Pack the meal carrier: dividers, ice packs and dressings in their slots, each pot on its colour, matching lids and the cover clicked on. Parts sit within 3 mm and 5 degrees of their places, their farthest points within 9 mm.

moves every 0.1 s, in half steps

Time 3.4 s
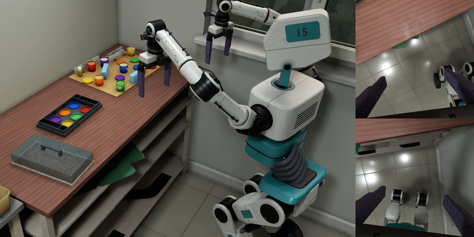C534 R560714691500600500570500571128e632668695 L489712607500600500570500571128e535674555

hold
R500496500 L500496500
R500486500e500486500 L500486500e500486500
R500474500e500472500 L500474500e499472498
R500464500e500462500 L500464500e500462500
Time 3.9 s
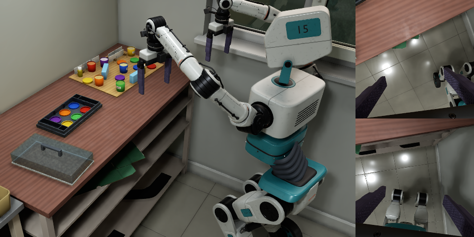C534 R560710691500600500570500571128e631665695 L489708607500600500570500571128e535671555

R500454500e498460499 L500454500e501458502
R500448500e497458497 L500448500e502454506
R500454500e499458498 L500454500e501456502
R500456500e500458500 L500456500e500458500
R500458500e500458500 L500458500e500458500
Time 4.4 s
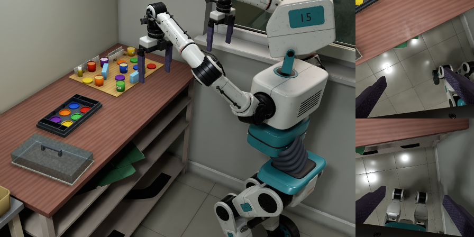C534 R560696691500600500570500571128e631653695 L489694607500600500570500571128e535659556

R500460500e500460500 L500460500e500460500
R500460500e500460500 L500460500e500460500
R500462500e500460500 L500460500e500460500
R500462500e501460502 L500462500e499462498
R500462500e501460502 L500462500e499460498
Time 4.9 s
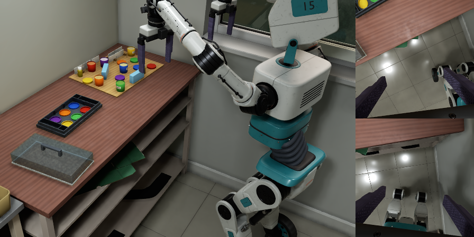C534 R560685691500600500570500571128e631642695 L489683607500600500570500571128e535648556

R500460500e500460500 L500462500e500460500
R500460500e500460500 L500462500e500460500
R500464500e501460502 L500464500e499462498
R500474500e504460505 L500472500e498464494
R500486500e503474503 L500486500e498478494
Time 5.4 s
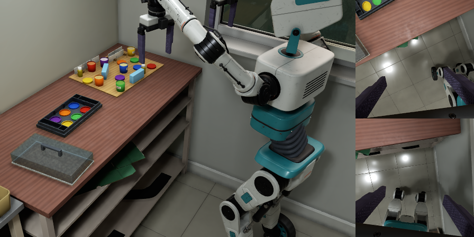C534 R560676691500600500570500571128e631631695 L489674607500600500570500571128e535637555

R500496500 L500496500
hold
hold
hold
hold
B503500505
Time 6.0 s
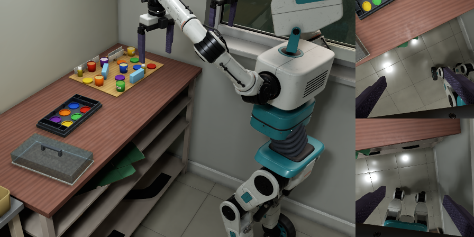C534 R560676691500600500570500571128e632630695 L489674607500600500570500571128e535636555

B509500514
B515500523
B521501532
L498500499 B526501541
R498500499 L499500496 B531501550
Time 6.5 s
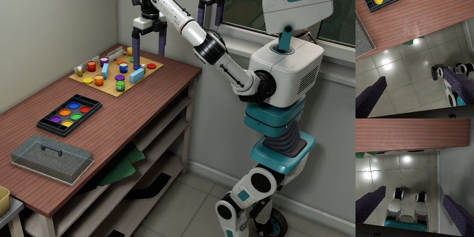C534 R543676688500600500561500579128e617630700 L482674596500600500561500579128e534636551

B536502557
B540502563
B543503568
R498500498 B546503572
L500500498 B548503575
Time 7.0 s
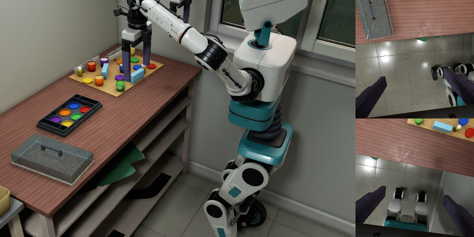C534 R507676675500600500539500592128e577630706 L473674571500600500539500592128e535636541

B550504578
B550504579
B550504579
B549504577
B547503575
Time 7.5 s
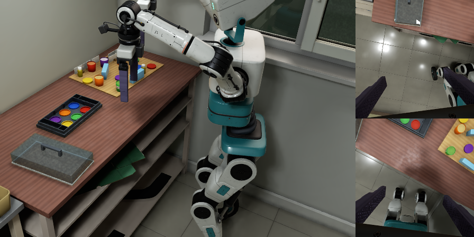C534 R472676650500600500509500600128e529630700 L470674540500600500509500600128e538636530

B544503571
B542503566
B538502560
B534501554
B529501546
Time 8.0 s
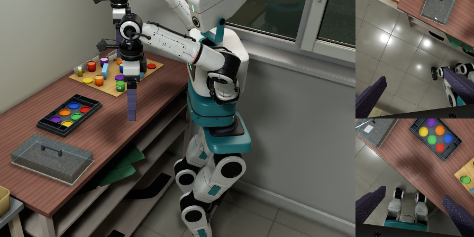C534 R451676623500600500486500599128e493630684 L475674516500600500486500599128e544636522

R500498503 B524501538
L500500500 B518501529
L499500502 B513500520
R503500503 B507500510
R502500504 L499498504 B502500507
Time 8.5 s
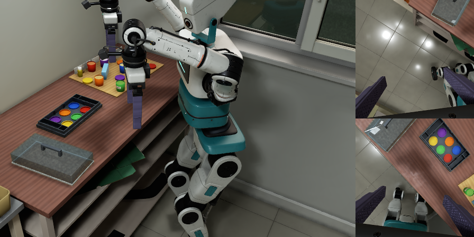C534 R445676613500600500477500597128e480630676 L477674508500600500477500597128e546636519

B499500516
R501498498 L503500500 B499500532
R501500496 L504500496 B500500548
B501500559
L501500499 B500500564
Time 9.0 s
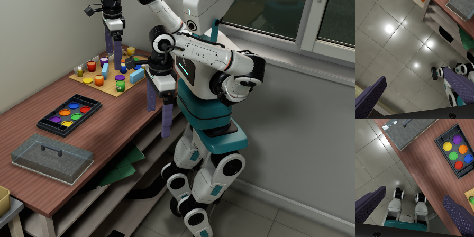C534 R450676595500600500462500592128e475630665 L500674497500600500462500592128e563636519

R502500499 B500500564
B500500560
L500500500 B500500550
R498500501 B500500536
L498500501 B500500519
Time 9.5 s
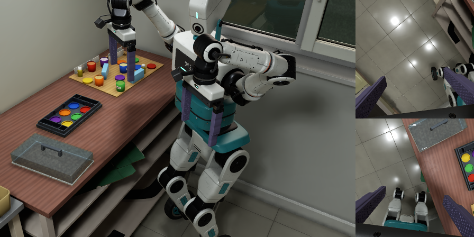C534 R460676577500600500445500584128e471630648 L527674490500600500445500584128e587636524

R497500504 L497500502
hold
hold
hold
hold
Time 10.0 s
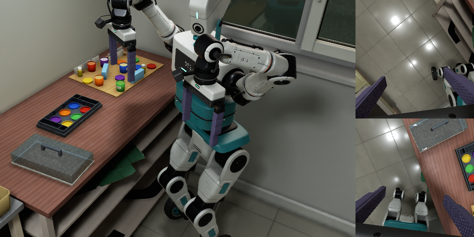C534 R460676577500600500445500584128e471630648 L527674490500600500445500584128e588636524

E494501
E477505
E450511
E420518
E391525
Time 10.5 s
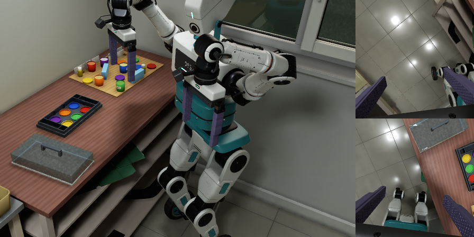C534 R460676577500600500445500583128e471630648 L527674490500600500445500583128e588636524

E368530
E351534
E342536
E341536
E347535
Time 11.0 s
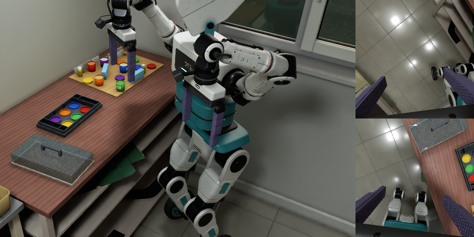C534 R460676577500600500445500583128e471630648 L527674490500600500445500583128e588636524

E362531
E383526
E411520
E443513
hold
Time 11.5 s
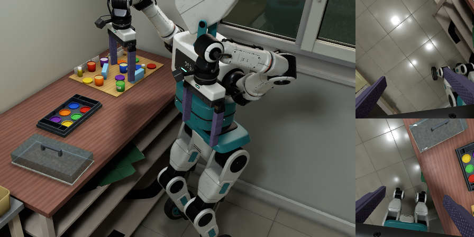C534 R460676577500600500445500583128e471630648 L527674490500600500445500583128e588636524

hold
hold
hold
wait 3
B500500504
B500500515
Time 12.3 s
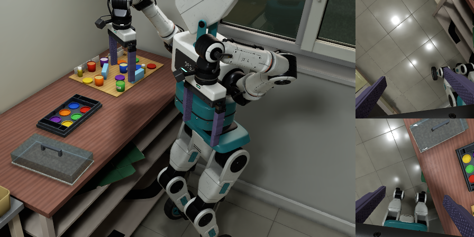C534 R461676576500600500444500583128e471630648 L528674490500600500444500583128e588636524

B500500529
B500500543
L503500498 B500500554
R502500499 L504500500 B500500562
R502500499 B500500568
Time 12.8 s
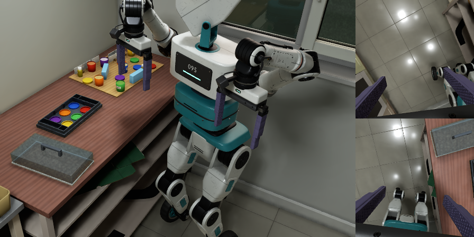C534 R474676559500600500429500571128e470630633 L558674488500600500429500571128e607636532

R502500499 B500500571
B500500570
B500500566
B500500559
B500500549
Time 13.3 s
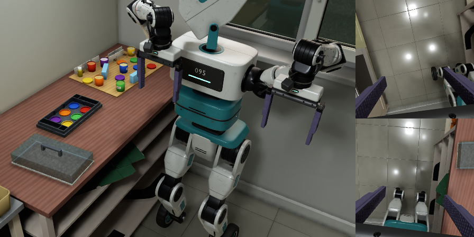C534 R496676542500600500414500551128e474630612 L595674494500600500414500551128e632636550

B500500536
R498500500 L498500500 B500500523
L496500498 B501500509
R496500500 L496500498 B509500501
R496500500 B522500499
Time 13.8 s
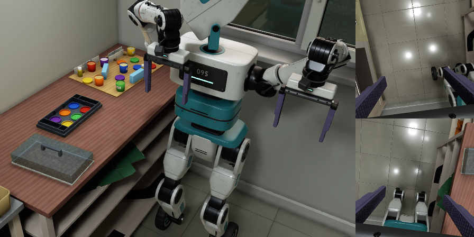C534 R500676537500600500411500546128e475630605 L602674495500600499411500546128e638636555

B532500500
B530500500
B518500500
B504500496
B498500487
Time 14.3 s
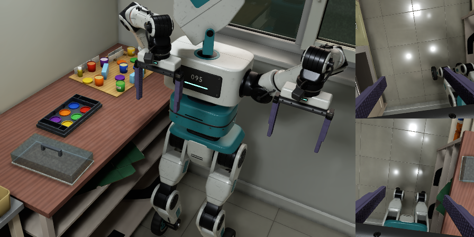C534 R495676528500600500411500546128e469630595 L595674484500600500411500546128e632636544

B498500474
L496502496 B499500462
L494502497 B500500451
R498500502 B501500442
B501500435
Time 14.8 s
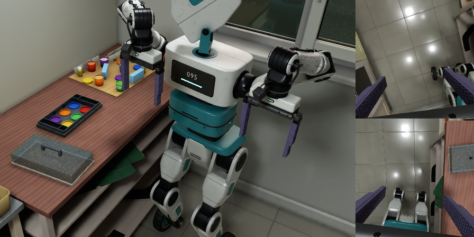C534 R478676539500600500421500561128e466630608 L569674478500600500421500561128e618636532

R498500500 B500500430
L498500501 B500500426
B500500425
B500500426
B500500429
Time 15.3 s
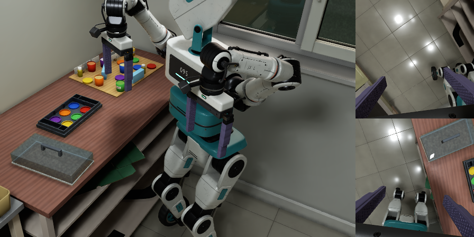C534 R457676562500600500442500581128e464630632 L527674478500600500442500581128e589636516

R500500500 B500500434
B500500442
L502500499 B500500451
R502500499 B500500460
B500500471
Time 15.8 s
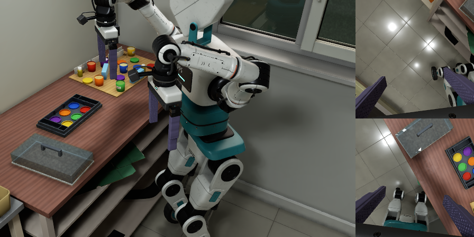C534 R446676581500600500459500591128e467630649 L499674485500600500459500591128e565636509

L502500499 B500500484
R503500497 L503500497
hold
hold
hold
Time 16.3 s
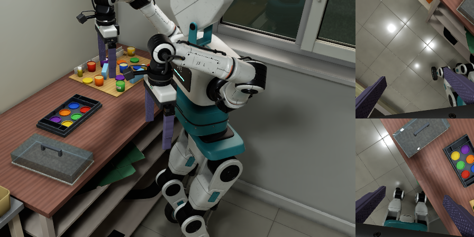C534 R446676582500600500460500592128e468630651 L497674485500600500460500592128e562636509

hold
R497506511500498500460
R493512525500498500460
R486520550499496501460
R479530573500494503500e482492581
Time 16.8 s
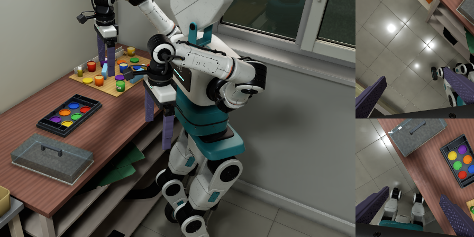C534 R443680591499600499458500591102e466629659 L497674485500600500460500592128e562636509

R476536587500492503460e482496594
R474540594501490501460e482504597
R474542596501490501460e484514595
R474542596501492501471e488520594
R474540596501492501500e491524592
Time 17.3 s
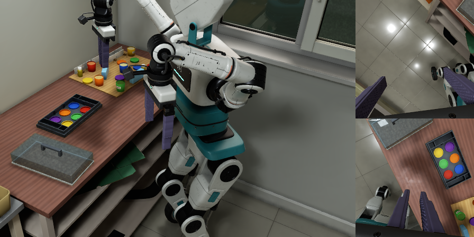C534 R436691617497600499450499587023e461631686 L497674485500600500460500592128e562636509

R473540595500490503500e495528590
R473542595500490503500e490544590
R474542596503490503500e487558587
R474542596503492503500
R474540594501492501500
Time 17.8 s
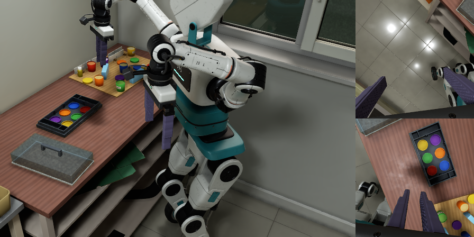C534 R429703643494600499442498582023e460644711 L496674485500600500460500592128e562636509

R474540594501490501500
R474542596503490503500e520558573
R474542596501492504500e521568568
R473540595500492503500e519580563
R473542595501492501500
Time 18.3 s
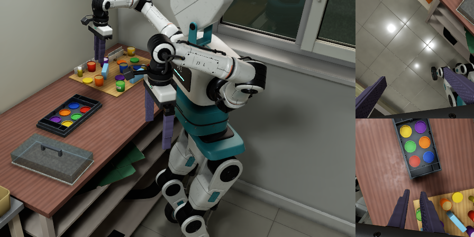C534 R421715670492600497435497576023e465664732 L497674485500600500460500592128e562636509

R473542595503492503500
R475542595501490504500
R474540594500490503500
R473540595501492501500
R473542595503492503500
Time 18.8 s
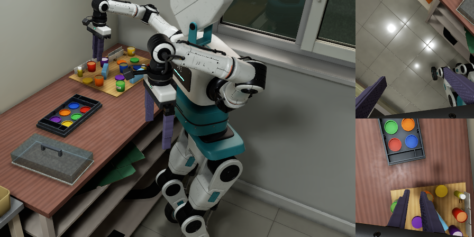C534 R414726696490599496429496570023e474684743 L497674485500600500460500592128e562636509

R473542595501490504500
R471540596500490503500
R471540596500492503500
R471540593501492504500
R473540595501492504500
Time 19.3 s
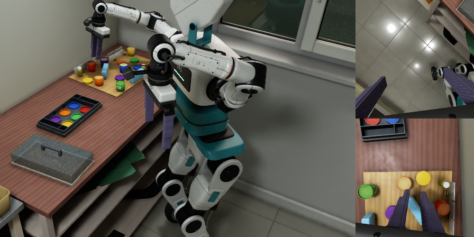C534 R407738723488599494423494564023e482695747 L497674485500600500460500592128e562636509

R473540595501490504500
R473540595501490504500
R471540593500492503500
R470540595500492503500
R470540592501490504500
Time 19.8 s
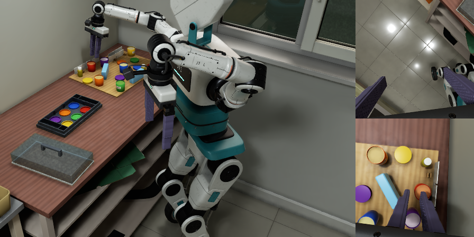C534 R400750749487599492418494556023e483696747 L497674485500600500460500592128e562636509

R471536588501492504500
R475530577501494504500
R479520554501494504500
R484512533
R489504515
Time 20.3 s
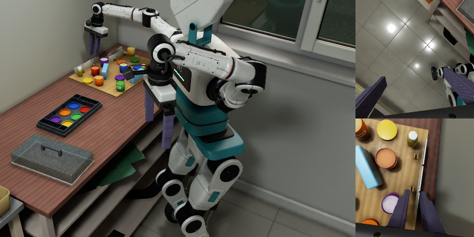C534 R396757765485599491415492552023e476690744 L497674485500600500460500592128e562636509

hold
R497500500501500501500
hold
R500498500
R499490499
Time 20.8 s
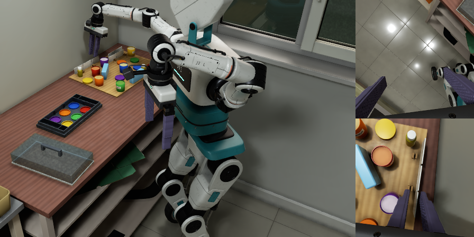C534 R395756765485598492415491552023e476690744 L497674485500600500460500592128e562636509

R499486499
R493488495506500497500
R488494492512500495500
R483508491516500494500
R483520491516502494500
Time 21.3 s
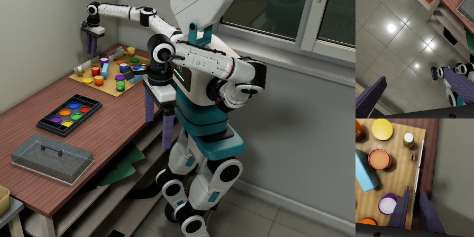C534 R392756763488599501415489551023e473687743 L497674485500600500460500592128e562636509

R486518494512502495500
R490512495509500498500
hold
hold
hold
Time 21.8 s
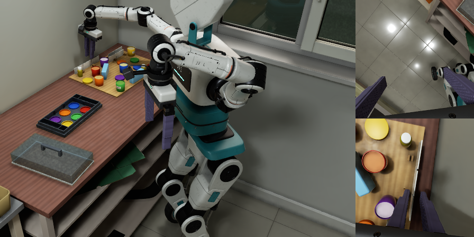C534 R391758762490599506415488551023e470686741 L497674485500600500460500592128e562636509

R500510500
R500522500
R500532500
R500536500
R500532500
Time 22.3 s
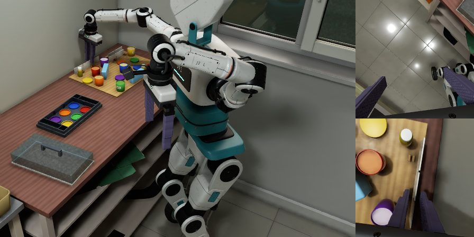C534 R391765762490599506415488551023e470687741 L497674485500600500460500592128e562636509

R500522500
hold
hold
R500500500500500500477
R500500500
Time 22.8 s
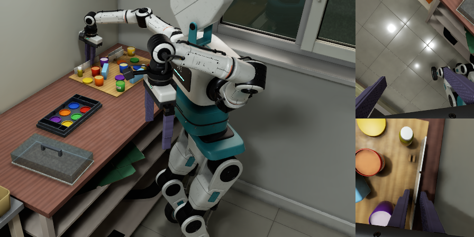C534 R391767762490599506415488551022e469687740 L497674485500600500460500592128e562636509

hold
hold
R500498500
R500486500
R500470500
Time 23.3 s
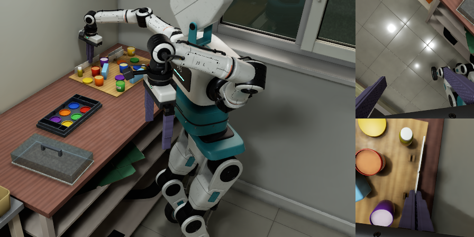C534 R391765762490599506415488551001e469687740 L497674485500600500460500592128e562636509

R500448500
R500430494
R502432469499500499500
R502446439
R501470415500498497500
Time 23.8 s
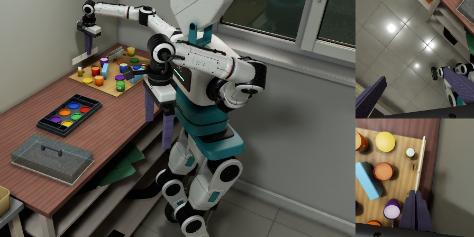C534 R391749753490599506415489551001e472686742 L497674485500600500460500592128e562636509

R501490400499496496500
R501500391
R503500390497498497500
R503500390496498496500
R503500390496496496500
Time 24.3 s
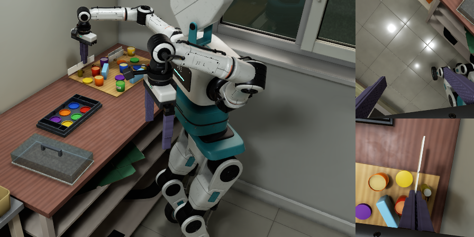C534 R391749723493600504413492549001e469685740 L497674485500600500460500592128e562636509

R501500391
R501498391497498497500
R501500391497496497500
R501504391497496497500
R503508393497498497500
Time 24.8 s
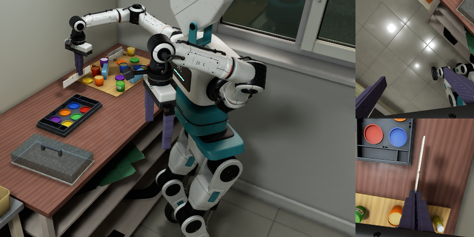C534 R392749693496600503411495546001e459680732 L497674485500600500460500592128e562636509

R503512393497498497500e458482454
R501516391496498498500e460478450
R503518393497496497500
R502520395497496497500
R500522395497498497500
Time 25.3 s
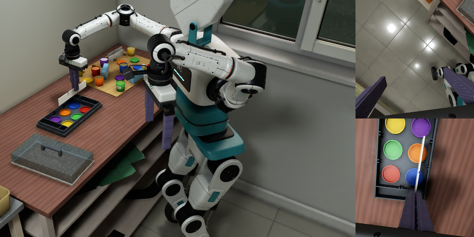C534 R392754663499600501410498544001e447676716 L497674485500600500460500592128e562636509

R501520402497498497500
R502518412
R502514436497498500500
R501508462e489498473
R499504484e496492487
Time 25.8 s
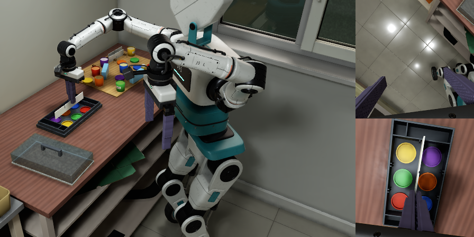C534 R393758645500600500410500543001e440677702 L497674485500600500460500592128e562636509

R499500496e499496496
hold
hold
R501508501
R503514500
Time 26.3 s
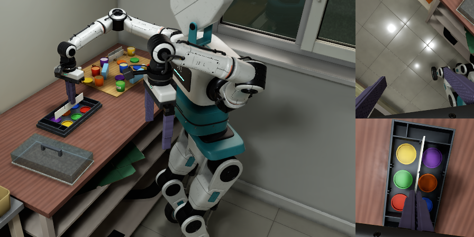C534 R393759645500600500410500543001e440677702 L497674485500600500460500592128e562636509

R500516500
R500516500
R500518500
R500518500
R501520501
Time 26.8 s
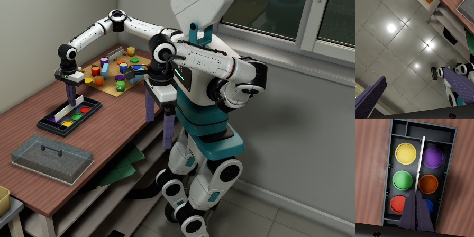C534 R393761645499600500410500543001e439678701 L497674485500600500460500592128e562636509

hold
hold
R501510501
R501500501
R501490501
R500482500
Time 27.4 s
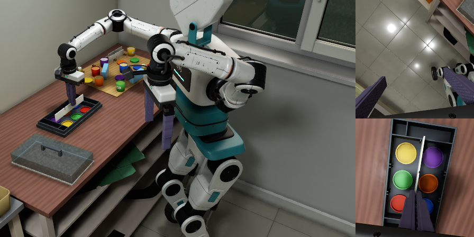C534 R393760645500600500410500543001e439678702 L496674485500600500460500592128e562636509

hold
R500496500
R500500500
hold
hold
R501504499
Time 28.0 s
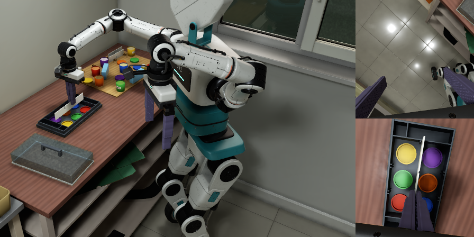C534 R393759645500600500410500543001e440677702 L497674485500600500460500592128e562636509

R501510499
R500514500
R500516500
R500516500
R500516500
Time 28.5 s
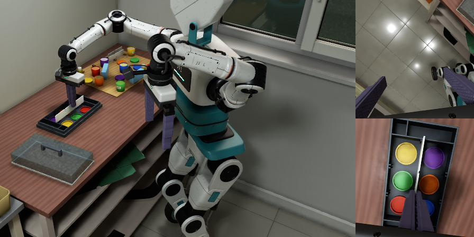C534 R393763645500600500410500543001e439679702 L497674485500600500460500592128e562636509

hold
hold
hold
R500510500
R500516500
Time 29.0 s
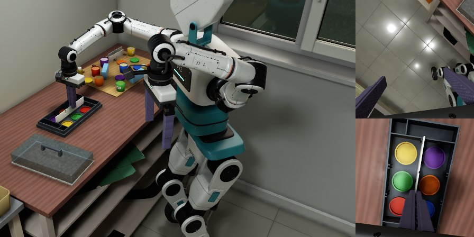C534 R393765645500600499410500543001e439680702 L497674485500600500460500592128e562636509

R500518500
R500518500
R500516500
R500512500
R500506500
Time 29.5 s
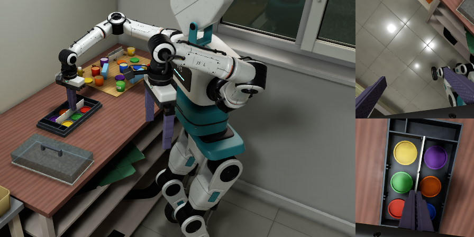C534 R393767645500600500410500543001e439681701 L497674485500600500460500592128e562636509

R500502500500500500515e500492497
R500500500
hold
hold
hold
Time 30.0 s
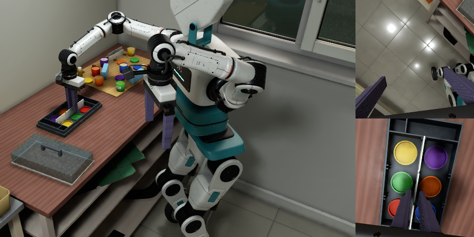C534 R393767645500600500410500543016e439680701 L497674485500600500460500592128e562636509

hold
R499498501
R499488501
R500474503
R506460522
R510454547500500500507
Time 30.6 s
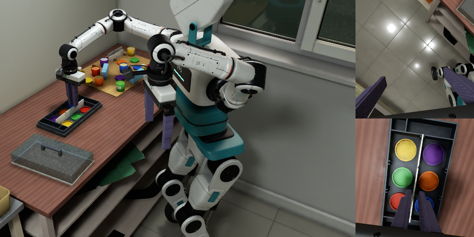C534 R394761648500600500410500543016e440678703 L497674485500600500460500592128e562636509

R515468573500502500500
R518486592
R520494600501502499500
R522494602501502499500e549508572
R522496602e553510568
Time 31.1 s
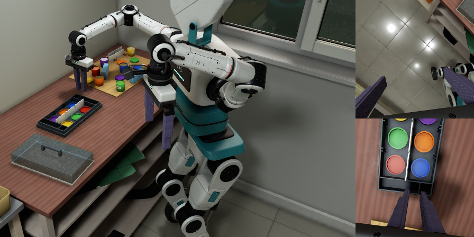C534 R399757674500600500410500544023e452679724 L497674485500600500460500592128e562636509

R520496600500502500500e553518562
R522496602501504499500e559522560
R520496603501504499500e557522551
R520496600
R520494600500502500500
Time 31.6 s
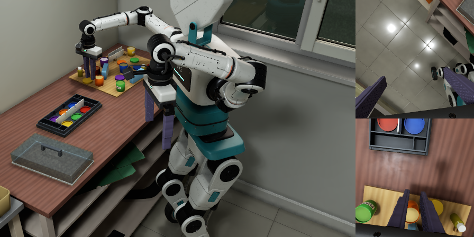C534 R405755702500600499411500546023e468685739 L497674485500600500460500592128e562636509

R522494602
R520496603501502499500
R519498602501504499500
R520500600
R520500600503502500500
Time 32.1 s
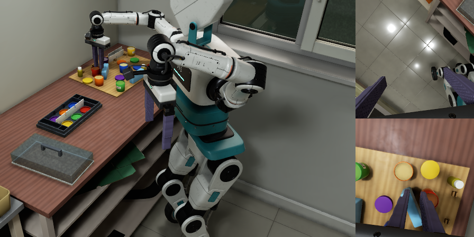C534 R410755731500600499413500549023e482693747 L497674485500600500460500592128e562636509

R520500600503502500500e533526510
R522502602
R520502600500504500500
R519504602
R519506601503502500500
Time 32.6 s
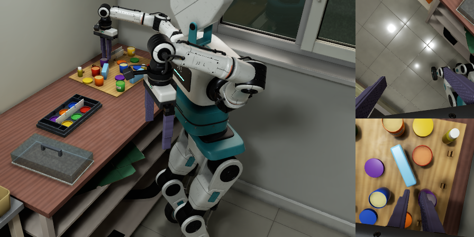C534 R416755759500600499414501551023e490697750 L497674485500600500460500592128e562636509

R520506600503502500500
R520508600
R518510592503502500500
R513508580503502500500
R510506559
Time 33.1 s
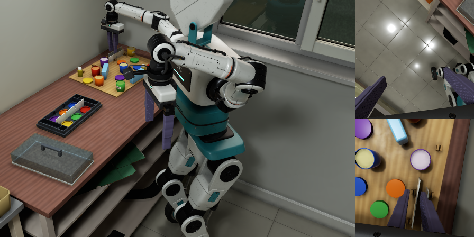C534 R422758784500600499415500552023e488695749 L497674485500600500460500592128e562636509

R505504536503502500500
R501500516
hold
hold
R500502500500500500500
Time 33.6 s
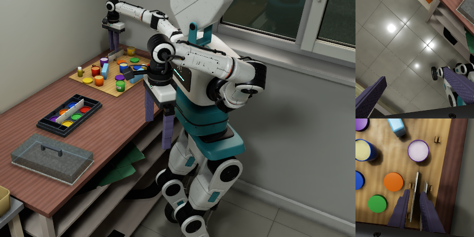C534 R422758787500600500415500553023e487695749 L497674485500600500460500592128e562636509

R500502500
hold
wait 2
R499500499
R497500500
R497500500
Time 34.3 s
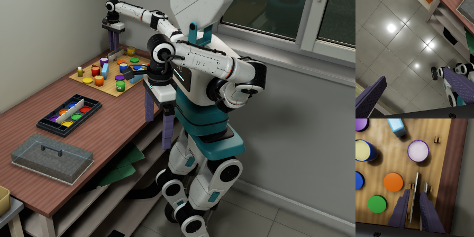C534 R422758787500600500415500553023e486694749 L497674485500600500460500592128e562636509

hold
hold
R500510500500500500495
R500522500
R501532499e504512499
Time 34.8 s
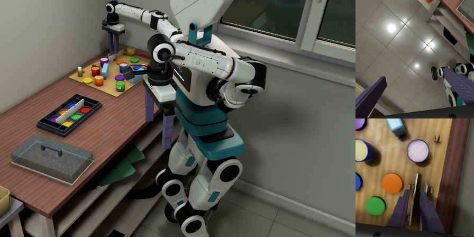C534 R422761787500600500415500553023e486695749 L497674485500600500460500592128e562636509

R500536500
R500530500
R501520501
R500510500
hold
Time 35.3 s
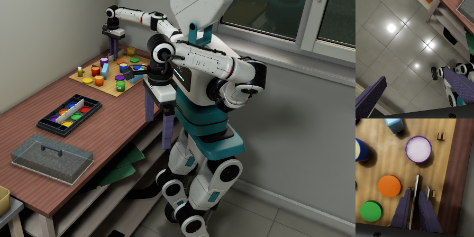C534 R422767786500600500415500553018e486696749 L497674485500600500460500592128e562636509

hold
R500500500500500500482
hold
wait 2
R500496500
R500486500
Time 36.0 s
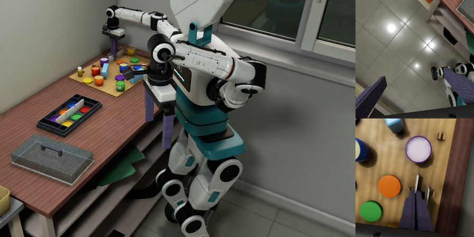C534 R422767786500600500415500553001e486696749 L497674485500600500460500592128e562636509

R500472500
R500450500
R499432493
R493438466500510500500
R486454437500520500500
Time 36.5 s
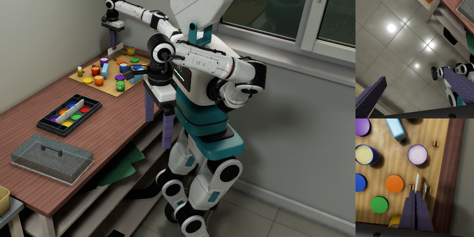C534 R421753783500600500417500555001e487695749 L497674485500600500460500592128e562636509

R479474414500526500500
R477490400499530499500
R477498394499532499500
R476498395499532499500e490504495
R476498395497532500500
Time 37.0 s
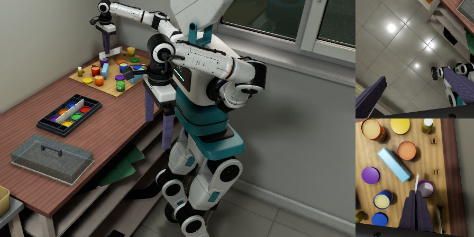C534 R415749757500600501435499576001e488696749 L497674485500600500460500592128e562636509

R474498394497532500500
R476498393497532500500
R477498394497532500500
R476498395497532500500
R476498395499532501500
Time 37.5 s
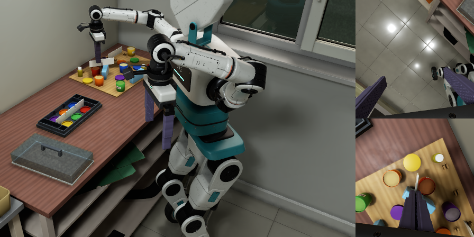C534 R408749728500600500462500592001e480691746 L497674485500600500460500592128e562636509

R476500395500532500500
R476504395499532499500
R476506395497532500500
R477508397499532501500
R475506398499532501500e447466456
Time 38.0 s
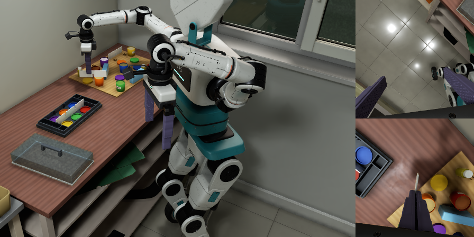C534 R401750699500600501491499600001e465684737 L497674485500600500460500592128e562636509

R476506395499532501500
R474506397499534501500
R477510397497532500500
R474508397499532501500
R475508398499532501500
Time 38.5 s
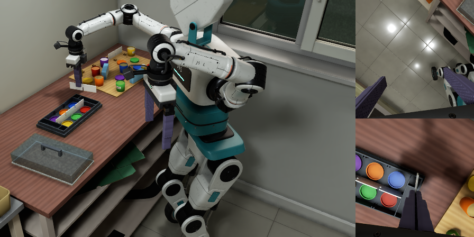C534 R395752670500600500522500597001e449677720 L497674485500600500460500592128e562636509

R479510405499530501500e456490427
R480512415499526501500e465490432
R485510441499518501500
R492506464500510500500
R497502484
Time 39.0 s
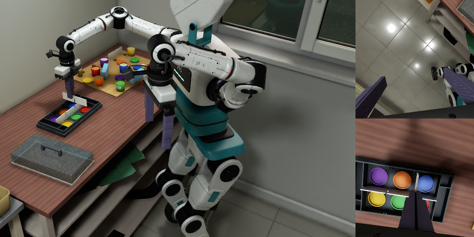C534 R390755650500600501542499591001e441675704 L497674485500600500460500592128e562636509

R499500496499502501500
hold
hold
hold
hold
R499508501
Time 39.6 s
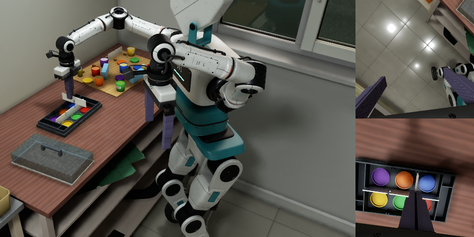C534 R390755650500600500543500590001e441676704 L497674485500600500460500592128e562636509

R500516503
R501518501
R500516500
R500516500
R500516500
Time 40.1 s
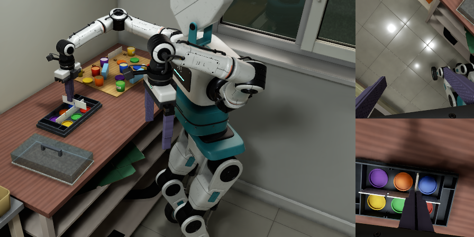C534 R390759650500600500543500590001e440677704 L497674485500600500460500592128e562636509

R500512500
hold
hold
R500510500
R500514500
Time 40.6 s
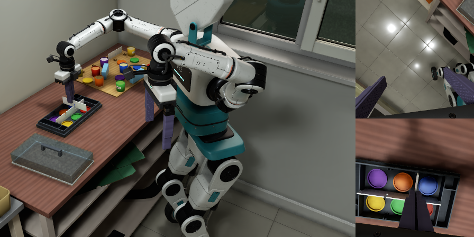C534 R390761650500600500543500590001e440678704 L497674485500600500460500592128e562636509

R500518500
R500518500
R500516500
R500514500
R500512500
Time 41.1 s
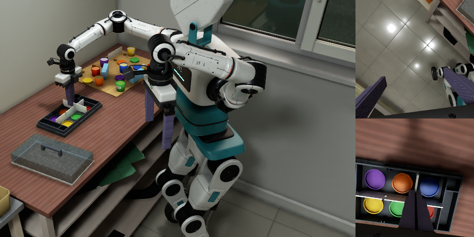C534 R390764650500600500543500590001e440680704 L497674485500600500460500592128e562636509

hold
hold
hold
R500512500
R500520500
R500524500
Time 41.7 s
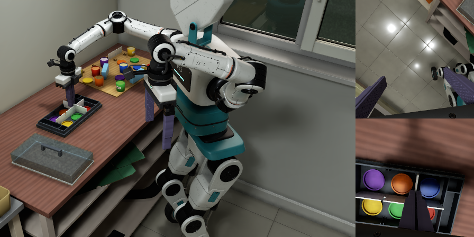C534 R390766650500600500543500590001e440681703 L497674485500600500460500592128e562636509

R500522500
R500516500
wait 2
R500512500
R500508500
R500504500
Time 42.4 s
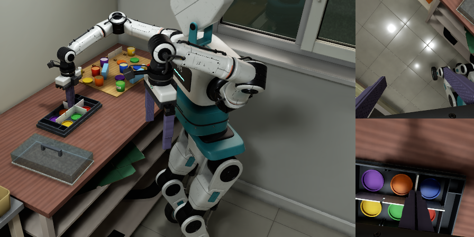C534 R390767650500600500543500590001e439681703 L497674485500600500460500592128e562636509

R500500500500500500515
hold
hold
hold
hold
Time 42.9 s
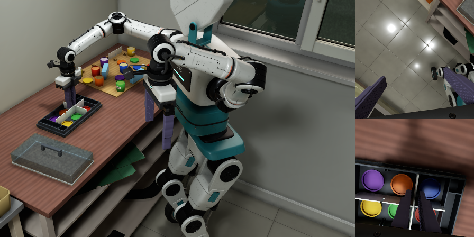C534 R390767650500600500543500590016e440681703 L497674485500600500460500592128e562636509

hold
R500496500e499490496
R500486500
R498472504
R503460524500506500500
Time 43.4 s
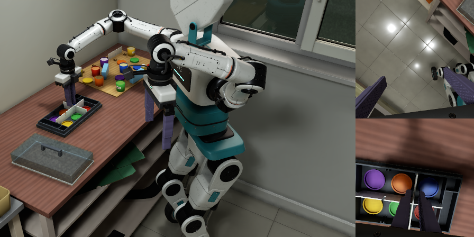C534 R390763651500600500543500590016e440679704 L497674485500600500460500592128e562636509

R509456549501516501507
R515468576501526501500
R516484599503534500500
R520494609503536500500
R520496609504536502500e553504571
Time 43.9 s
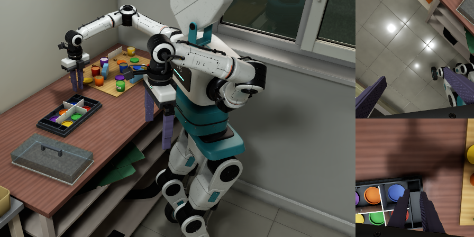C534 R394757675499600502567500574023e450678721 L496674485500600500460500592128e562636509

R520494609504536502500
R520494609504536502500
R520496609504536502500
R518496610503536503500
R520494609503536503500
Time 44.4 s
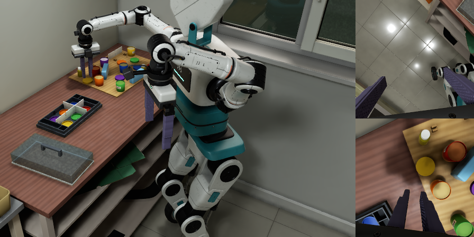C534 R400755706497600505588500547023e466684738 L497674485500600500460500592128e562636509

R520496609503538500500
R519496607504536499500
R520498609506536500500
R520498609506536500500
R521500610504536499500
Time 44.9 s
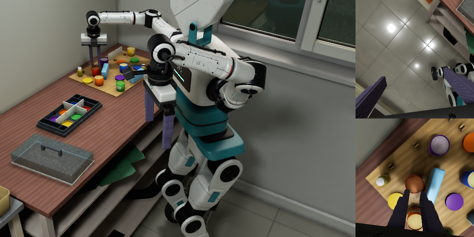C534 R405754736499600508599500513023e478691746 L497674485500600500460500592128e562636509

R520502609504536499500
R520502609506536500500
R520504609506536500500
R520504609504536499500
R520506609504536499500
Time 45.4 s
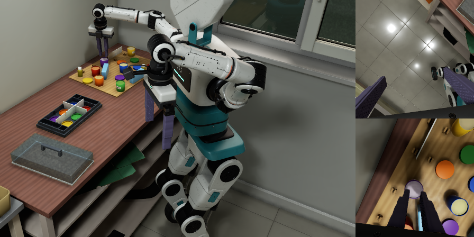C534 R411755766504599511598499478023e483693747 L497674485500600500460500592128e562636509

R520508606506536500500
R518510600506534500500
R515508589506530500500
R509506564506520500500
R504504540503512500500
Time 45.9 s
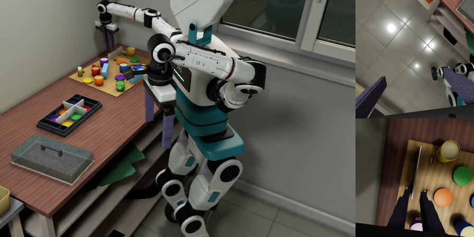C534 R416757789507599512588499453023e478691745 L497674485500600500460500592128e562636509

R500502518503506500500
hold
hold
hold
R499510499
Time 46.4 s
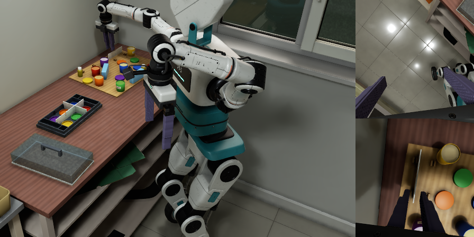C534 R416758791507599513587500451023e477690745 L497674485500600500460500592128e562636509

R499522499
R500532500
R499536499
R499528499
R500518500
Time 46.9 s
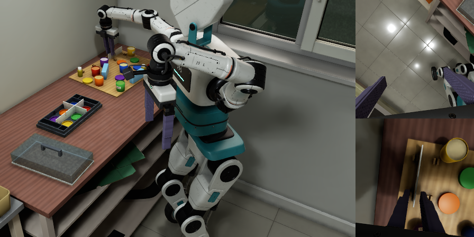C534 R416766790507599513587500451023e476691744 L497674485500600500460500592128e562636509

R500510500
hold
hold
R500498500500500500477
hold
R500500500
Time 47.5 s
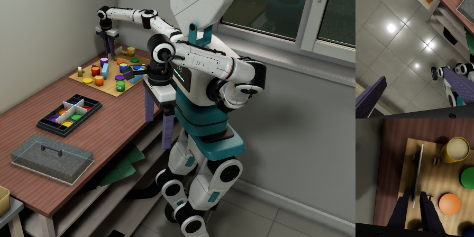C534 R416766790507599513587500451023e476691744 L497674485500600500460500592128e562636509

hold
hold
hold
R500498500
R500488500
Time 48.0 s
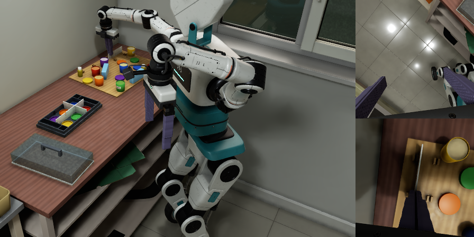C534 R416766790507599513587500451001e476691744 L497674485500600500460500592128e562636509

R500472500
R500450500
R499432493500498500500
R498438464500490500500
R493454436500482500500
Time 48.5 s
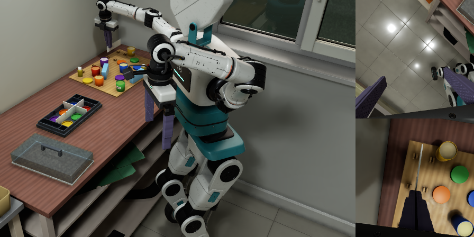C534 R415752785506599514590501456001e479691746 L497674485500600500460500592128e562636509

R490474415500474500500
R488490400500470497500
R488498395500470497500
R489500392499470499500
R489500392497470500500
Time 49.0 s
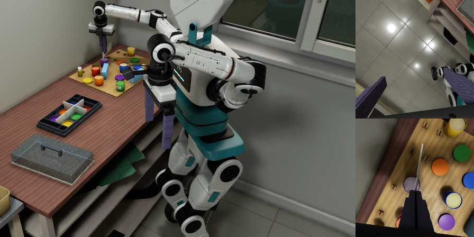C534 R412749758502599516598501482001e485693748 L497674485500600500460500592128e562636509

R489500392497468500500
R489500392499468499500
R487498390499470499500
R487498393499470499500
R487498393497468500500
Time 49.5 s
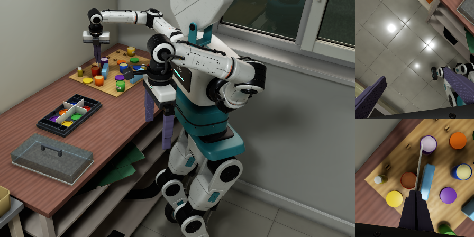C534 R408748728498599516599500512001e480691746 L497674485500600500460500592128e562636509

R488498395497470500500
R488498395499470499500
R486502394499470499500e452476471 Le500500500
R487506393499470499500
R486502394499470501500
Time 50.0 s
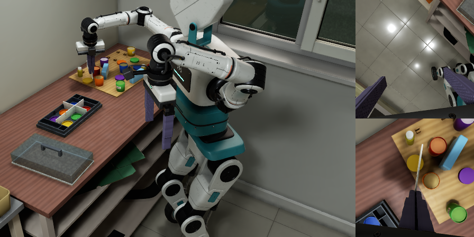C534 R405749698494599515591500541001e467685739 L497674485500600500460500592128e562636509

R488506395499468501500
R488506395497468500500
R487506393499470499500e446474443
R487506393500470500500
R488506395499470501500
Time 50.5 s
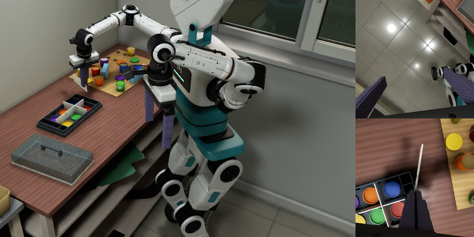C534 R401750669490599512575499566001e452679724 L497674485500600500460500592128e562636509

R488508395499470501500
R488508395500470500500
R488508395499470499500
R487508396497470500500e466494423
R488510403499470501500e471492423
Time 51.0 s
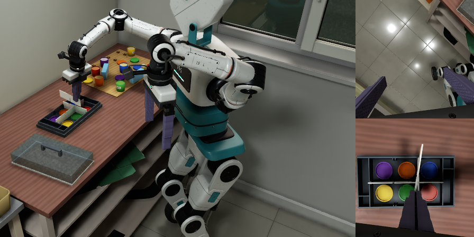C534 R398753640488599508553499585001e440677703 L496674485500600500460500592128e562636509

R490510415499474501500
R493510439499482501500
R495506462499490501500
R498502483
hold
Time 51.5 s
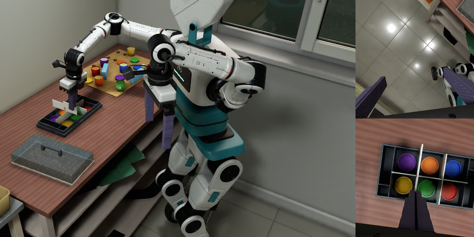C534 R397755627486599507543500590001e436678691 L497674485500600500460500592128e562636509

hold
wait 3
R501498501
hold
hold
hold
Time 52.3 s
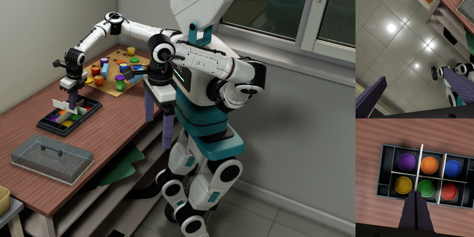C534 R397754628486599506543500590001e437677691 L497674485500600500460500592128e562636509

R499508501
R499516501
R499518501
R500516500
R500516500500498500500
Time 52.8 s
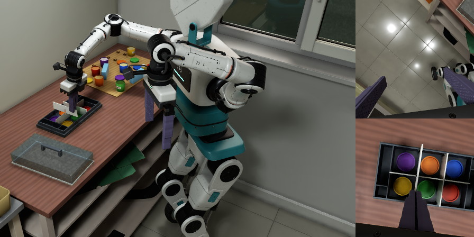C534 R397758628486599506543500590001e436679691 L497674485500600500460500592128e562636509

R500518500
hold
hold
R500500500
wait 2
R500504500
R500508500
R500514500
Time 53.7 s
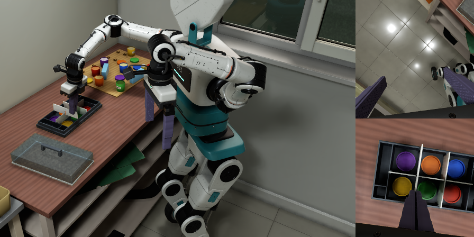C534 R397761628486599506542500591001e436681691 L497674485500600500460500592128e562636509

R500518500
R500522500
R500526500
hold
hold
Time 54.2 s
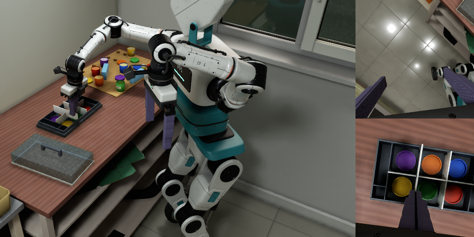C534 R397763628486599506542500591001e436682691 L497674485500600500460500592128e562636509

hold
hold
hold
hold
R500508500
R500514500
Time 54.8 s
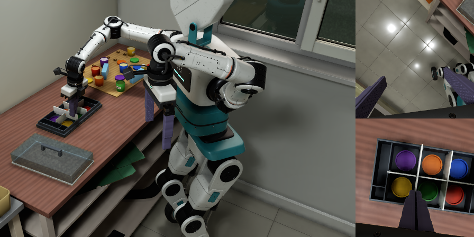C534 R397764628486599506542500591001e436682691 L497674485500600500460500592128e562636509

R500518500
R500520500
R500518500
R500514500
R500508500
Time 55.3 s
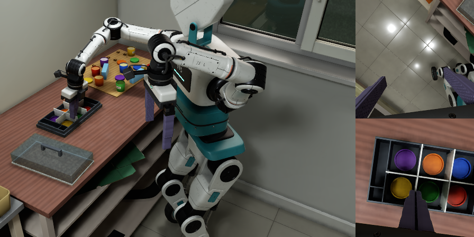C534 R397767628486599506542500591001e436683690 L497674485500600500460500592128e562636509

R500504500499500499515
hold
hold
hold
hold
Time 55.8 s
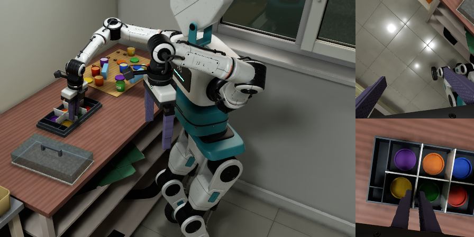C534 R397767628486599506542500591016e436684691 L497674485500600500460500592128e562636509

hold
R500496500
R500486500
R503474503
R510462518500494500500e506476519
R521458535500486500526
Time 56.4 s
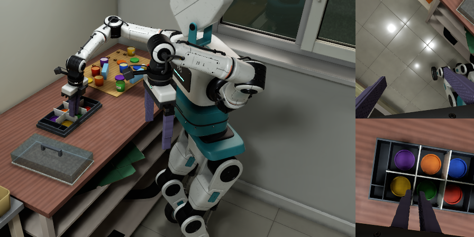C534 R398762629486599506541500591016e437681693 L496674485500600500460500592128e562636509

R534470558500476500500
R546486577501468499500
R551494586501466499500
R552498588501466499500
R552498588500464500500
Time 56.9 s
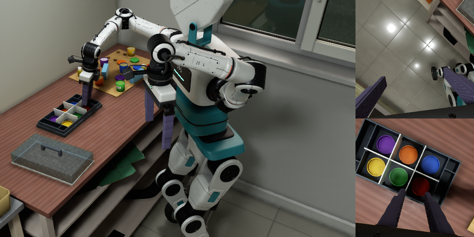C534 R410757650485599502513500599042e447681718 L497674485500600500460500592128e562636509

R554498589501464499500
R554498589501466499500
R552498588501466499500
R552498588501464499500
R552498588501464499500
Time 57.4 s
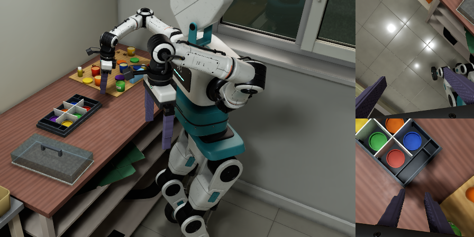C534 R425756674485599496478501598042e472689742 L497674485500600500460500592128e562636509

R554498589501464499500e615546550
R554498589501464499500
R554498586501466499500
R554498589501466499500
R554498589501464499500
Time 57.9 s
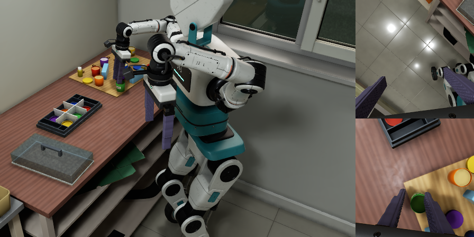C534 R440755699487599491447501585042e506701752 L497674485500600500460500592128e562636509

R555498591501464499500e605532494
R554498589501464499500e597528488
R552498588503464500500e584518483
R551498580503466500500e573490485
R543498572501472499500e560480489
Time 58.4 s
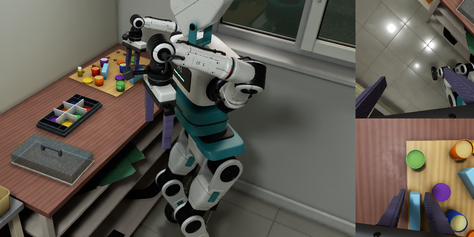C534 R455755723490599488422500563042e532706749 L497674485500600500460500592128e562636509

R530498551501480499500e534492490
R518500532501486499500e519500494
R508500515e507496499
Re503500500
hold
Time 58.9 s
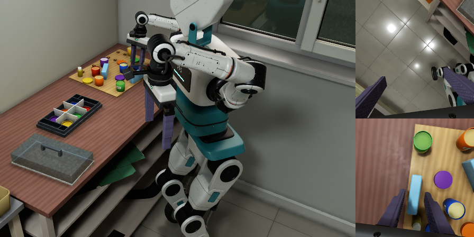C534 R459754731492599487416500554042e537705747 L497674485500600500460500592128e562636509

hold
hold
hold
R500510500
R500522500
R499532501
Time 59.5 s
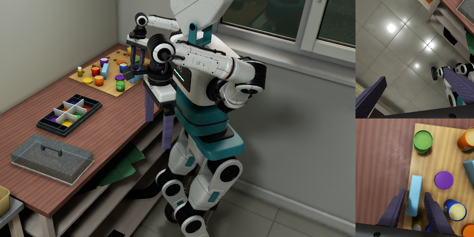C534 R459757731492599487416500554042e538705747 L497674485500600500460500592128e562636509

R500538500
R500532500
R500520500
R500508500
R500502500
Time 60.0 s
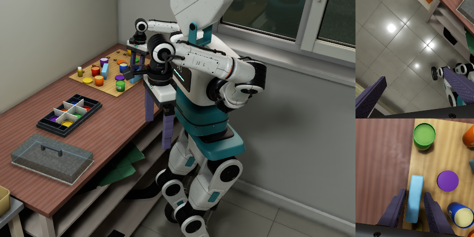C534 R459764731492599487416500554042e539706746 L497674485500600500460500592128e562636509

hold
R500500500500500500460
R500500500500500500460
R500500500500500500460
hold
R500500500500500500462
hold
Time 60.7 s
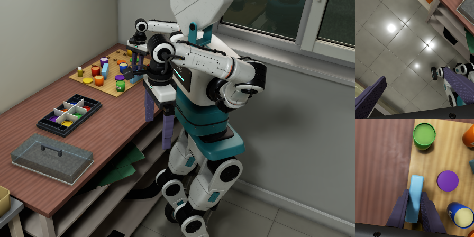C534 R459764731492599487416500554026e539706746 L497674485500600500460500592128e562636509

R500494500
R500480500
R499458499e493498504
R496434496e485492508
R484432479500506500500e474462516
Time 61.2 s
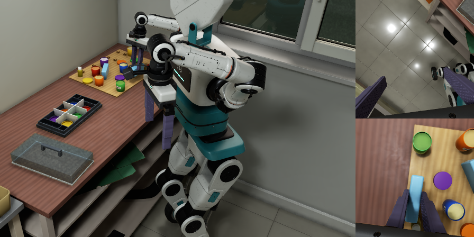C534 R458753730492599487416500554026e537705747 L497674485500600500460500592128e562636509

R464452451500516500500
R447472429500526500500
R438486419500530500500
R436496415500530500500
R435498413499532501500e395486506
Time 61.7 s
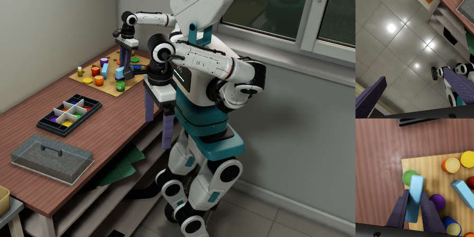C534 R443748709490599491432500574026e517695753 L497674485500600500460500592128e562636509

R435498413499532501500e387488497
R434496414499532501500
R434496414499532501500
R435496413499532501500
R435500413499532501500
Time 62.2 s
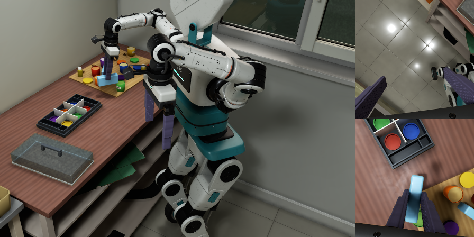C534 R425747685487599494458500591026e484691748 L497674485500600500460500592128e562636509

R435500413499532501500
R435500413499530501500
R436502415499530501500e409486432
R436502415499532501500e415482423
R435502416500532503500
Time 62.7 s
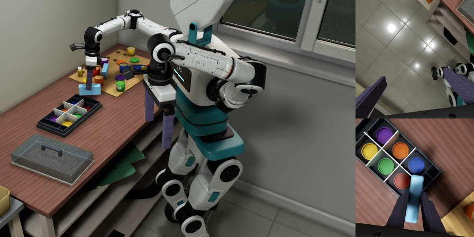C534 R407748661486599498487500599026e456687730 L497674485500600500460500592128e562636509

R435502416501532501500
R436502415500530500500
R436502415499530501500
R436502415499532501500
R434502414500532503500e463492393
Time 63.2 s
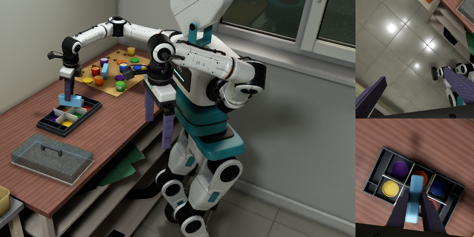C534 R389749637487599503517499599026e439686702 L497674485500600500460500592128e562636509

R434502414500530503500
R436500417500528503500
R443502425500528503500
R452500441498522504500
R468500462497514503500
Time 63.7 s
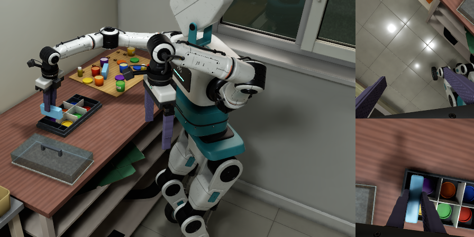C534 R374750617487599506540500591026e434686670 L496674485500600500460500592128e562636509

R483500481499508501500
R492498494
hold
hold
hold
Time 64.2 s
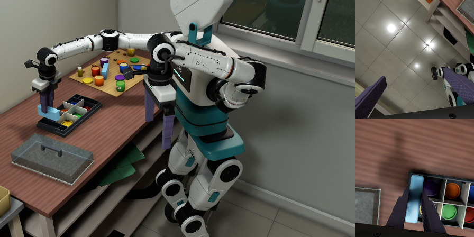C534 R373750616487599506543500591026e435686664 L497674485500600500460500592128e562636509

R501508501
R503520500
R501530499
R500534500
R500530500
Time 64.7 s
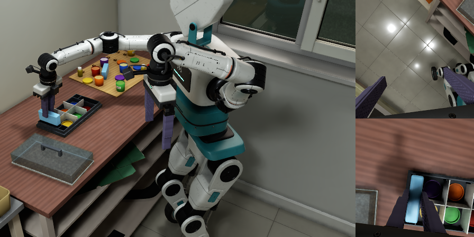C534 R373757616487599506542500591026e435689665 L496674485500600500460500592128e562636509

R500524500
R501524499
R501528499
R500522500
R500516500e501500501
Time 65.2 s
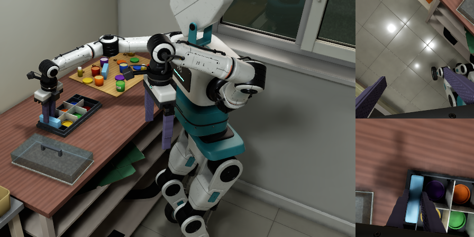C534 R373764616487599506542500591026e435693665 L496674485500600500460500592128e562636509

hold
hold
hold
R500502500500500500510
R500502500500500500509
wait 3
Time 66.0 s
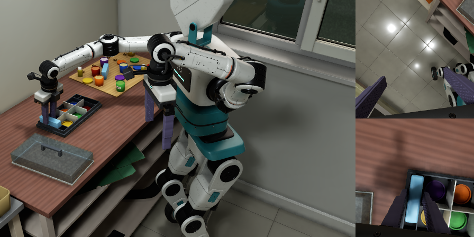C534 R373764615487599506543500591035e435692665 L497674485500600500460500592128e562636509

hold
R499496501
R499486501
R501474504
R507460520499506499500
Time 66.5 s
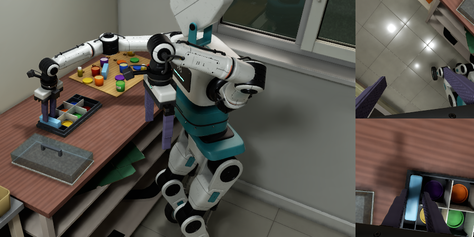C534 R373760616487599506543500590035e434691665 L497674485500600500460500592128e562636509

R515454543499512499500
R525468572497518497500
R532488592495522494500
R535500601496524493500
R535502601496526493500e519496599
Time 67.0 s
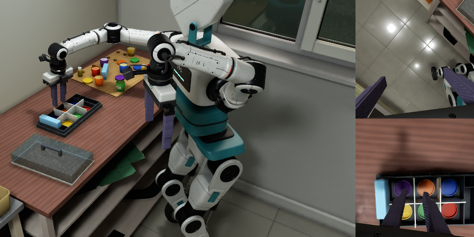C534 R381755639491599505560501580035e435688690 L496674486500600500460500592128e562636509

R535500601496526493500
R535500601496526493500
R535500601495524494500
R535502601495524494500
R535500598496526493500
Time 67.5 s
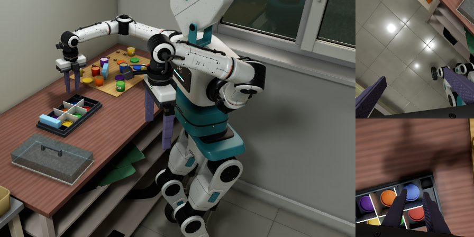C534 R390755667497600501577502563035e445689716 L497674485500600500460500592128e562636509

R535500598496524493500
R533500599496524496500
R533500599496526496500
R532500598493526495500
R532500598494524497500
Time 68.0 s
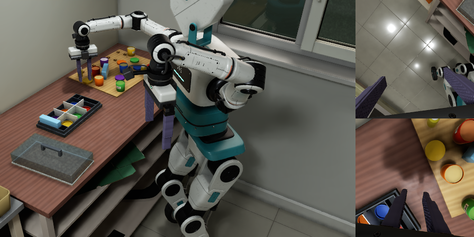C534 R400754694500600496590501543035e461690735 L497674485500600500460500592128e562636509

R533500599494524497500
R533500599494524497500
R532500598494524497500
R532500598494524497500
R532500598494526497500
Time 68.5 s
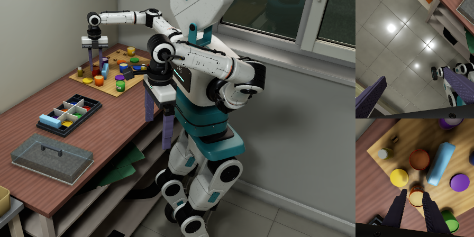C534 R409754722501599490598501520035e479690746 L497674485500600500460500592128e562636509

R532500598493526498500
R529500592496522498500
R526498579496520498500
R518498556496514498500e519508507 Le501500499
R511500536499508499500
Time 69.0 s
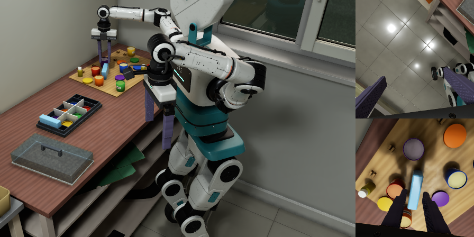C534 R416754743500599484600500502035e490690750 L497674485500600500460500592128e562636509

R503502516
hold
hold
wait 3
R499500499
hold
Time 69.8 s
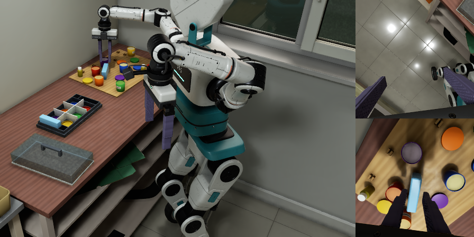C534 R416754744500599485600500501035e491691750 L497674485500600500460500592128e562636509

hold
hold
R500508500
R500518500
R500528500
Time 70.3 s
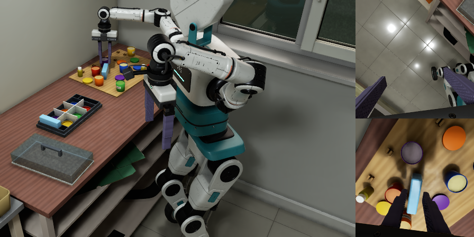C534 R416757744500599485600500501035e491691750 L497674485500600500460500592128e562636509

R500534500500502500500
R500528500
R500518500
hold
R500502500
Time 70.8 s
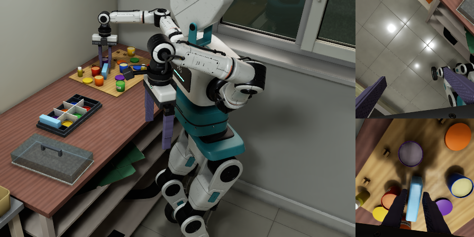C534 R416762744500599485600500501035e490691750 L497674485500600500460500592128e562636509

hold
R500500500500500500465
hold
hold
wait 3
R500494500
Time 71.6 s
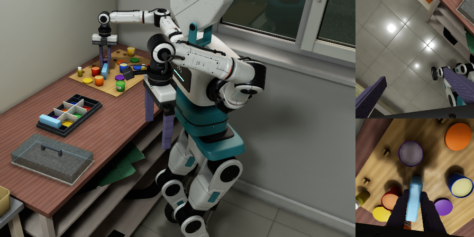C534 R416762744500599485600500501026e491691750 L497674485500600500460500592128e562636509

R500480500
R500458500
R500434497
R498432483500494500500
R494446460500482500500
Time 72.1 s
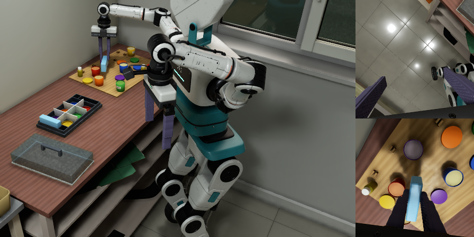C534 R416749741500599485600500504026e490690750 L497674485500600500460500592128e562636509

R490468439500474500500
R487486423500468500500
R485496414499464499500
R485500411499462499500
R485500411500462500500
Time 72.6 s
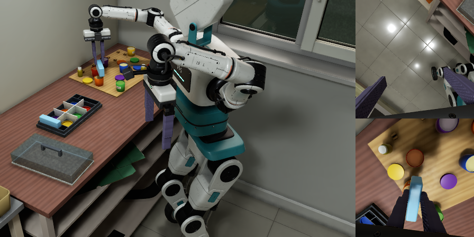C534 R412746719506599487593500536026e481690747 L496674485500600500460500592128e562636509

R486498413499462501500
R486498413497464500500
R485498411499464499500
R485500411500464500500e448494463
R485504411499464501500e450494462
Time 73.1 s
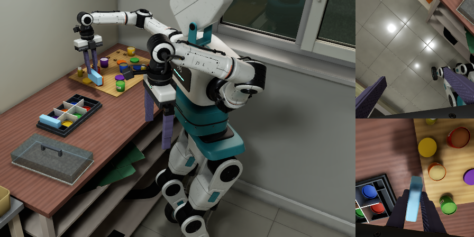C534 R407746694510599489575500567026e467689739 L496674485500600500460500592128e562636509

R485508411499462501500e448496458
R486512413500462500500e447496453
R486514419500466500500
R485516424499468501500
R490516439499474501500
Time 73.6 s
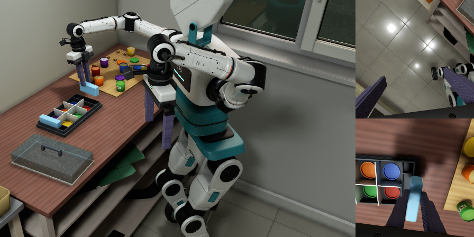C534 R404750672513599493548500588026e453688726 L497674485500600500460500592128e562636509

R494510460500484500500
R497504479500492500500
hold
R499500499
hold
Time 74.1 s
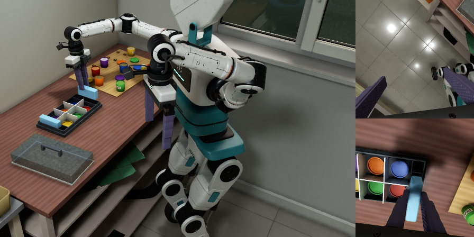C534 R403751667513599494543500590026e449689722 L497674485500600500460500592128e562636509

hold
R500506500
R501512501
R501518501499500499500
R501520499
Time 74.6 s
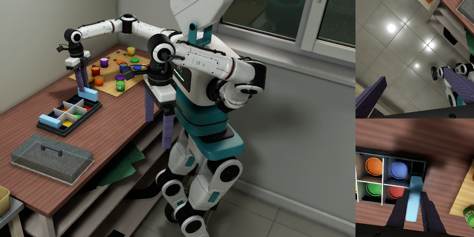C534 R403754668514599493543500590026e450690722 L497674485500600500460500592128e562636509

R501520499
R500520500
R500524500
R500530500
R500524500
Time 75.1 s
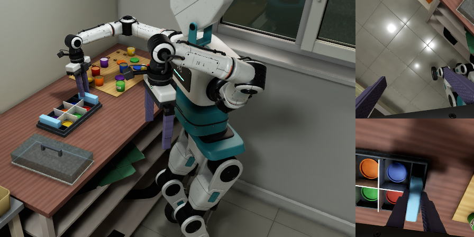C534 R403761667514599493543500590026e450692722 L497674485500600500460500592128e562636509

R500516500
R500508500
hold
hold
R500504500500500500510
R500504500500500500509
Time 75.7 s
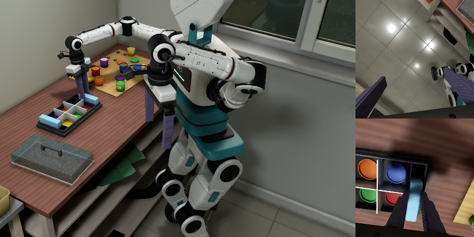C534 R403762667513599493543500590026e450693722 L497674485500600500460500592128e562636509

hold
hold
hold
hold
R500496500
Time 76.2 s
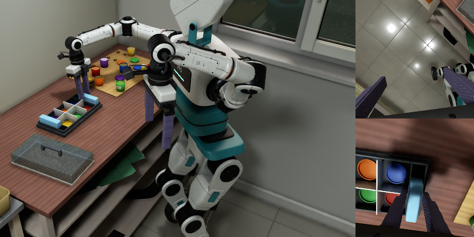C534 R403763667514599493543500590035e449693722 L497674485500600500460500592128e562636509

R500486500
R498474504
R490464528501500501500
R483462556501500504500
R476474581501498504500
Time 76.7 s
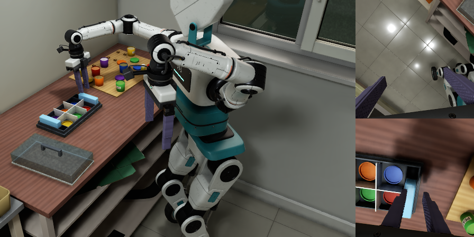C534 R401756674512599494543500590035e452691725 L497674485500600500460500592128e562636509

R471490596503500506500e525490528 Le501500501
R468498602503500506500e524492527
R469500603504500507500e522494521
R469500603505500506500e519496518
R466498603504500507500e512500513
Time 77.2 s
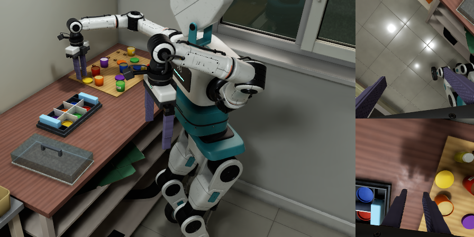C534 R393754701507600496543501590035e458689731 L497674485500600500460500592128e562636509

R468500602504500507500
R469500600504500507500
R471498596505500506500
R473498584505500506500
R480500558
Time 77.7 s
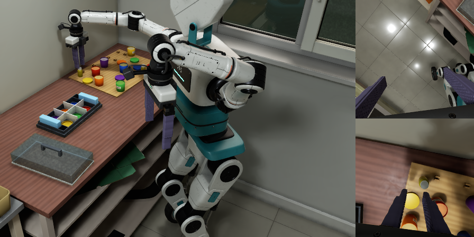C534 R384754728501600499543500590035e459689732 L497674485500600500460500592128e562636509

R487500536503500503500
R493500517
hold
hold
hold
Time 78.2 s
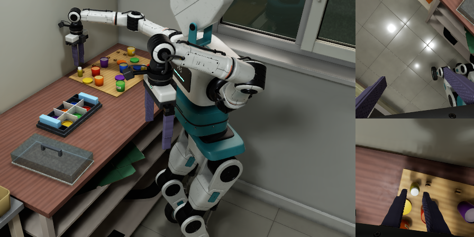C534 R383754733500600500543500590035e458690732 L497674485500600500460500592128e562636509

R500508500
R500518500
R501526499
R501532499
R500526500
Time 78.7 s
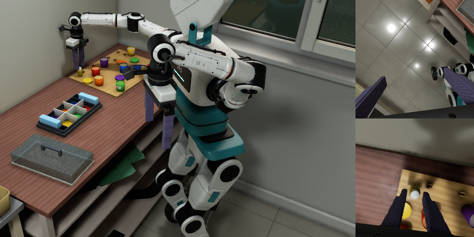C534 R383760733500600500543500590035e458691732 L497674485500600500460500592128e562636509

R500516500
R500508500
hold
hold
R500500500500500500497
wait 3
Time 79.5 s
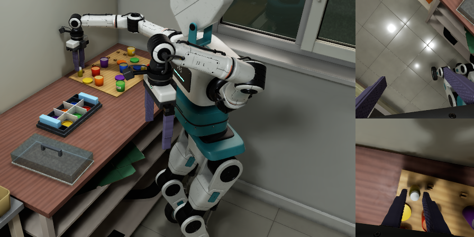C534 R383762733500600500543500590035e458692732 L497674485500600500460500592128e562636509

hold
R500500500500500500497
hold
R500500500500500500497
hold
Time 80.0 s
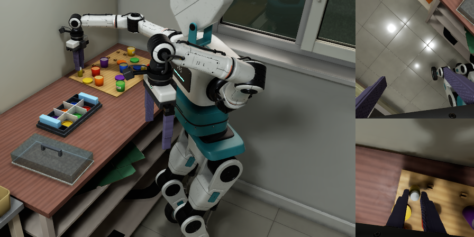C534 R383762733500600500543500590026e458692732 L497674485500600500460500592128e562636509

R500500500500500500497
hold
R500500500500500500497
hold
R500500500500500500497
hold
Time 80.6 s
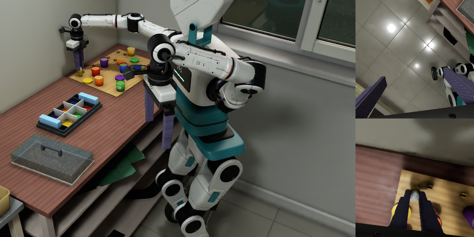C534 R383762733500600500543500590019e458692732 L497674485500600500460500592128e562636509

hold
R500498500
R500488500
R500476494
R503462476
R506454456
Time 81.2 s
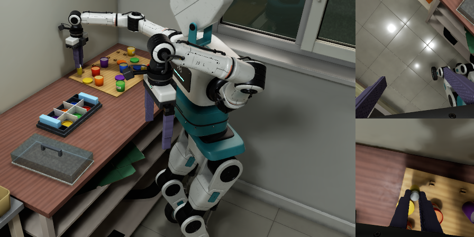C534 R383755729499600500543500590019e459691732 L497674485500600500460500592128e562636509

R511464431
R513476413e500492497
R513482404499500499500e492490491
R514482402e485492486
R514484402e485492484
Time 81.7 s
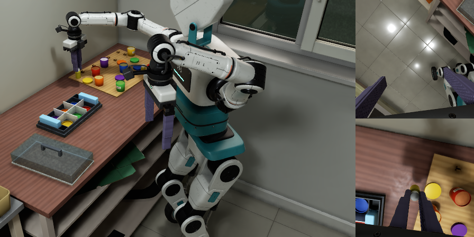C534 R387749705500600500543500590019e457688731 L497674485500600500460500592128e562636509

R515484403e478492479
R515486403
R513488404
R513494413
R511500426
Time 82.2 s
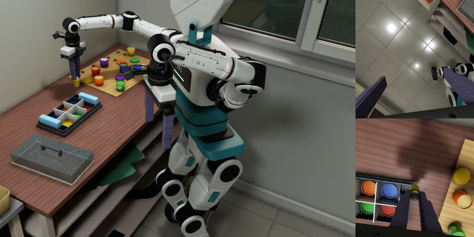C534 R391746679500600500543500590019e451687724 L497674485500600500460500592128e562636509

R508504447
R503506468
R501504486
hold
hold
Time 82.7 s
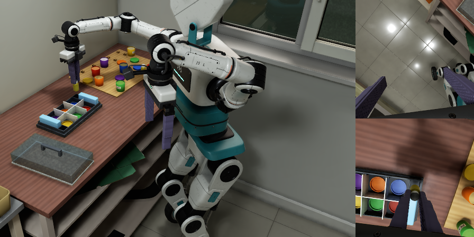C534 R391747673500600500543500590019e449687721 L497674485500600500460500592128e562636509

R500510500
R500522500
R500532500
R500536500
R500532500
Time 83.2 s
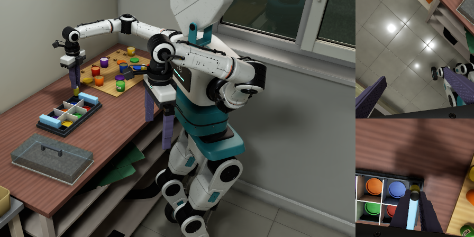C534 R391754673500600500543500590019e449689721 L497674485500600500460500592128e562636509

R500526500
R500526500
R500528500
R500524500
R500516500
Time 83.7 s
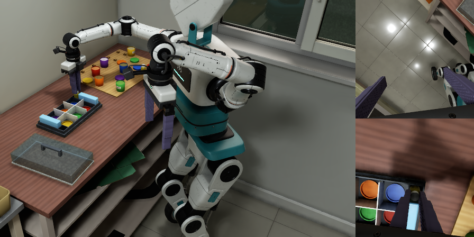C534 R391761673500600500543500590019e449692721 L497674485500600500460500592128e562636509

R500508500
hold
hold
R500500500500500500509
hold
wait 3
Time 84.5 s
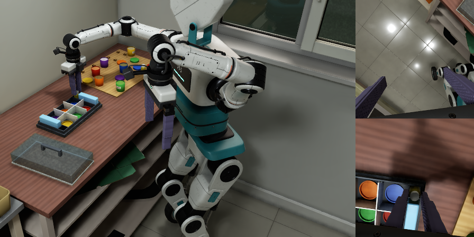C534 R391762673500600500543500590028e449692721 L497674485500600500460500592128e562636509

hold
R500498500
R501488501
R504476504
R519468521
R536466540500500500508
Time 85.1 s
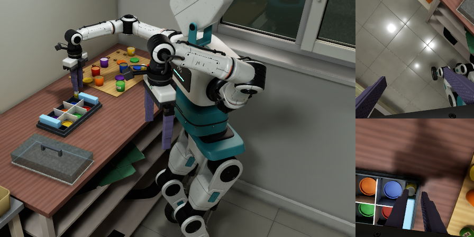C534 R394756676500600500543500590028e451691723 L496674485500600500460500592128e562636509

R555478558
R567492569
R570500572
R570500572
R570500572
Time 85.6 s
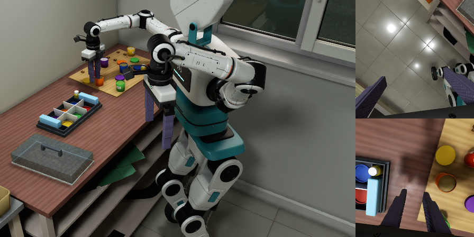C534 R413754695499600500543501590036e469690741 L497674485500600500460500592128e562636509

R571500573
R571500573e590500543
R570500572e593504534
R570500572e595506527 Le500502500
R570500572e595502522
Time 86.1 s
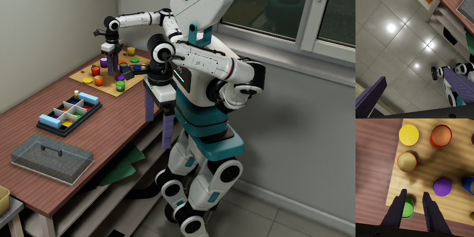C534 R432754715499600500543501590036e496690751 L497674485500600500460500592128e562637509

R570502572e597500512
R571502573e598504504
R570500574e596502499
R569500573e592502492
R570500572e588502488
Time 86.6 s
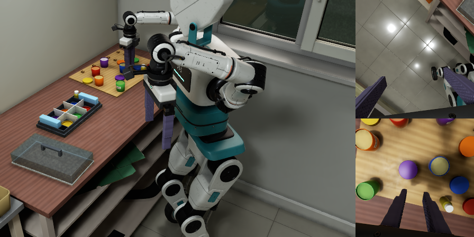C534 R452754735499600499543501591036e523691752 L497674485500600500460500592128e562636509

R569500570e586504482
R563498567e569504481
R555500558
R539500540
R523500525
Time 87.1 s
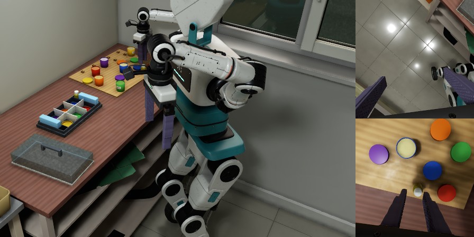C534 R467754750500600500542501591036e541692747 L497674485500600500460500592128e562636509

R511500512
hold
R500500500500500500500
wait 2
R497508500
R497516500
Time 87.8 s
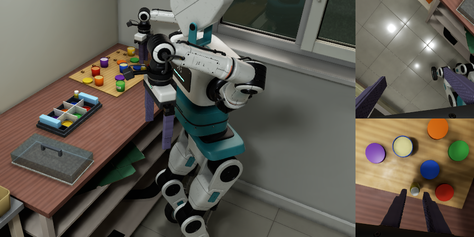C534 R467755751500600500543500590036e542691747 L497674485500600500460500592128e562636509

R499526501
R499530501
R500524500
R500516500
R500508500
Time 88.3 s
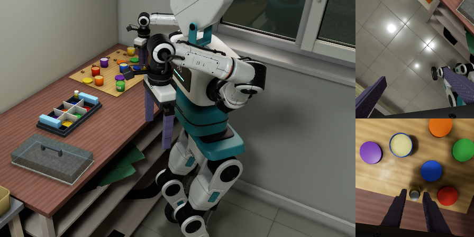C534 R467762751500600500543500590036e542692747 L497674485500600500460500592128e562636509

hold
hold
R500500500500500500497
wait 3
R500500500500500500497
hold
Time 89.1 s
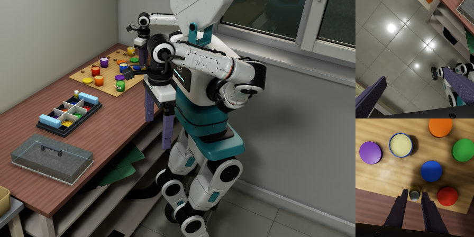C534 R467762751500600500543500590030e542692747 L497674485500600500460500592128e562636509

R500500500500500500497
hold
R500500500500500500497
hold
R500500500500500500497
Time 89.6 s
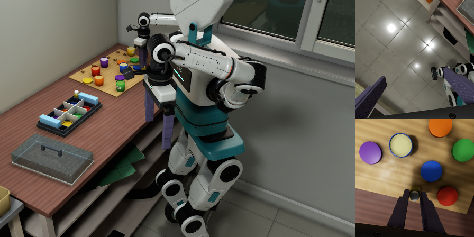C534 R467762751500600500543500590024e542692747 L497674485500600500460500592128e562636509

hold
R500500500500500500497
hold
R500500500500500500497
hold
R499494499e500506500
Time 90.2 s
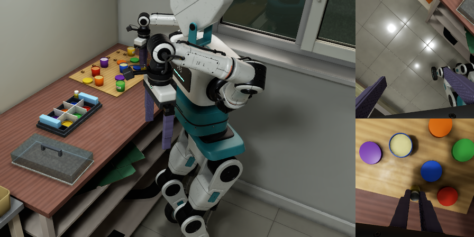C534 R467762751500600500543500590019e542692747 L497674485500600500460500592128e562636509

R499480499
R492466485
R481454461
R468454437
R457464420e447496519
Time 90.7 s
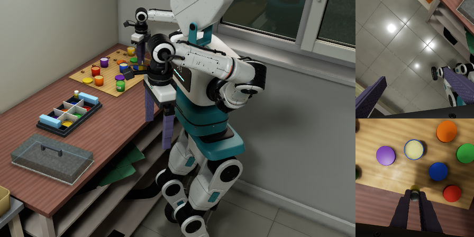C534 R463752743500600500543500590019e538690748 L497674485500600500460500592128e562636509

R452474411e430500520
R449478408e418496520
R451480407e411496515
R451482407e405498511
R450486405
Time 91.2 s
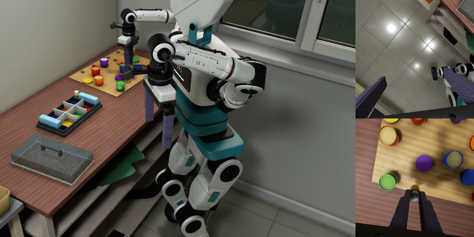C534 R449746718500600500543500590019e514690753 L497674485500600500460500592128e562636509

R450490405
R450494405
R450496405
R450496405
R450498405
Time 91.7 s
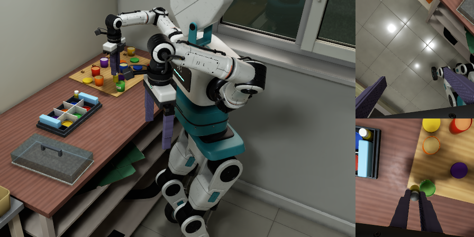C534 R435744692500600500543500590019e483689748 L497674485500600500460500592128e562636509

R450500405
R450498405
R450498405
R450498405e416498428
R448498407e422496422
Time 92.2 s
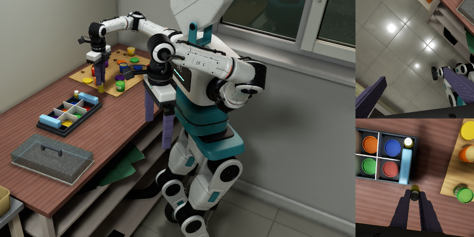C534 R421744665501600500543500590019e456690730 L497674485500600500460500592128e562636509

R448498407e431498417
R450500405e439498415 Le499502501
R450502405e447496408
R450502405e454498407
R448502407e461496403
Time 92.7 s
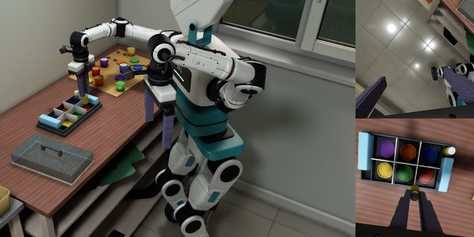C534 R407744639501600500543499590019e440689705 L497674485500600500460500592128e562636509

R448502407
R448504407
R451508410
R455510417
R462508434
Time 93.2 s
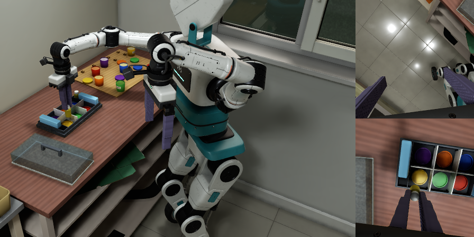C534 R394746613501600500543500590019e434688676 L497674485500600500460500592128e562636509

R472506458
R484504479
R493502493
hold
hold
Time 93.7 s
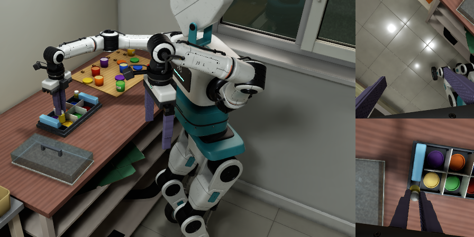C534 R390747607500600500543500590019e434688667 L497674485500600500460500592128e562636509

hold
R499510501
R499522501
R500534500
R500538500
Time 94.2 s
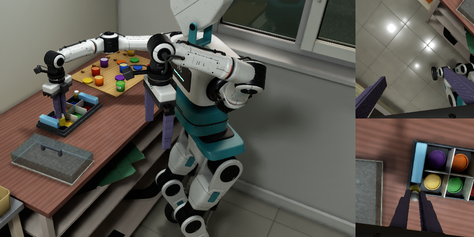C534 R390752607500600500543500590019e434691668 L497674485500600500460500592128e562636509

R500532500
R500526500e501508504
R500526500e499506499
R500528500e500510500
R500524500
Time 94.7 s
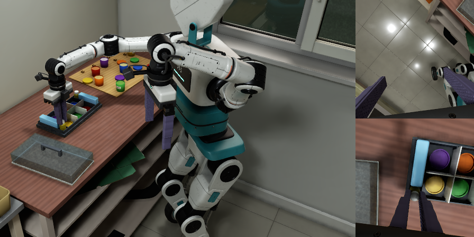C534 R390760607500600500543500590019e434694668 L497674485500600500460500592128e562636509

R500516500
R500508500
hold
R500500500
hold
R500500500500500500510
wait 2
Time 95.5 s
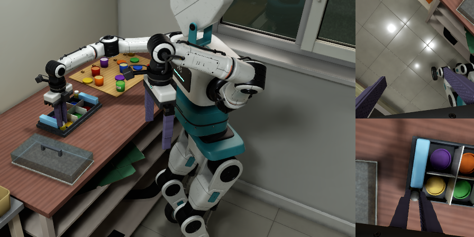C534 R390762607500600500543500590020e434695668 L497674485500600500460500592128e562636509

hold
R500498500
R501486501
R501472507
R507466534
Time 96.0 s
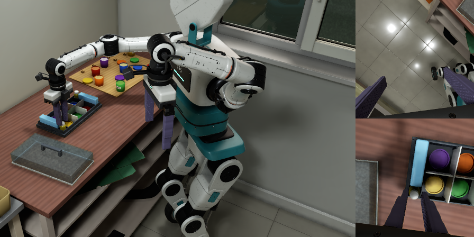C534 R390759608500600500543500591029e434694669 L497674485500600500460500592128e562636509

R512468567500500500535
R518480592
R522494604e511494608
R523500609
R523500609
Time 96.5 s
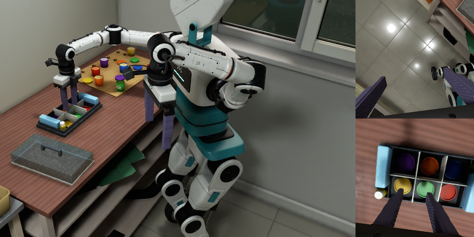C534 R395754633499600499543501591061e437692696 L497674485500600500460500592128e562636509

R521500607
R521500607
R523502609
R523502609
R523500606
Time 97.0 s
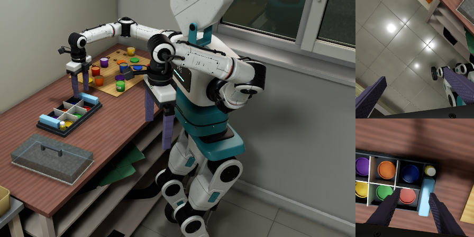C534 R401754663499600499542501591064e449693721 L497674485500600500460500592128e562636509

R523500606
R521500607
R521502607
R521504607
R521506607
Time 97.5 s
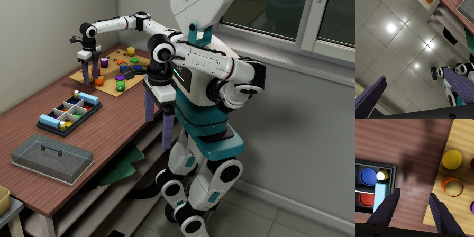C534 R407755693499600499542501591064e467691739 L497674485500600500460500592128e562636509

R520504600
R518504589
R512504564
R508502539
R505502517
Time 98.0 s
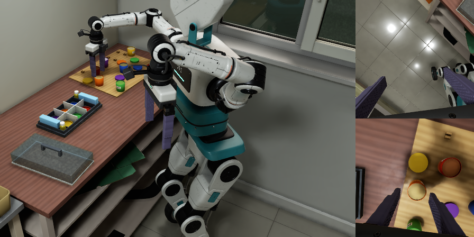C534 R412756713500600499542501591064e479689746 L497674485500600500460500592128e562636509

hold
R500500500
hold
hold
R500508500
R500518500
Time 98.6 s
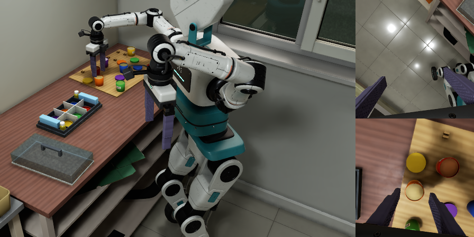C534 R412757714500600500543500591064e480689746 L497674485500600500460500592128e562636509

R500526500
R500530500
R500526500
R500518500
hold
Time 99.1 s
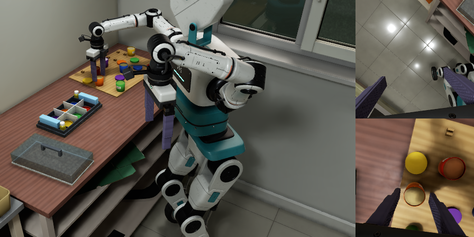C534 R412763714500600500542500591064e480690746 L497674485500600500460500592128e562636509

hold
R500500500500500500497
hold
R500500500501500499496
hold
R500500500500500500497
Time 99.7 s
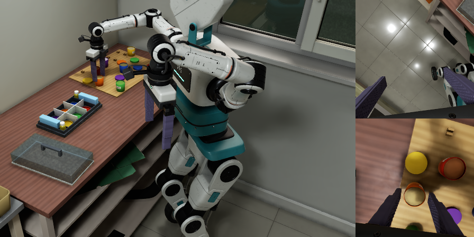C534 R412763714500600500542500591057e479690746 L497674485500600500460500592128e562636509

hold
R500500500500500500497
hold
R500500500500500500497
hold
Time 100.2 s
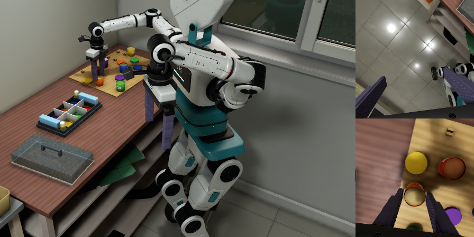C534 R412763714500600500542500591051e479690746 L497674485500600500460500592128e562636509

R500500500500500500497
hold
R500500500500500500497
hold
R500498500
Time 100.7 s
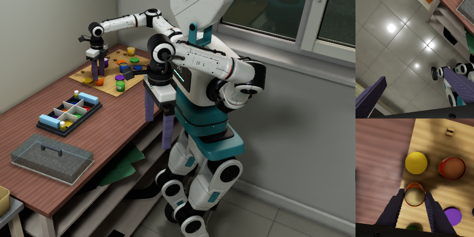C534 R412763714500600500542500591046e479690746 L497674485500600500460500592128e562636509

R500488500500500500497
R499474496
R490456477
R481444455
R471450432
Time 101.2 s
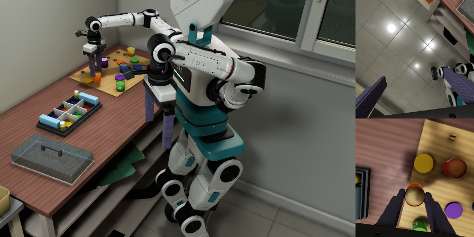C534 R409753707500600500543500590045e476690744 L497674485500600500460500592128e562636509

R463460415e434500460 Le501500499
R462466407
R462466407
R462478405
R461488403
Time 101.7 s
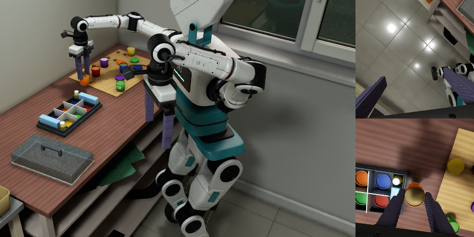C534 R398745681501600500543499591045e457690730 L497674485500600500460500592128e562636509

R458496403
R458500403
R461504403e449496422
R462508405e456496421
R463512412e463500423
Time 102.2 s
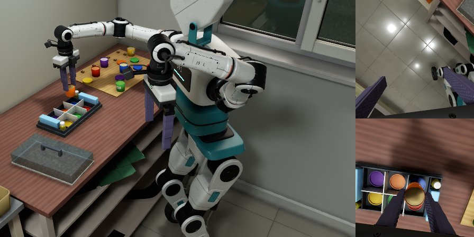C534 R387746654501600500542499591045e441690708 L497674485500600500460500592128e562636509

R467516425e471504429
R476514446e483502448
R486508467
R494504484
hold
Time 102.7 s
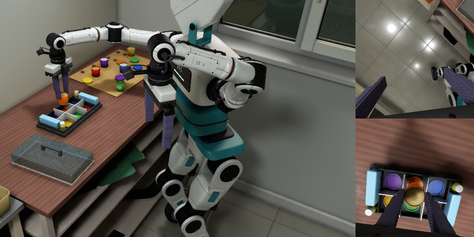C534 R383749644501600500543499591045e436690695 L497674485500600500460500592128e562636509

hold
hold
hold
R501510501
R501526501
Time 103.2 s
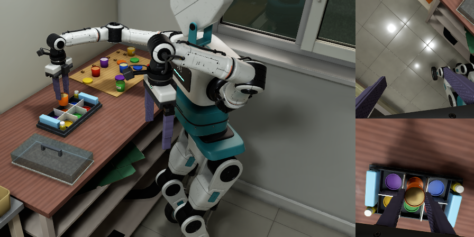C534 R383750644500600500542500591045e436691695 L497674485500600500460500592128e562636509

R500542500
R500552500
R500546500
R500532500
R500522500
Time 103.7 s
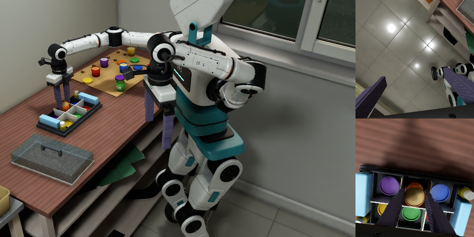C534 R383762644500600500543500591045e437696696 L497674485500600500460500592128e562636509

R500516500
hold
R500502500
hold
hold
R500500500500500500511
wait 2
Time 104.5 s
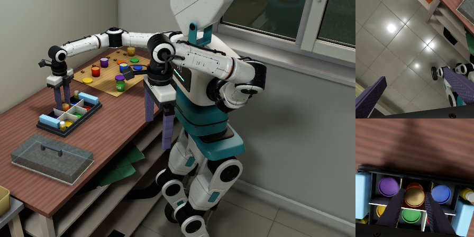C534 R383763644500600500542500591049e437697695 L497674485500600500460500592128e562636509

hold
hold
hold
R501492501
R501480501
R512468513
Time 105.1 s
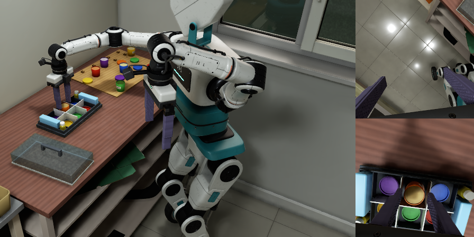C534 R383760644500600500542500591056e437696696 L497674485500600500460500592128e562636509

R534460534
R555464555500500500508e529482579
R569478570e541486593
R575494577e552494596
R578500578
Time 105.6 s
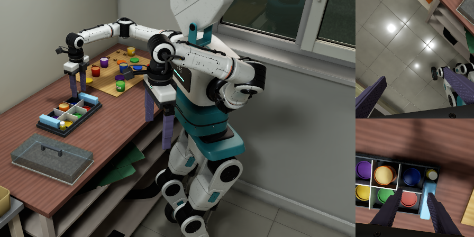C534 R400754662499600500542500591056e446693717 L497674485500600500460500592128e562636509

R580502579
R580504579
R580504579
R578504578
R578504578
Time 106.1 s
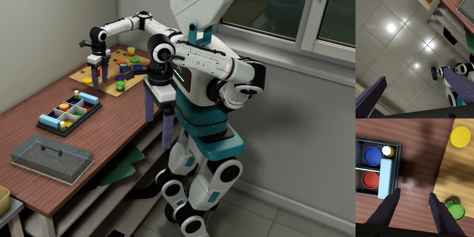C534 R422755683499600500542500591064e467691739 L497674485500600500460500592128e562637509

R580504579
R574504576
R569502570
R557502557
R538502539
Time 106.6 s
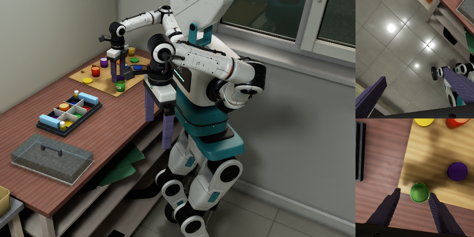C534 R440755702499600500542500591064e495687751 L497674485500600500460500592128e562637509

R519502521e527502506
R507500507
hold
hold
R499508499
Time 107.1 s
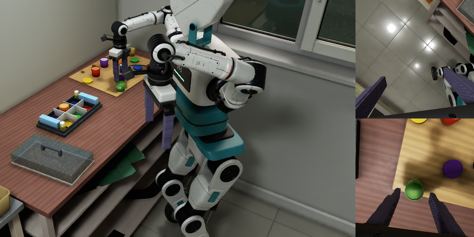C534 R442756703500600500542500591064e499687752 L497674485500600500460500592128e562636509

R500518497
R501528499
R500532500
R500526500
R500516500
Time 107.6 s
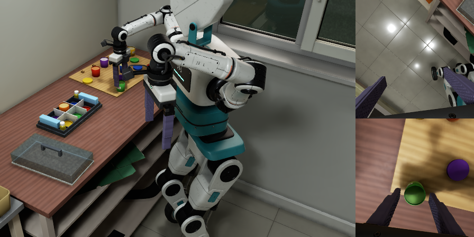C534 R442763703500600500542500591064e498686752 L497674485500600500460500592128e562636509

hold
R500502500
R500500500499500501497
R500500500
hold
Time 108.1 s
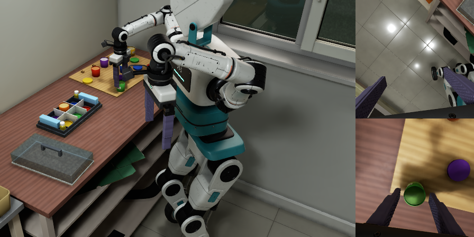C534 R442763703500600500542501591061e498686752 L497674485500600500460500592128e562636509

hold
R500500500500500500497
hold
R500500500500500500497
hold
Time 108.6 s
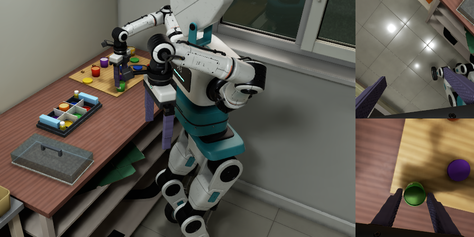C534 R442763703500600500542501591055e498686752 L497674485500600500460500592128e562636509

R500500500500500500497
hold
R500500500500500500497
hold
R500500500500500500497
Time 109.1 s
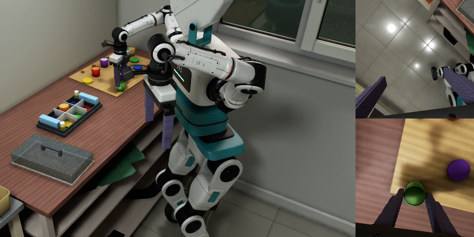C534 R442763703500600500542501591046e498686752 L497674485500600500460500592128e562636509

hold
R500500500500500500497
hold
R500498500
R499488499
R496474493
R483460472
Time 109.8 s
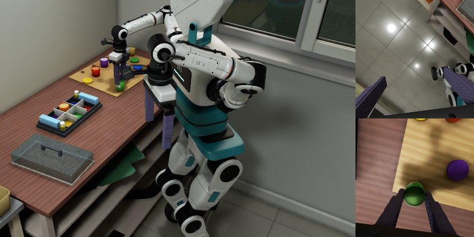C534 R441759702500600500543500591046e498686752 L497674485500600500460500592128e562636509

R469452450
R454454431
R446460419
R445464415
R445468415
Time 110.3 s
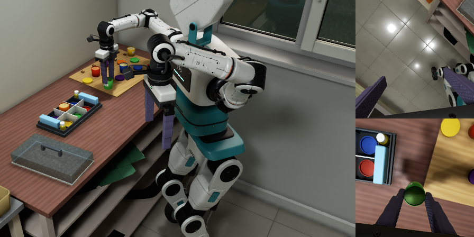C534 R427748681500600500542500591046e474690743 L497674485500600500460500592128e562636509

R444476414
R442486412e410502427
R442494409e419500422
R441500411e429498421
R441504411
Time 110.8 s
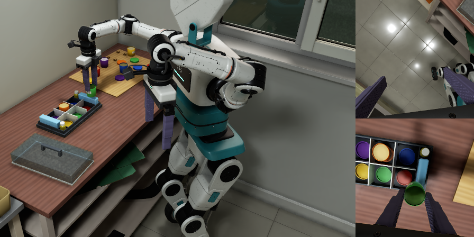C534 R411745656500600500543500591046e450691723 L497674485500600500460500592128e562636509

R442506412
R446510419
R451514428
R464512449
R480510469
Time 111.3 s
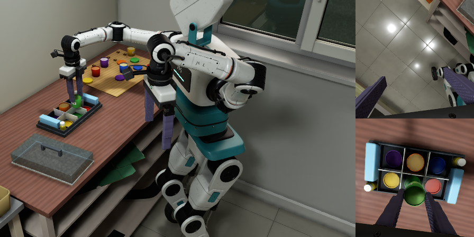C534 R399748637500600500543500591046e438692701 L496674485500600500460500592128e562636509

R491506487
hold
R499500501
hold
hold
hold
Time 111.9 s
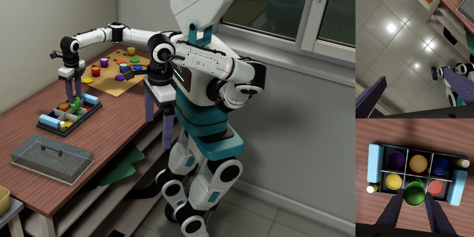C534 R398748636500600500542501591046e438692700 L497674485500600500460500592128e562636509

R500512500501502499500
R500526500
R500544500
R500554500
R500546500
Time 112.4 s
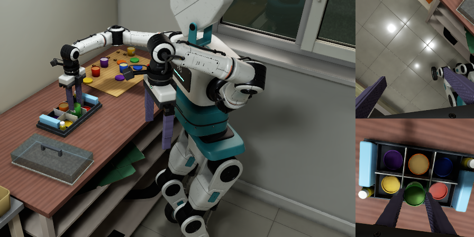C534 R398759636500600500543500590046e438696699 L497674485500600500460500592128e562636509

R500532500
R500524500e500502500
R500516500
R500506500
hold
hold
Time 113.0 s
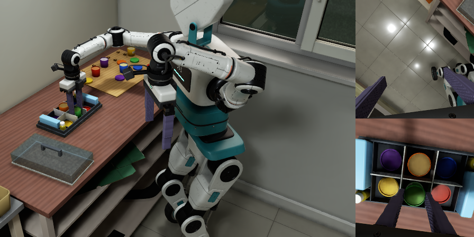C534 R398763636500600500543500590046e438697700 L497674485500600500460500592128e562636509

R500502500499500499510
hold
hold
hold
hold
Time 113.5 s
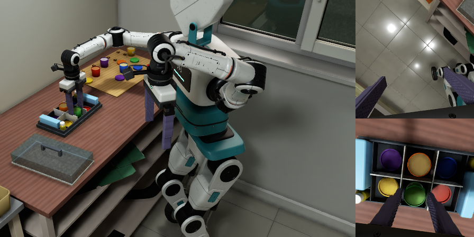C534 R398764636501600500543500590056e438698700 L497674485500600500460500592128e562636509

hold
R500492500
R501482501
R501470516
R502460541500502500500
R504464570500504500508
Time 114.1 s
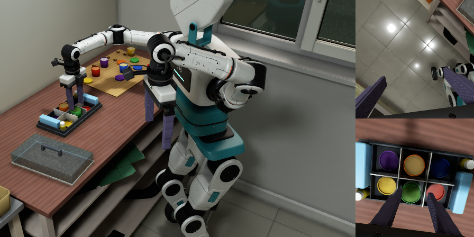C534 R399757641501600500544500590056e439695704 L497674485500600500460500592128e562636509

R505478592500504500500
R506490602500504500500
R505496604501504499500
R505500604501506499500
R505502604500506500500
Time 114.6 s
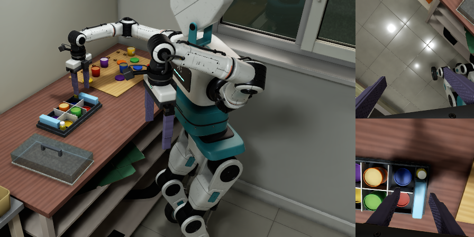C534 R400754668500600500548500588064e450694723 L497674485500600500460500592128e562636509

R506502605500506500500
R506502605
R506502602501504499500
R506502602501506499500
R505504604500506500500
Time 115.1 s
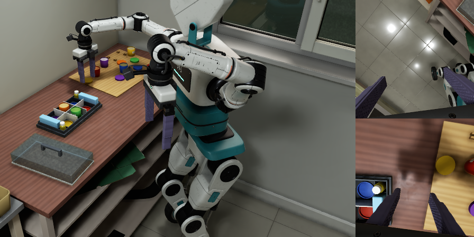C534 R402755697501600500552500586064e465692737 L497674485500600500460500592128e562636509

R503504605501506501500
R505502604501506501500
R507502604
R506502599500504500500
R504502591501506499500
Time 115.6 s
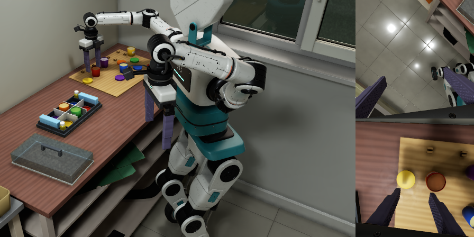C534 R403755726500600499556501583064e476690744 L497674485500600500460500592128e562636509

R503502572
R502502547501502501500
R502500526501502501500
R501500510
hold
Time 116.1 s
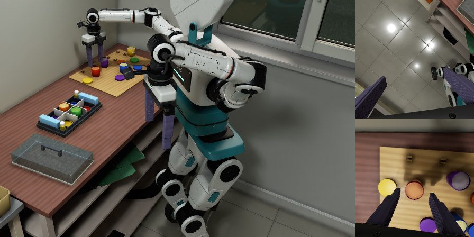C534 R404756738500600500558500582064e478689746 L497674485500600500460500592128e562636509

hold
hold
R499508499
R499518499
R499528499
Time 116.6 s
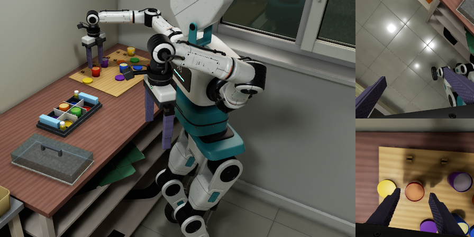C534 R404758737500600500558500582064e478689745 L497674485500600500460500592128e562636509

R499532499
R497524500
R500516500
hold
R500502500
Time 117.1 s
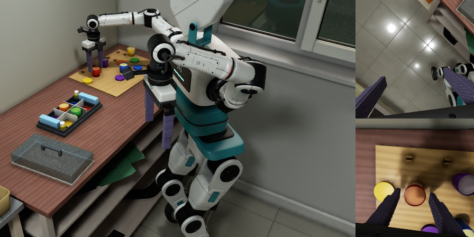C534 R403763737500600500558500582064e478690745 L497674485500600500460500592128e562636509

hold
R500500500500500500497
R500500500500500500496
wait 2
R500500500500500500497
hold
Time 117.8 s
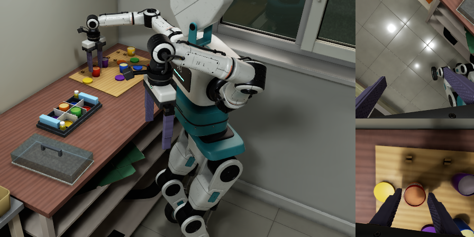C534 R403763737500600500558500582058e478690745 L497674485500600500460500592128e562636509

R500500500500500500497
hold
R500500500500500500497
hold
R500500500500500500497
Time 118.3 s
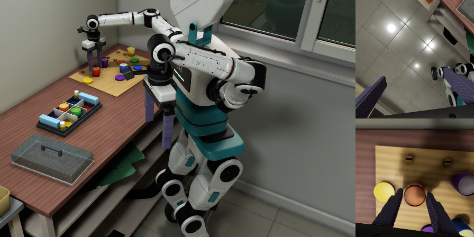C534 R403763737500600500558500582049e478690745 L497674485500600500460500592128e562636509

hold
R500500500500500500497
hold
R500500500500500500497
hold
R500494500
R501482499
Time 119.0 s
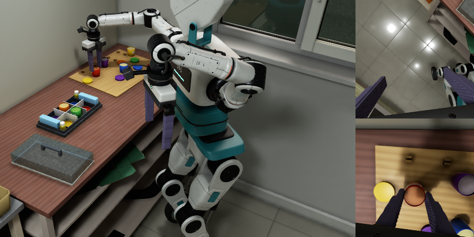C534 R403763737500600500558500582046e478690745 L497674485500600500460500592128e562636509

R501468486500502500500
R501456462500508500500
R500456435500516500500
R501468415500520500500
R502478404499522499500
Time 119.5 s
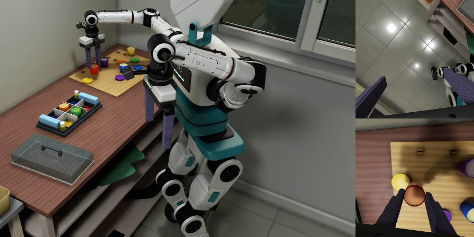C534 R404753724500600500566500575046e476690744 L497674485500600500460500592128e562636509

R504480400499524499500
R504480400500524500500
R502478401500524500500e462498475 Le501500501
R502478401499524499500
R501478400499524499500
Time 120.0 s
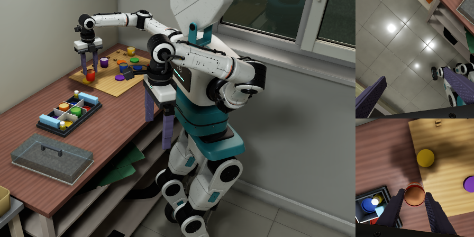C534 R404747696500600500581500558046e466690738 L497674485500600500460500592128e562636509

R504484400499524499500
R502488398499524501500
R502494398500524500500
R502500398500524500500
R502508404499522501500
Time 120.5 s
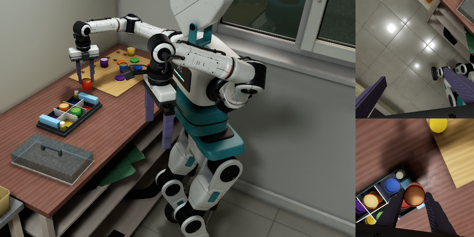C534 R405745668500600501593499538046e452691725 L497674485500600500460500592128e562636509

R503514414499520501500e462502448
R502512431499516499500e472496460
R501508456499510499500e482500471
R501506477499506501500
R500504492
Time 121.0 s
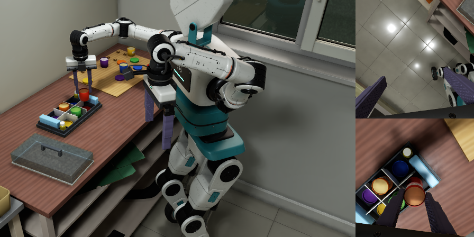C534 R406748652500600500597500525046e445692715 L496674485500600500460500592128e562636509

hold
hold
R501512501
R501528501
R501546501
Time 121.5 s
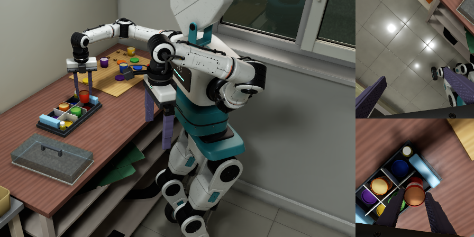C534 R406751652500600500597500525046e445693715 L497674485500600500460500592128e562636509

R500556500
R499548501
R500534500
R500524500
R500516500
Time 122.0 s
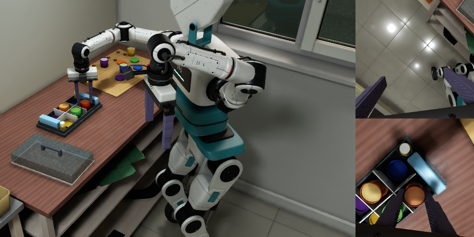C534 R406762652500600500597500525046e445697716 L497674485500600500460500592128e562636509

R500508500
hold
R500500500
hold
R500500500500500500510
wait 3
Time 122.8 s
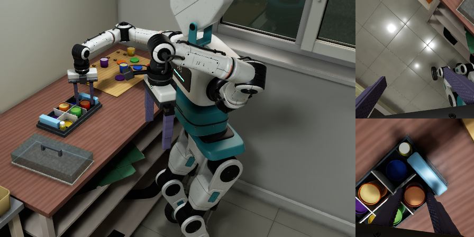C534 R406763652500600500597500526056e446698716 L497674485500600500460500592128e562636509

R500498500
R500488500
R503474506
R510464529
R520460558500500500508
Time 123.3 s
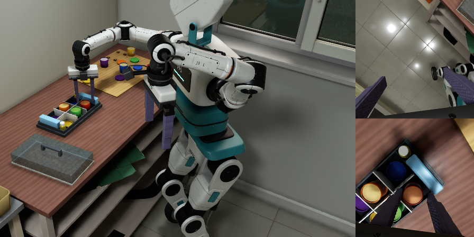C534 R407758655500600500597500526056e447696718 L496674485500600500460500592128e562636509

R527474581
R533492597
R534500604
R534502604
R536502602
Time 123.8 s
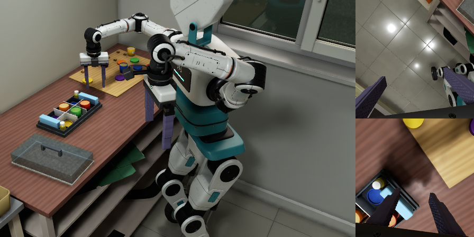C534 R415755681499600499597501526064e465692737 L497674485500600500460500592128e562636509

R535500601
R535500601
R534502604
R534502604e579488531
R536500602
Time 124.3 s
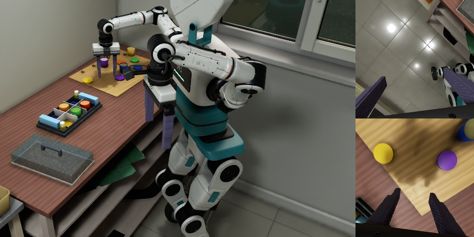C534 R425755709500600500597501526064e489687750 L497674485500600500460500592128e562636509

R533500602
R534502604
R534502604
R535500601
R532500595e548500502
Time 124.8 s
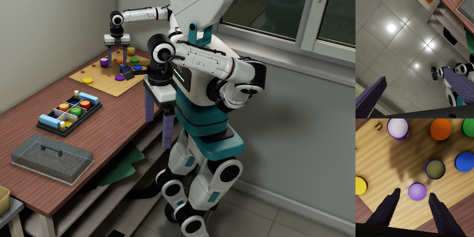C534 R435756738500600499597501526064e508684753 L497674485500600500460500592128e562636509

R528500585
R520502560
R512502537
R505500517
hold
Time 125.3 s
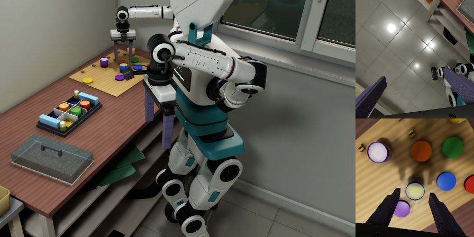C534 R439756752500600499597500526064e515684753 L497674485500600500460500592128e562636509

hold
hold
R500508500
R500516500
R500526500
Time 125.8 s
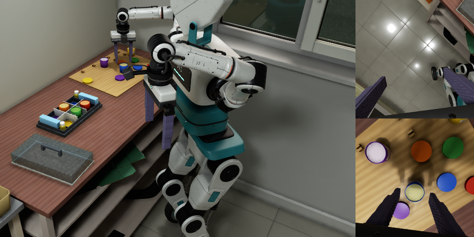C534 R440758752500600500597500526064e514684753 L497674485500600500460500592128e562636509

R500530500
R500524500
R500516500
R500508500
hold
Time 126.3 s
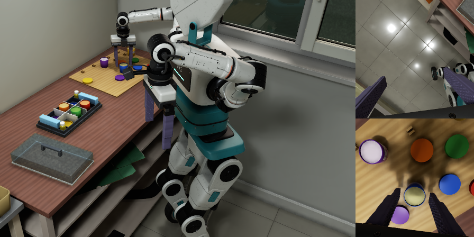C534 R440763752500600500597500526064e514684753 L497674485500600500460500592128e562636509

hold
R500500500500500500497
R500500500500500500496
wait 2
R500500500500500500497
hold
R500500500500500500497
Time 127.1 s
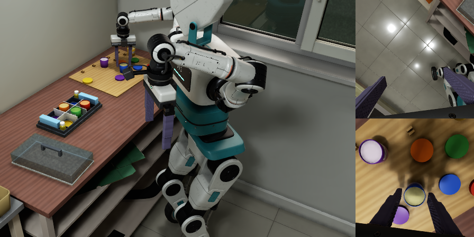C534 R440763752500600500597500526057e514684753 L497674485500600500460500592128e562636509

hold
R500500500500500500497
hold
R500500500500500500497
hold
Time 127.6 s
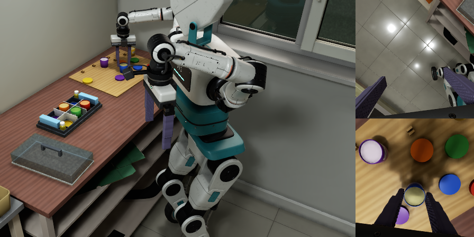C534 R440763752500600500597500526048e514684753 L497674485500600500460500592128e562636509

R500500500500500500497
hold
R499498499
R499486499
R496474493
R484462471
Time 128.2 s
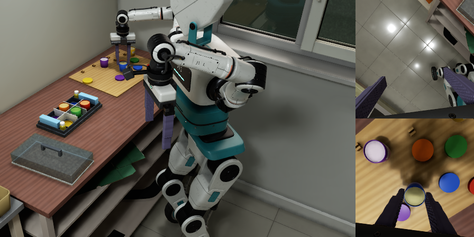C534 R439759751500600500597500525047e514684753 L497674485500600500460500592128e562636509

R472458445
R460466423
R452478411e438514497
R450484405
R450484405
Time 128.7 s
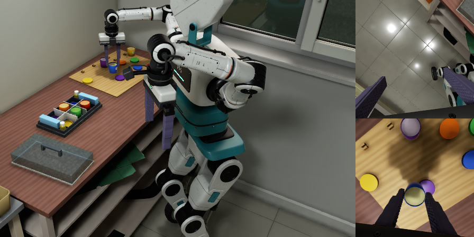C534 R427752728500600500597500526047e500686752 L496674485500600500460500592128e562636509

R451484404
R451486404
R450486405500500500500
R448484407
R450484405
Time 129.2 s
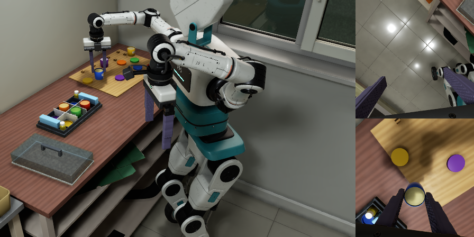C534 R413747702500600500597500525047e476689745 L496674485500600500460500592128e562636509

R450484405
R450486405
R450490405e422502438
R450496405
R450500405
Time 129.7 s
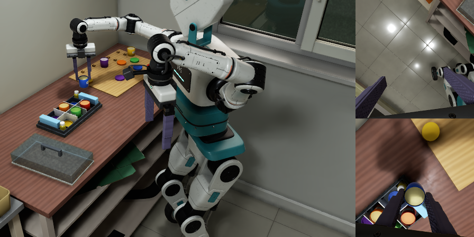C534 R399745675501600500597499525047e454692727 L497674485500600500460500592128e562636509

R455510411
R460514423
R470514446
R480508466
R492504485
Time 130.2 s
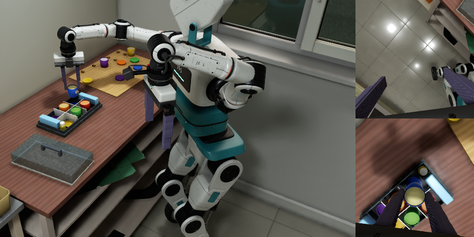C534 R390748659500600500597499526047e443693711 L497674485500600500460500592128e562636509

hold
R500500500
hold
R500502500
R499512501
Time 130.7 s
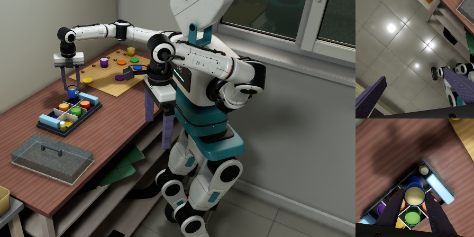C534 R390748659500600500597500526047e443694711 L497674485500600500460500592128e562636509

R500526503
R500544503
R500554500
R500548500
R500534500
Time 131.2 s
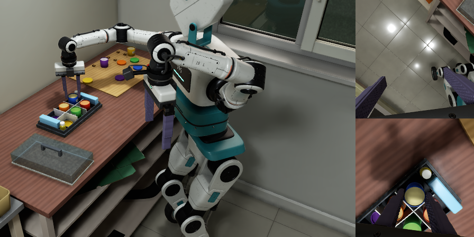C534 R390760659500600500597500525047e443698712 L496674485500600500460500592128e562636509

R500522500
R500516500
R499508499
hold
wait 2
R501502501500500500509
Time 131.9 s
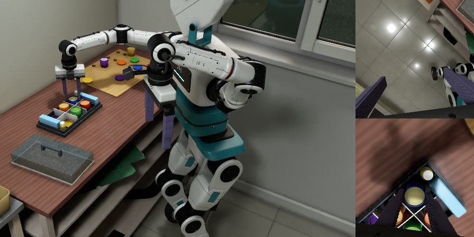C534 R390763659500600500597500525047e443699712 L497674485500600500460500592128e562636509

hold
hold
hold
R500500500
hold
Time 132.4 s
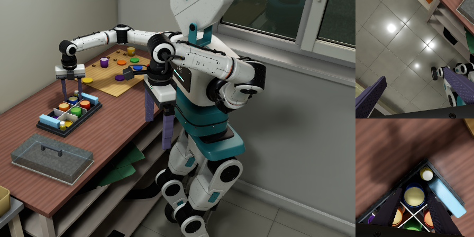C534 R390763659500600500597500525056e444699712 L497674485500600500460500592128e562636509

R499492499
R500482500
R502468511
R506456530497502500500e511478525
R511460554497504500508
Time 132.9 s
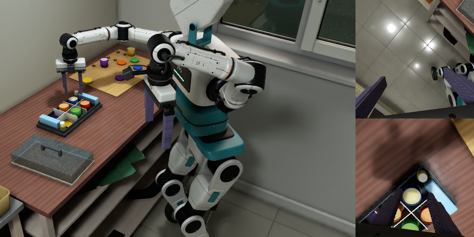C534 R391756664500600499597500524056e445697714 L496674485500600500460500592128e562636509

R516480580497504500500
R519496596496504498500
R519502601496504498500
R519502599496504498500
R519500599496504498500
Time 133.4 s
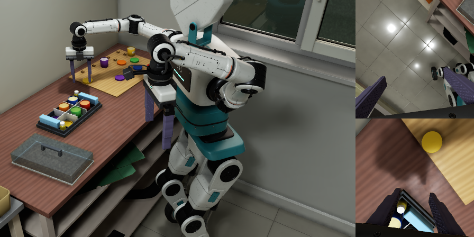C534 R396754690500600495598501521064e458694731 L497674485500600500460500592128e562636509

R519500599497506497500
R519502599497506497500
R519502599496504498500
R518502600497504500500
R519500599497504500500
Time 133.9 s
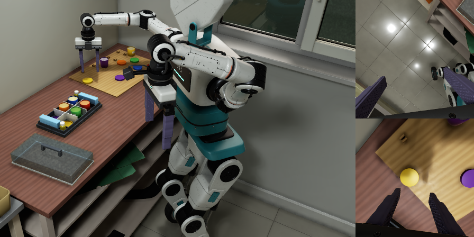C534 R401755718501600492599500516064e472691742 L497674485500600500460500592128e562636509

R519502599497506500500
R519502599497506500500
R520502600496504498500
R518500600497504500500
R519500599497506500500
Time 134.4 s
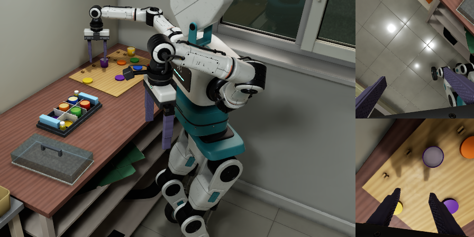C534 R407755746501599487599501511064e480688746 L497674485500600500460500592128e562636509

R519502593497504500500
R517502584497504500500
R512502567499504499500
R506500546
R503500524
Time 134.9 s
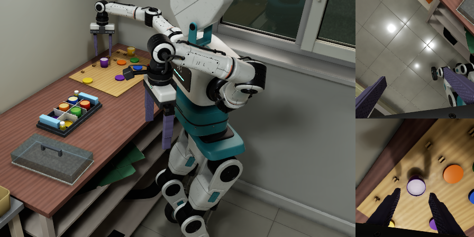C534 R410755764501599485600500508064e479689746 L497674485500600500460500592128e562636509

hold
hold
R500500500
hold
R500504500
R501512501
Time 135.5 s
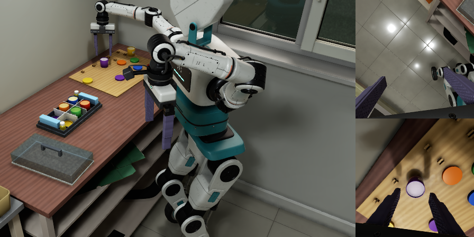C534 R410755765501599485600500508064e479689746 L497674485500600500460500592128e562636509

R501522501
R501530501
R500530500
R500522500
R500512500
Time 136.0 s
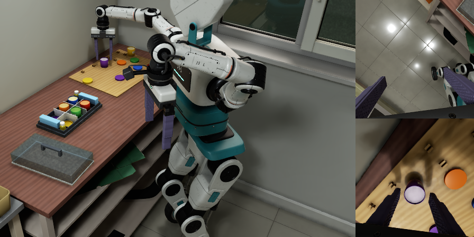C534 R411762765501599485600500508064e479689746 L497674485500600500460500592128e562636509

hold
hold
R500500500500502500497
R500500500500502500496
R500500500500500500500
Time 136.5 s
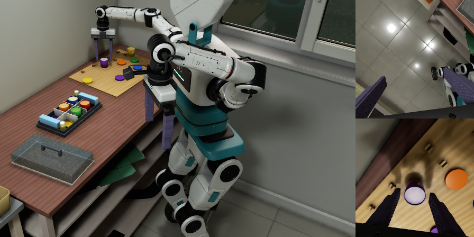C534 R411763765501599485600500508064e479689746 L497674485500600500460500592128e562636509

hold
R500500500500500500497
hold
R500500500500500500497
hold
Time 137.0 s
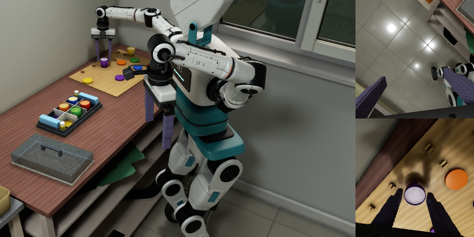C534 R411763765501599485600500508054e479689746 L497674485500600500460500592128e562636509

R500500500500500500497
hold
R500500500500500500497
hold
R500500500500500500497
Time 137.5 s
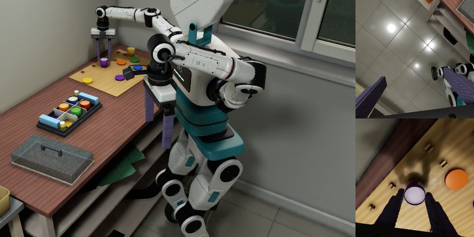C534 R411763765501599485600500508048e479689746 L497674485500600500460500592128e562636509

hold
R500498500
R501486499500500500497
R499472493
R492460470
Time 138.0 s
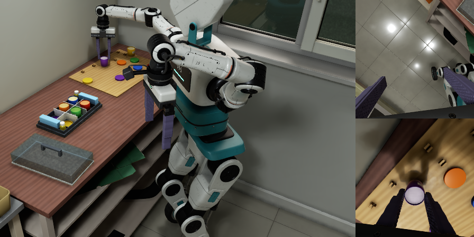C534 R411760764501599485600500508044e479689746 L497674485500600500460500592128e562636509

R485456441
R479466417
R474478402
R474484397
R473486395
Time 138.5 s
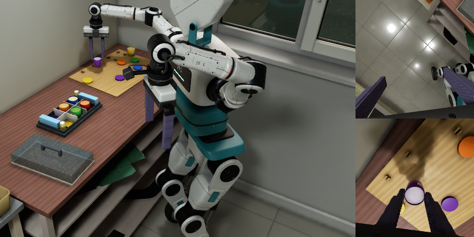C534 R405752742501599486600500508044e479689746 L497674485500600500460500592128e562636509

R474486397
R473484395
R473484395
R473486395e456504472 Le501500501
R474486397
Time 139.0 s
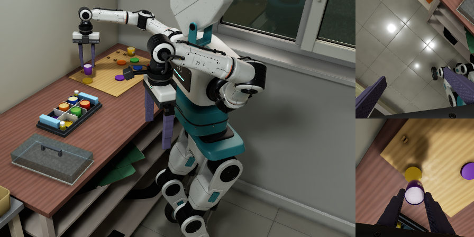C534 R397748713501599486600500508044e469691740 L497674485500600500460500592128e562636509

R474482397
R474488397
R473488395
R473492395
R473496395
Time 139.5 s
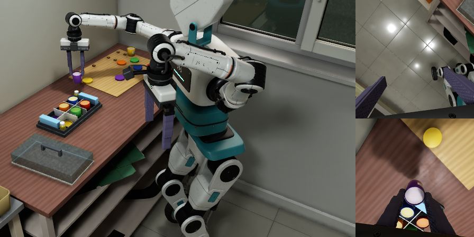C534 R390744684501599486600500508044e454693727 L497674485500600500460500592128e562636509

R473500395
R473502395
R474504397
R474504397e459492424
R473506395
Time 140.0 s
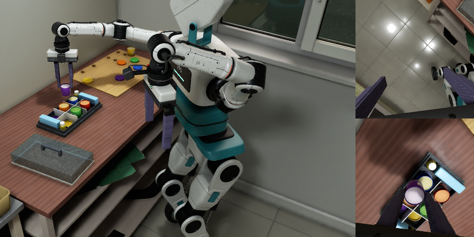C534 R382745655502599485600499508044e441693707 L497674485500600500460500592128e562636509

R473508395
R475510404
R477508415
R485506438
R491504463
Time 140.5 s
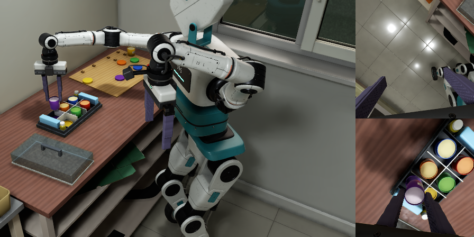C534 R376747630502599485600499508044e434692684 L496674485500600500460500592128e562636509

R494500484
hold
hold
hold
hold
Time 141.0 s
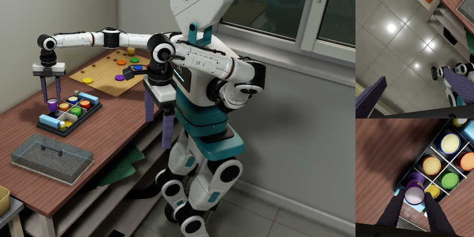C534 R375747628501599485600500508044e434692682 L497674485500600500460500592128e562636509

R503512500
R503528500
R500546500
R500556500
R500548500
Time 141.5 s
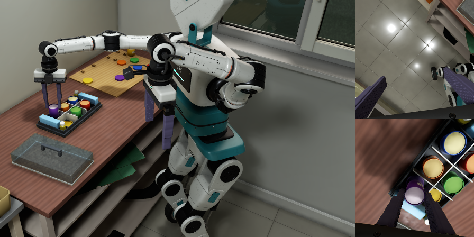C534 R376757628501599485600500508044e435697683 L497674485500600500460500592128e562636509

R500534500
R500524500
R500516500
R500508500
hold
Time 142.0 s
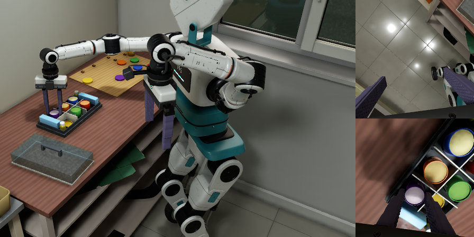C534 R376763628501599485600500508044e435700683 L497674485500600500460500592128e562636509

R500500500
hold
R500500500500500500512
hold
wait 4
R500498500
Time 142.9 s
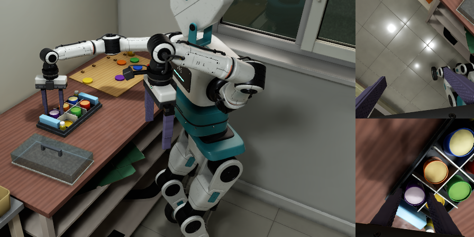C534 R376763628501599485600500508056e435700683 L497674485500600500460500592128e562636509

R500488500
R501474504
R511462527501500499500e503480530
R521460556503500500508e507478561
R530474581503500500500
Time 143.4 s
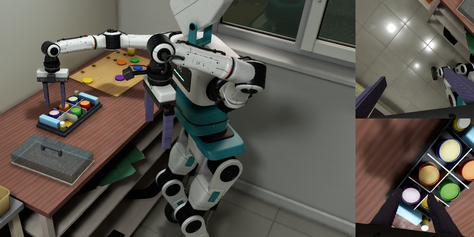C534 R378755634501599486600500508056e436696690 L497674485500600500460500592128e562636509

R539492597504500499500
R540498601504500499500
R540498601504498499500
R540498601506498497500
R540500601507500499500
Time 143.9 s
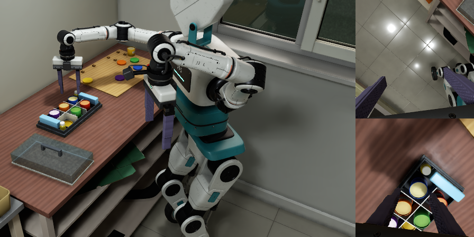C534 R389754662501600491600500509064e446696716 L497674485500600500460500592128e562636509

R540500601
R540500601504500499500
R537498601504500499500
R539500600507500499500
R540500601
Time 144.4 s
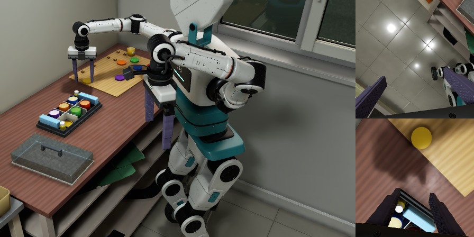C534 R400754690500600495600500508064e462694735 L497674485500600500460500592128e562636509

R539500603504500499500
R539502603506500500500
R539502600506500500500
R540502601506500500500
R540502601506500500500
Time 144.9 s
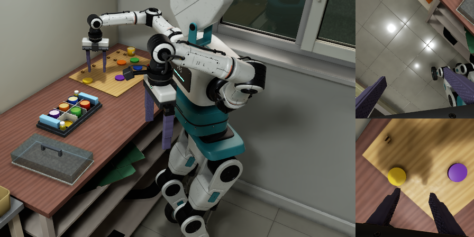C534 R411754718499600500600501508064e481688747 L497674485500600500460500592128e562636509

R540502601506500497500e558488523
R537502601504500499500
R537502601506500500500
R542502603507502499500
R540500601506500500500
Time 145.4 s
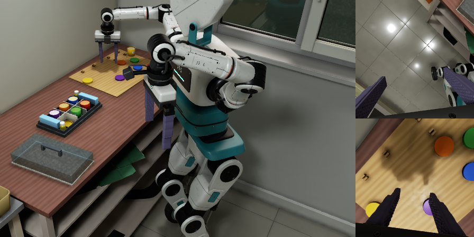C534 R422755747500600505600500508064e497684751 L497674485500600500460500592128e562636509

R540502601506500500500
R537502601506500500500
R537500601506500500500
R540502601506500500500e524500503
R540502601506500500500e518504502
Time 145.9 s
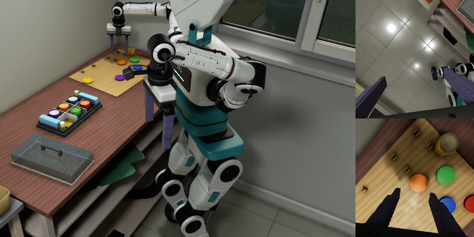C534 R433755775499600509600500509064e506682752 L497674485500600500460500592128e562636509

R539502603506500500500e514502501
R537500601507500502500
R535500592507500502500
R533502581506500500500
R522502561504500499500
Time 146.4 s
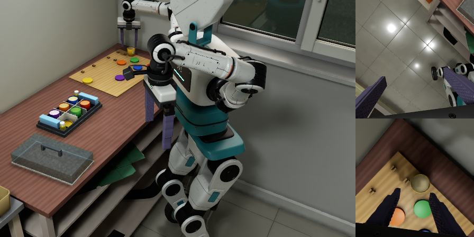C534 R443755801498599513600501509064e508683753 L497674485500600500460500592128e562636509

R512500537
R506500516
hold
hold
hold
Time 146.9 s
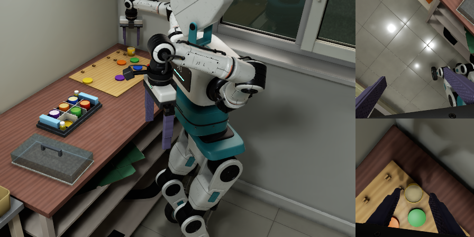C534 R445756806499599514600500509064e506683753 L497674485500600500460500592128e562636509

R499508501
R499516501
R497526500501502501500
R499530499
R499524499
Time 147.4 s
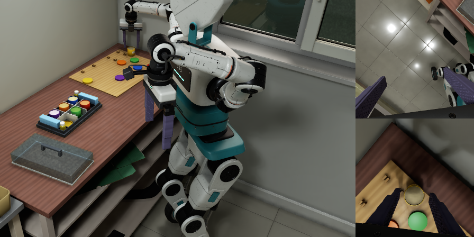C534 R445761806499599515600500508064e506684753 L497674485500600500460500592128e562636509

R499516499
R500508500
R500502500
hold
R500500500500500500497
R500500500500500500496
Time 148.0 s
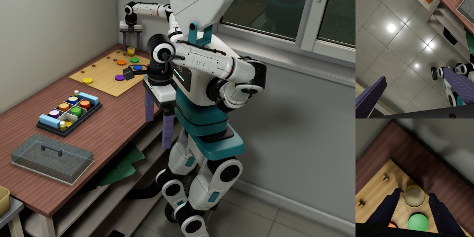C534 R445763806498599515600500508064e506684753 L497674485500600500460500592128e562636509

hold
R500500500500500500497
hold
R500500500500500500497
hold
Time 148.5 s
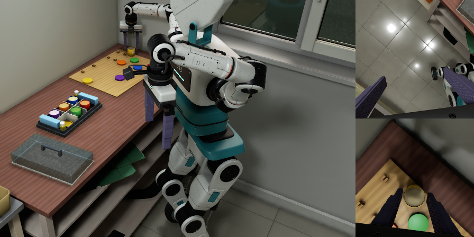C534 R445763806498599515600500508054e506685753 L497674485500600500460500592128e562636509

R500500500500500500497
hold
R500500500500500500497
hold
R500500500500500500497
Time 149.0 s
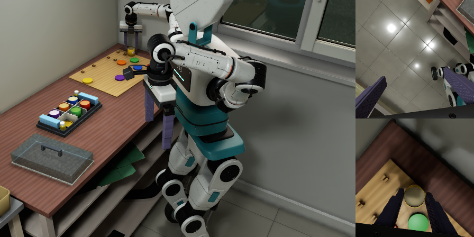C534 R445763806498599515600500508048e506685753 L497674485500600500460500592128e562636509

hold
R500500500500500500497
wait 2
R500492500
R500480500
R495468483
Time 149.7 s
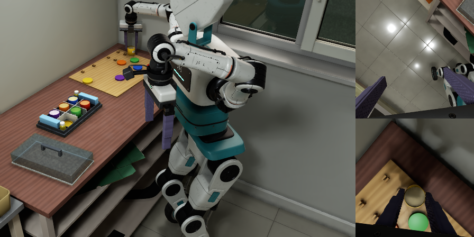C534 R445761806498599515600500508046e506684753 L497674485500600500460500592128e562636509

R487460453
R480464427
R474478408
R470488398
R470490395e500500500
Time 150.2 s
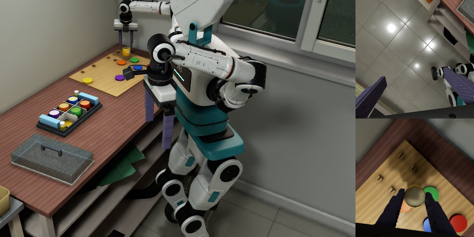C534 R439753785498599516600500508046e511680752 L497674485500600500460500592128e562636509

R470492395e490506501
R469492394
R468492396
R470492395
R470490395
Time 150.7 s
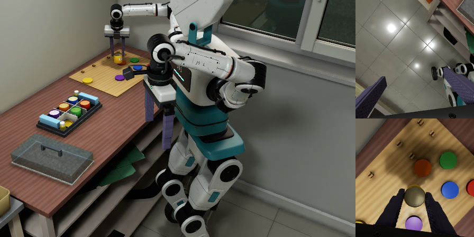C534 R430751756498599516600500508046e506681752 L497674485500600500460500592128e562636509

R468490396
R468492396
R470492395
R470492395
R470492395
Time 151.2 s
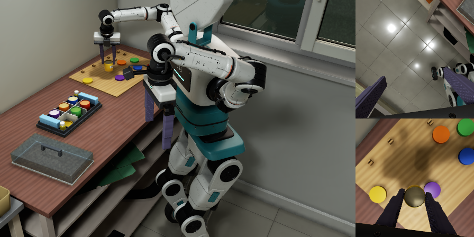C534 R422748727498599515600500508046e490685750 L497674485500600500460500592128e562636509

R470492395
R468490396
R468490396
R470492395
R470492395
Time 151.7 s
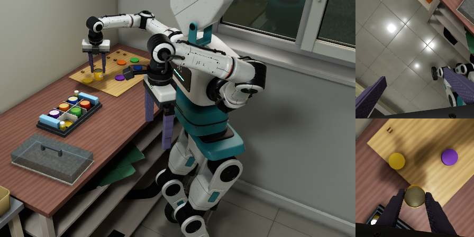C534 R413746698498599515600500508046e467692739 L497674485500600500460500592128e562636509

R468494396e421518434
R467496395e426508430
R470500395500498500500e432508424
R470500395e438504419
R470502395e446486419
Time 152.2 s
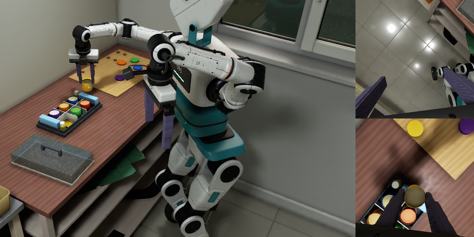C534 R404745669499599516600500508046e447695718 L496674485500600500460500592128e562636509

R470504395e453478418
R470504395e458486411
R468504396e465498408
R468504396e471496402
R471506399
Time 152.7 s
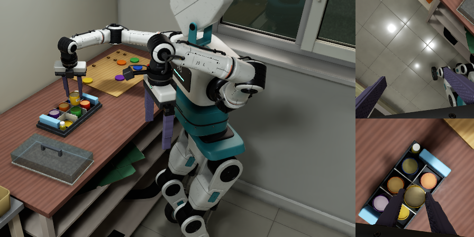C534 R396747640499599515600499508046e436692692 L497674485500600500460500592128e562636509

R472506407
R477504424
R484502450
R490502474
hold
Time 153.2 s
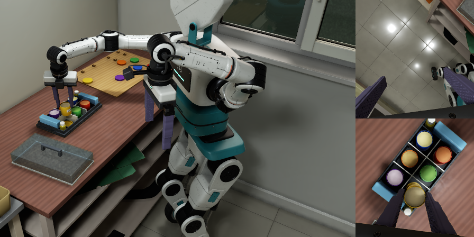C534 R391748622499599515600500508046e434691673 L497674485500600500460500592128e562636509

hold
hold
hold
R501512499
R503526497
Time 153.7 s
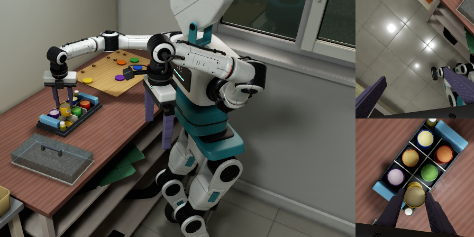C534 R391749622499599515600500508046e434692673 L497674485500600500460500592128e562636509

R501544499
R500554500
R500548500
R500534500
R500522500
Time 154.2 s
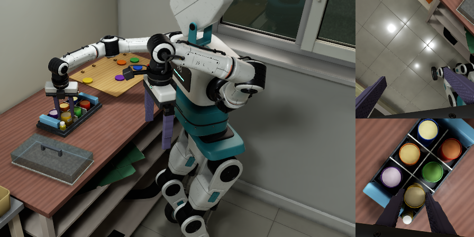C534 R391761622499599515600500508046e434698673 L496674485500600500460500592128e562636509

R500516500
R500508500
hold
hold
R500500500
hold
R500500500500500500510
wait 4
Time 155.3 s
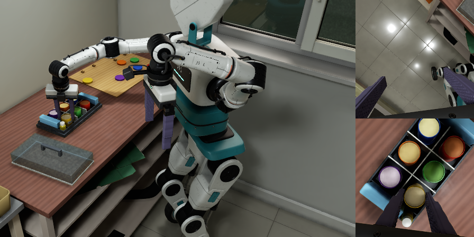C534 R391763622499599515600500508046e434699673 L497674485500600500460500592128e562636509

hold
hold
hold
R500494500
R500482500
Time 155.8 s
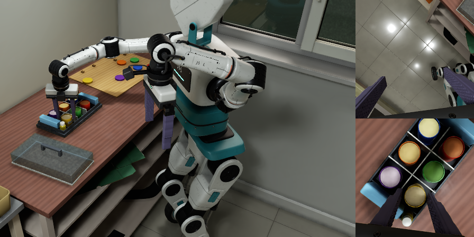C534 R391762622499599515600500508056e434699673 L497674485500600500460500592128e562636509

R502468514e499480520
R502456538497500500500
R502462565496500498513
R504482588496500498500
R505498601496500498500
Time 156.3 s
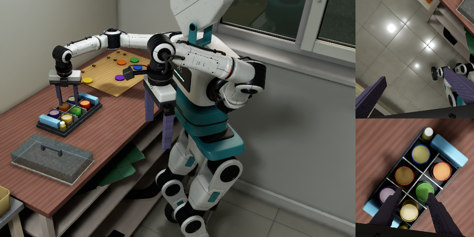C534 R392754638498599512600501509068e435695688 L497674485500600500460500592128e562636509

R505500604496500498500
R505500604496500498500e531496594
R505500604496502498500e534494585
R505500604496502498500e540494583
R505500604496500498500
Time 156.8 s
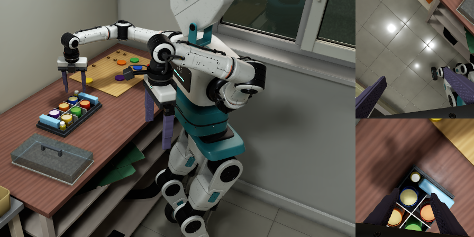C534 R393754667499600507600500508069e444695713 L497674485500600500460500592128e562636509

R505500604497500500500
R505502604497500500500
R506508602496500498500
R505516601496500498500
R503524599497500500500
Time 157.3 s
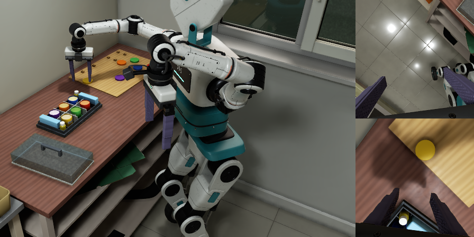C534 R394757695500600503600500508069e457694731 L497674485500600500460500592128e561637509

R503530599497500500500
R505532595497500500500
R504530585497500500500
R502524568497500500500
R501518545
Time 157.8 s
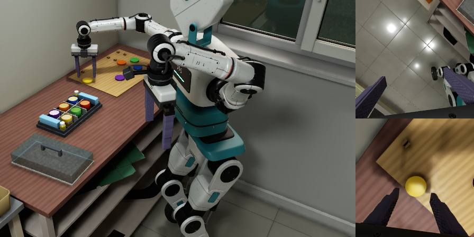C534 R395764718500600500600500508069e467694739 L497674485500600500460500592128e562637509

R500510524
R501504507500500500500
hold
hold
R500506500
R500516500
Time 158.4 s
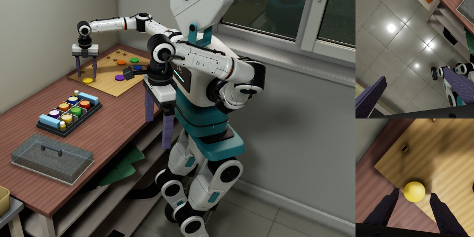C534 R396766720500600500600500508069e468694740 L497674485500600500460500592128e561637509

R499526499
R499530499e494498497
R500524500
R500514500
R500508500
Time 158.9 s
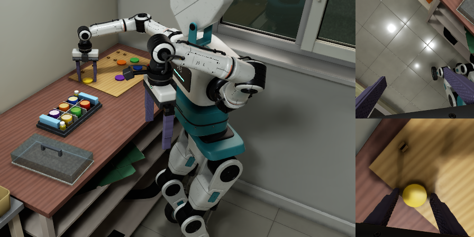C534 R395772720500600500600500508069e467694739 L497674485500600500460500592128e562636509

hold
hold
R501500501500500500460
R501500501500500500460
R500500500500500500460
hold
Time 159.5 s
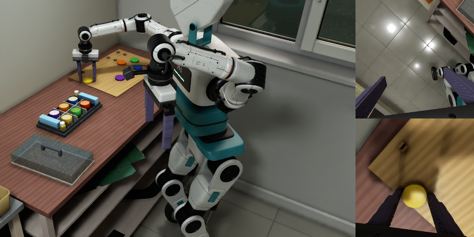C534 R395772720500600500600500508053e467694739 L497674485500600500460500592128e562636509

R500500500500500500460
R500500500500500500490
R500498500500500500490
R500488500500500500490
R499474496
R498458474
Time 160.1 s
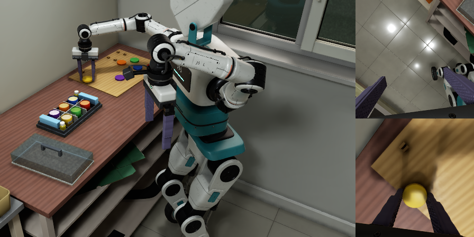C534 R395768719500600500600500508052e468694739 L497674485500600500460500592128e562636509

R497448452
R497450428
R496458409
R495466402
R497472401
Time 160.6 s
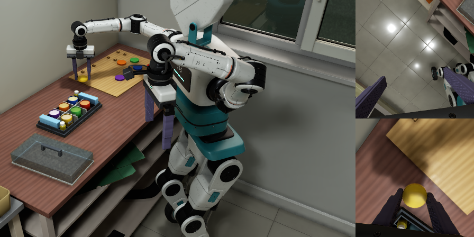C534 R394756696500600500600500508052e461694734 L497674485500600500460500592128e562636509

R497478398
R495486396e456500454
R495492396e456500448
R495496396e458504444
R495502396e458504438 Le499504499
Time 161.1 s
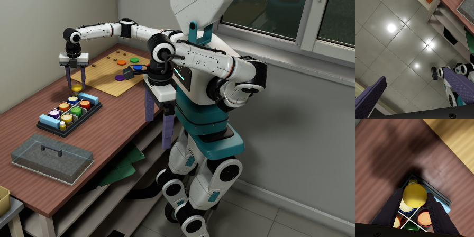C534 R393753667500600500600500508052e448695720 L497674485500600500460500592128e562635509

R495504396e458506433
R494504395e461508427
R495506396e466504426
R495510396e469504421
R494508398e473504417
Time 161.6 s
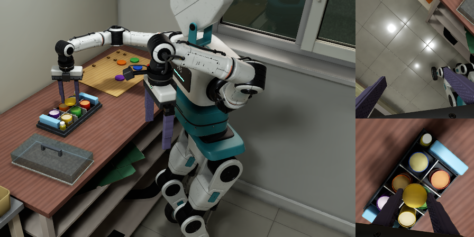C534 R392755638500600500600500508052e438696699 L497674485500600500460500592128e562636509

R495508405e480500421
R497508416
R497504440
R498502464
R498502486
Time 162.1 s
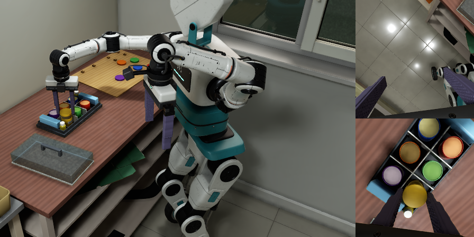C534 R391757621500600500600500508052e434696682 L497674485500600500460500592128e562636509

hold
hold
R500500500
hold
R501506499
R501514501
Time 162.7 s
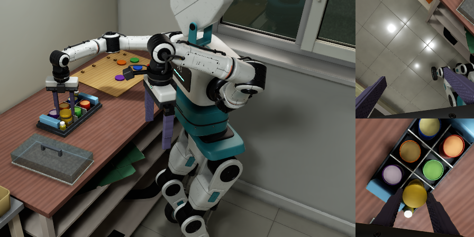C534 R391758621500600500600500508052e434697682 L497674485500600500460500592128e562636509

R501518501
R500520500
R500520500
R500520500
R500526500
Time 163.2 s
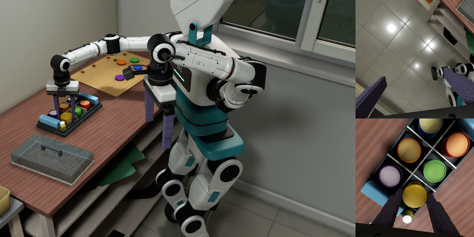C534 R391762621500600500600500508052e435699682 L497674485500600500460500592128e562636509

R500532500
R500542500
R500550500
R500552500
hold
hold
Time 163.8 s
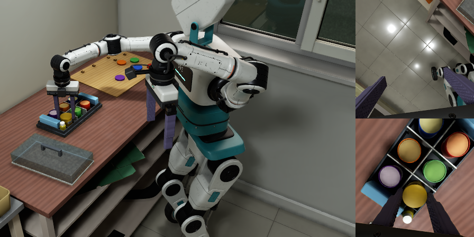C534 R391762621499600500600501508052e435700681 L498674486499600500460500592128e562636509

R500540500
R500526500
R500514500
R500502500499500499510
R500500500
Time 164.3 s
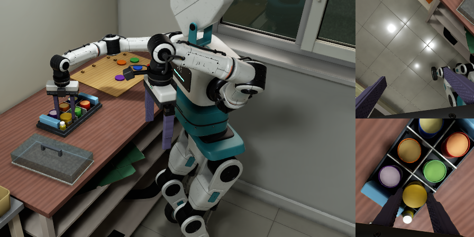C534 R391762621500600500600500508052e435700682 L497674485500600500460500592128e562636509

hold
hold
hold
hold
R500496500
R500488500
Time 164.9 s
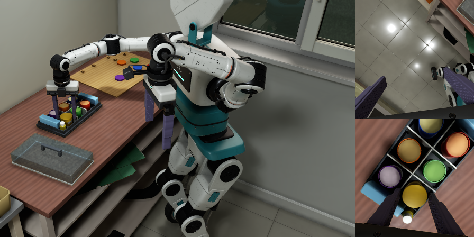C534 R391762621500600499600500508062e435700682 L497674485500600500460500592128e562636509

R501476504
R511466525e500482527
R520464549500500500507e506480557
R529476574
R537492588
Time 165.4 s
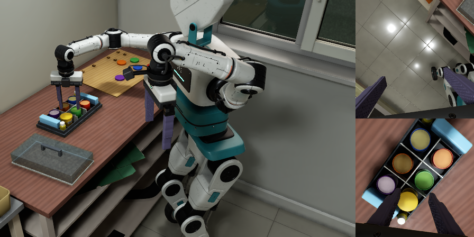C534 R395754631500600499600500508064e436696694 L497674485500600500460500592128e562636509

R539500594
R539504594
R539502594
R539502594501500499500
R539502594
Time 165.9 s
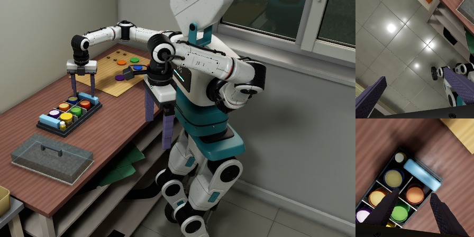C534 R406754657499600499600501508069e448697720 L497674485500600500460500592128e562636509

R539502594
R539500594
R539502594
R539508594
R539514594
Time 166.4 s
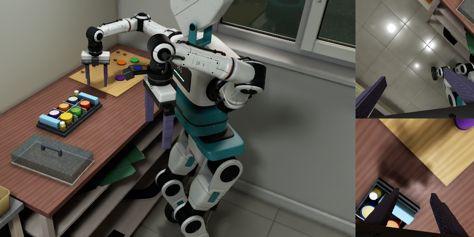C534 R417755684499600499600501508069e468693739 L497674485500600500460500592128e562636509

R538516593
R539518591
R538520593
R538520593e582478528
R538520593
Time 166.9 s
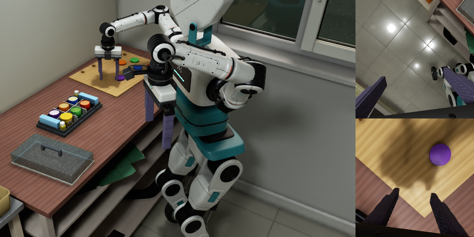C534 R428760710500600500600500508069e491685750 L497674485500600500460500592128e562636509

R536518591
R535518584
R532516574
R521510553
R513506532
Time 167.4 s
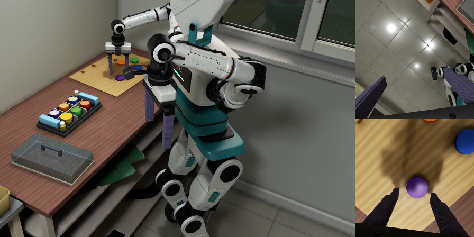C534 R436765731500600499600500508069e506680752 L497674485500600500460500592128e562636509

R506504513
hold
hold
R499506501
R499516501
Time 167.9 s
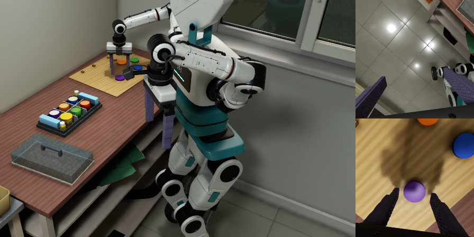C534 R437766732500600500600500508069e507680752 L497674485500600500460500592128e562636509

R497526500
R500530500
R500522500e499508501
R500514500
hold
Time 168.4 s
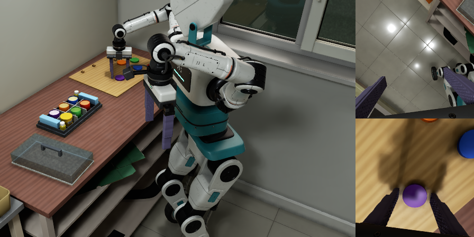C534 R437772732500600500600500508069e505681752 L497674485500600500460500592128e562636509

R500502500
R500500500500500500460
R500500500500500500460
R500500500500500500460
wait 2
R500500500500500500460
R500498500500500500490
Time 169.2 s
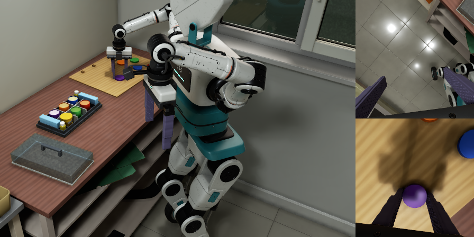C534 R437772732500600500600500508052e505681752 L497674485500600500460500592128e562636509

R499490499500500500490
R496478493500500500490
R483468472
R470462449500498500500
R458468430500496500500
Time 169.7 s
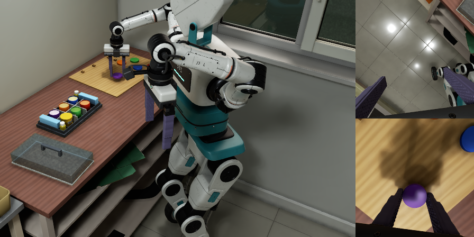C534 R433765726500600500600500509052e502682752 L497674485500600500460500592128e562636509

R452476420500496500500
R450478415500496500500
R449478414500496500500
R449478414500496500500
R449480414500496500500
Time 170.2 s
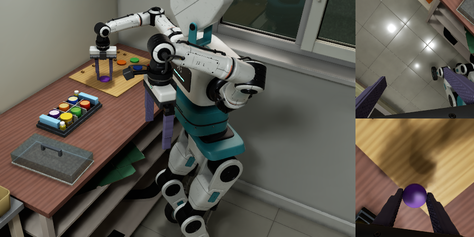C534 R419759703500600500599500513052e480689746 L497674485500600500460500592128e562636509

R449480414500496500500
R449478414499494501500
R449482414
R449486414500496500500e427506440
R449492414500496500500e433506434
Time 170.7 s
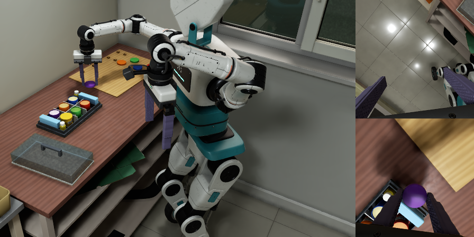C534 R405754679501600500599499517052e458694731 L497674485500600500460500592128e562636509

R446498414500496503500e436508429
R449504414500496503500 Le500500500
R448500412500496503500e446508417
R448502412499494501500e452506414
R449508414e458504411
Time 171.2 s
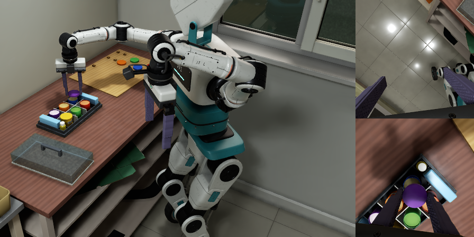C534 R391754655501600500598499521052e442696709 L497674485500600500460500592128e562636509

R446504414500496503500
R449504414500496503500
R453508421500496503500
R460510431500496503500
R470508452
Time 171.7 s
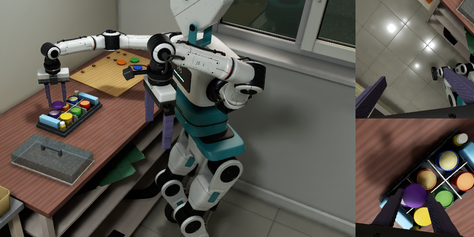C534 R378756632501600500597499524052e434695681 L497674485500600500460500592128e562637509

R480506472499498501500
R489504488
hold
hold
hold
hold
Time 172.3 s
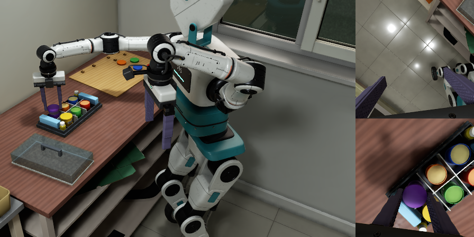C534 R375757629500600500597500525052e434695675 L497674485500600500460500592128e562637509

R501508499
R503514500
R503518500501500501500
R501520499
R500520500
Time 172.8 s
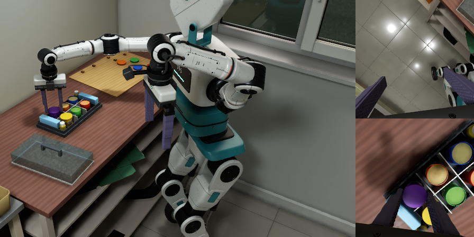C534 R376760628499600500597501525052e434697676 L497674485500600500460500592128e562637509

R500522500
R500526500
R500536500
R499546501
R499554501
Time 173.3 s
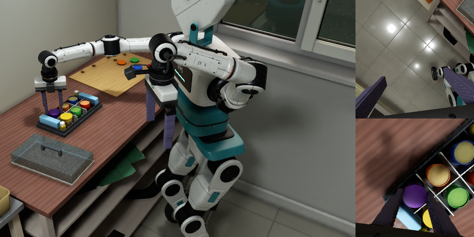C534 R376762628499600500597501525052e434698675 L498674486500600500460500592128e562637509

hold
R499556501
hold
hold
R499542501
R499528501
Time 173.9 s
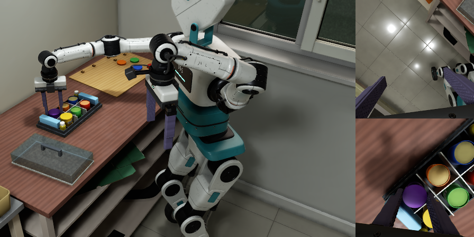C534 R376762628499600500597501525052e434698675 L497674485500600500460500592128e562637509

R500514500e500500506
R500502500500500500510e498494504
R500500500e499496501
Re499498501
hold
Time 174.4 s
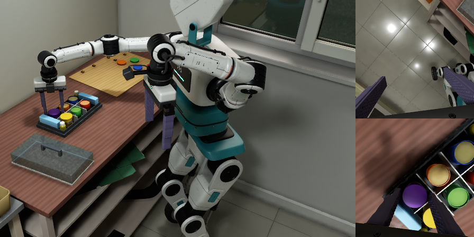C534 R376762628500600500597500525062e434697675 L497674485500600500460500592128e562636509

R500496500
R501486501
R504476507
R517468528
R530466551500500500507
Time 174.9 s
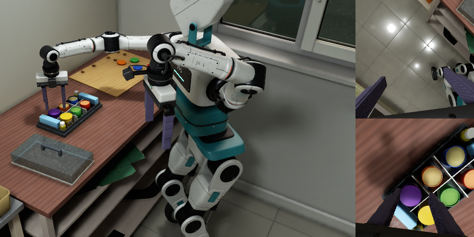C534 R378757633499600500597501525062e434696680 L497674485500600500460500592128e562636509

R542478573
R551494583
R556500589e530504602
R555500591e539498600
R555500591e545494594
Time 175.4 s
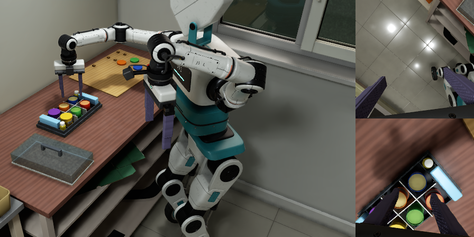C534 R392754656498600500597502525069e442696709 L497674485500600500460500592128e562636509

R556502589
R555500591
R555500591
R554502589
R554504589
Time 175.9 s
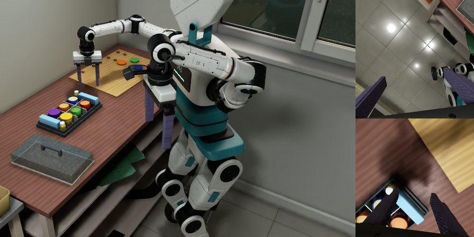C534 R407754681498600500597502525069e459694732 L497674485500600500460500592128e562636509

R554506589500500497500
R555508588
R555512588
R554512589
R554512589
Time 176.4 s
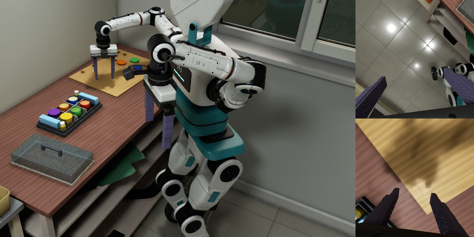C534 R423757706499600500597501525069e483688747 L497674485500600500460500592128e562636509

R554512589e586480527
R552512588
R552512588
R554512589
R554512589
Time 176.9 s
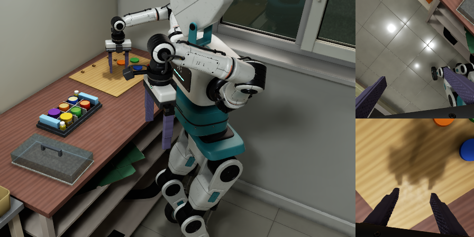C534 R438760730499600500597501525069e507681752 L497674485500600500460500592128e562636509

R555512588
R554510589e567494496
R554510589
R552512588
R550510582
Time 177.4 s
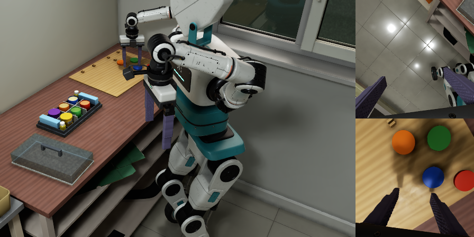C534 R453763755500600499597501525069e525679751 L497674485500600500460500592128e562636509

R543508572
R530508551
R518504529
R509502513
hold
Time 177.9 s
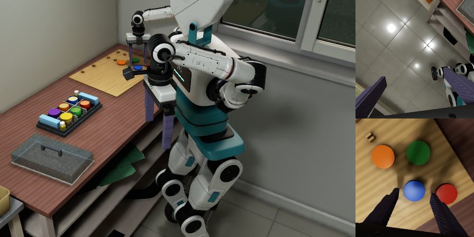C534 R459765765500600500597501525069e530678750 L497674485500600500460500592128e562636509

hold
hold
R497508500
R497516500
R497526500
R499530501
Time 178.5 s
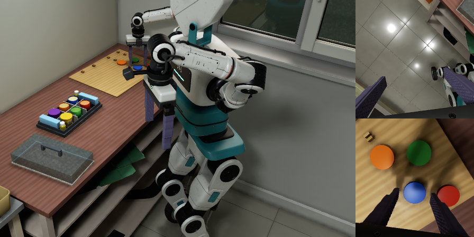C534 R458768765500600500597500525069e529679750 L497674485500600500460500592128e562636509

R499524501
R500516500e499508501
R500508500e499508501
Re500502500
hold
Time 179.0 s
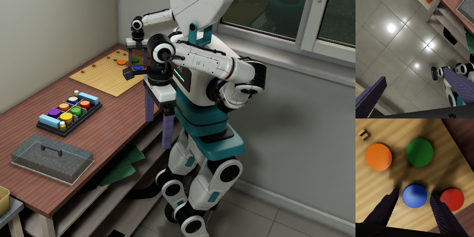C534 R458772765500600500597500525069e528680751 L497674485500600500460500592128e562636509

R500500500500500500460
R500500500500500500460
R500500500500500500460
R500500500500500500460
R500500500500500500490
R500500500500500500490
R500498500500500500490
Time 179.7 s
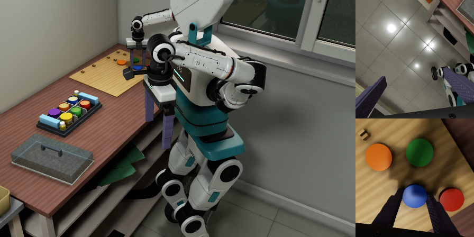C534 R458772765500600500597500525052e528680751 L497674485500600500460500592128e562636509

R499488499
R497474494
R484464474
R469460450499502499500
R455470430500504497500e466500507
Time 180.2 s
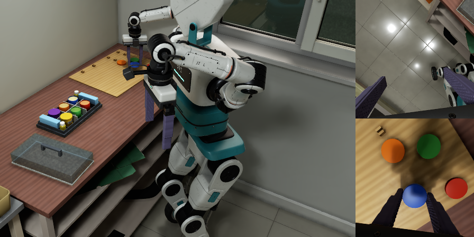C534 R453764757500600500597500524052e527678751 L497674485500600500460500592128e562636509

R446482417500504500500e456504508
R442488412e447506507
R444488411500504500500e439512507
R442488412
R442490412499504501500
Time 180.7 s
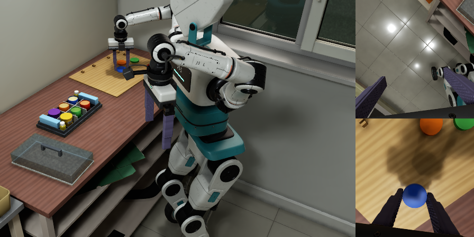C534 R437760733500600501598500521052e511680752 L497674485500600500460500592128e562636509

R444490411497504500500
R444488411500504500500
R443488414500504500500
R443488414499504501500
R442488412499504501500
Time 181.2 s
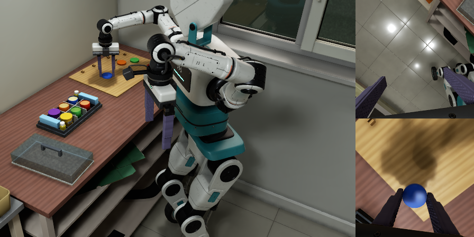C534 R422757708500600500599500517052e487686749 L497674485500600500460500592128e562636509

R442488412500504500500
R442488412500504500500
R442488412499504501500
R444490411500504503500
R442492412501504501500e424514437
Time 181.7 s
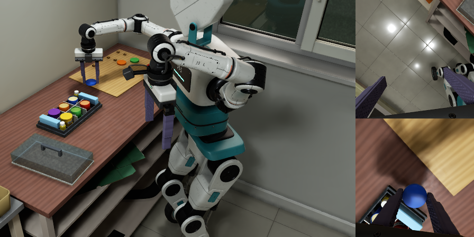C534 R406754683500600500599500513052e463694736 L497674485500600500460500592128e562636509

R442498412500504500500e424506428
R443502414499504501500e434506427
R448508418500504503500
R454514428500504503500
R469514450
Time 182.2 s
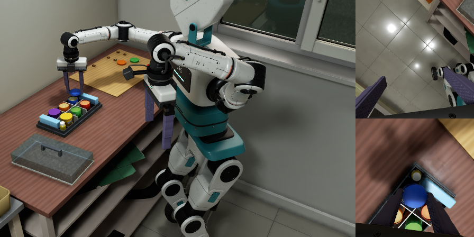C534 R392756662501600500600499509052e445696715 L497674485500600500460500592128e562637509

R480510469
R491504487
hold
hold
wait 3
R500500503
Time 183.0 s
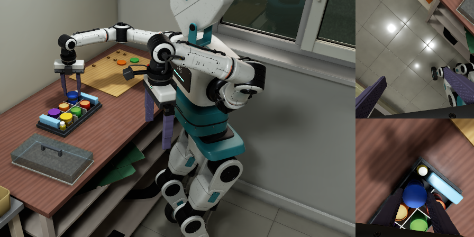C534 R390757659500600500600500509052e443697711 L497674485500600500460500592128e562637509

hold
hold
hold
R500508500
R501514499
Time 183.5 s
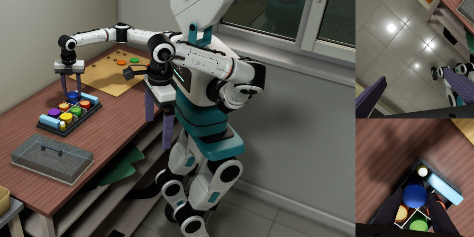C534 R390758659500600500600500509052e443697712 L497674485500600500460500592128e562637509

R501518499
R500518500
R500520500
R500520500
R500524500
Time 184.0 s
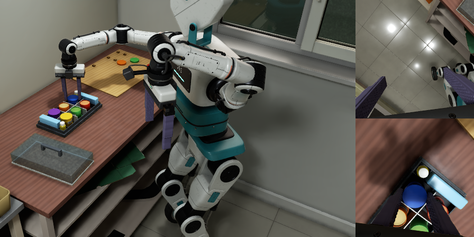C534 R390762659500600500600500509052e443699712 L497674485500600500460500592128e562637509

R500534500
R500544500
R500550500
R500552500
hold
hold
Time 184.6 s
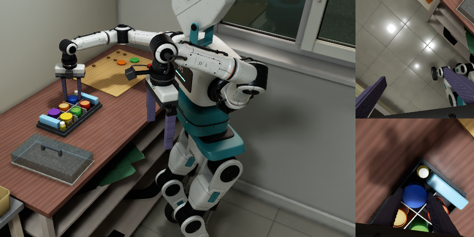C534 R390762659499600500600501509052e443700711 L498674485499600500460500592128e562637509

R500540500
R500526500
R500514500
R500502500500500500510
R500500500
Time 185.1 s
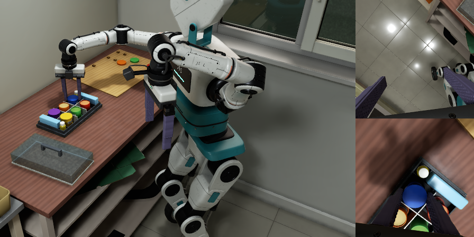C534 R390762659500600500600500509052e443700712 L497674485500600500460500592128e562637509

hold
hold
R500498500
R500488500
R503474506
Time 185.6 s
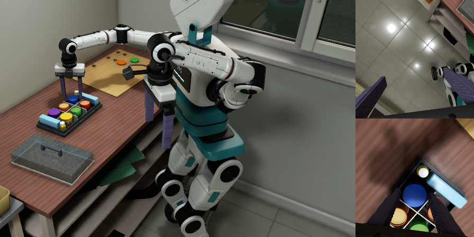C534 R390760659500600500600500509062e444699712 L496674485500600500460500592128e562637509

R511466527
R520464552500498500507
R529474577500496500500
R535490592e550482571
R536502600500496497500
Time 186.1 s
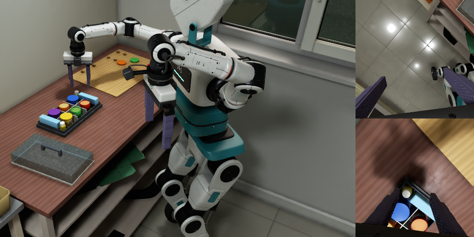C534 R397754678499600500599501511069e452695725 L497674485500600500460500592128e562636509

R536504600499496499500
R537506598500496500500
R537506598501496499500
R537510598501496499500
R536512597500496500500
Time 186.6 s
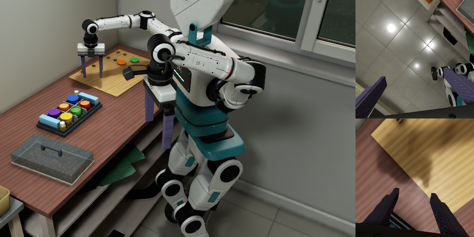C534 R407756706499600500599501515069e471692742 L497674485500600500460500592128e562636509

R537512598500496500500
R537512598500496497500
R536512600501496499500
R535514598500496500500
R537514598500496500500
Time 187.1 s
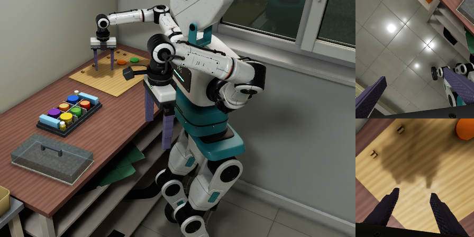C534 R418759733500600500598500519069e489686750 L497674485500600500460500592128e562636509

R537512598500496500500
R536512597501496499500
R536512597501496499500e535494506
R536512600500496500500e532500506
R536512597500496500500
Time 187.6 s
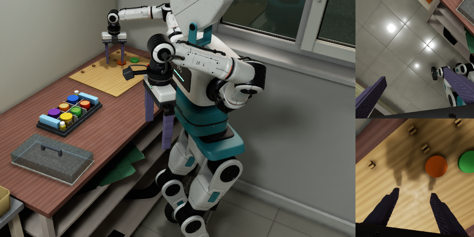C534 R428763761500600499597500523069e501683752 L497674485500600500460500592128e562636509

R534512588
R529510579503496500500
R520506558
R512504535
R506502516
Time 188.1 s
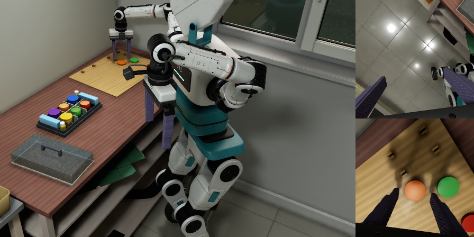C534 R434765777500600500597500525069e503682752 L497674485500600500460500592128e562636509

hold
hold
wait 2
R499508499
R497518500
R499526501
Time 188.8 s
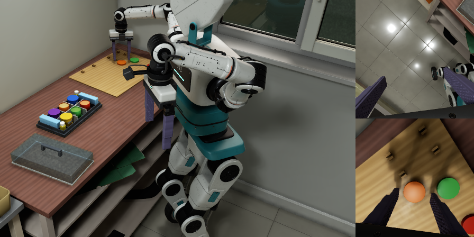C534 R434767777500600500597500525069e503683752 L497674485500600500460500592128e562636509

R500530500
R500524500
R500516500
R500508500
hold
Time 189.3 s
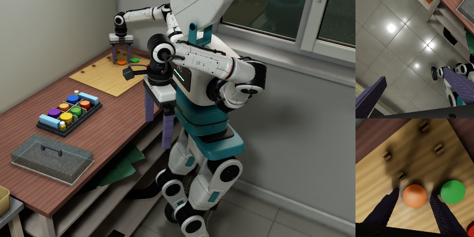C534 R434772777500600500597500525069e501683752 L497674485500600500460500592128e562636509

hold
R500500500500500500460
R500500500500500500460
R500500500500500500460
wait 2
R500500500500500500460
R500498500500500500490
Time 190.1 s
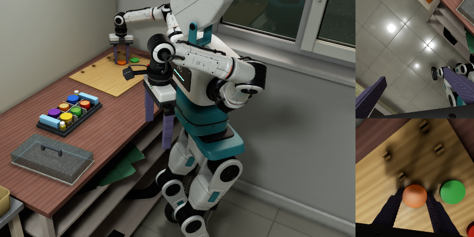C534 R434772777500600500597500525052e501683752 L497674485500600500460500592128e562636509

R500486500500500500490
R497472494500500500490
R489462470
R479460444
R470468419
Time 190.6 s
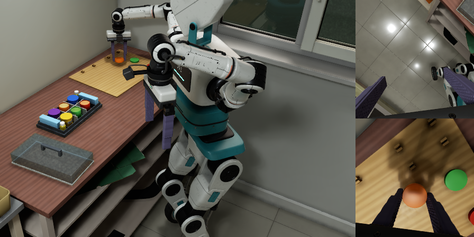C534 R430764768500600501597500525052e503682752 L497674485500600500460500592128e562636509

R464482403
R461488397
R460488399
R460488399e459520494
R461488397
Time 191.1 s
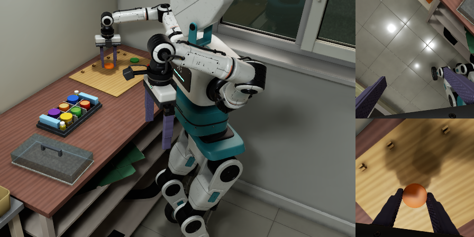C534 R420760740500600501597500525052e495684751 L497674485500600500460500592128e562636509

R461488397
R461488397
R461488400
R460488399
R460490399
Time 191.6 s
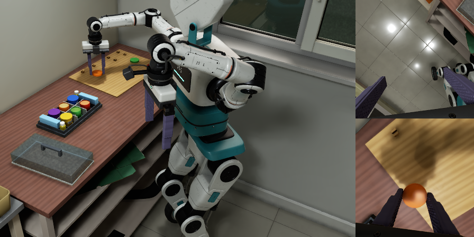C534 R409757712500600500597500525052e478689745 L497674485500600500460500592128e562636509

R463490399
R463488399
R460488399
R460492399e431512441
R461496397e434504436
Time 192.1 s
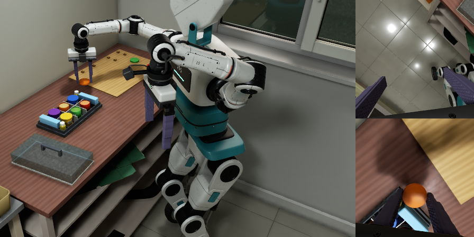C534 R398754683500600500597500525052e458695731 L496674485500600500460500592128e562636509

R461496397e436504429
R463500399e442512423
R461504400e446508419
R461510400e452508414
R464512406e459510413
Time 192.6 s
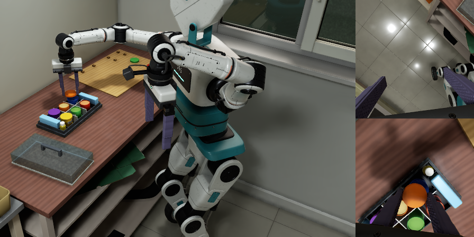C534 R387755655501600500597499525052e442697709 L496674485500600500460500592128e562637509

R470516416e469506421
R477514442e480502445
R485508465
R494504484
hold
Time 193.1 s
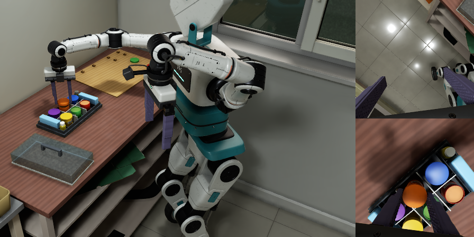C534 R383758644500600500597500525052e437698695 L497674485500600500460500592128e562636509

R500500500
hold
hold
R500506500
R500512500
R500518500
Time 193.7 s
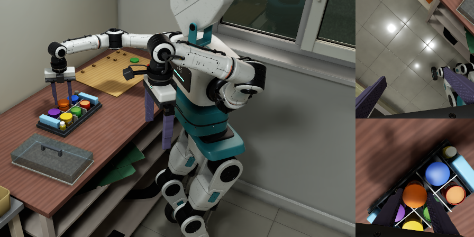C534 R383759644500600500597500525052e437698695 L497674485500600500460500592128e562636509

R500518500
R500520500
R500520500
R500524500
R500536500500498500500
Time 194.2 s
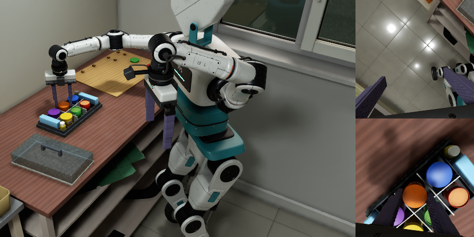C534 R383762644499600500597501525052e437700695 L497674485500600500460500592128e562636509

R500546500
R500552500
R500554500
hold
hold
R500540500
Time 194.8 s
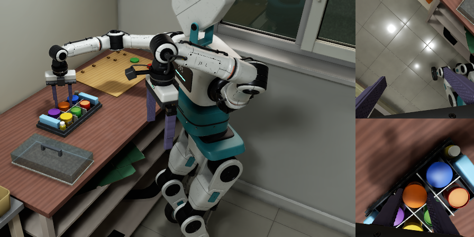C534 R383763643499600500597501526052e437700695 L498674485499600500460500592128e562636509

R500528500
R500514500
R500502500499500499510
R500500500
hold
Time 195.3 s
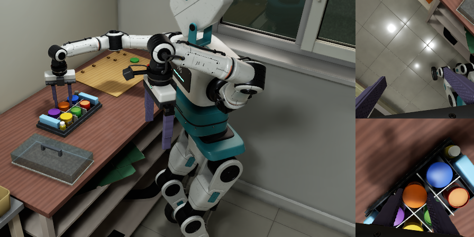C534 R383762643500600500597500526052e437700695 L497674485500600500460500592128e562637509

hold
hold
hold
R500498500
R501488501
R503476506
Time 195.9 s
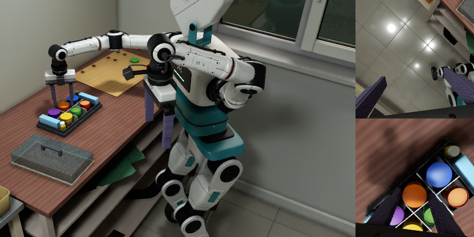C534 R383761644500600500597500526062e437700695 L497674485500600500460500592128e562636509

R511468527
R524466554500500500507e517482558
R536476575
R542492589
R545500594
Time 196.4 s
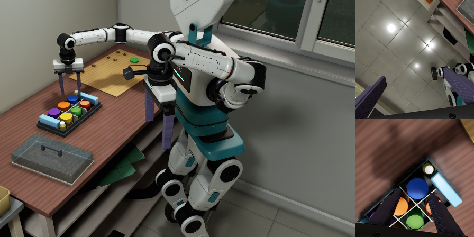C534 R390755660499600500597501526062e444697712 L497674485500600500460500592128e562636509

R545498594
R546500593
R545500591
R545502594
R545504594
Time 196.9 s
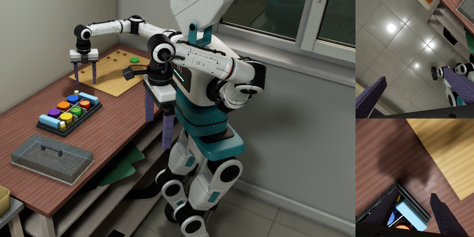C534 R403755686499600499597501526069e461695734 L497674485500600500460500592128e562636509

R543506593
R545508594
R545510594
R545510591
R545510591
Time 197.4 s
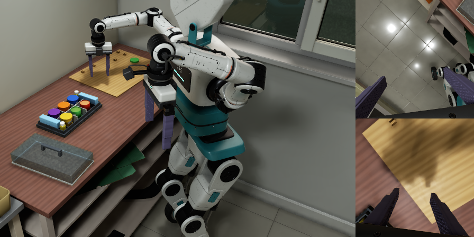C534 R415757712500600499597501526069e482688747 L497674485500600500460500592128e562636509

R543510593e570478523
R545510594e567480518
R545512594e563482513
R545512594e559482509
R543510593e556484506
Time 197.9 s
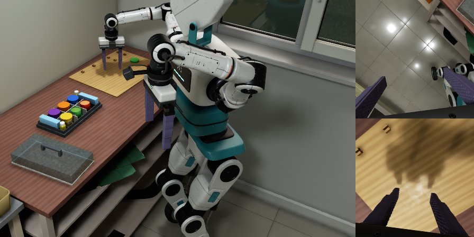C534 R428760738500600499597500526069e501682752 L497674485500600500460500592128e562636509

R545510591e549490504
R545510594
R545510594
R543510593
R543510593
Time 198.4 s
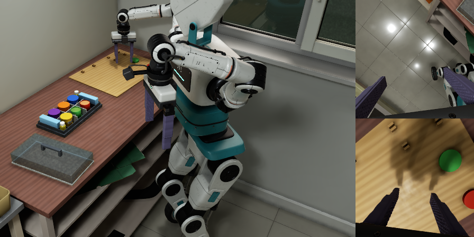C534 R440762764500600499597500526069e513679752 L497674485500600500460500592128e562636509

R543512593
R541510587
R534508574
R526506552
R515504532
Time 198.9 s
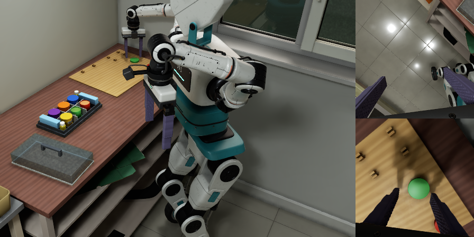C534 R451765785500600499597500526069e516680752 L497674485500600500460500592128e562636509

R506500516
hold
hold
hold
hold
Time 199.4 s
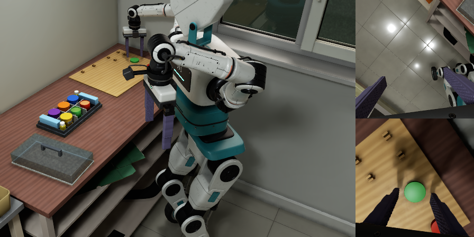C534 R451765787500600500597500526069e516680752 L497674485500600500460500592128e562636509

R500508500
R500516500
R501524499
R501528499
R499524499e494514503
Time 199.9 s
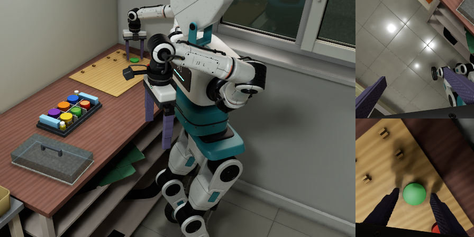C534 R452770787500600500597500526069e515681752 L497674485500600500460500592128e562636509

R499516501
R500508500
hold
hold
R500500500500500500460
R500500500500500500460
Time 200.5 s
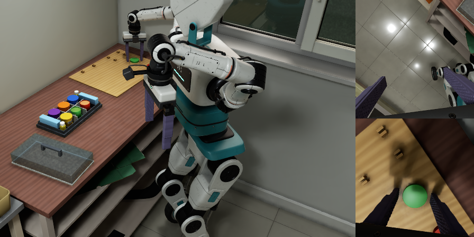C534 R451772787500600500597500526069e515683753 L497674485500600500460500592128e562636509

R500500500500500500460
hold
R500500500500500500460
R500500500500500500490
R500498500500500500490
R499488499500500500490
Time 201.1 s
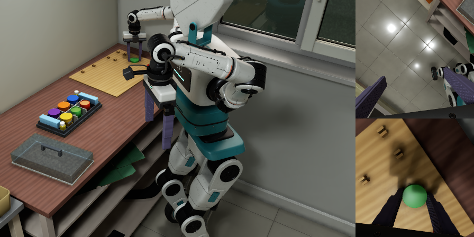C534 R451772787500600500597500526052e515683753 L497674485500600500460500592128e562636509

R498478491
R489470467
R480470440
R472476418
R468484408
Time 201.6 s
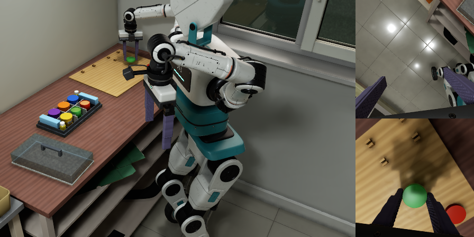C534 R446765772500600500597500526052e517679752 L497674485500600500460500592128e562636509

R467490403
R465490402
R465488402e474506502
R465488402e469510501
R464490403e460512501
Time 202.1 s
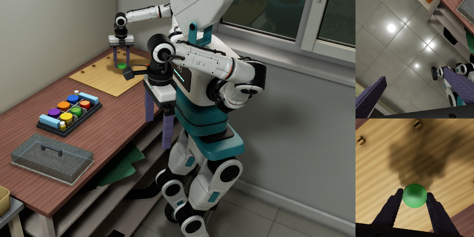C534 R437762745500600500597500526052e511679752 L497674485500600500460500592128e562636509

R464490403
R465488402
R465488402
R465488402
R467490403
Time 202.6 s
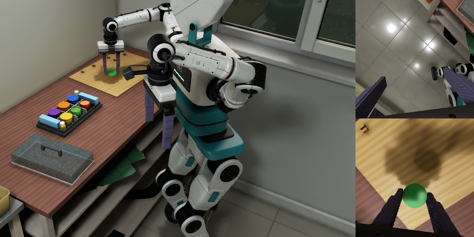C534 R427758718500600500597500526052e496683751 L497674485500600500460500592128e562636509

R467490403
R464488403
R465488402
R465490402
R464492403
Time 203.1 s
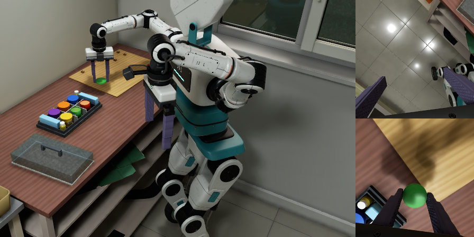C534 R417755691500600500597500526052e474690743 L497674485500600500460500592128e562636509

R464492403
R465494402500500500500
R465496402e426518432
R465498402e431514427
R465500402e439510426
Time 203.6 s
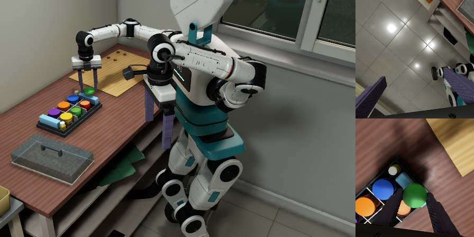C534 R408754663501600500597499526052e452697725 L497674485500600500460500592128e562636509

R467504403
R465506405
R468510411
R473514422
R480512445
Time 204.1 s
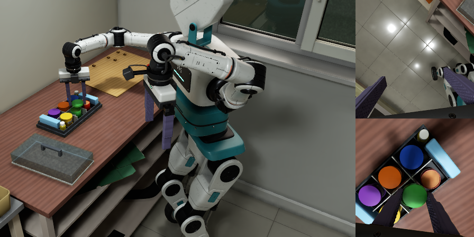C534 R399757639501600500597499526052e440699703 L497674485500600500460500592128e562636509

R489508467
R495502486
hold
hold
R501508501
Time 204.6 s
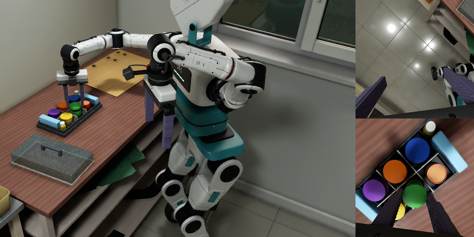C534 R398757636500600500597500526052e438700699 L497674485500600500460500592128e562636509

R500514500
R500516500
R500518500
R500520500
R500520500
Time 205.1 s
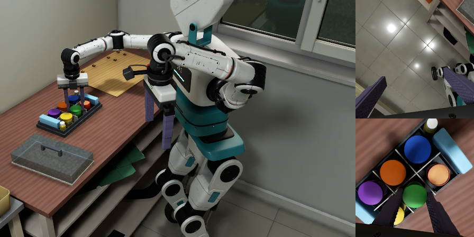C534 R398762636500600500597500526052e439702699 L497674485500600500460500592128e562636509

R500526500
R500536500500500500500
R500544500
R500552500
hold
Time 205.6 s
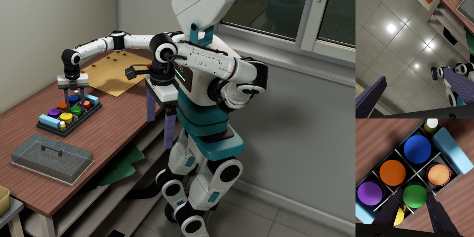C534 R398762636499600500597501525052e439703699 L498674486499600500460500592128e562636509

hold
R501554501
hold
R501550501
R501540501
R501528501
R501514501
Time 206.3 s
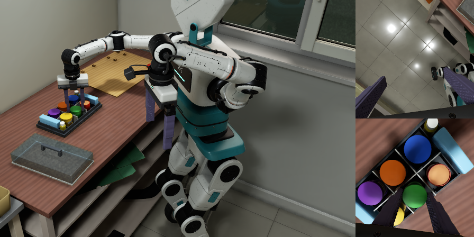C534 R398762636500600500597500525052e439703699 L497674485500600500460500592128e562637509

R501504501500500500510e500494503
R500500500e500492503
hold
hold
hold
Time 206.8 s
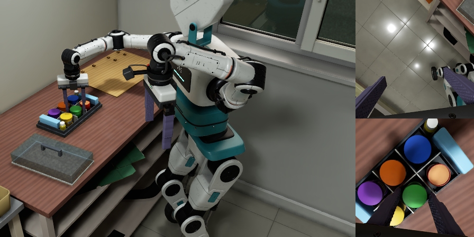C534 R398762636500600499597501525062e439702700 L497674485500600500460500592128e562636509

hold
R500498500
R501488501
R504474507
R518466529
R534466556499500499507
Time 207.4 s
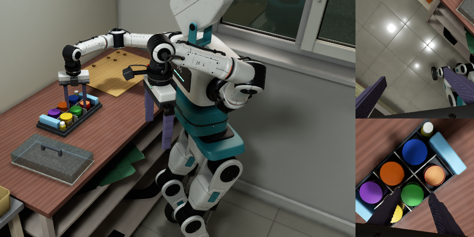C534 R400758639499600500597501525062e440700703 L496674485500600500460500592128e562636509

R546480577
R553494592497500497500
R556500595496500498500
R558500594
R558502594497500497500
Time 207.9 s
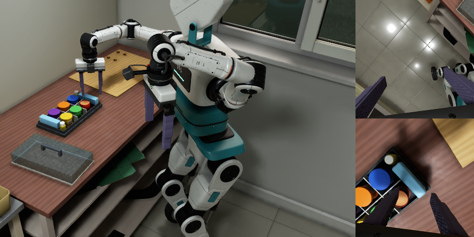C534 R414755663499600497597502525069e455697728 L497674485500600500460500592128e562636509

R555502593
R555504593497500497500
R555506593497500497500
R556508595497500497500
R556508595e605460542
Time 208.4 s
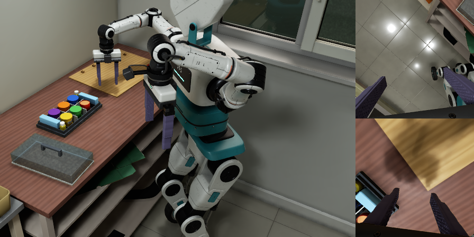C534 R430756689501600494597501525069e482687747 L497674485500600500460500592128e562636509

R555510593499500499500e606464531
R556510592496500498500e608468521
R556512595
R555510593499500499500
R555510593499500499500
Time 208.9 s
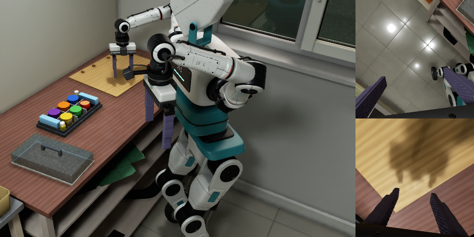C534 R445759715502600491597501526069e511678752 L497674485500600500460500592128e562636509

R555510593499500499500
R555512593499500499500e573488488
R555512593497500497500e563500489
R555510593
R555510593499500499500
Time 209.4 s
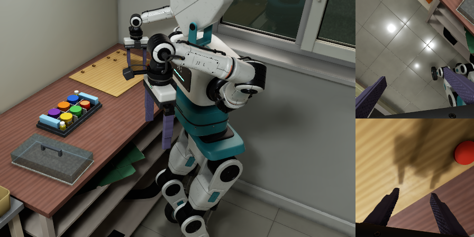C534 R461761741503599488597500525069e531675749 L497674485500600500460500592128e562636509

R555510593497500500500
R556510592
R552512588499500499500
R546510577e511514498
R531506555
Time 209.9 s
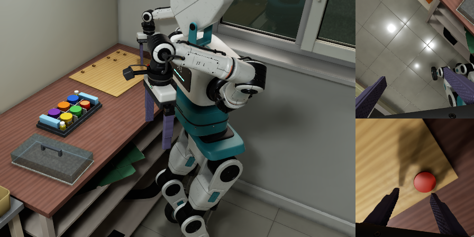C534 R475764766503599485597501525069e539677747 L497674485500600500460500592128e562636509

R520504534501500499500
R509500516
R503500506
R500500500500500500500
hold
R500502500
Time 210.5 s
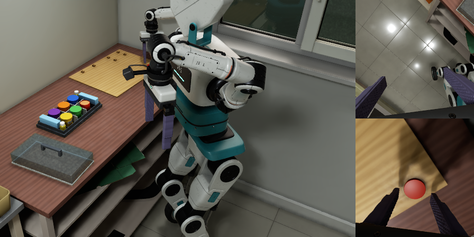C534 R478765770503599485597500525069e540678747 L497674485500600500460500592128e562636509

R500508500
R499514499
R499524499
R497528500
R499524501
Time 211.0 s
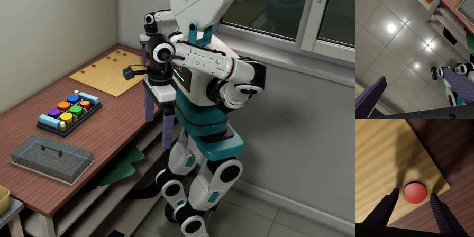C534 R478770770503599485597500525069e539679747 L497674485500600500460500592128e562636509

R500516500
hold
hold
R500500500501500499460
R500500500501500499460
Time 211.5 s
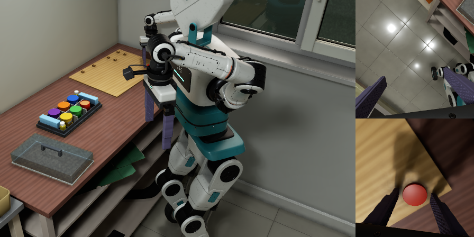C534 R478772770504599486597500525069e538680748 L497674485500600500460500592128e562636509

R500500500500500500460
hold
R501500501500500500460
R500500500500500500490
R500498500500500500490
R499488499500500500490
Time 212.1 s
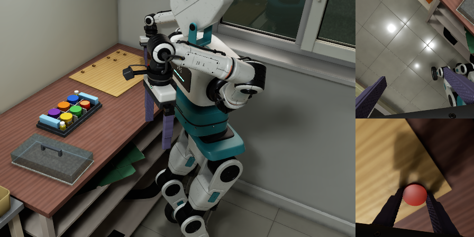C534 R478772770504599486597500525052e538680748 L497674485500600500460500592128e562636509

R495476491
R482470468
R465470443
R453478424
R448484412e477498507
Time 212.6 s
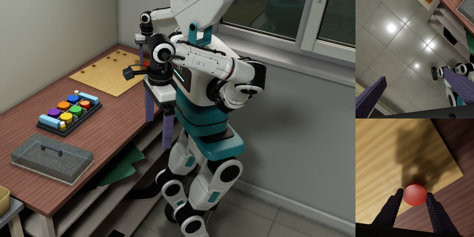C534 R471765759504599486597500525052e537676747 L497674485500600500460500592128e562636509

R445488409497500500500
R445488409
R445488409
R445488409
R446488411e444514513
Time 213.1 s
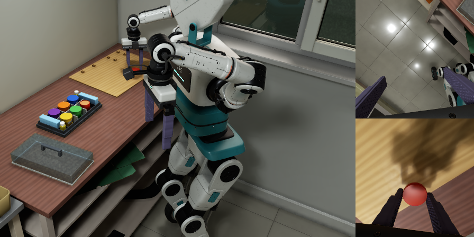C534 R456761734504599486597499525052e525675750 L497674485500600500460500592128e562636509

R446488411
R444488411
R444490411
R445488409
R446488411
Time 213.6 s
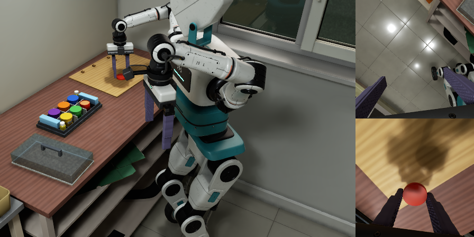C534 R440758709504599486597499525052e504680752 L497674485500600500460500592128e562636509

R446488411
R445488409
R445488409
R445490409
R444492411
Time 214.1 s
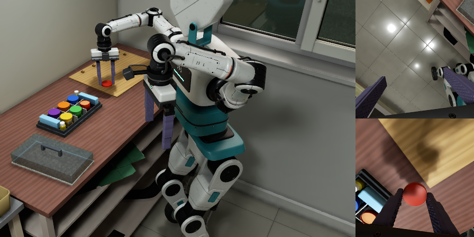C534 R425755684504599485597499525052e477690745 L497674485500600500460500592128e562636509

R444494411
R445498409e414522438
R446502411e421520431
R449506417e433520431
R457512428e445516436
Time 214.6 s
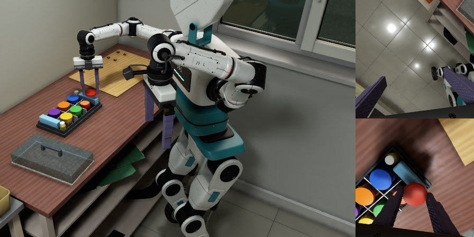C534 R410755659505599486597499525052e454697727 L497674485500600500460500592128e562636509

R469510450e464510454
R480506469e480506472
R491504487e491502487
Re497500497
hold
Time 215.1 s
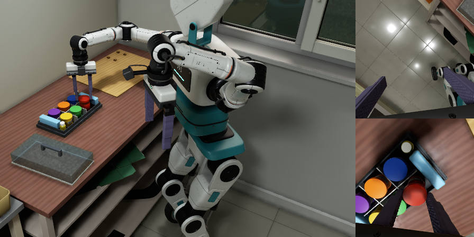C534 R405756651504599485597500525052e448699720 L497674485500600500460500592128e562636509

hold
R503506500
R503514500
R501518499
R500518500
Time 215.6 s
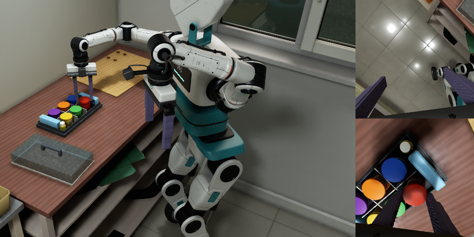C534 R406759651504599485597500525052e449699720 L497674485500600500460500592128e562636509

R500518500
R500520500
R500524500501500501500
R500530500
R500540500
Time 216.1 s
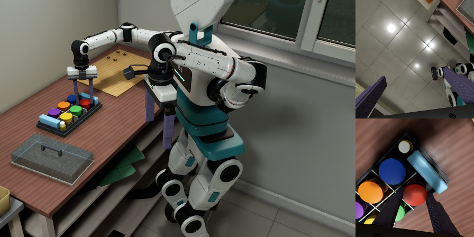C534 R406762651503599486597500525052e449700720 L497674485500600500460500592128e562636509

R500548500
hold
R500550500
hold
hold
R500538500
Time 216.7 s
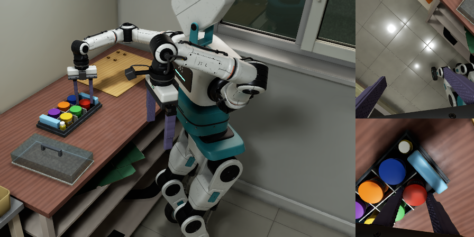C534 R406762651503599486597500525052e449701720 L498674485499600500460500592128e562636509

R500526500
R500512500
R500502500500500500510
R500500500
hold
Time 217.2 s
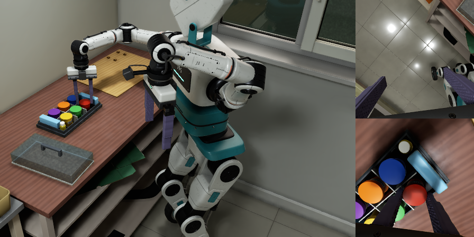C534 R406762651504599486597500525056e449701720 L497674485500600500460500592128e562636509

hold
R499498499
R499492499
R500486500
R500474500
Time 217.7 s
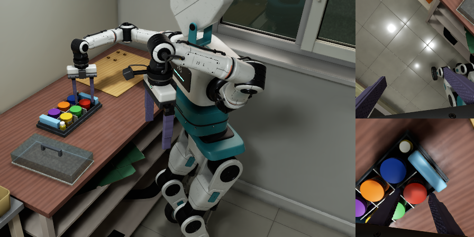C534 R406760651504599486597500525062e449700720 L497674485500600500460500592128e562636509

R500466500
R500472500
R501482499
R500492500
R500498500
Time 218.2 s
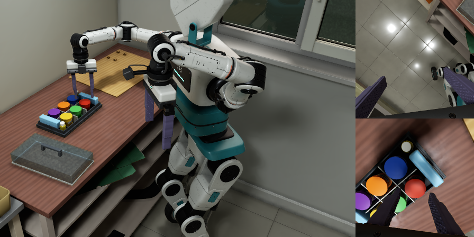C534 R406754651503599486597500525062e448698720 L497674485500600500460500592128e562636509

hold
hold
B500500504
B500500514
B500500528
R500500497 L503500497 B500500542
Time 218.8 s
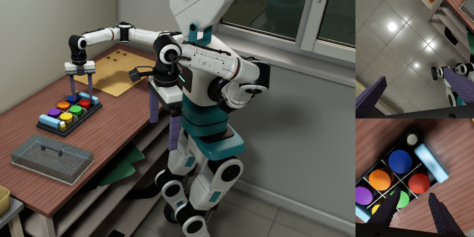C534 R404754645504599486596500529062e444698715 L503674483500600500456500590128e567636510

B500500554
B500500563
R502500499500498500500 L503502500 B500500568
B500500570
B500500569
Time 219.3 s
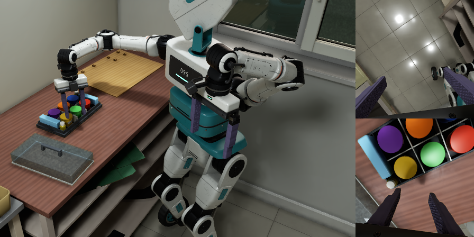C534 R404754610508599487585500552062e425699687 L539674477500600500436500577128e595636518

B500500565
B500500558
B500500548
R498500501 B500500535
L498500499 B500500521
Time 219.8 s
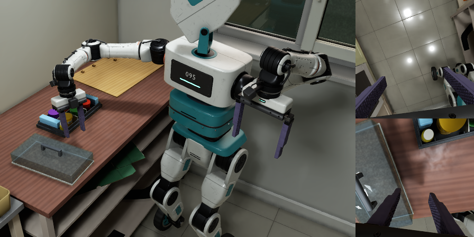C534 R410754581510599489573500568062e415699661 L569674478500600500422500562128e616637530

L496498499
R499500502500502500500
L498500500
hold
hold
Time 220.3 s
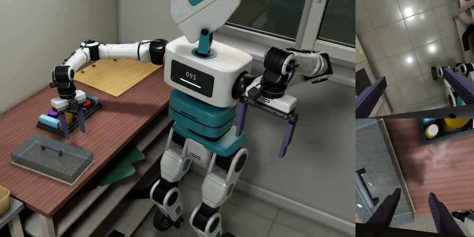C534 R411754579510599489573500569062e415698660 L570674478500600500421500561128e616636530

hold
hold
R495492495500498500500
R489482488502494501468
R475476473503484505500
R461476458506474507500
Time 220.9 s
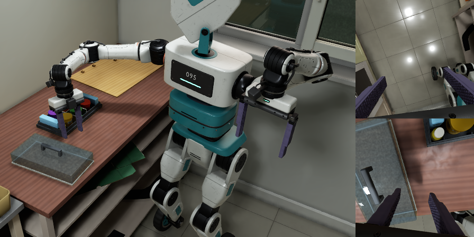C534 R408750576509599491568500573062e414698655 L570674478500600500421500561128e616636530

R453480447506468509500
R446486443507466511500
R446494445507468513500
R453500449505472511500
R465502463502478510500
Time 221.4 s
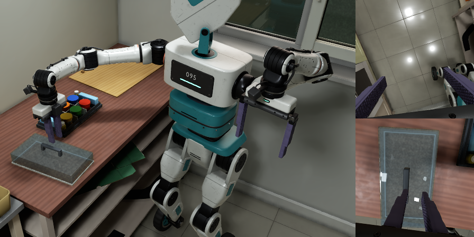C534 R394748562503600499544499590030e417694632 L570674478500600500421500561128e616636530

R478500478499486506500
R489500490499494504500
hold
hold
hold
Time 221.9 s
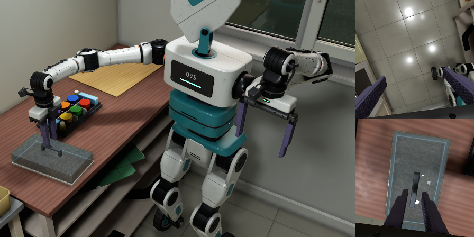C534 R391748559500600500538500593030e418693628 L570674478500600500421500561128e616636530

R500510500
R500520498
R500532498
R500538500
R500540500e499508502
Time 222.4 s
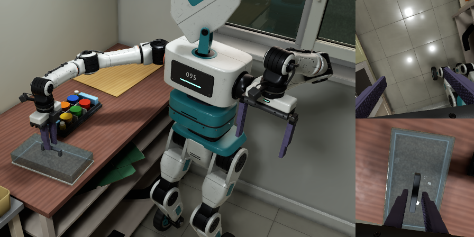C534 R391754558500600500538500593030e418696628 L570674478500600500421500561128e616636530

R500538500e499506502
R500528500e500512500
R500518500
R500508500
hold
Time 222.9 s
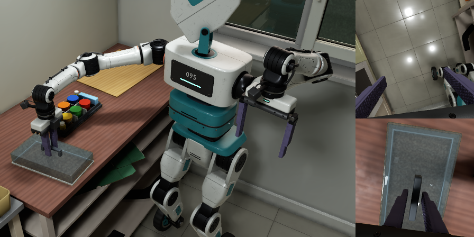C534 R391761558500600500538500593030e418698629 L570674478500600500421500561128e616636530

hold
R500500500500500500470
hold
hold
hold
R500498500
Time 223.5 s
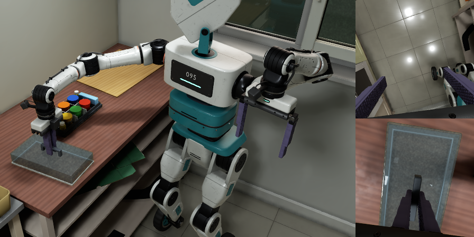C534 R391761558500600500538501593014e418698629 L570674478500600500421500561128e616636530

R500488500
R500470500
R500446500
R501426504500498500500
R500430518500490500500
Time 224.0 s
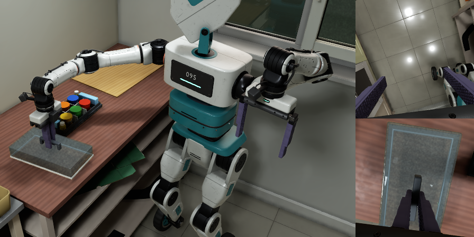C534 R391750559500600500537500593014e418694628 L570674478500600500421500561128e616636530

R498444535500480500500
R498462552500472500500
R501476564502466500500
R501488567501464498500
R499494568501464498500e492494570
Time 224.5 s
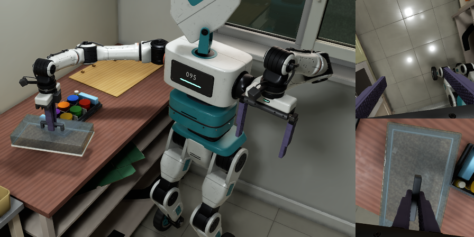C534 R391741573500600500510500599014e415692642 L570674478500600500421500561128e616636530

R499496568500464500500e496494571
R499496568500464500500
R500498570502466500500
R500500570502466500500
R500498570500464500500
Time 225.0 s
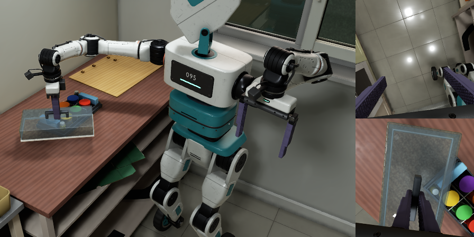C534 R391740592500600500476500597014e415692661 L570674478500600500421500561128e616637530

R500498570500464500500
R499498568502464500500
R499500568501464498500
R500500570500464498500
R500500570500464500500
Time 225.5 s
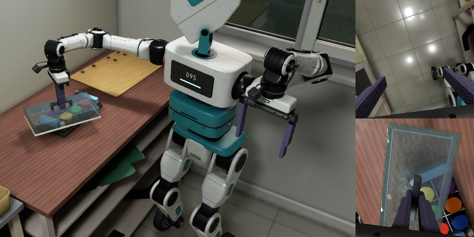C534 R391740612500600499443501582014e419691679 L570674478500600500421500561128e616637530

R499500568502464500500
R499502568502466500500
R499504568500466500500
R499506566500464500500
R500508562500466500500
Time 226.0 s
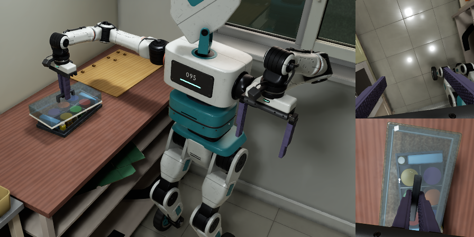C534 R391742631500600499418501558014e427689695 L570674478500600500421500561128e616637530

R501510555502472500500
R499508539502480501500
R499504523500488500500
R500500510500494500500
hold
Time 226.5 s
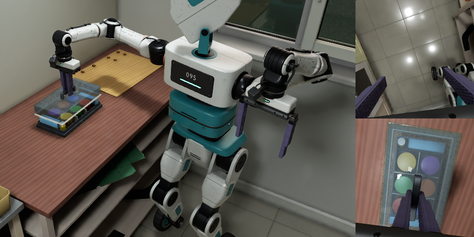C534 R391744640500600500410500543014e432688702 L570674478500600500421500561128e616637530

hold
R500508500
R500520502
R500532502
R500538502
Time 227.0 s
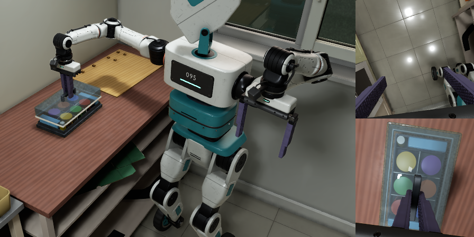C534 R391748640500600500410500543014e432688702 L570674478500600500421500561128e616637530

R500530500
R500520500
R500516500
R500516500
R502518500
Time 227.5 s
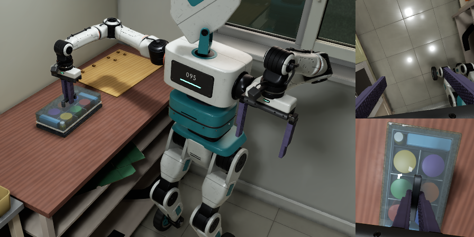C534 R391755640500600500410500543014e433688702 L570674478500600500421500561128e616637530

R502520500
R500524500
R500536500500500500500
R500544500
R502552500
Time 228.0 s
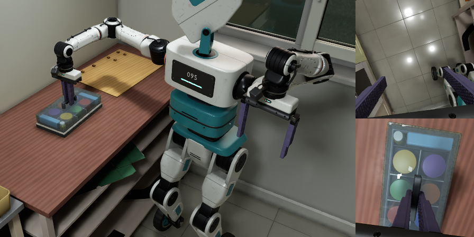C534 R391756640500600500410500543014e432688702 L571674478500600500421500561128e616636530

hold
R494506499
L490498500
R494506499
hold
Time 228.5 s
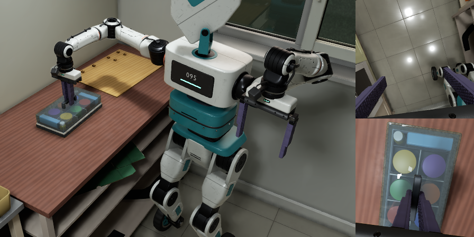C534 R391756640500600500410500543014e433688702 L571674478500600500421500561128e616637530

hold
hold
R496504501
R498502500
R500502500
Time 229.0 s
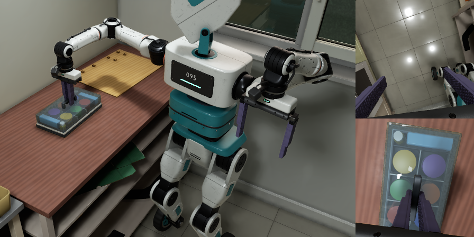C534 R391756640500600500410500543014e433688702 L571674478500600500421500561128e616637530

R500500500
R498498500
R498496500
hold
hold
R500498500
R500502500500500498514
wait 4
R500502500
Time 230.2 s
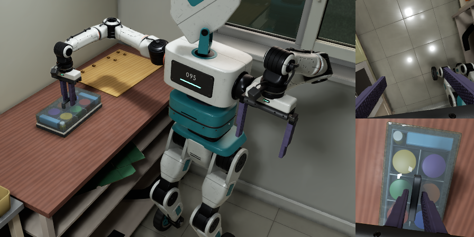C534 R391757640501600500410501543028e433688702 L570674478500600500421500561128e616637530

R500500500
R500490500
R500476500
R500458500
R500440500
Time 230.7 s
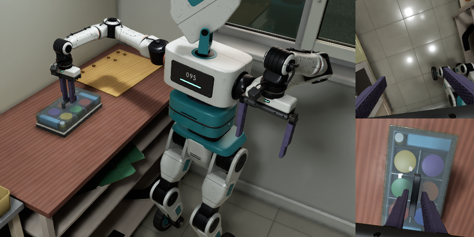C534 R391751640501600499410501543028e433688702 L570674478500600500421500561128e616637530

R502426500
R504418501500500500540
R506422501500500500540
R506432501502500500540
R504452501502500500540
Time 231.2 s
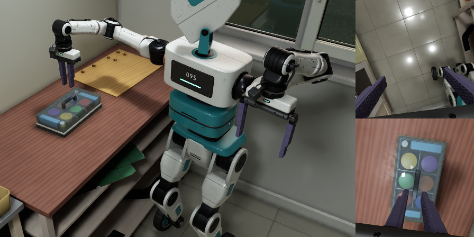C534 R392730641501600499410501543030e431688700 L571674478500600500421500561128e616637530

R502472501500500500540
R502488500500500500540
R500496500500500500540
R500500500500500500540
R500500500500500500540
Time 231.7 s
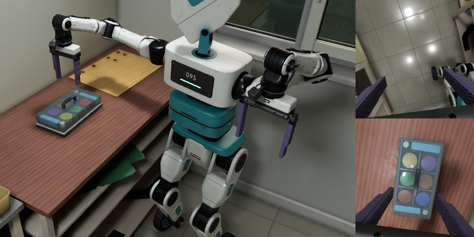C534 R392727641500600500410501543104e430688699 L570674478500600500421500561128e616637530

R500502500500500500523
hold
R500500500
hold
hold
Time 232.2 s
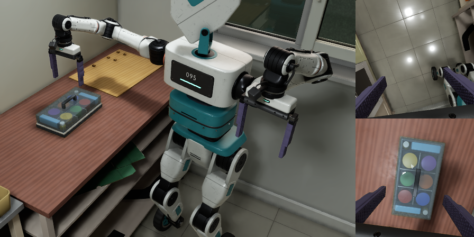C534 R392727641500600500410501543127e430688699 L570674478500600500421500561128e616637530

hold
hold
hold
hold
hold
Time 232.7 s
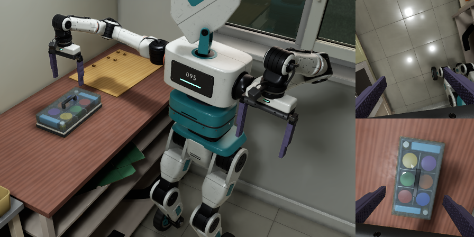C534 R392727641500600500410501543127e430688699 L570674478500600500421500561128e616637530

done
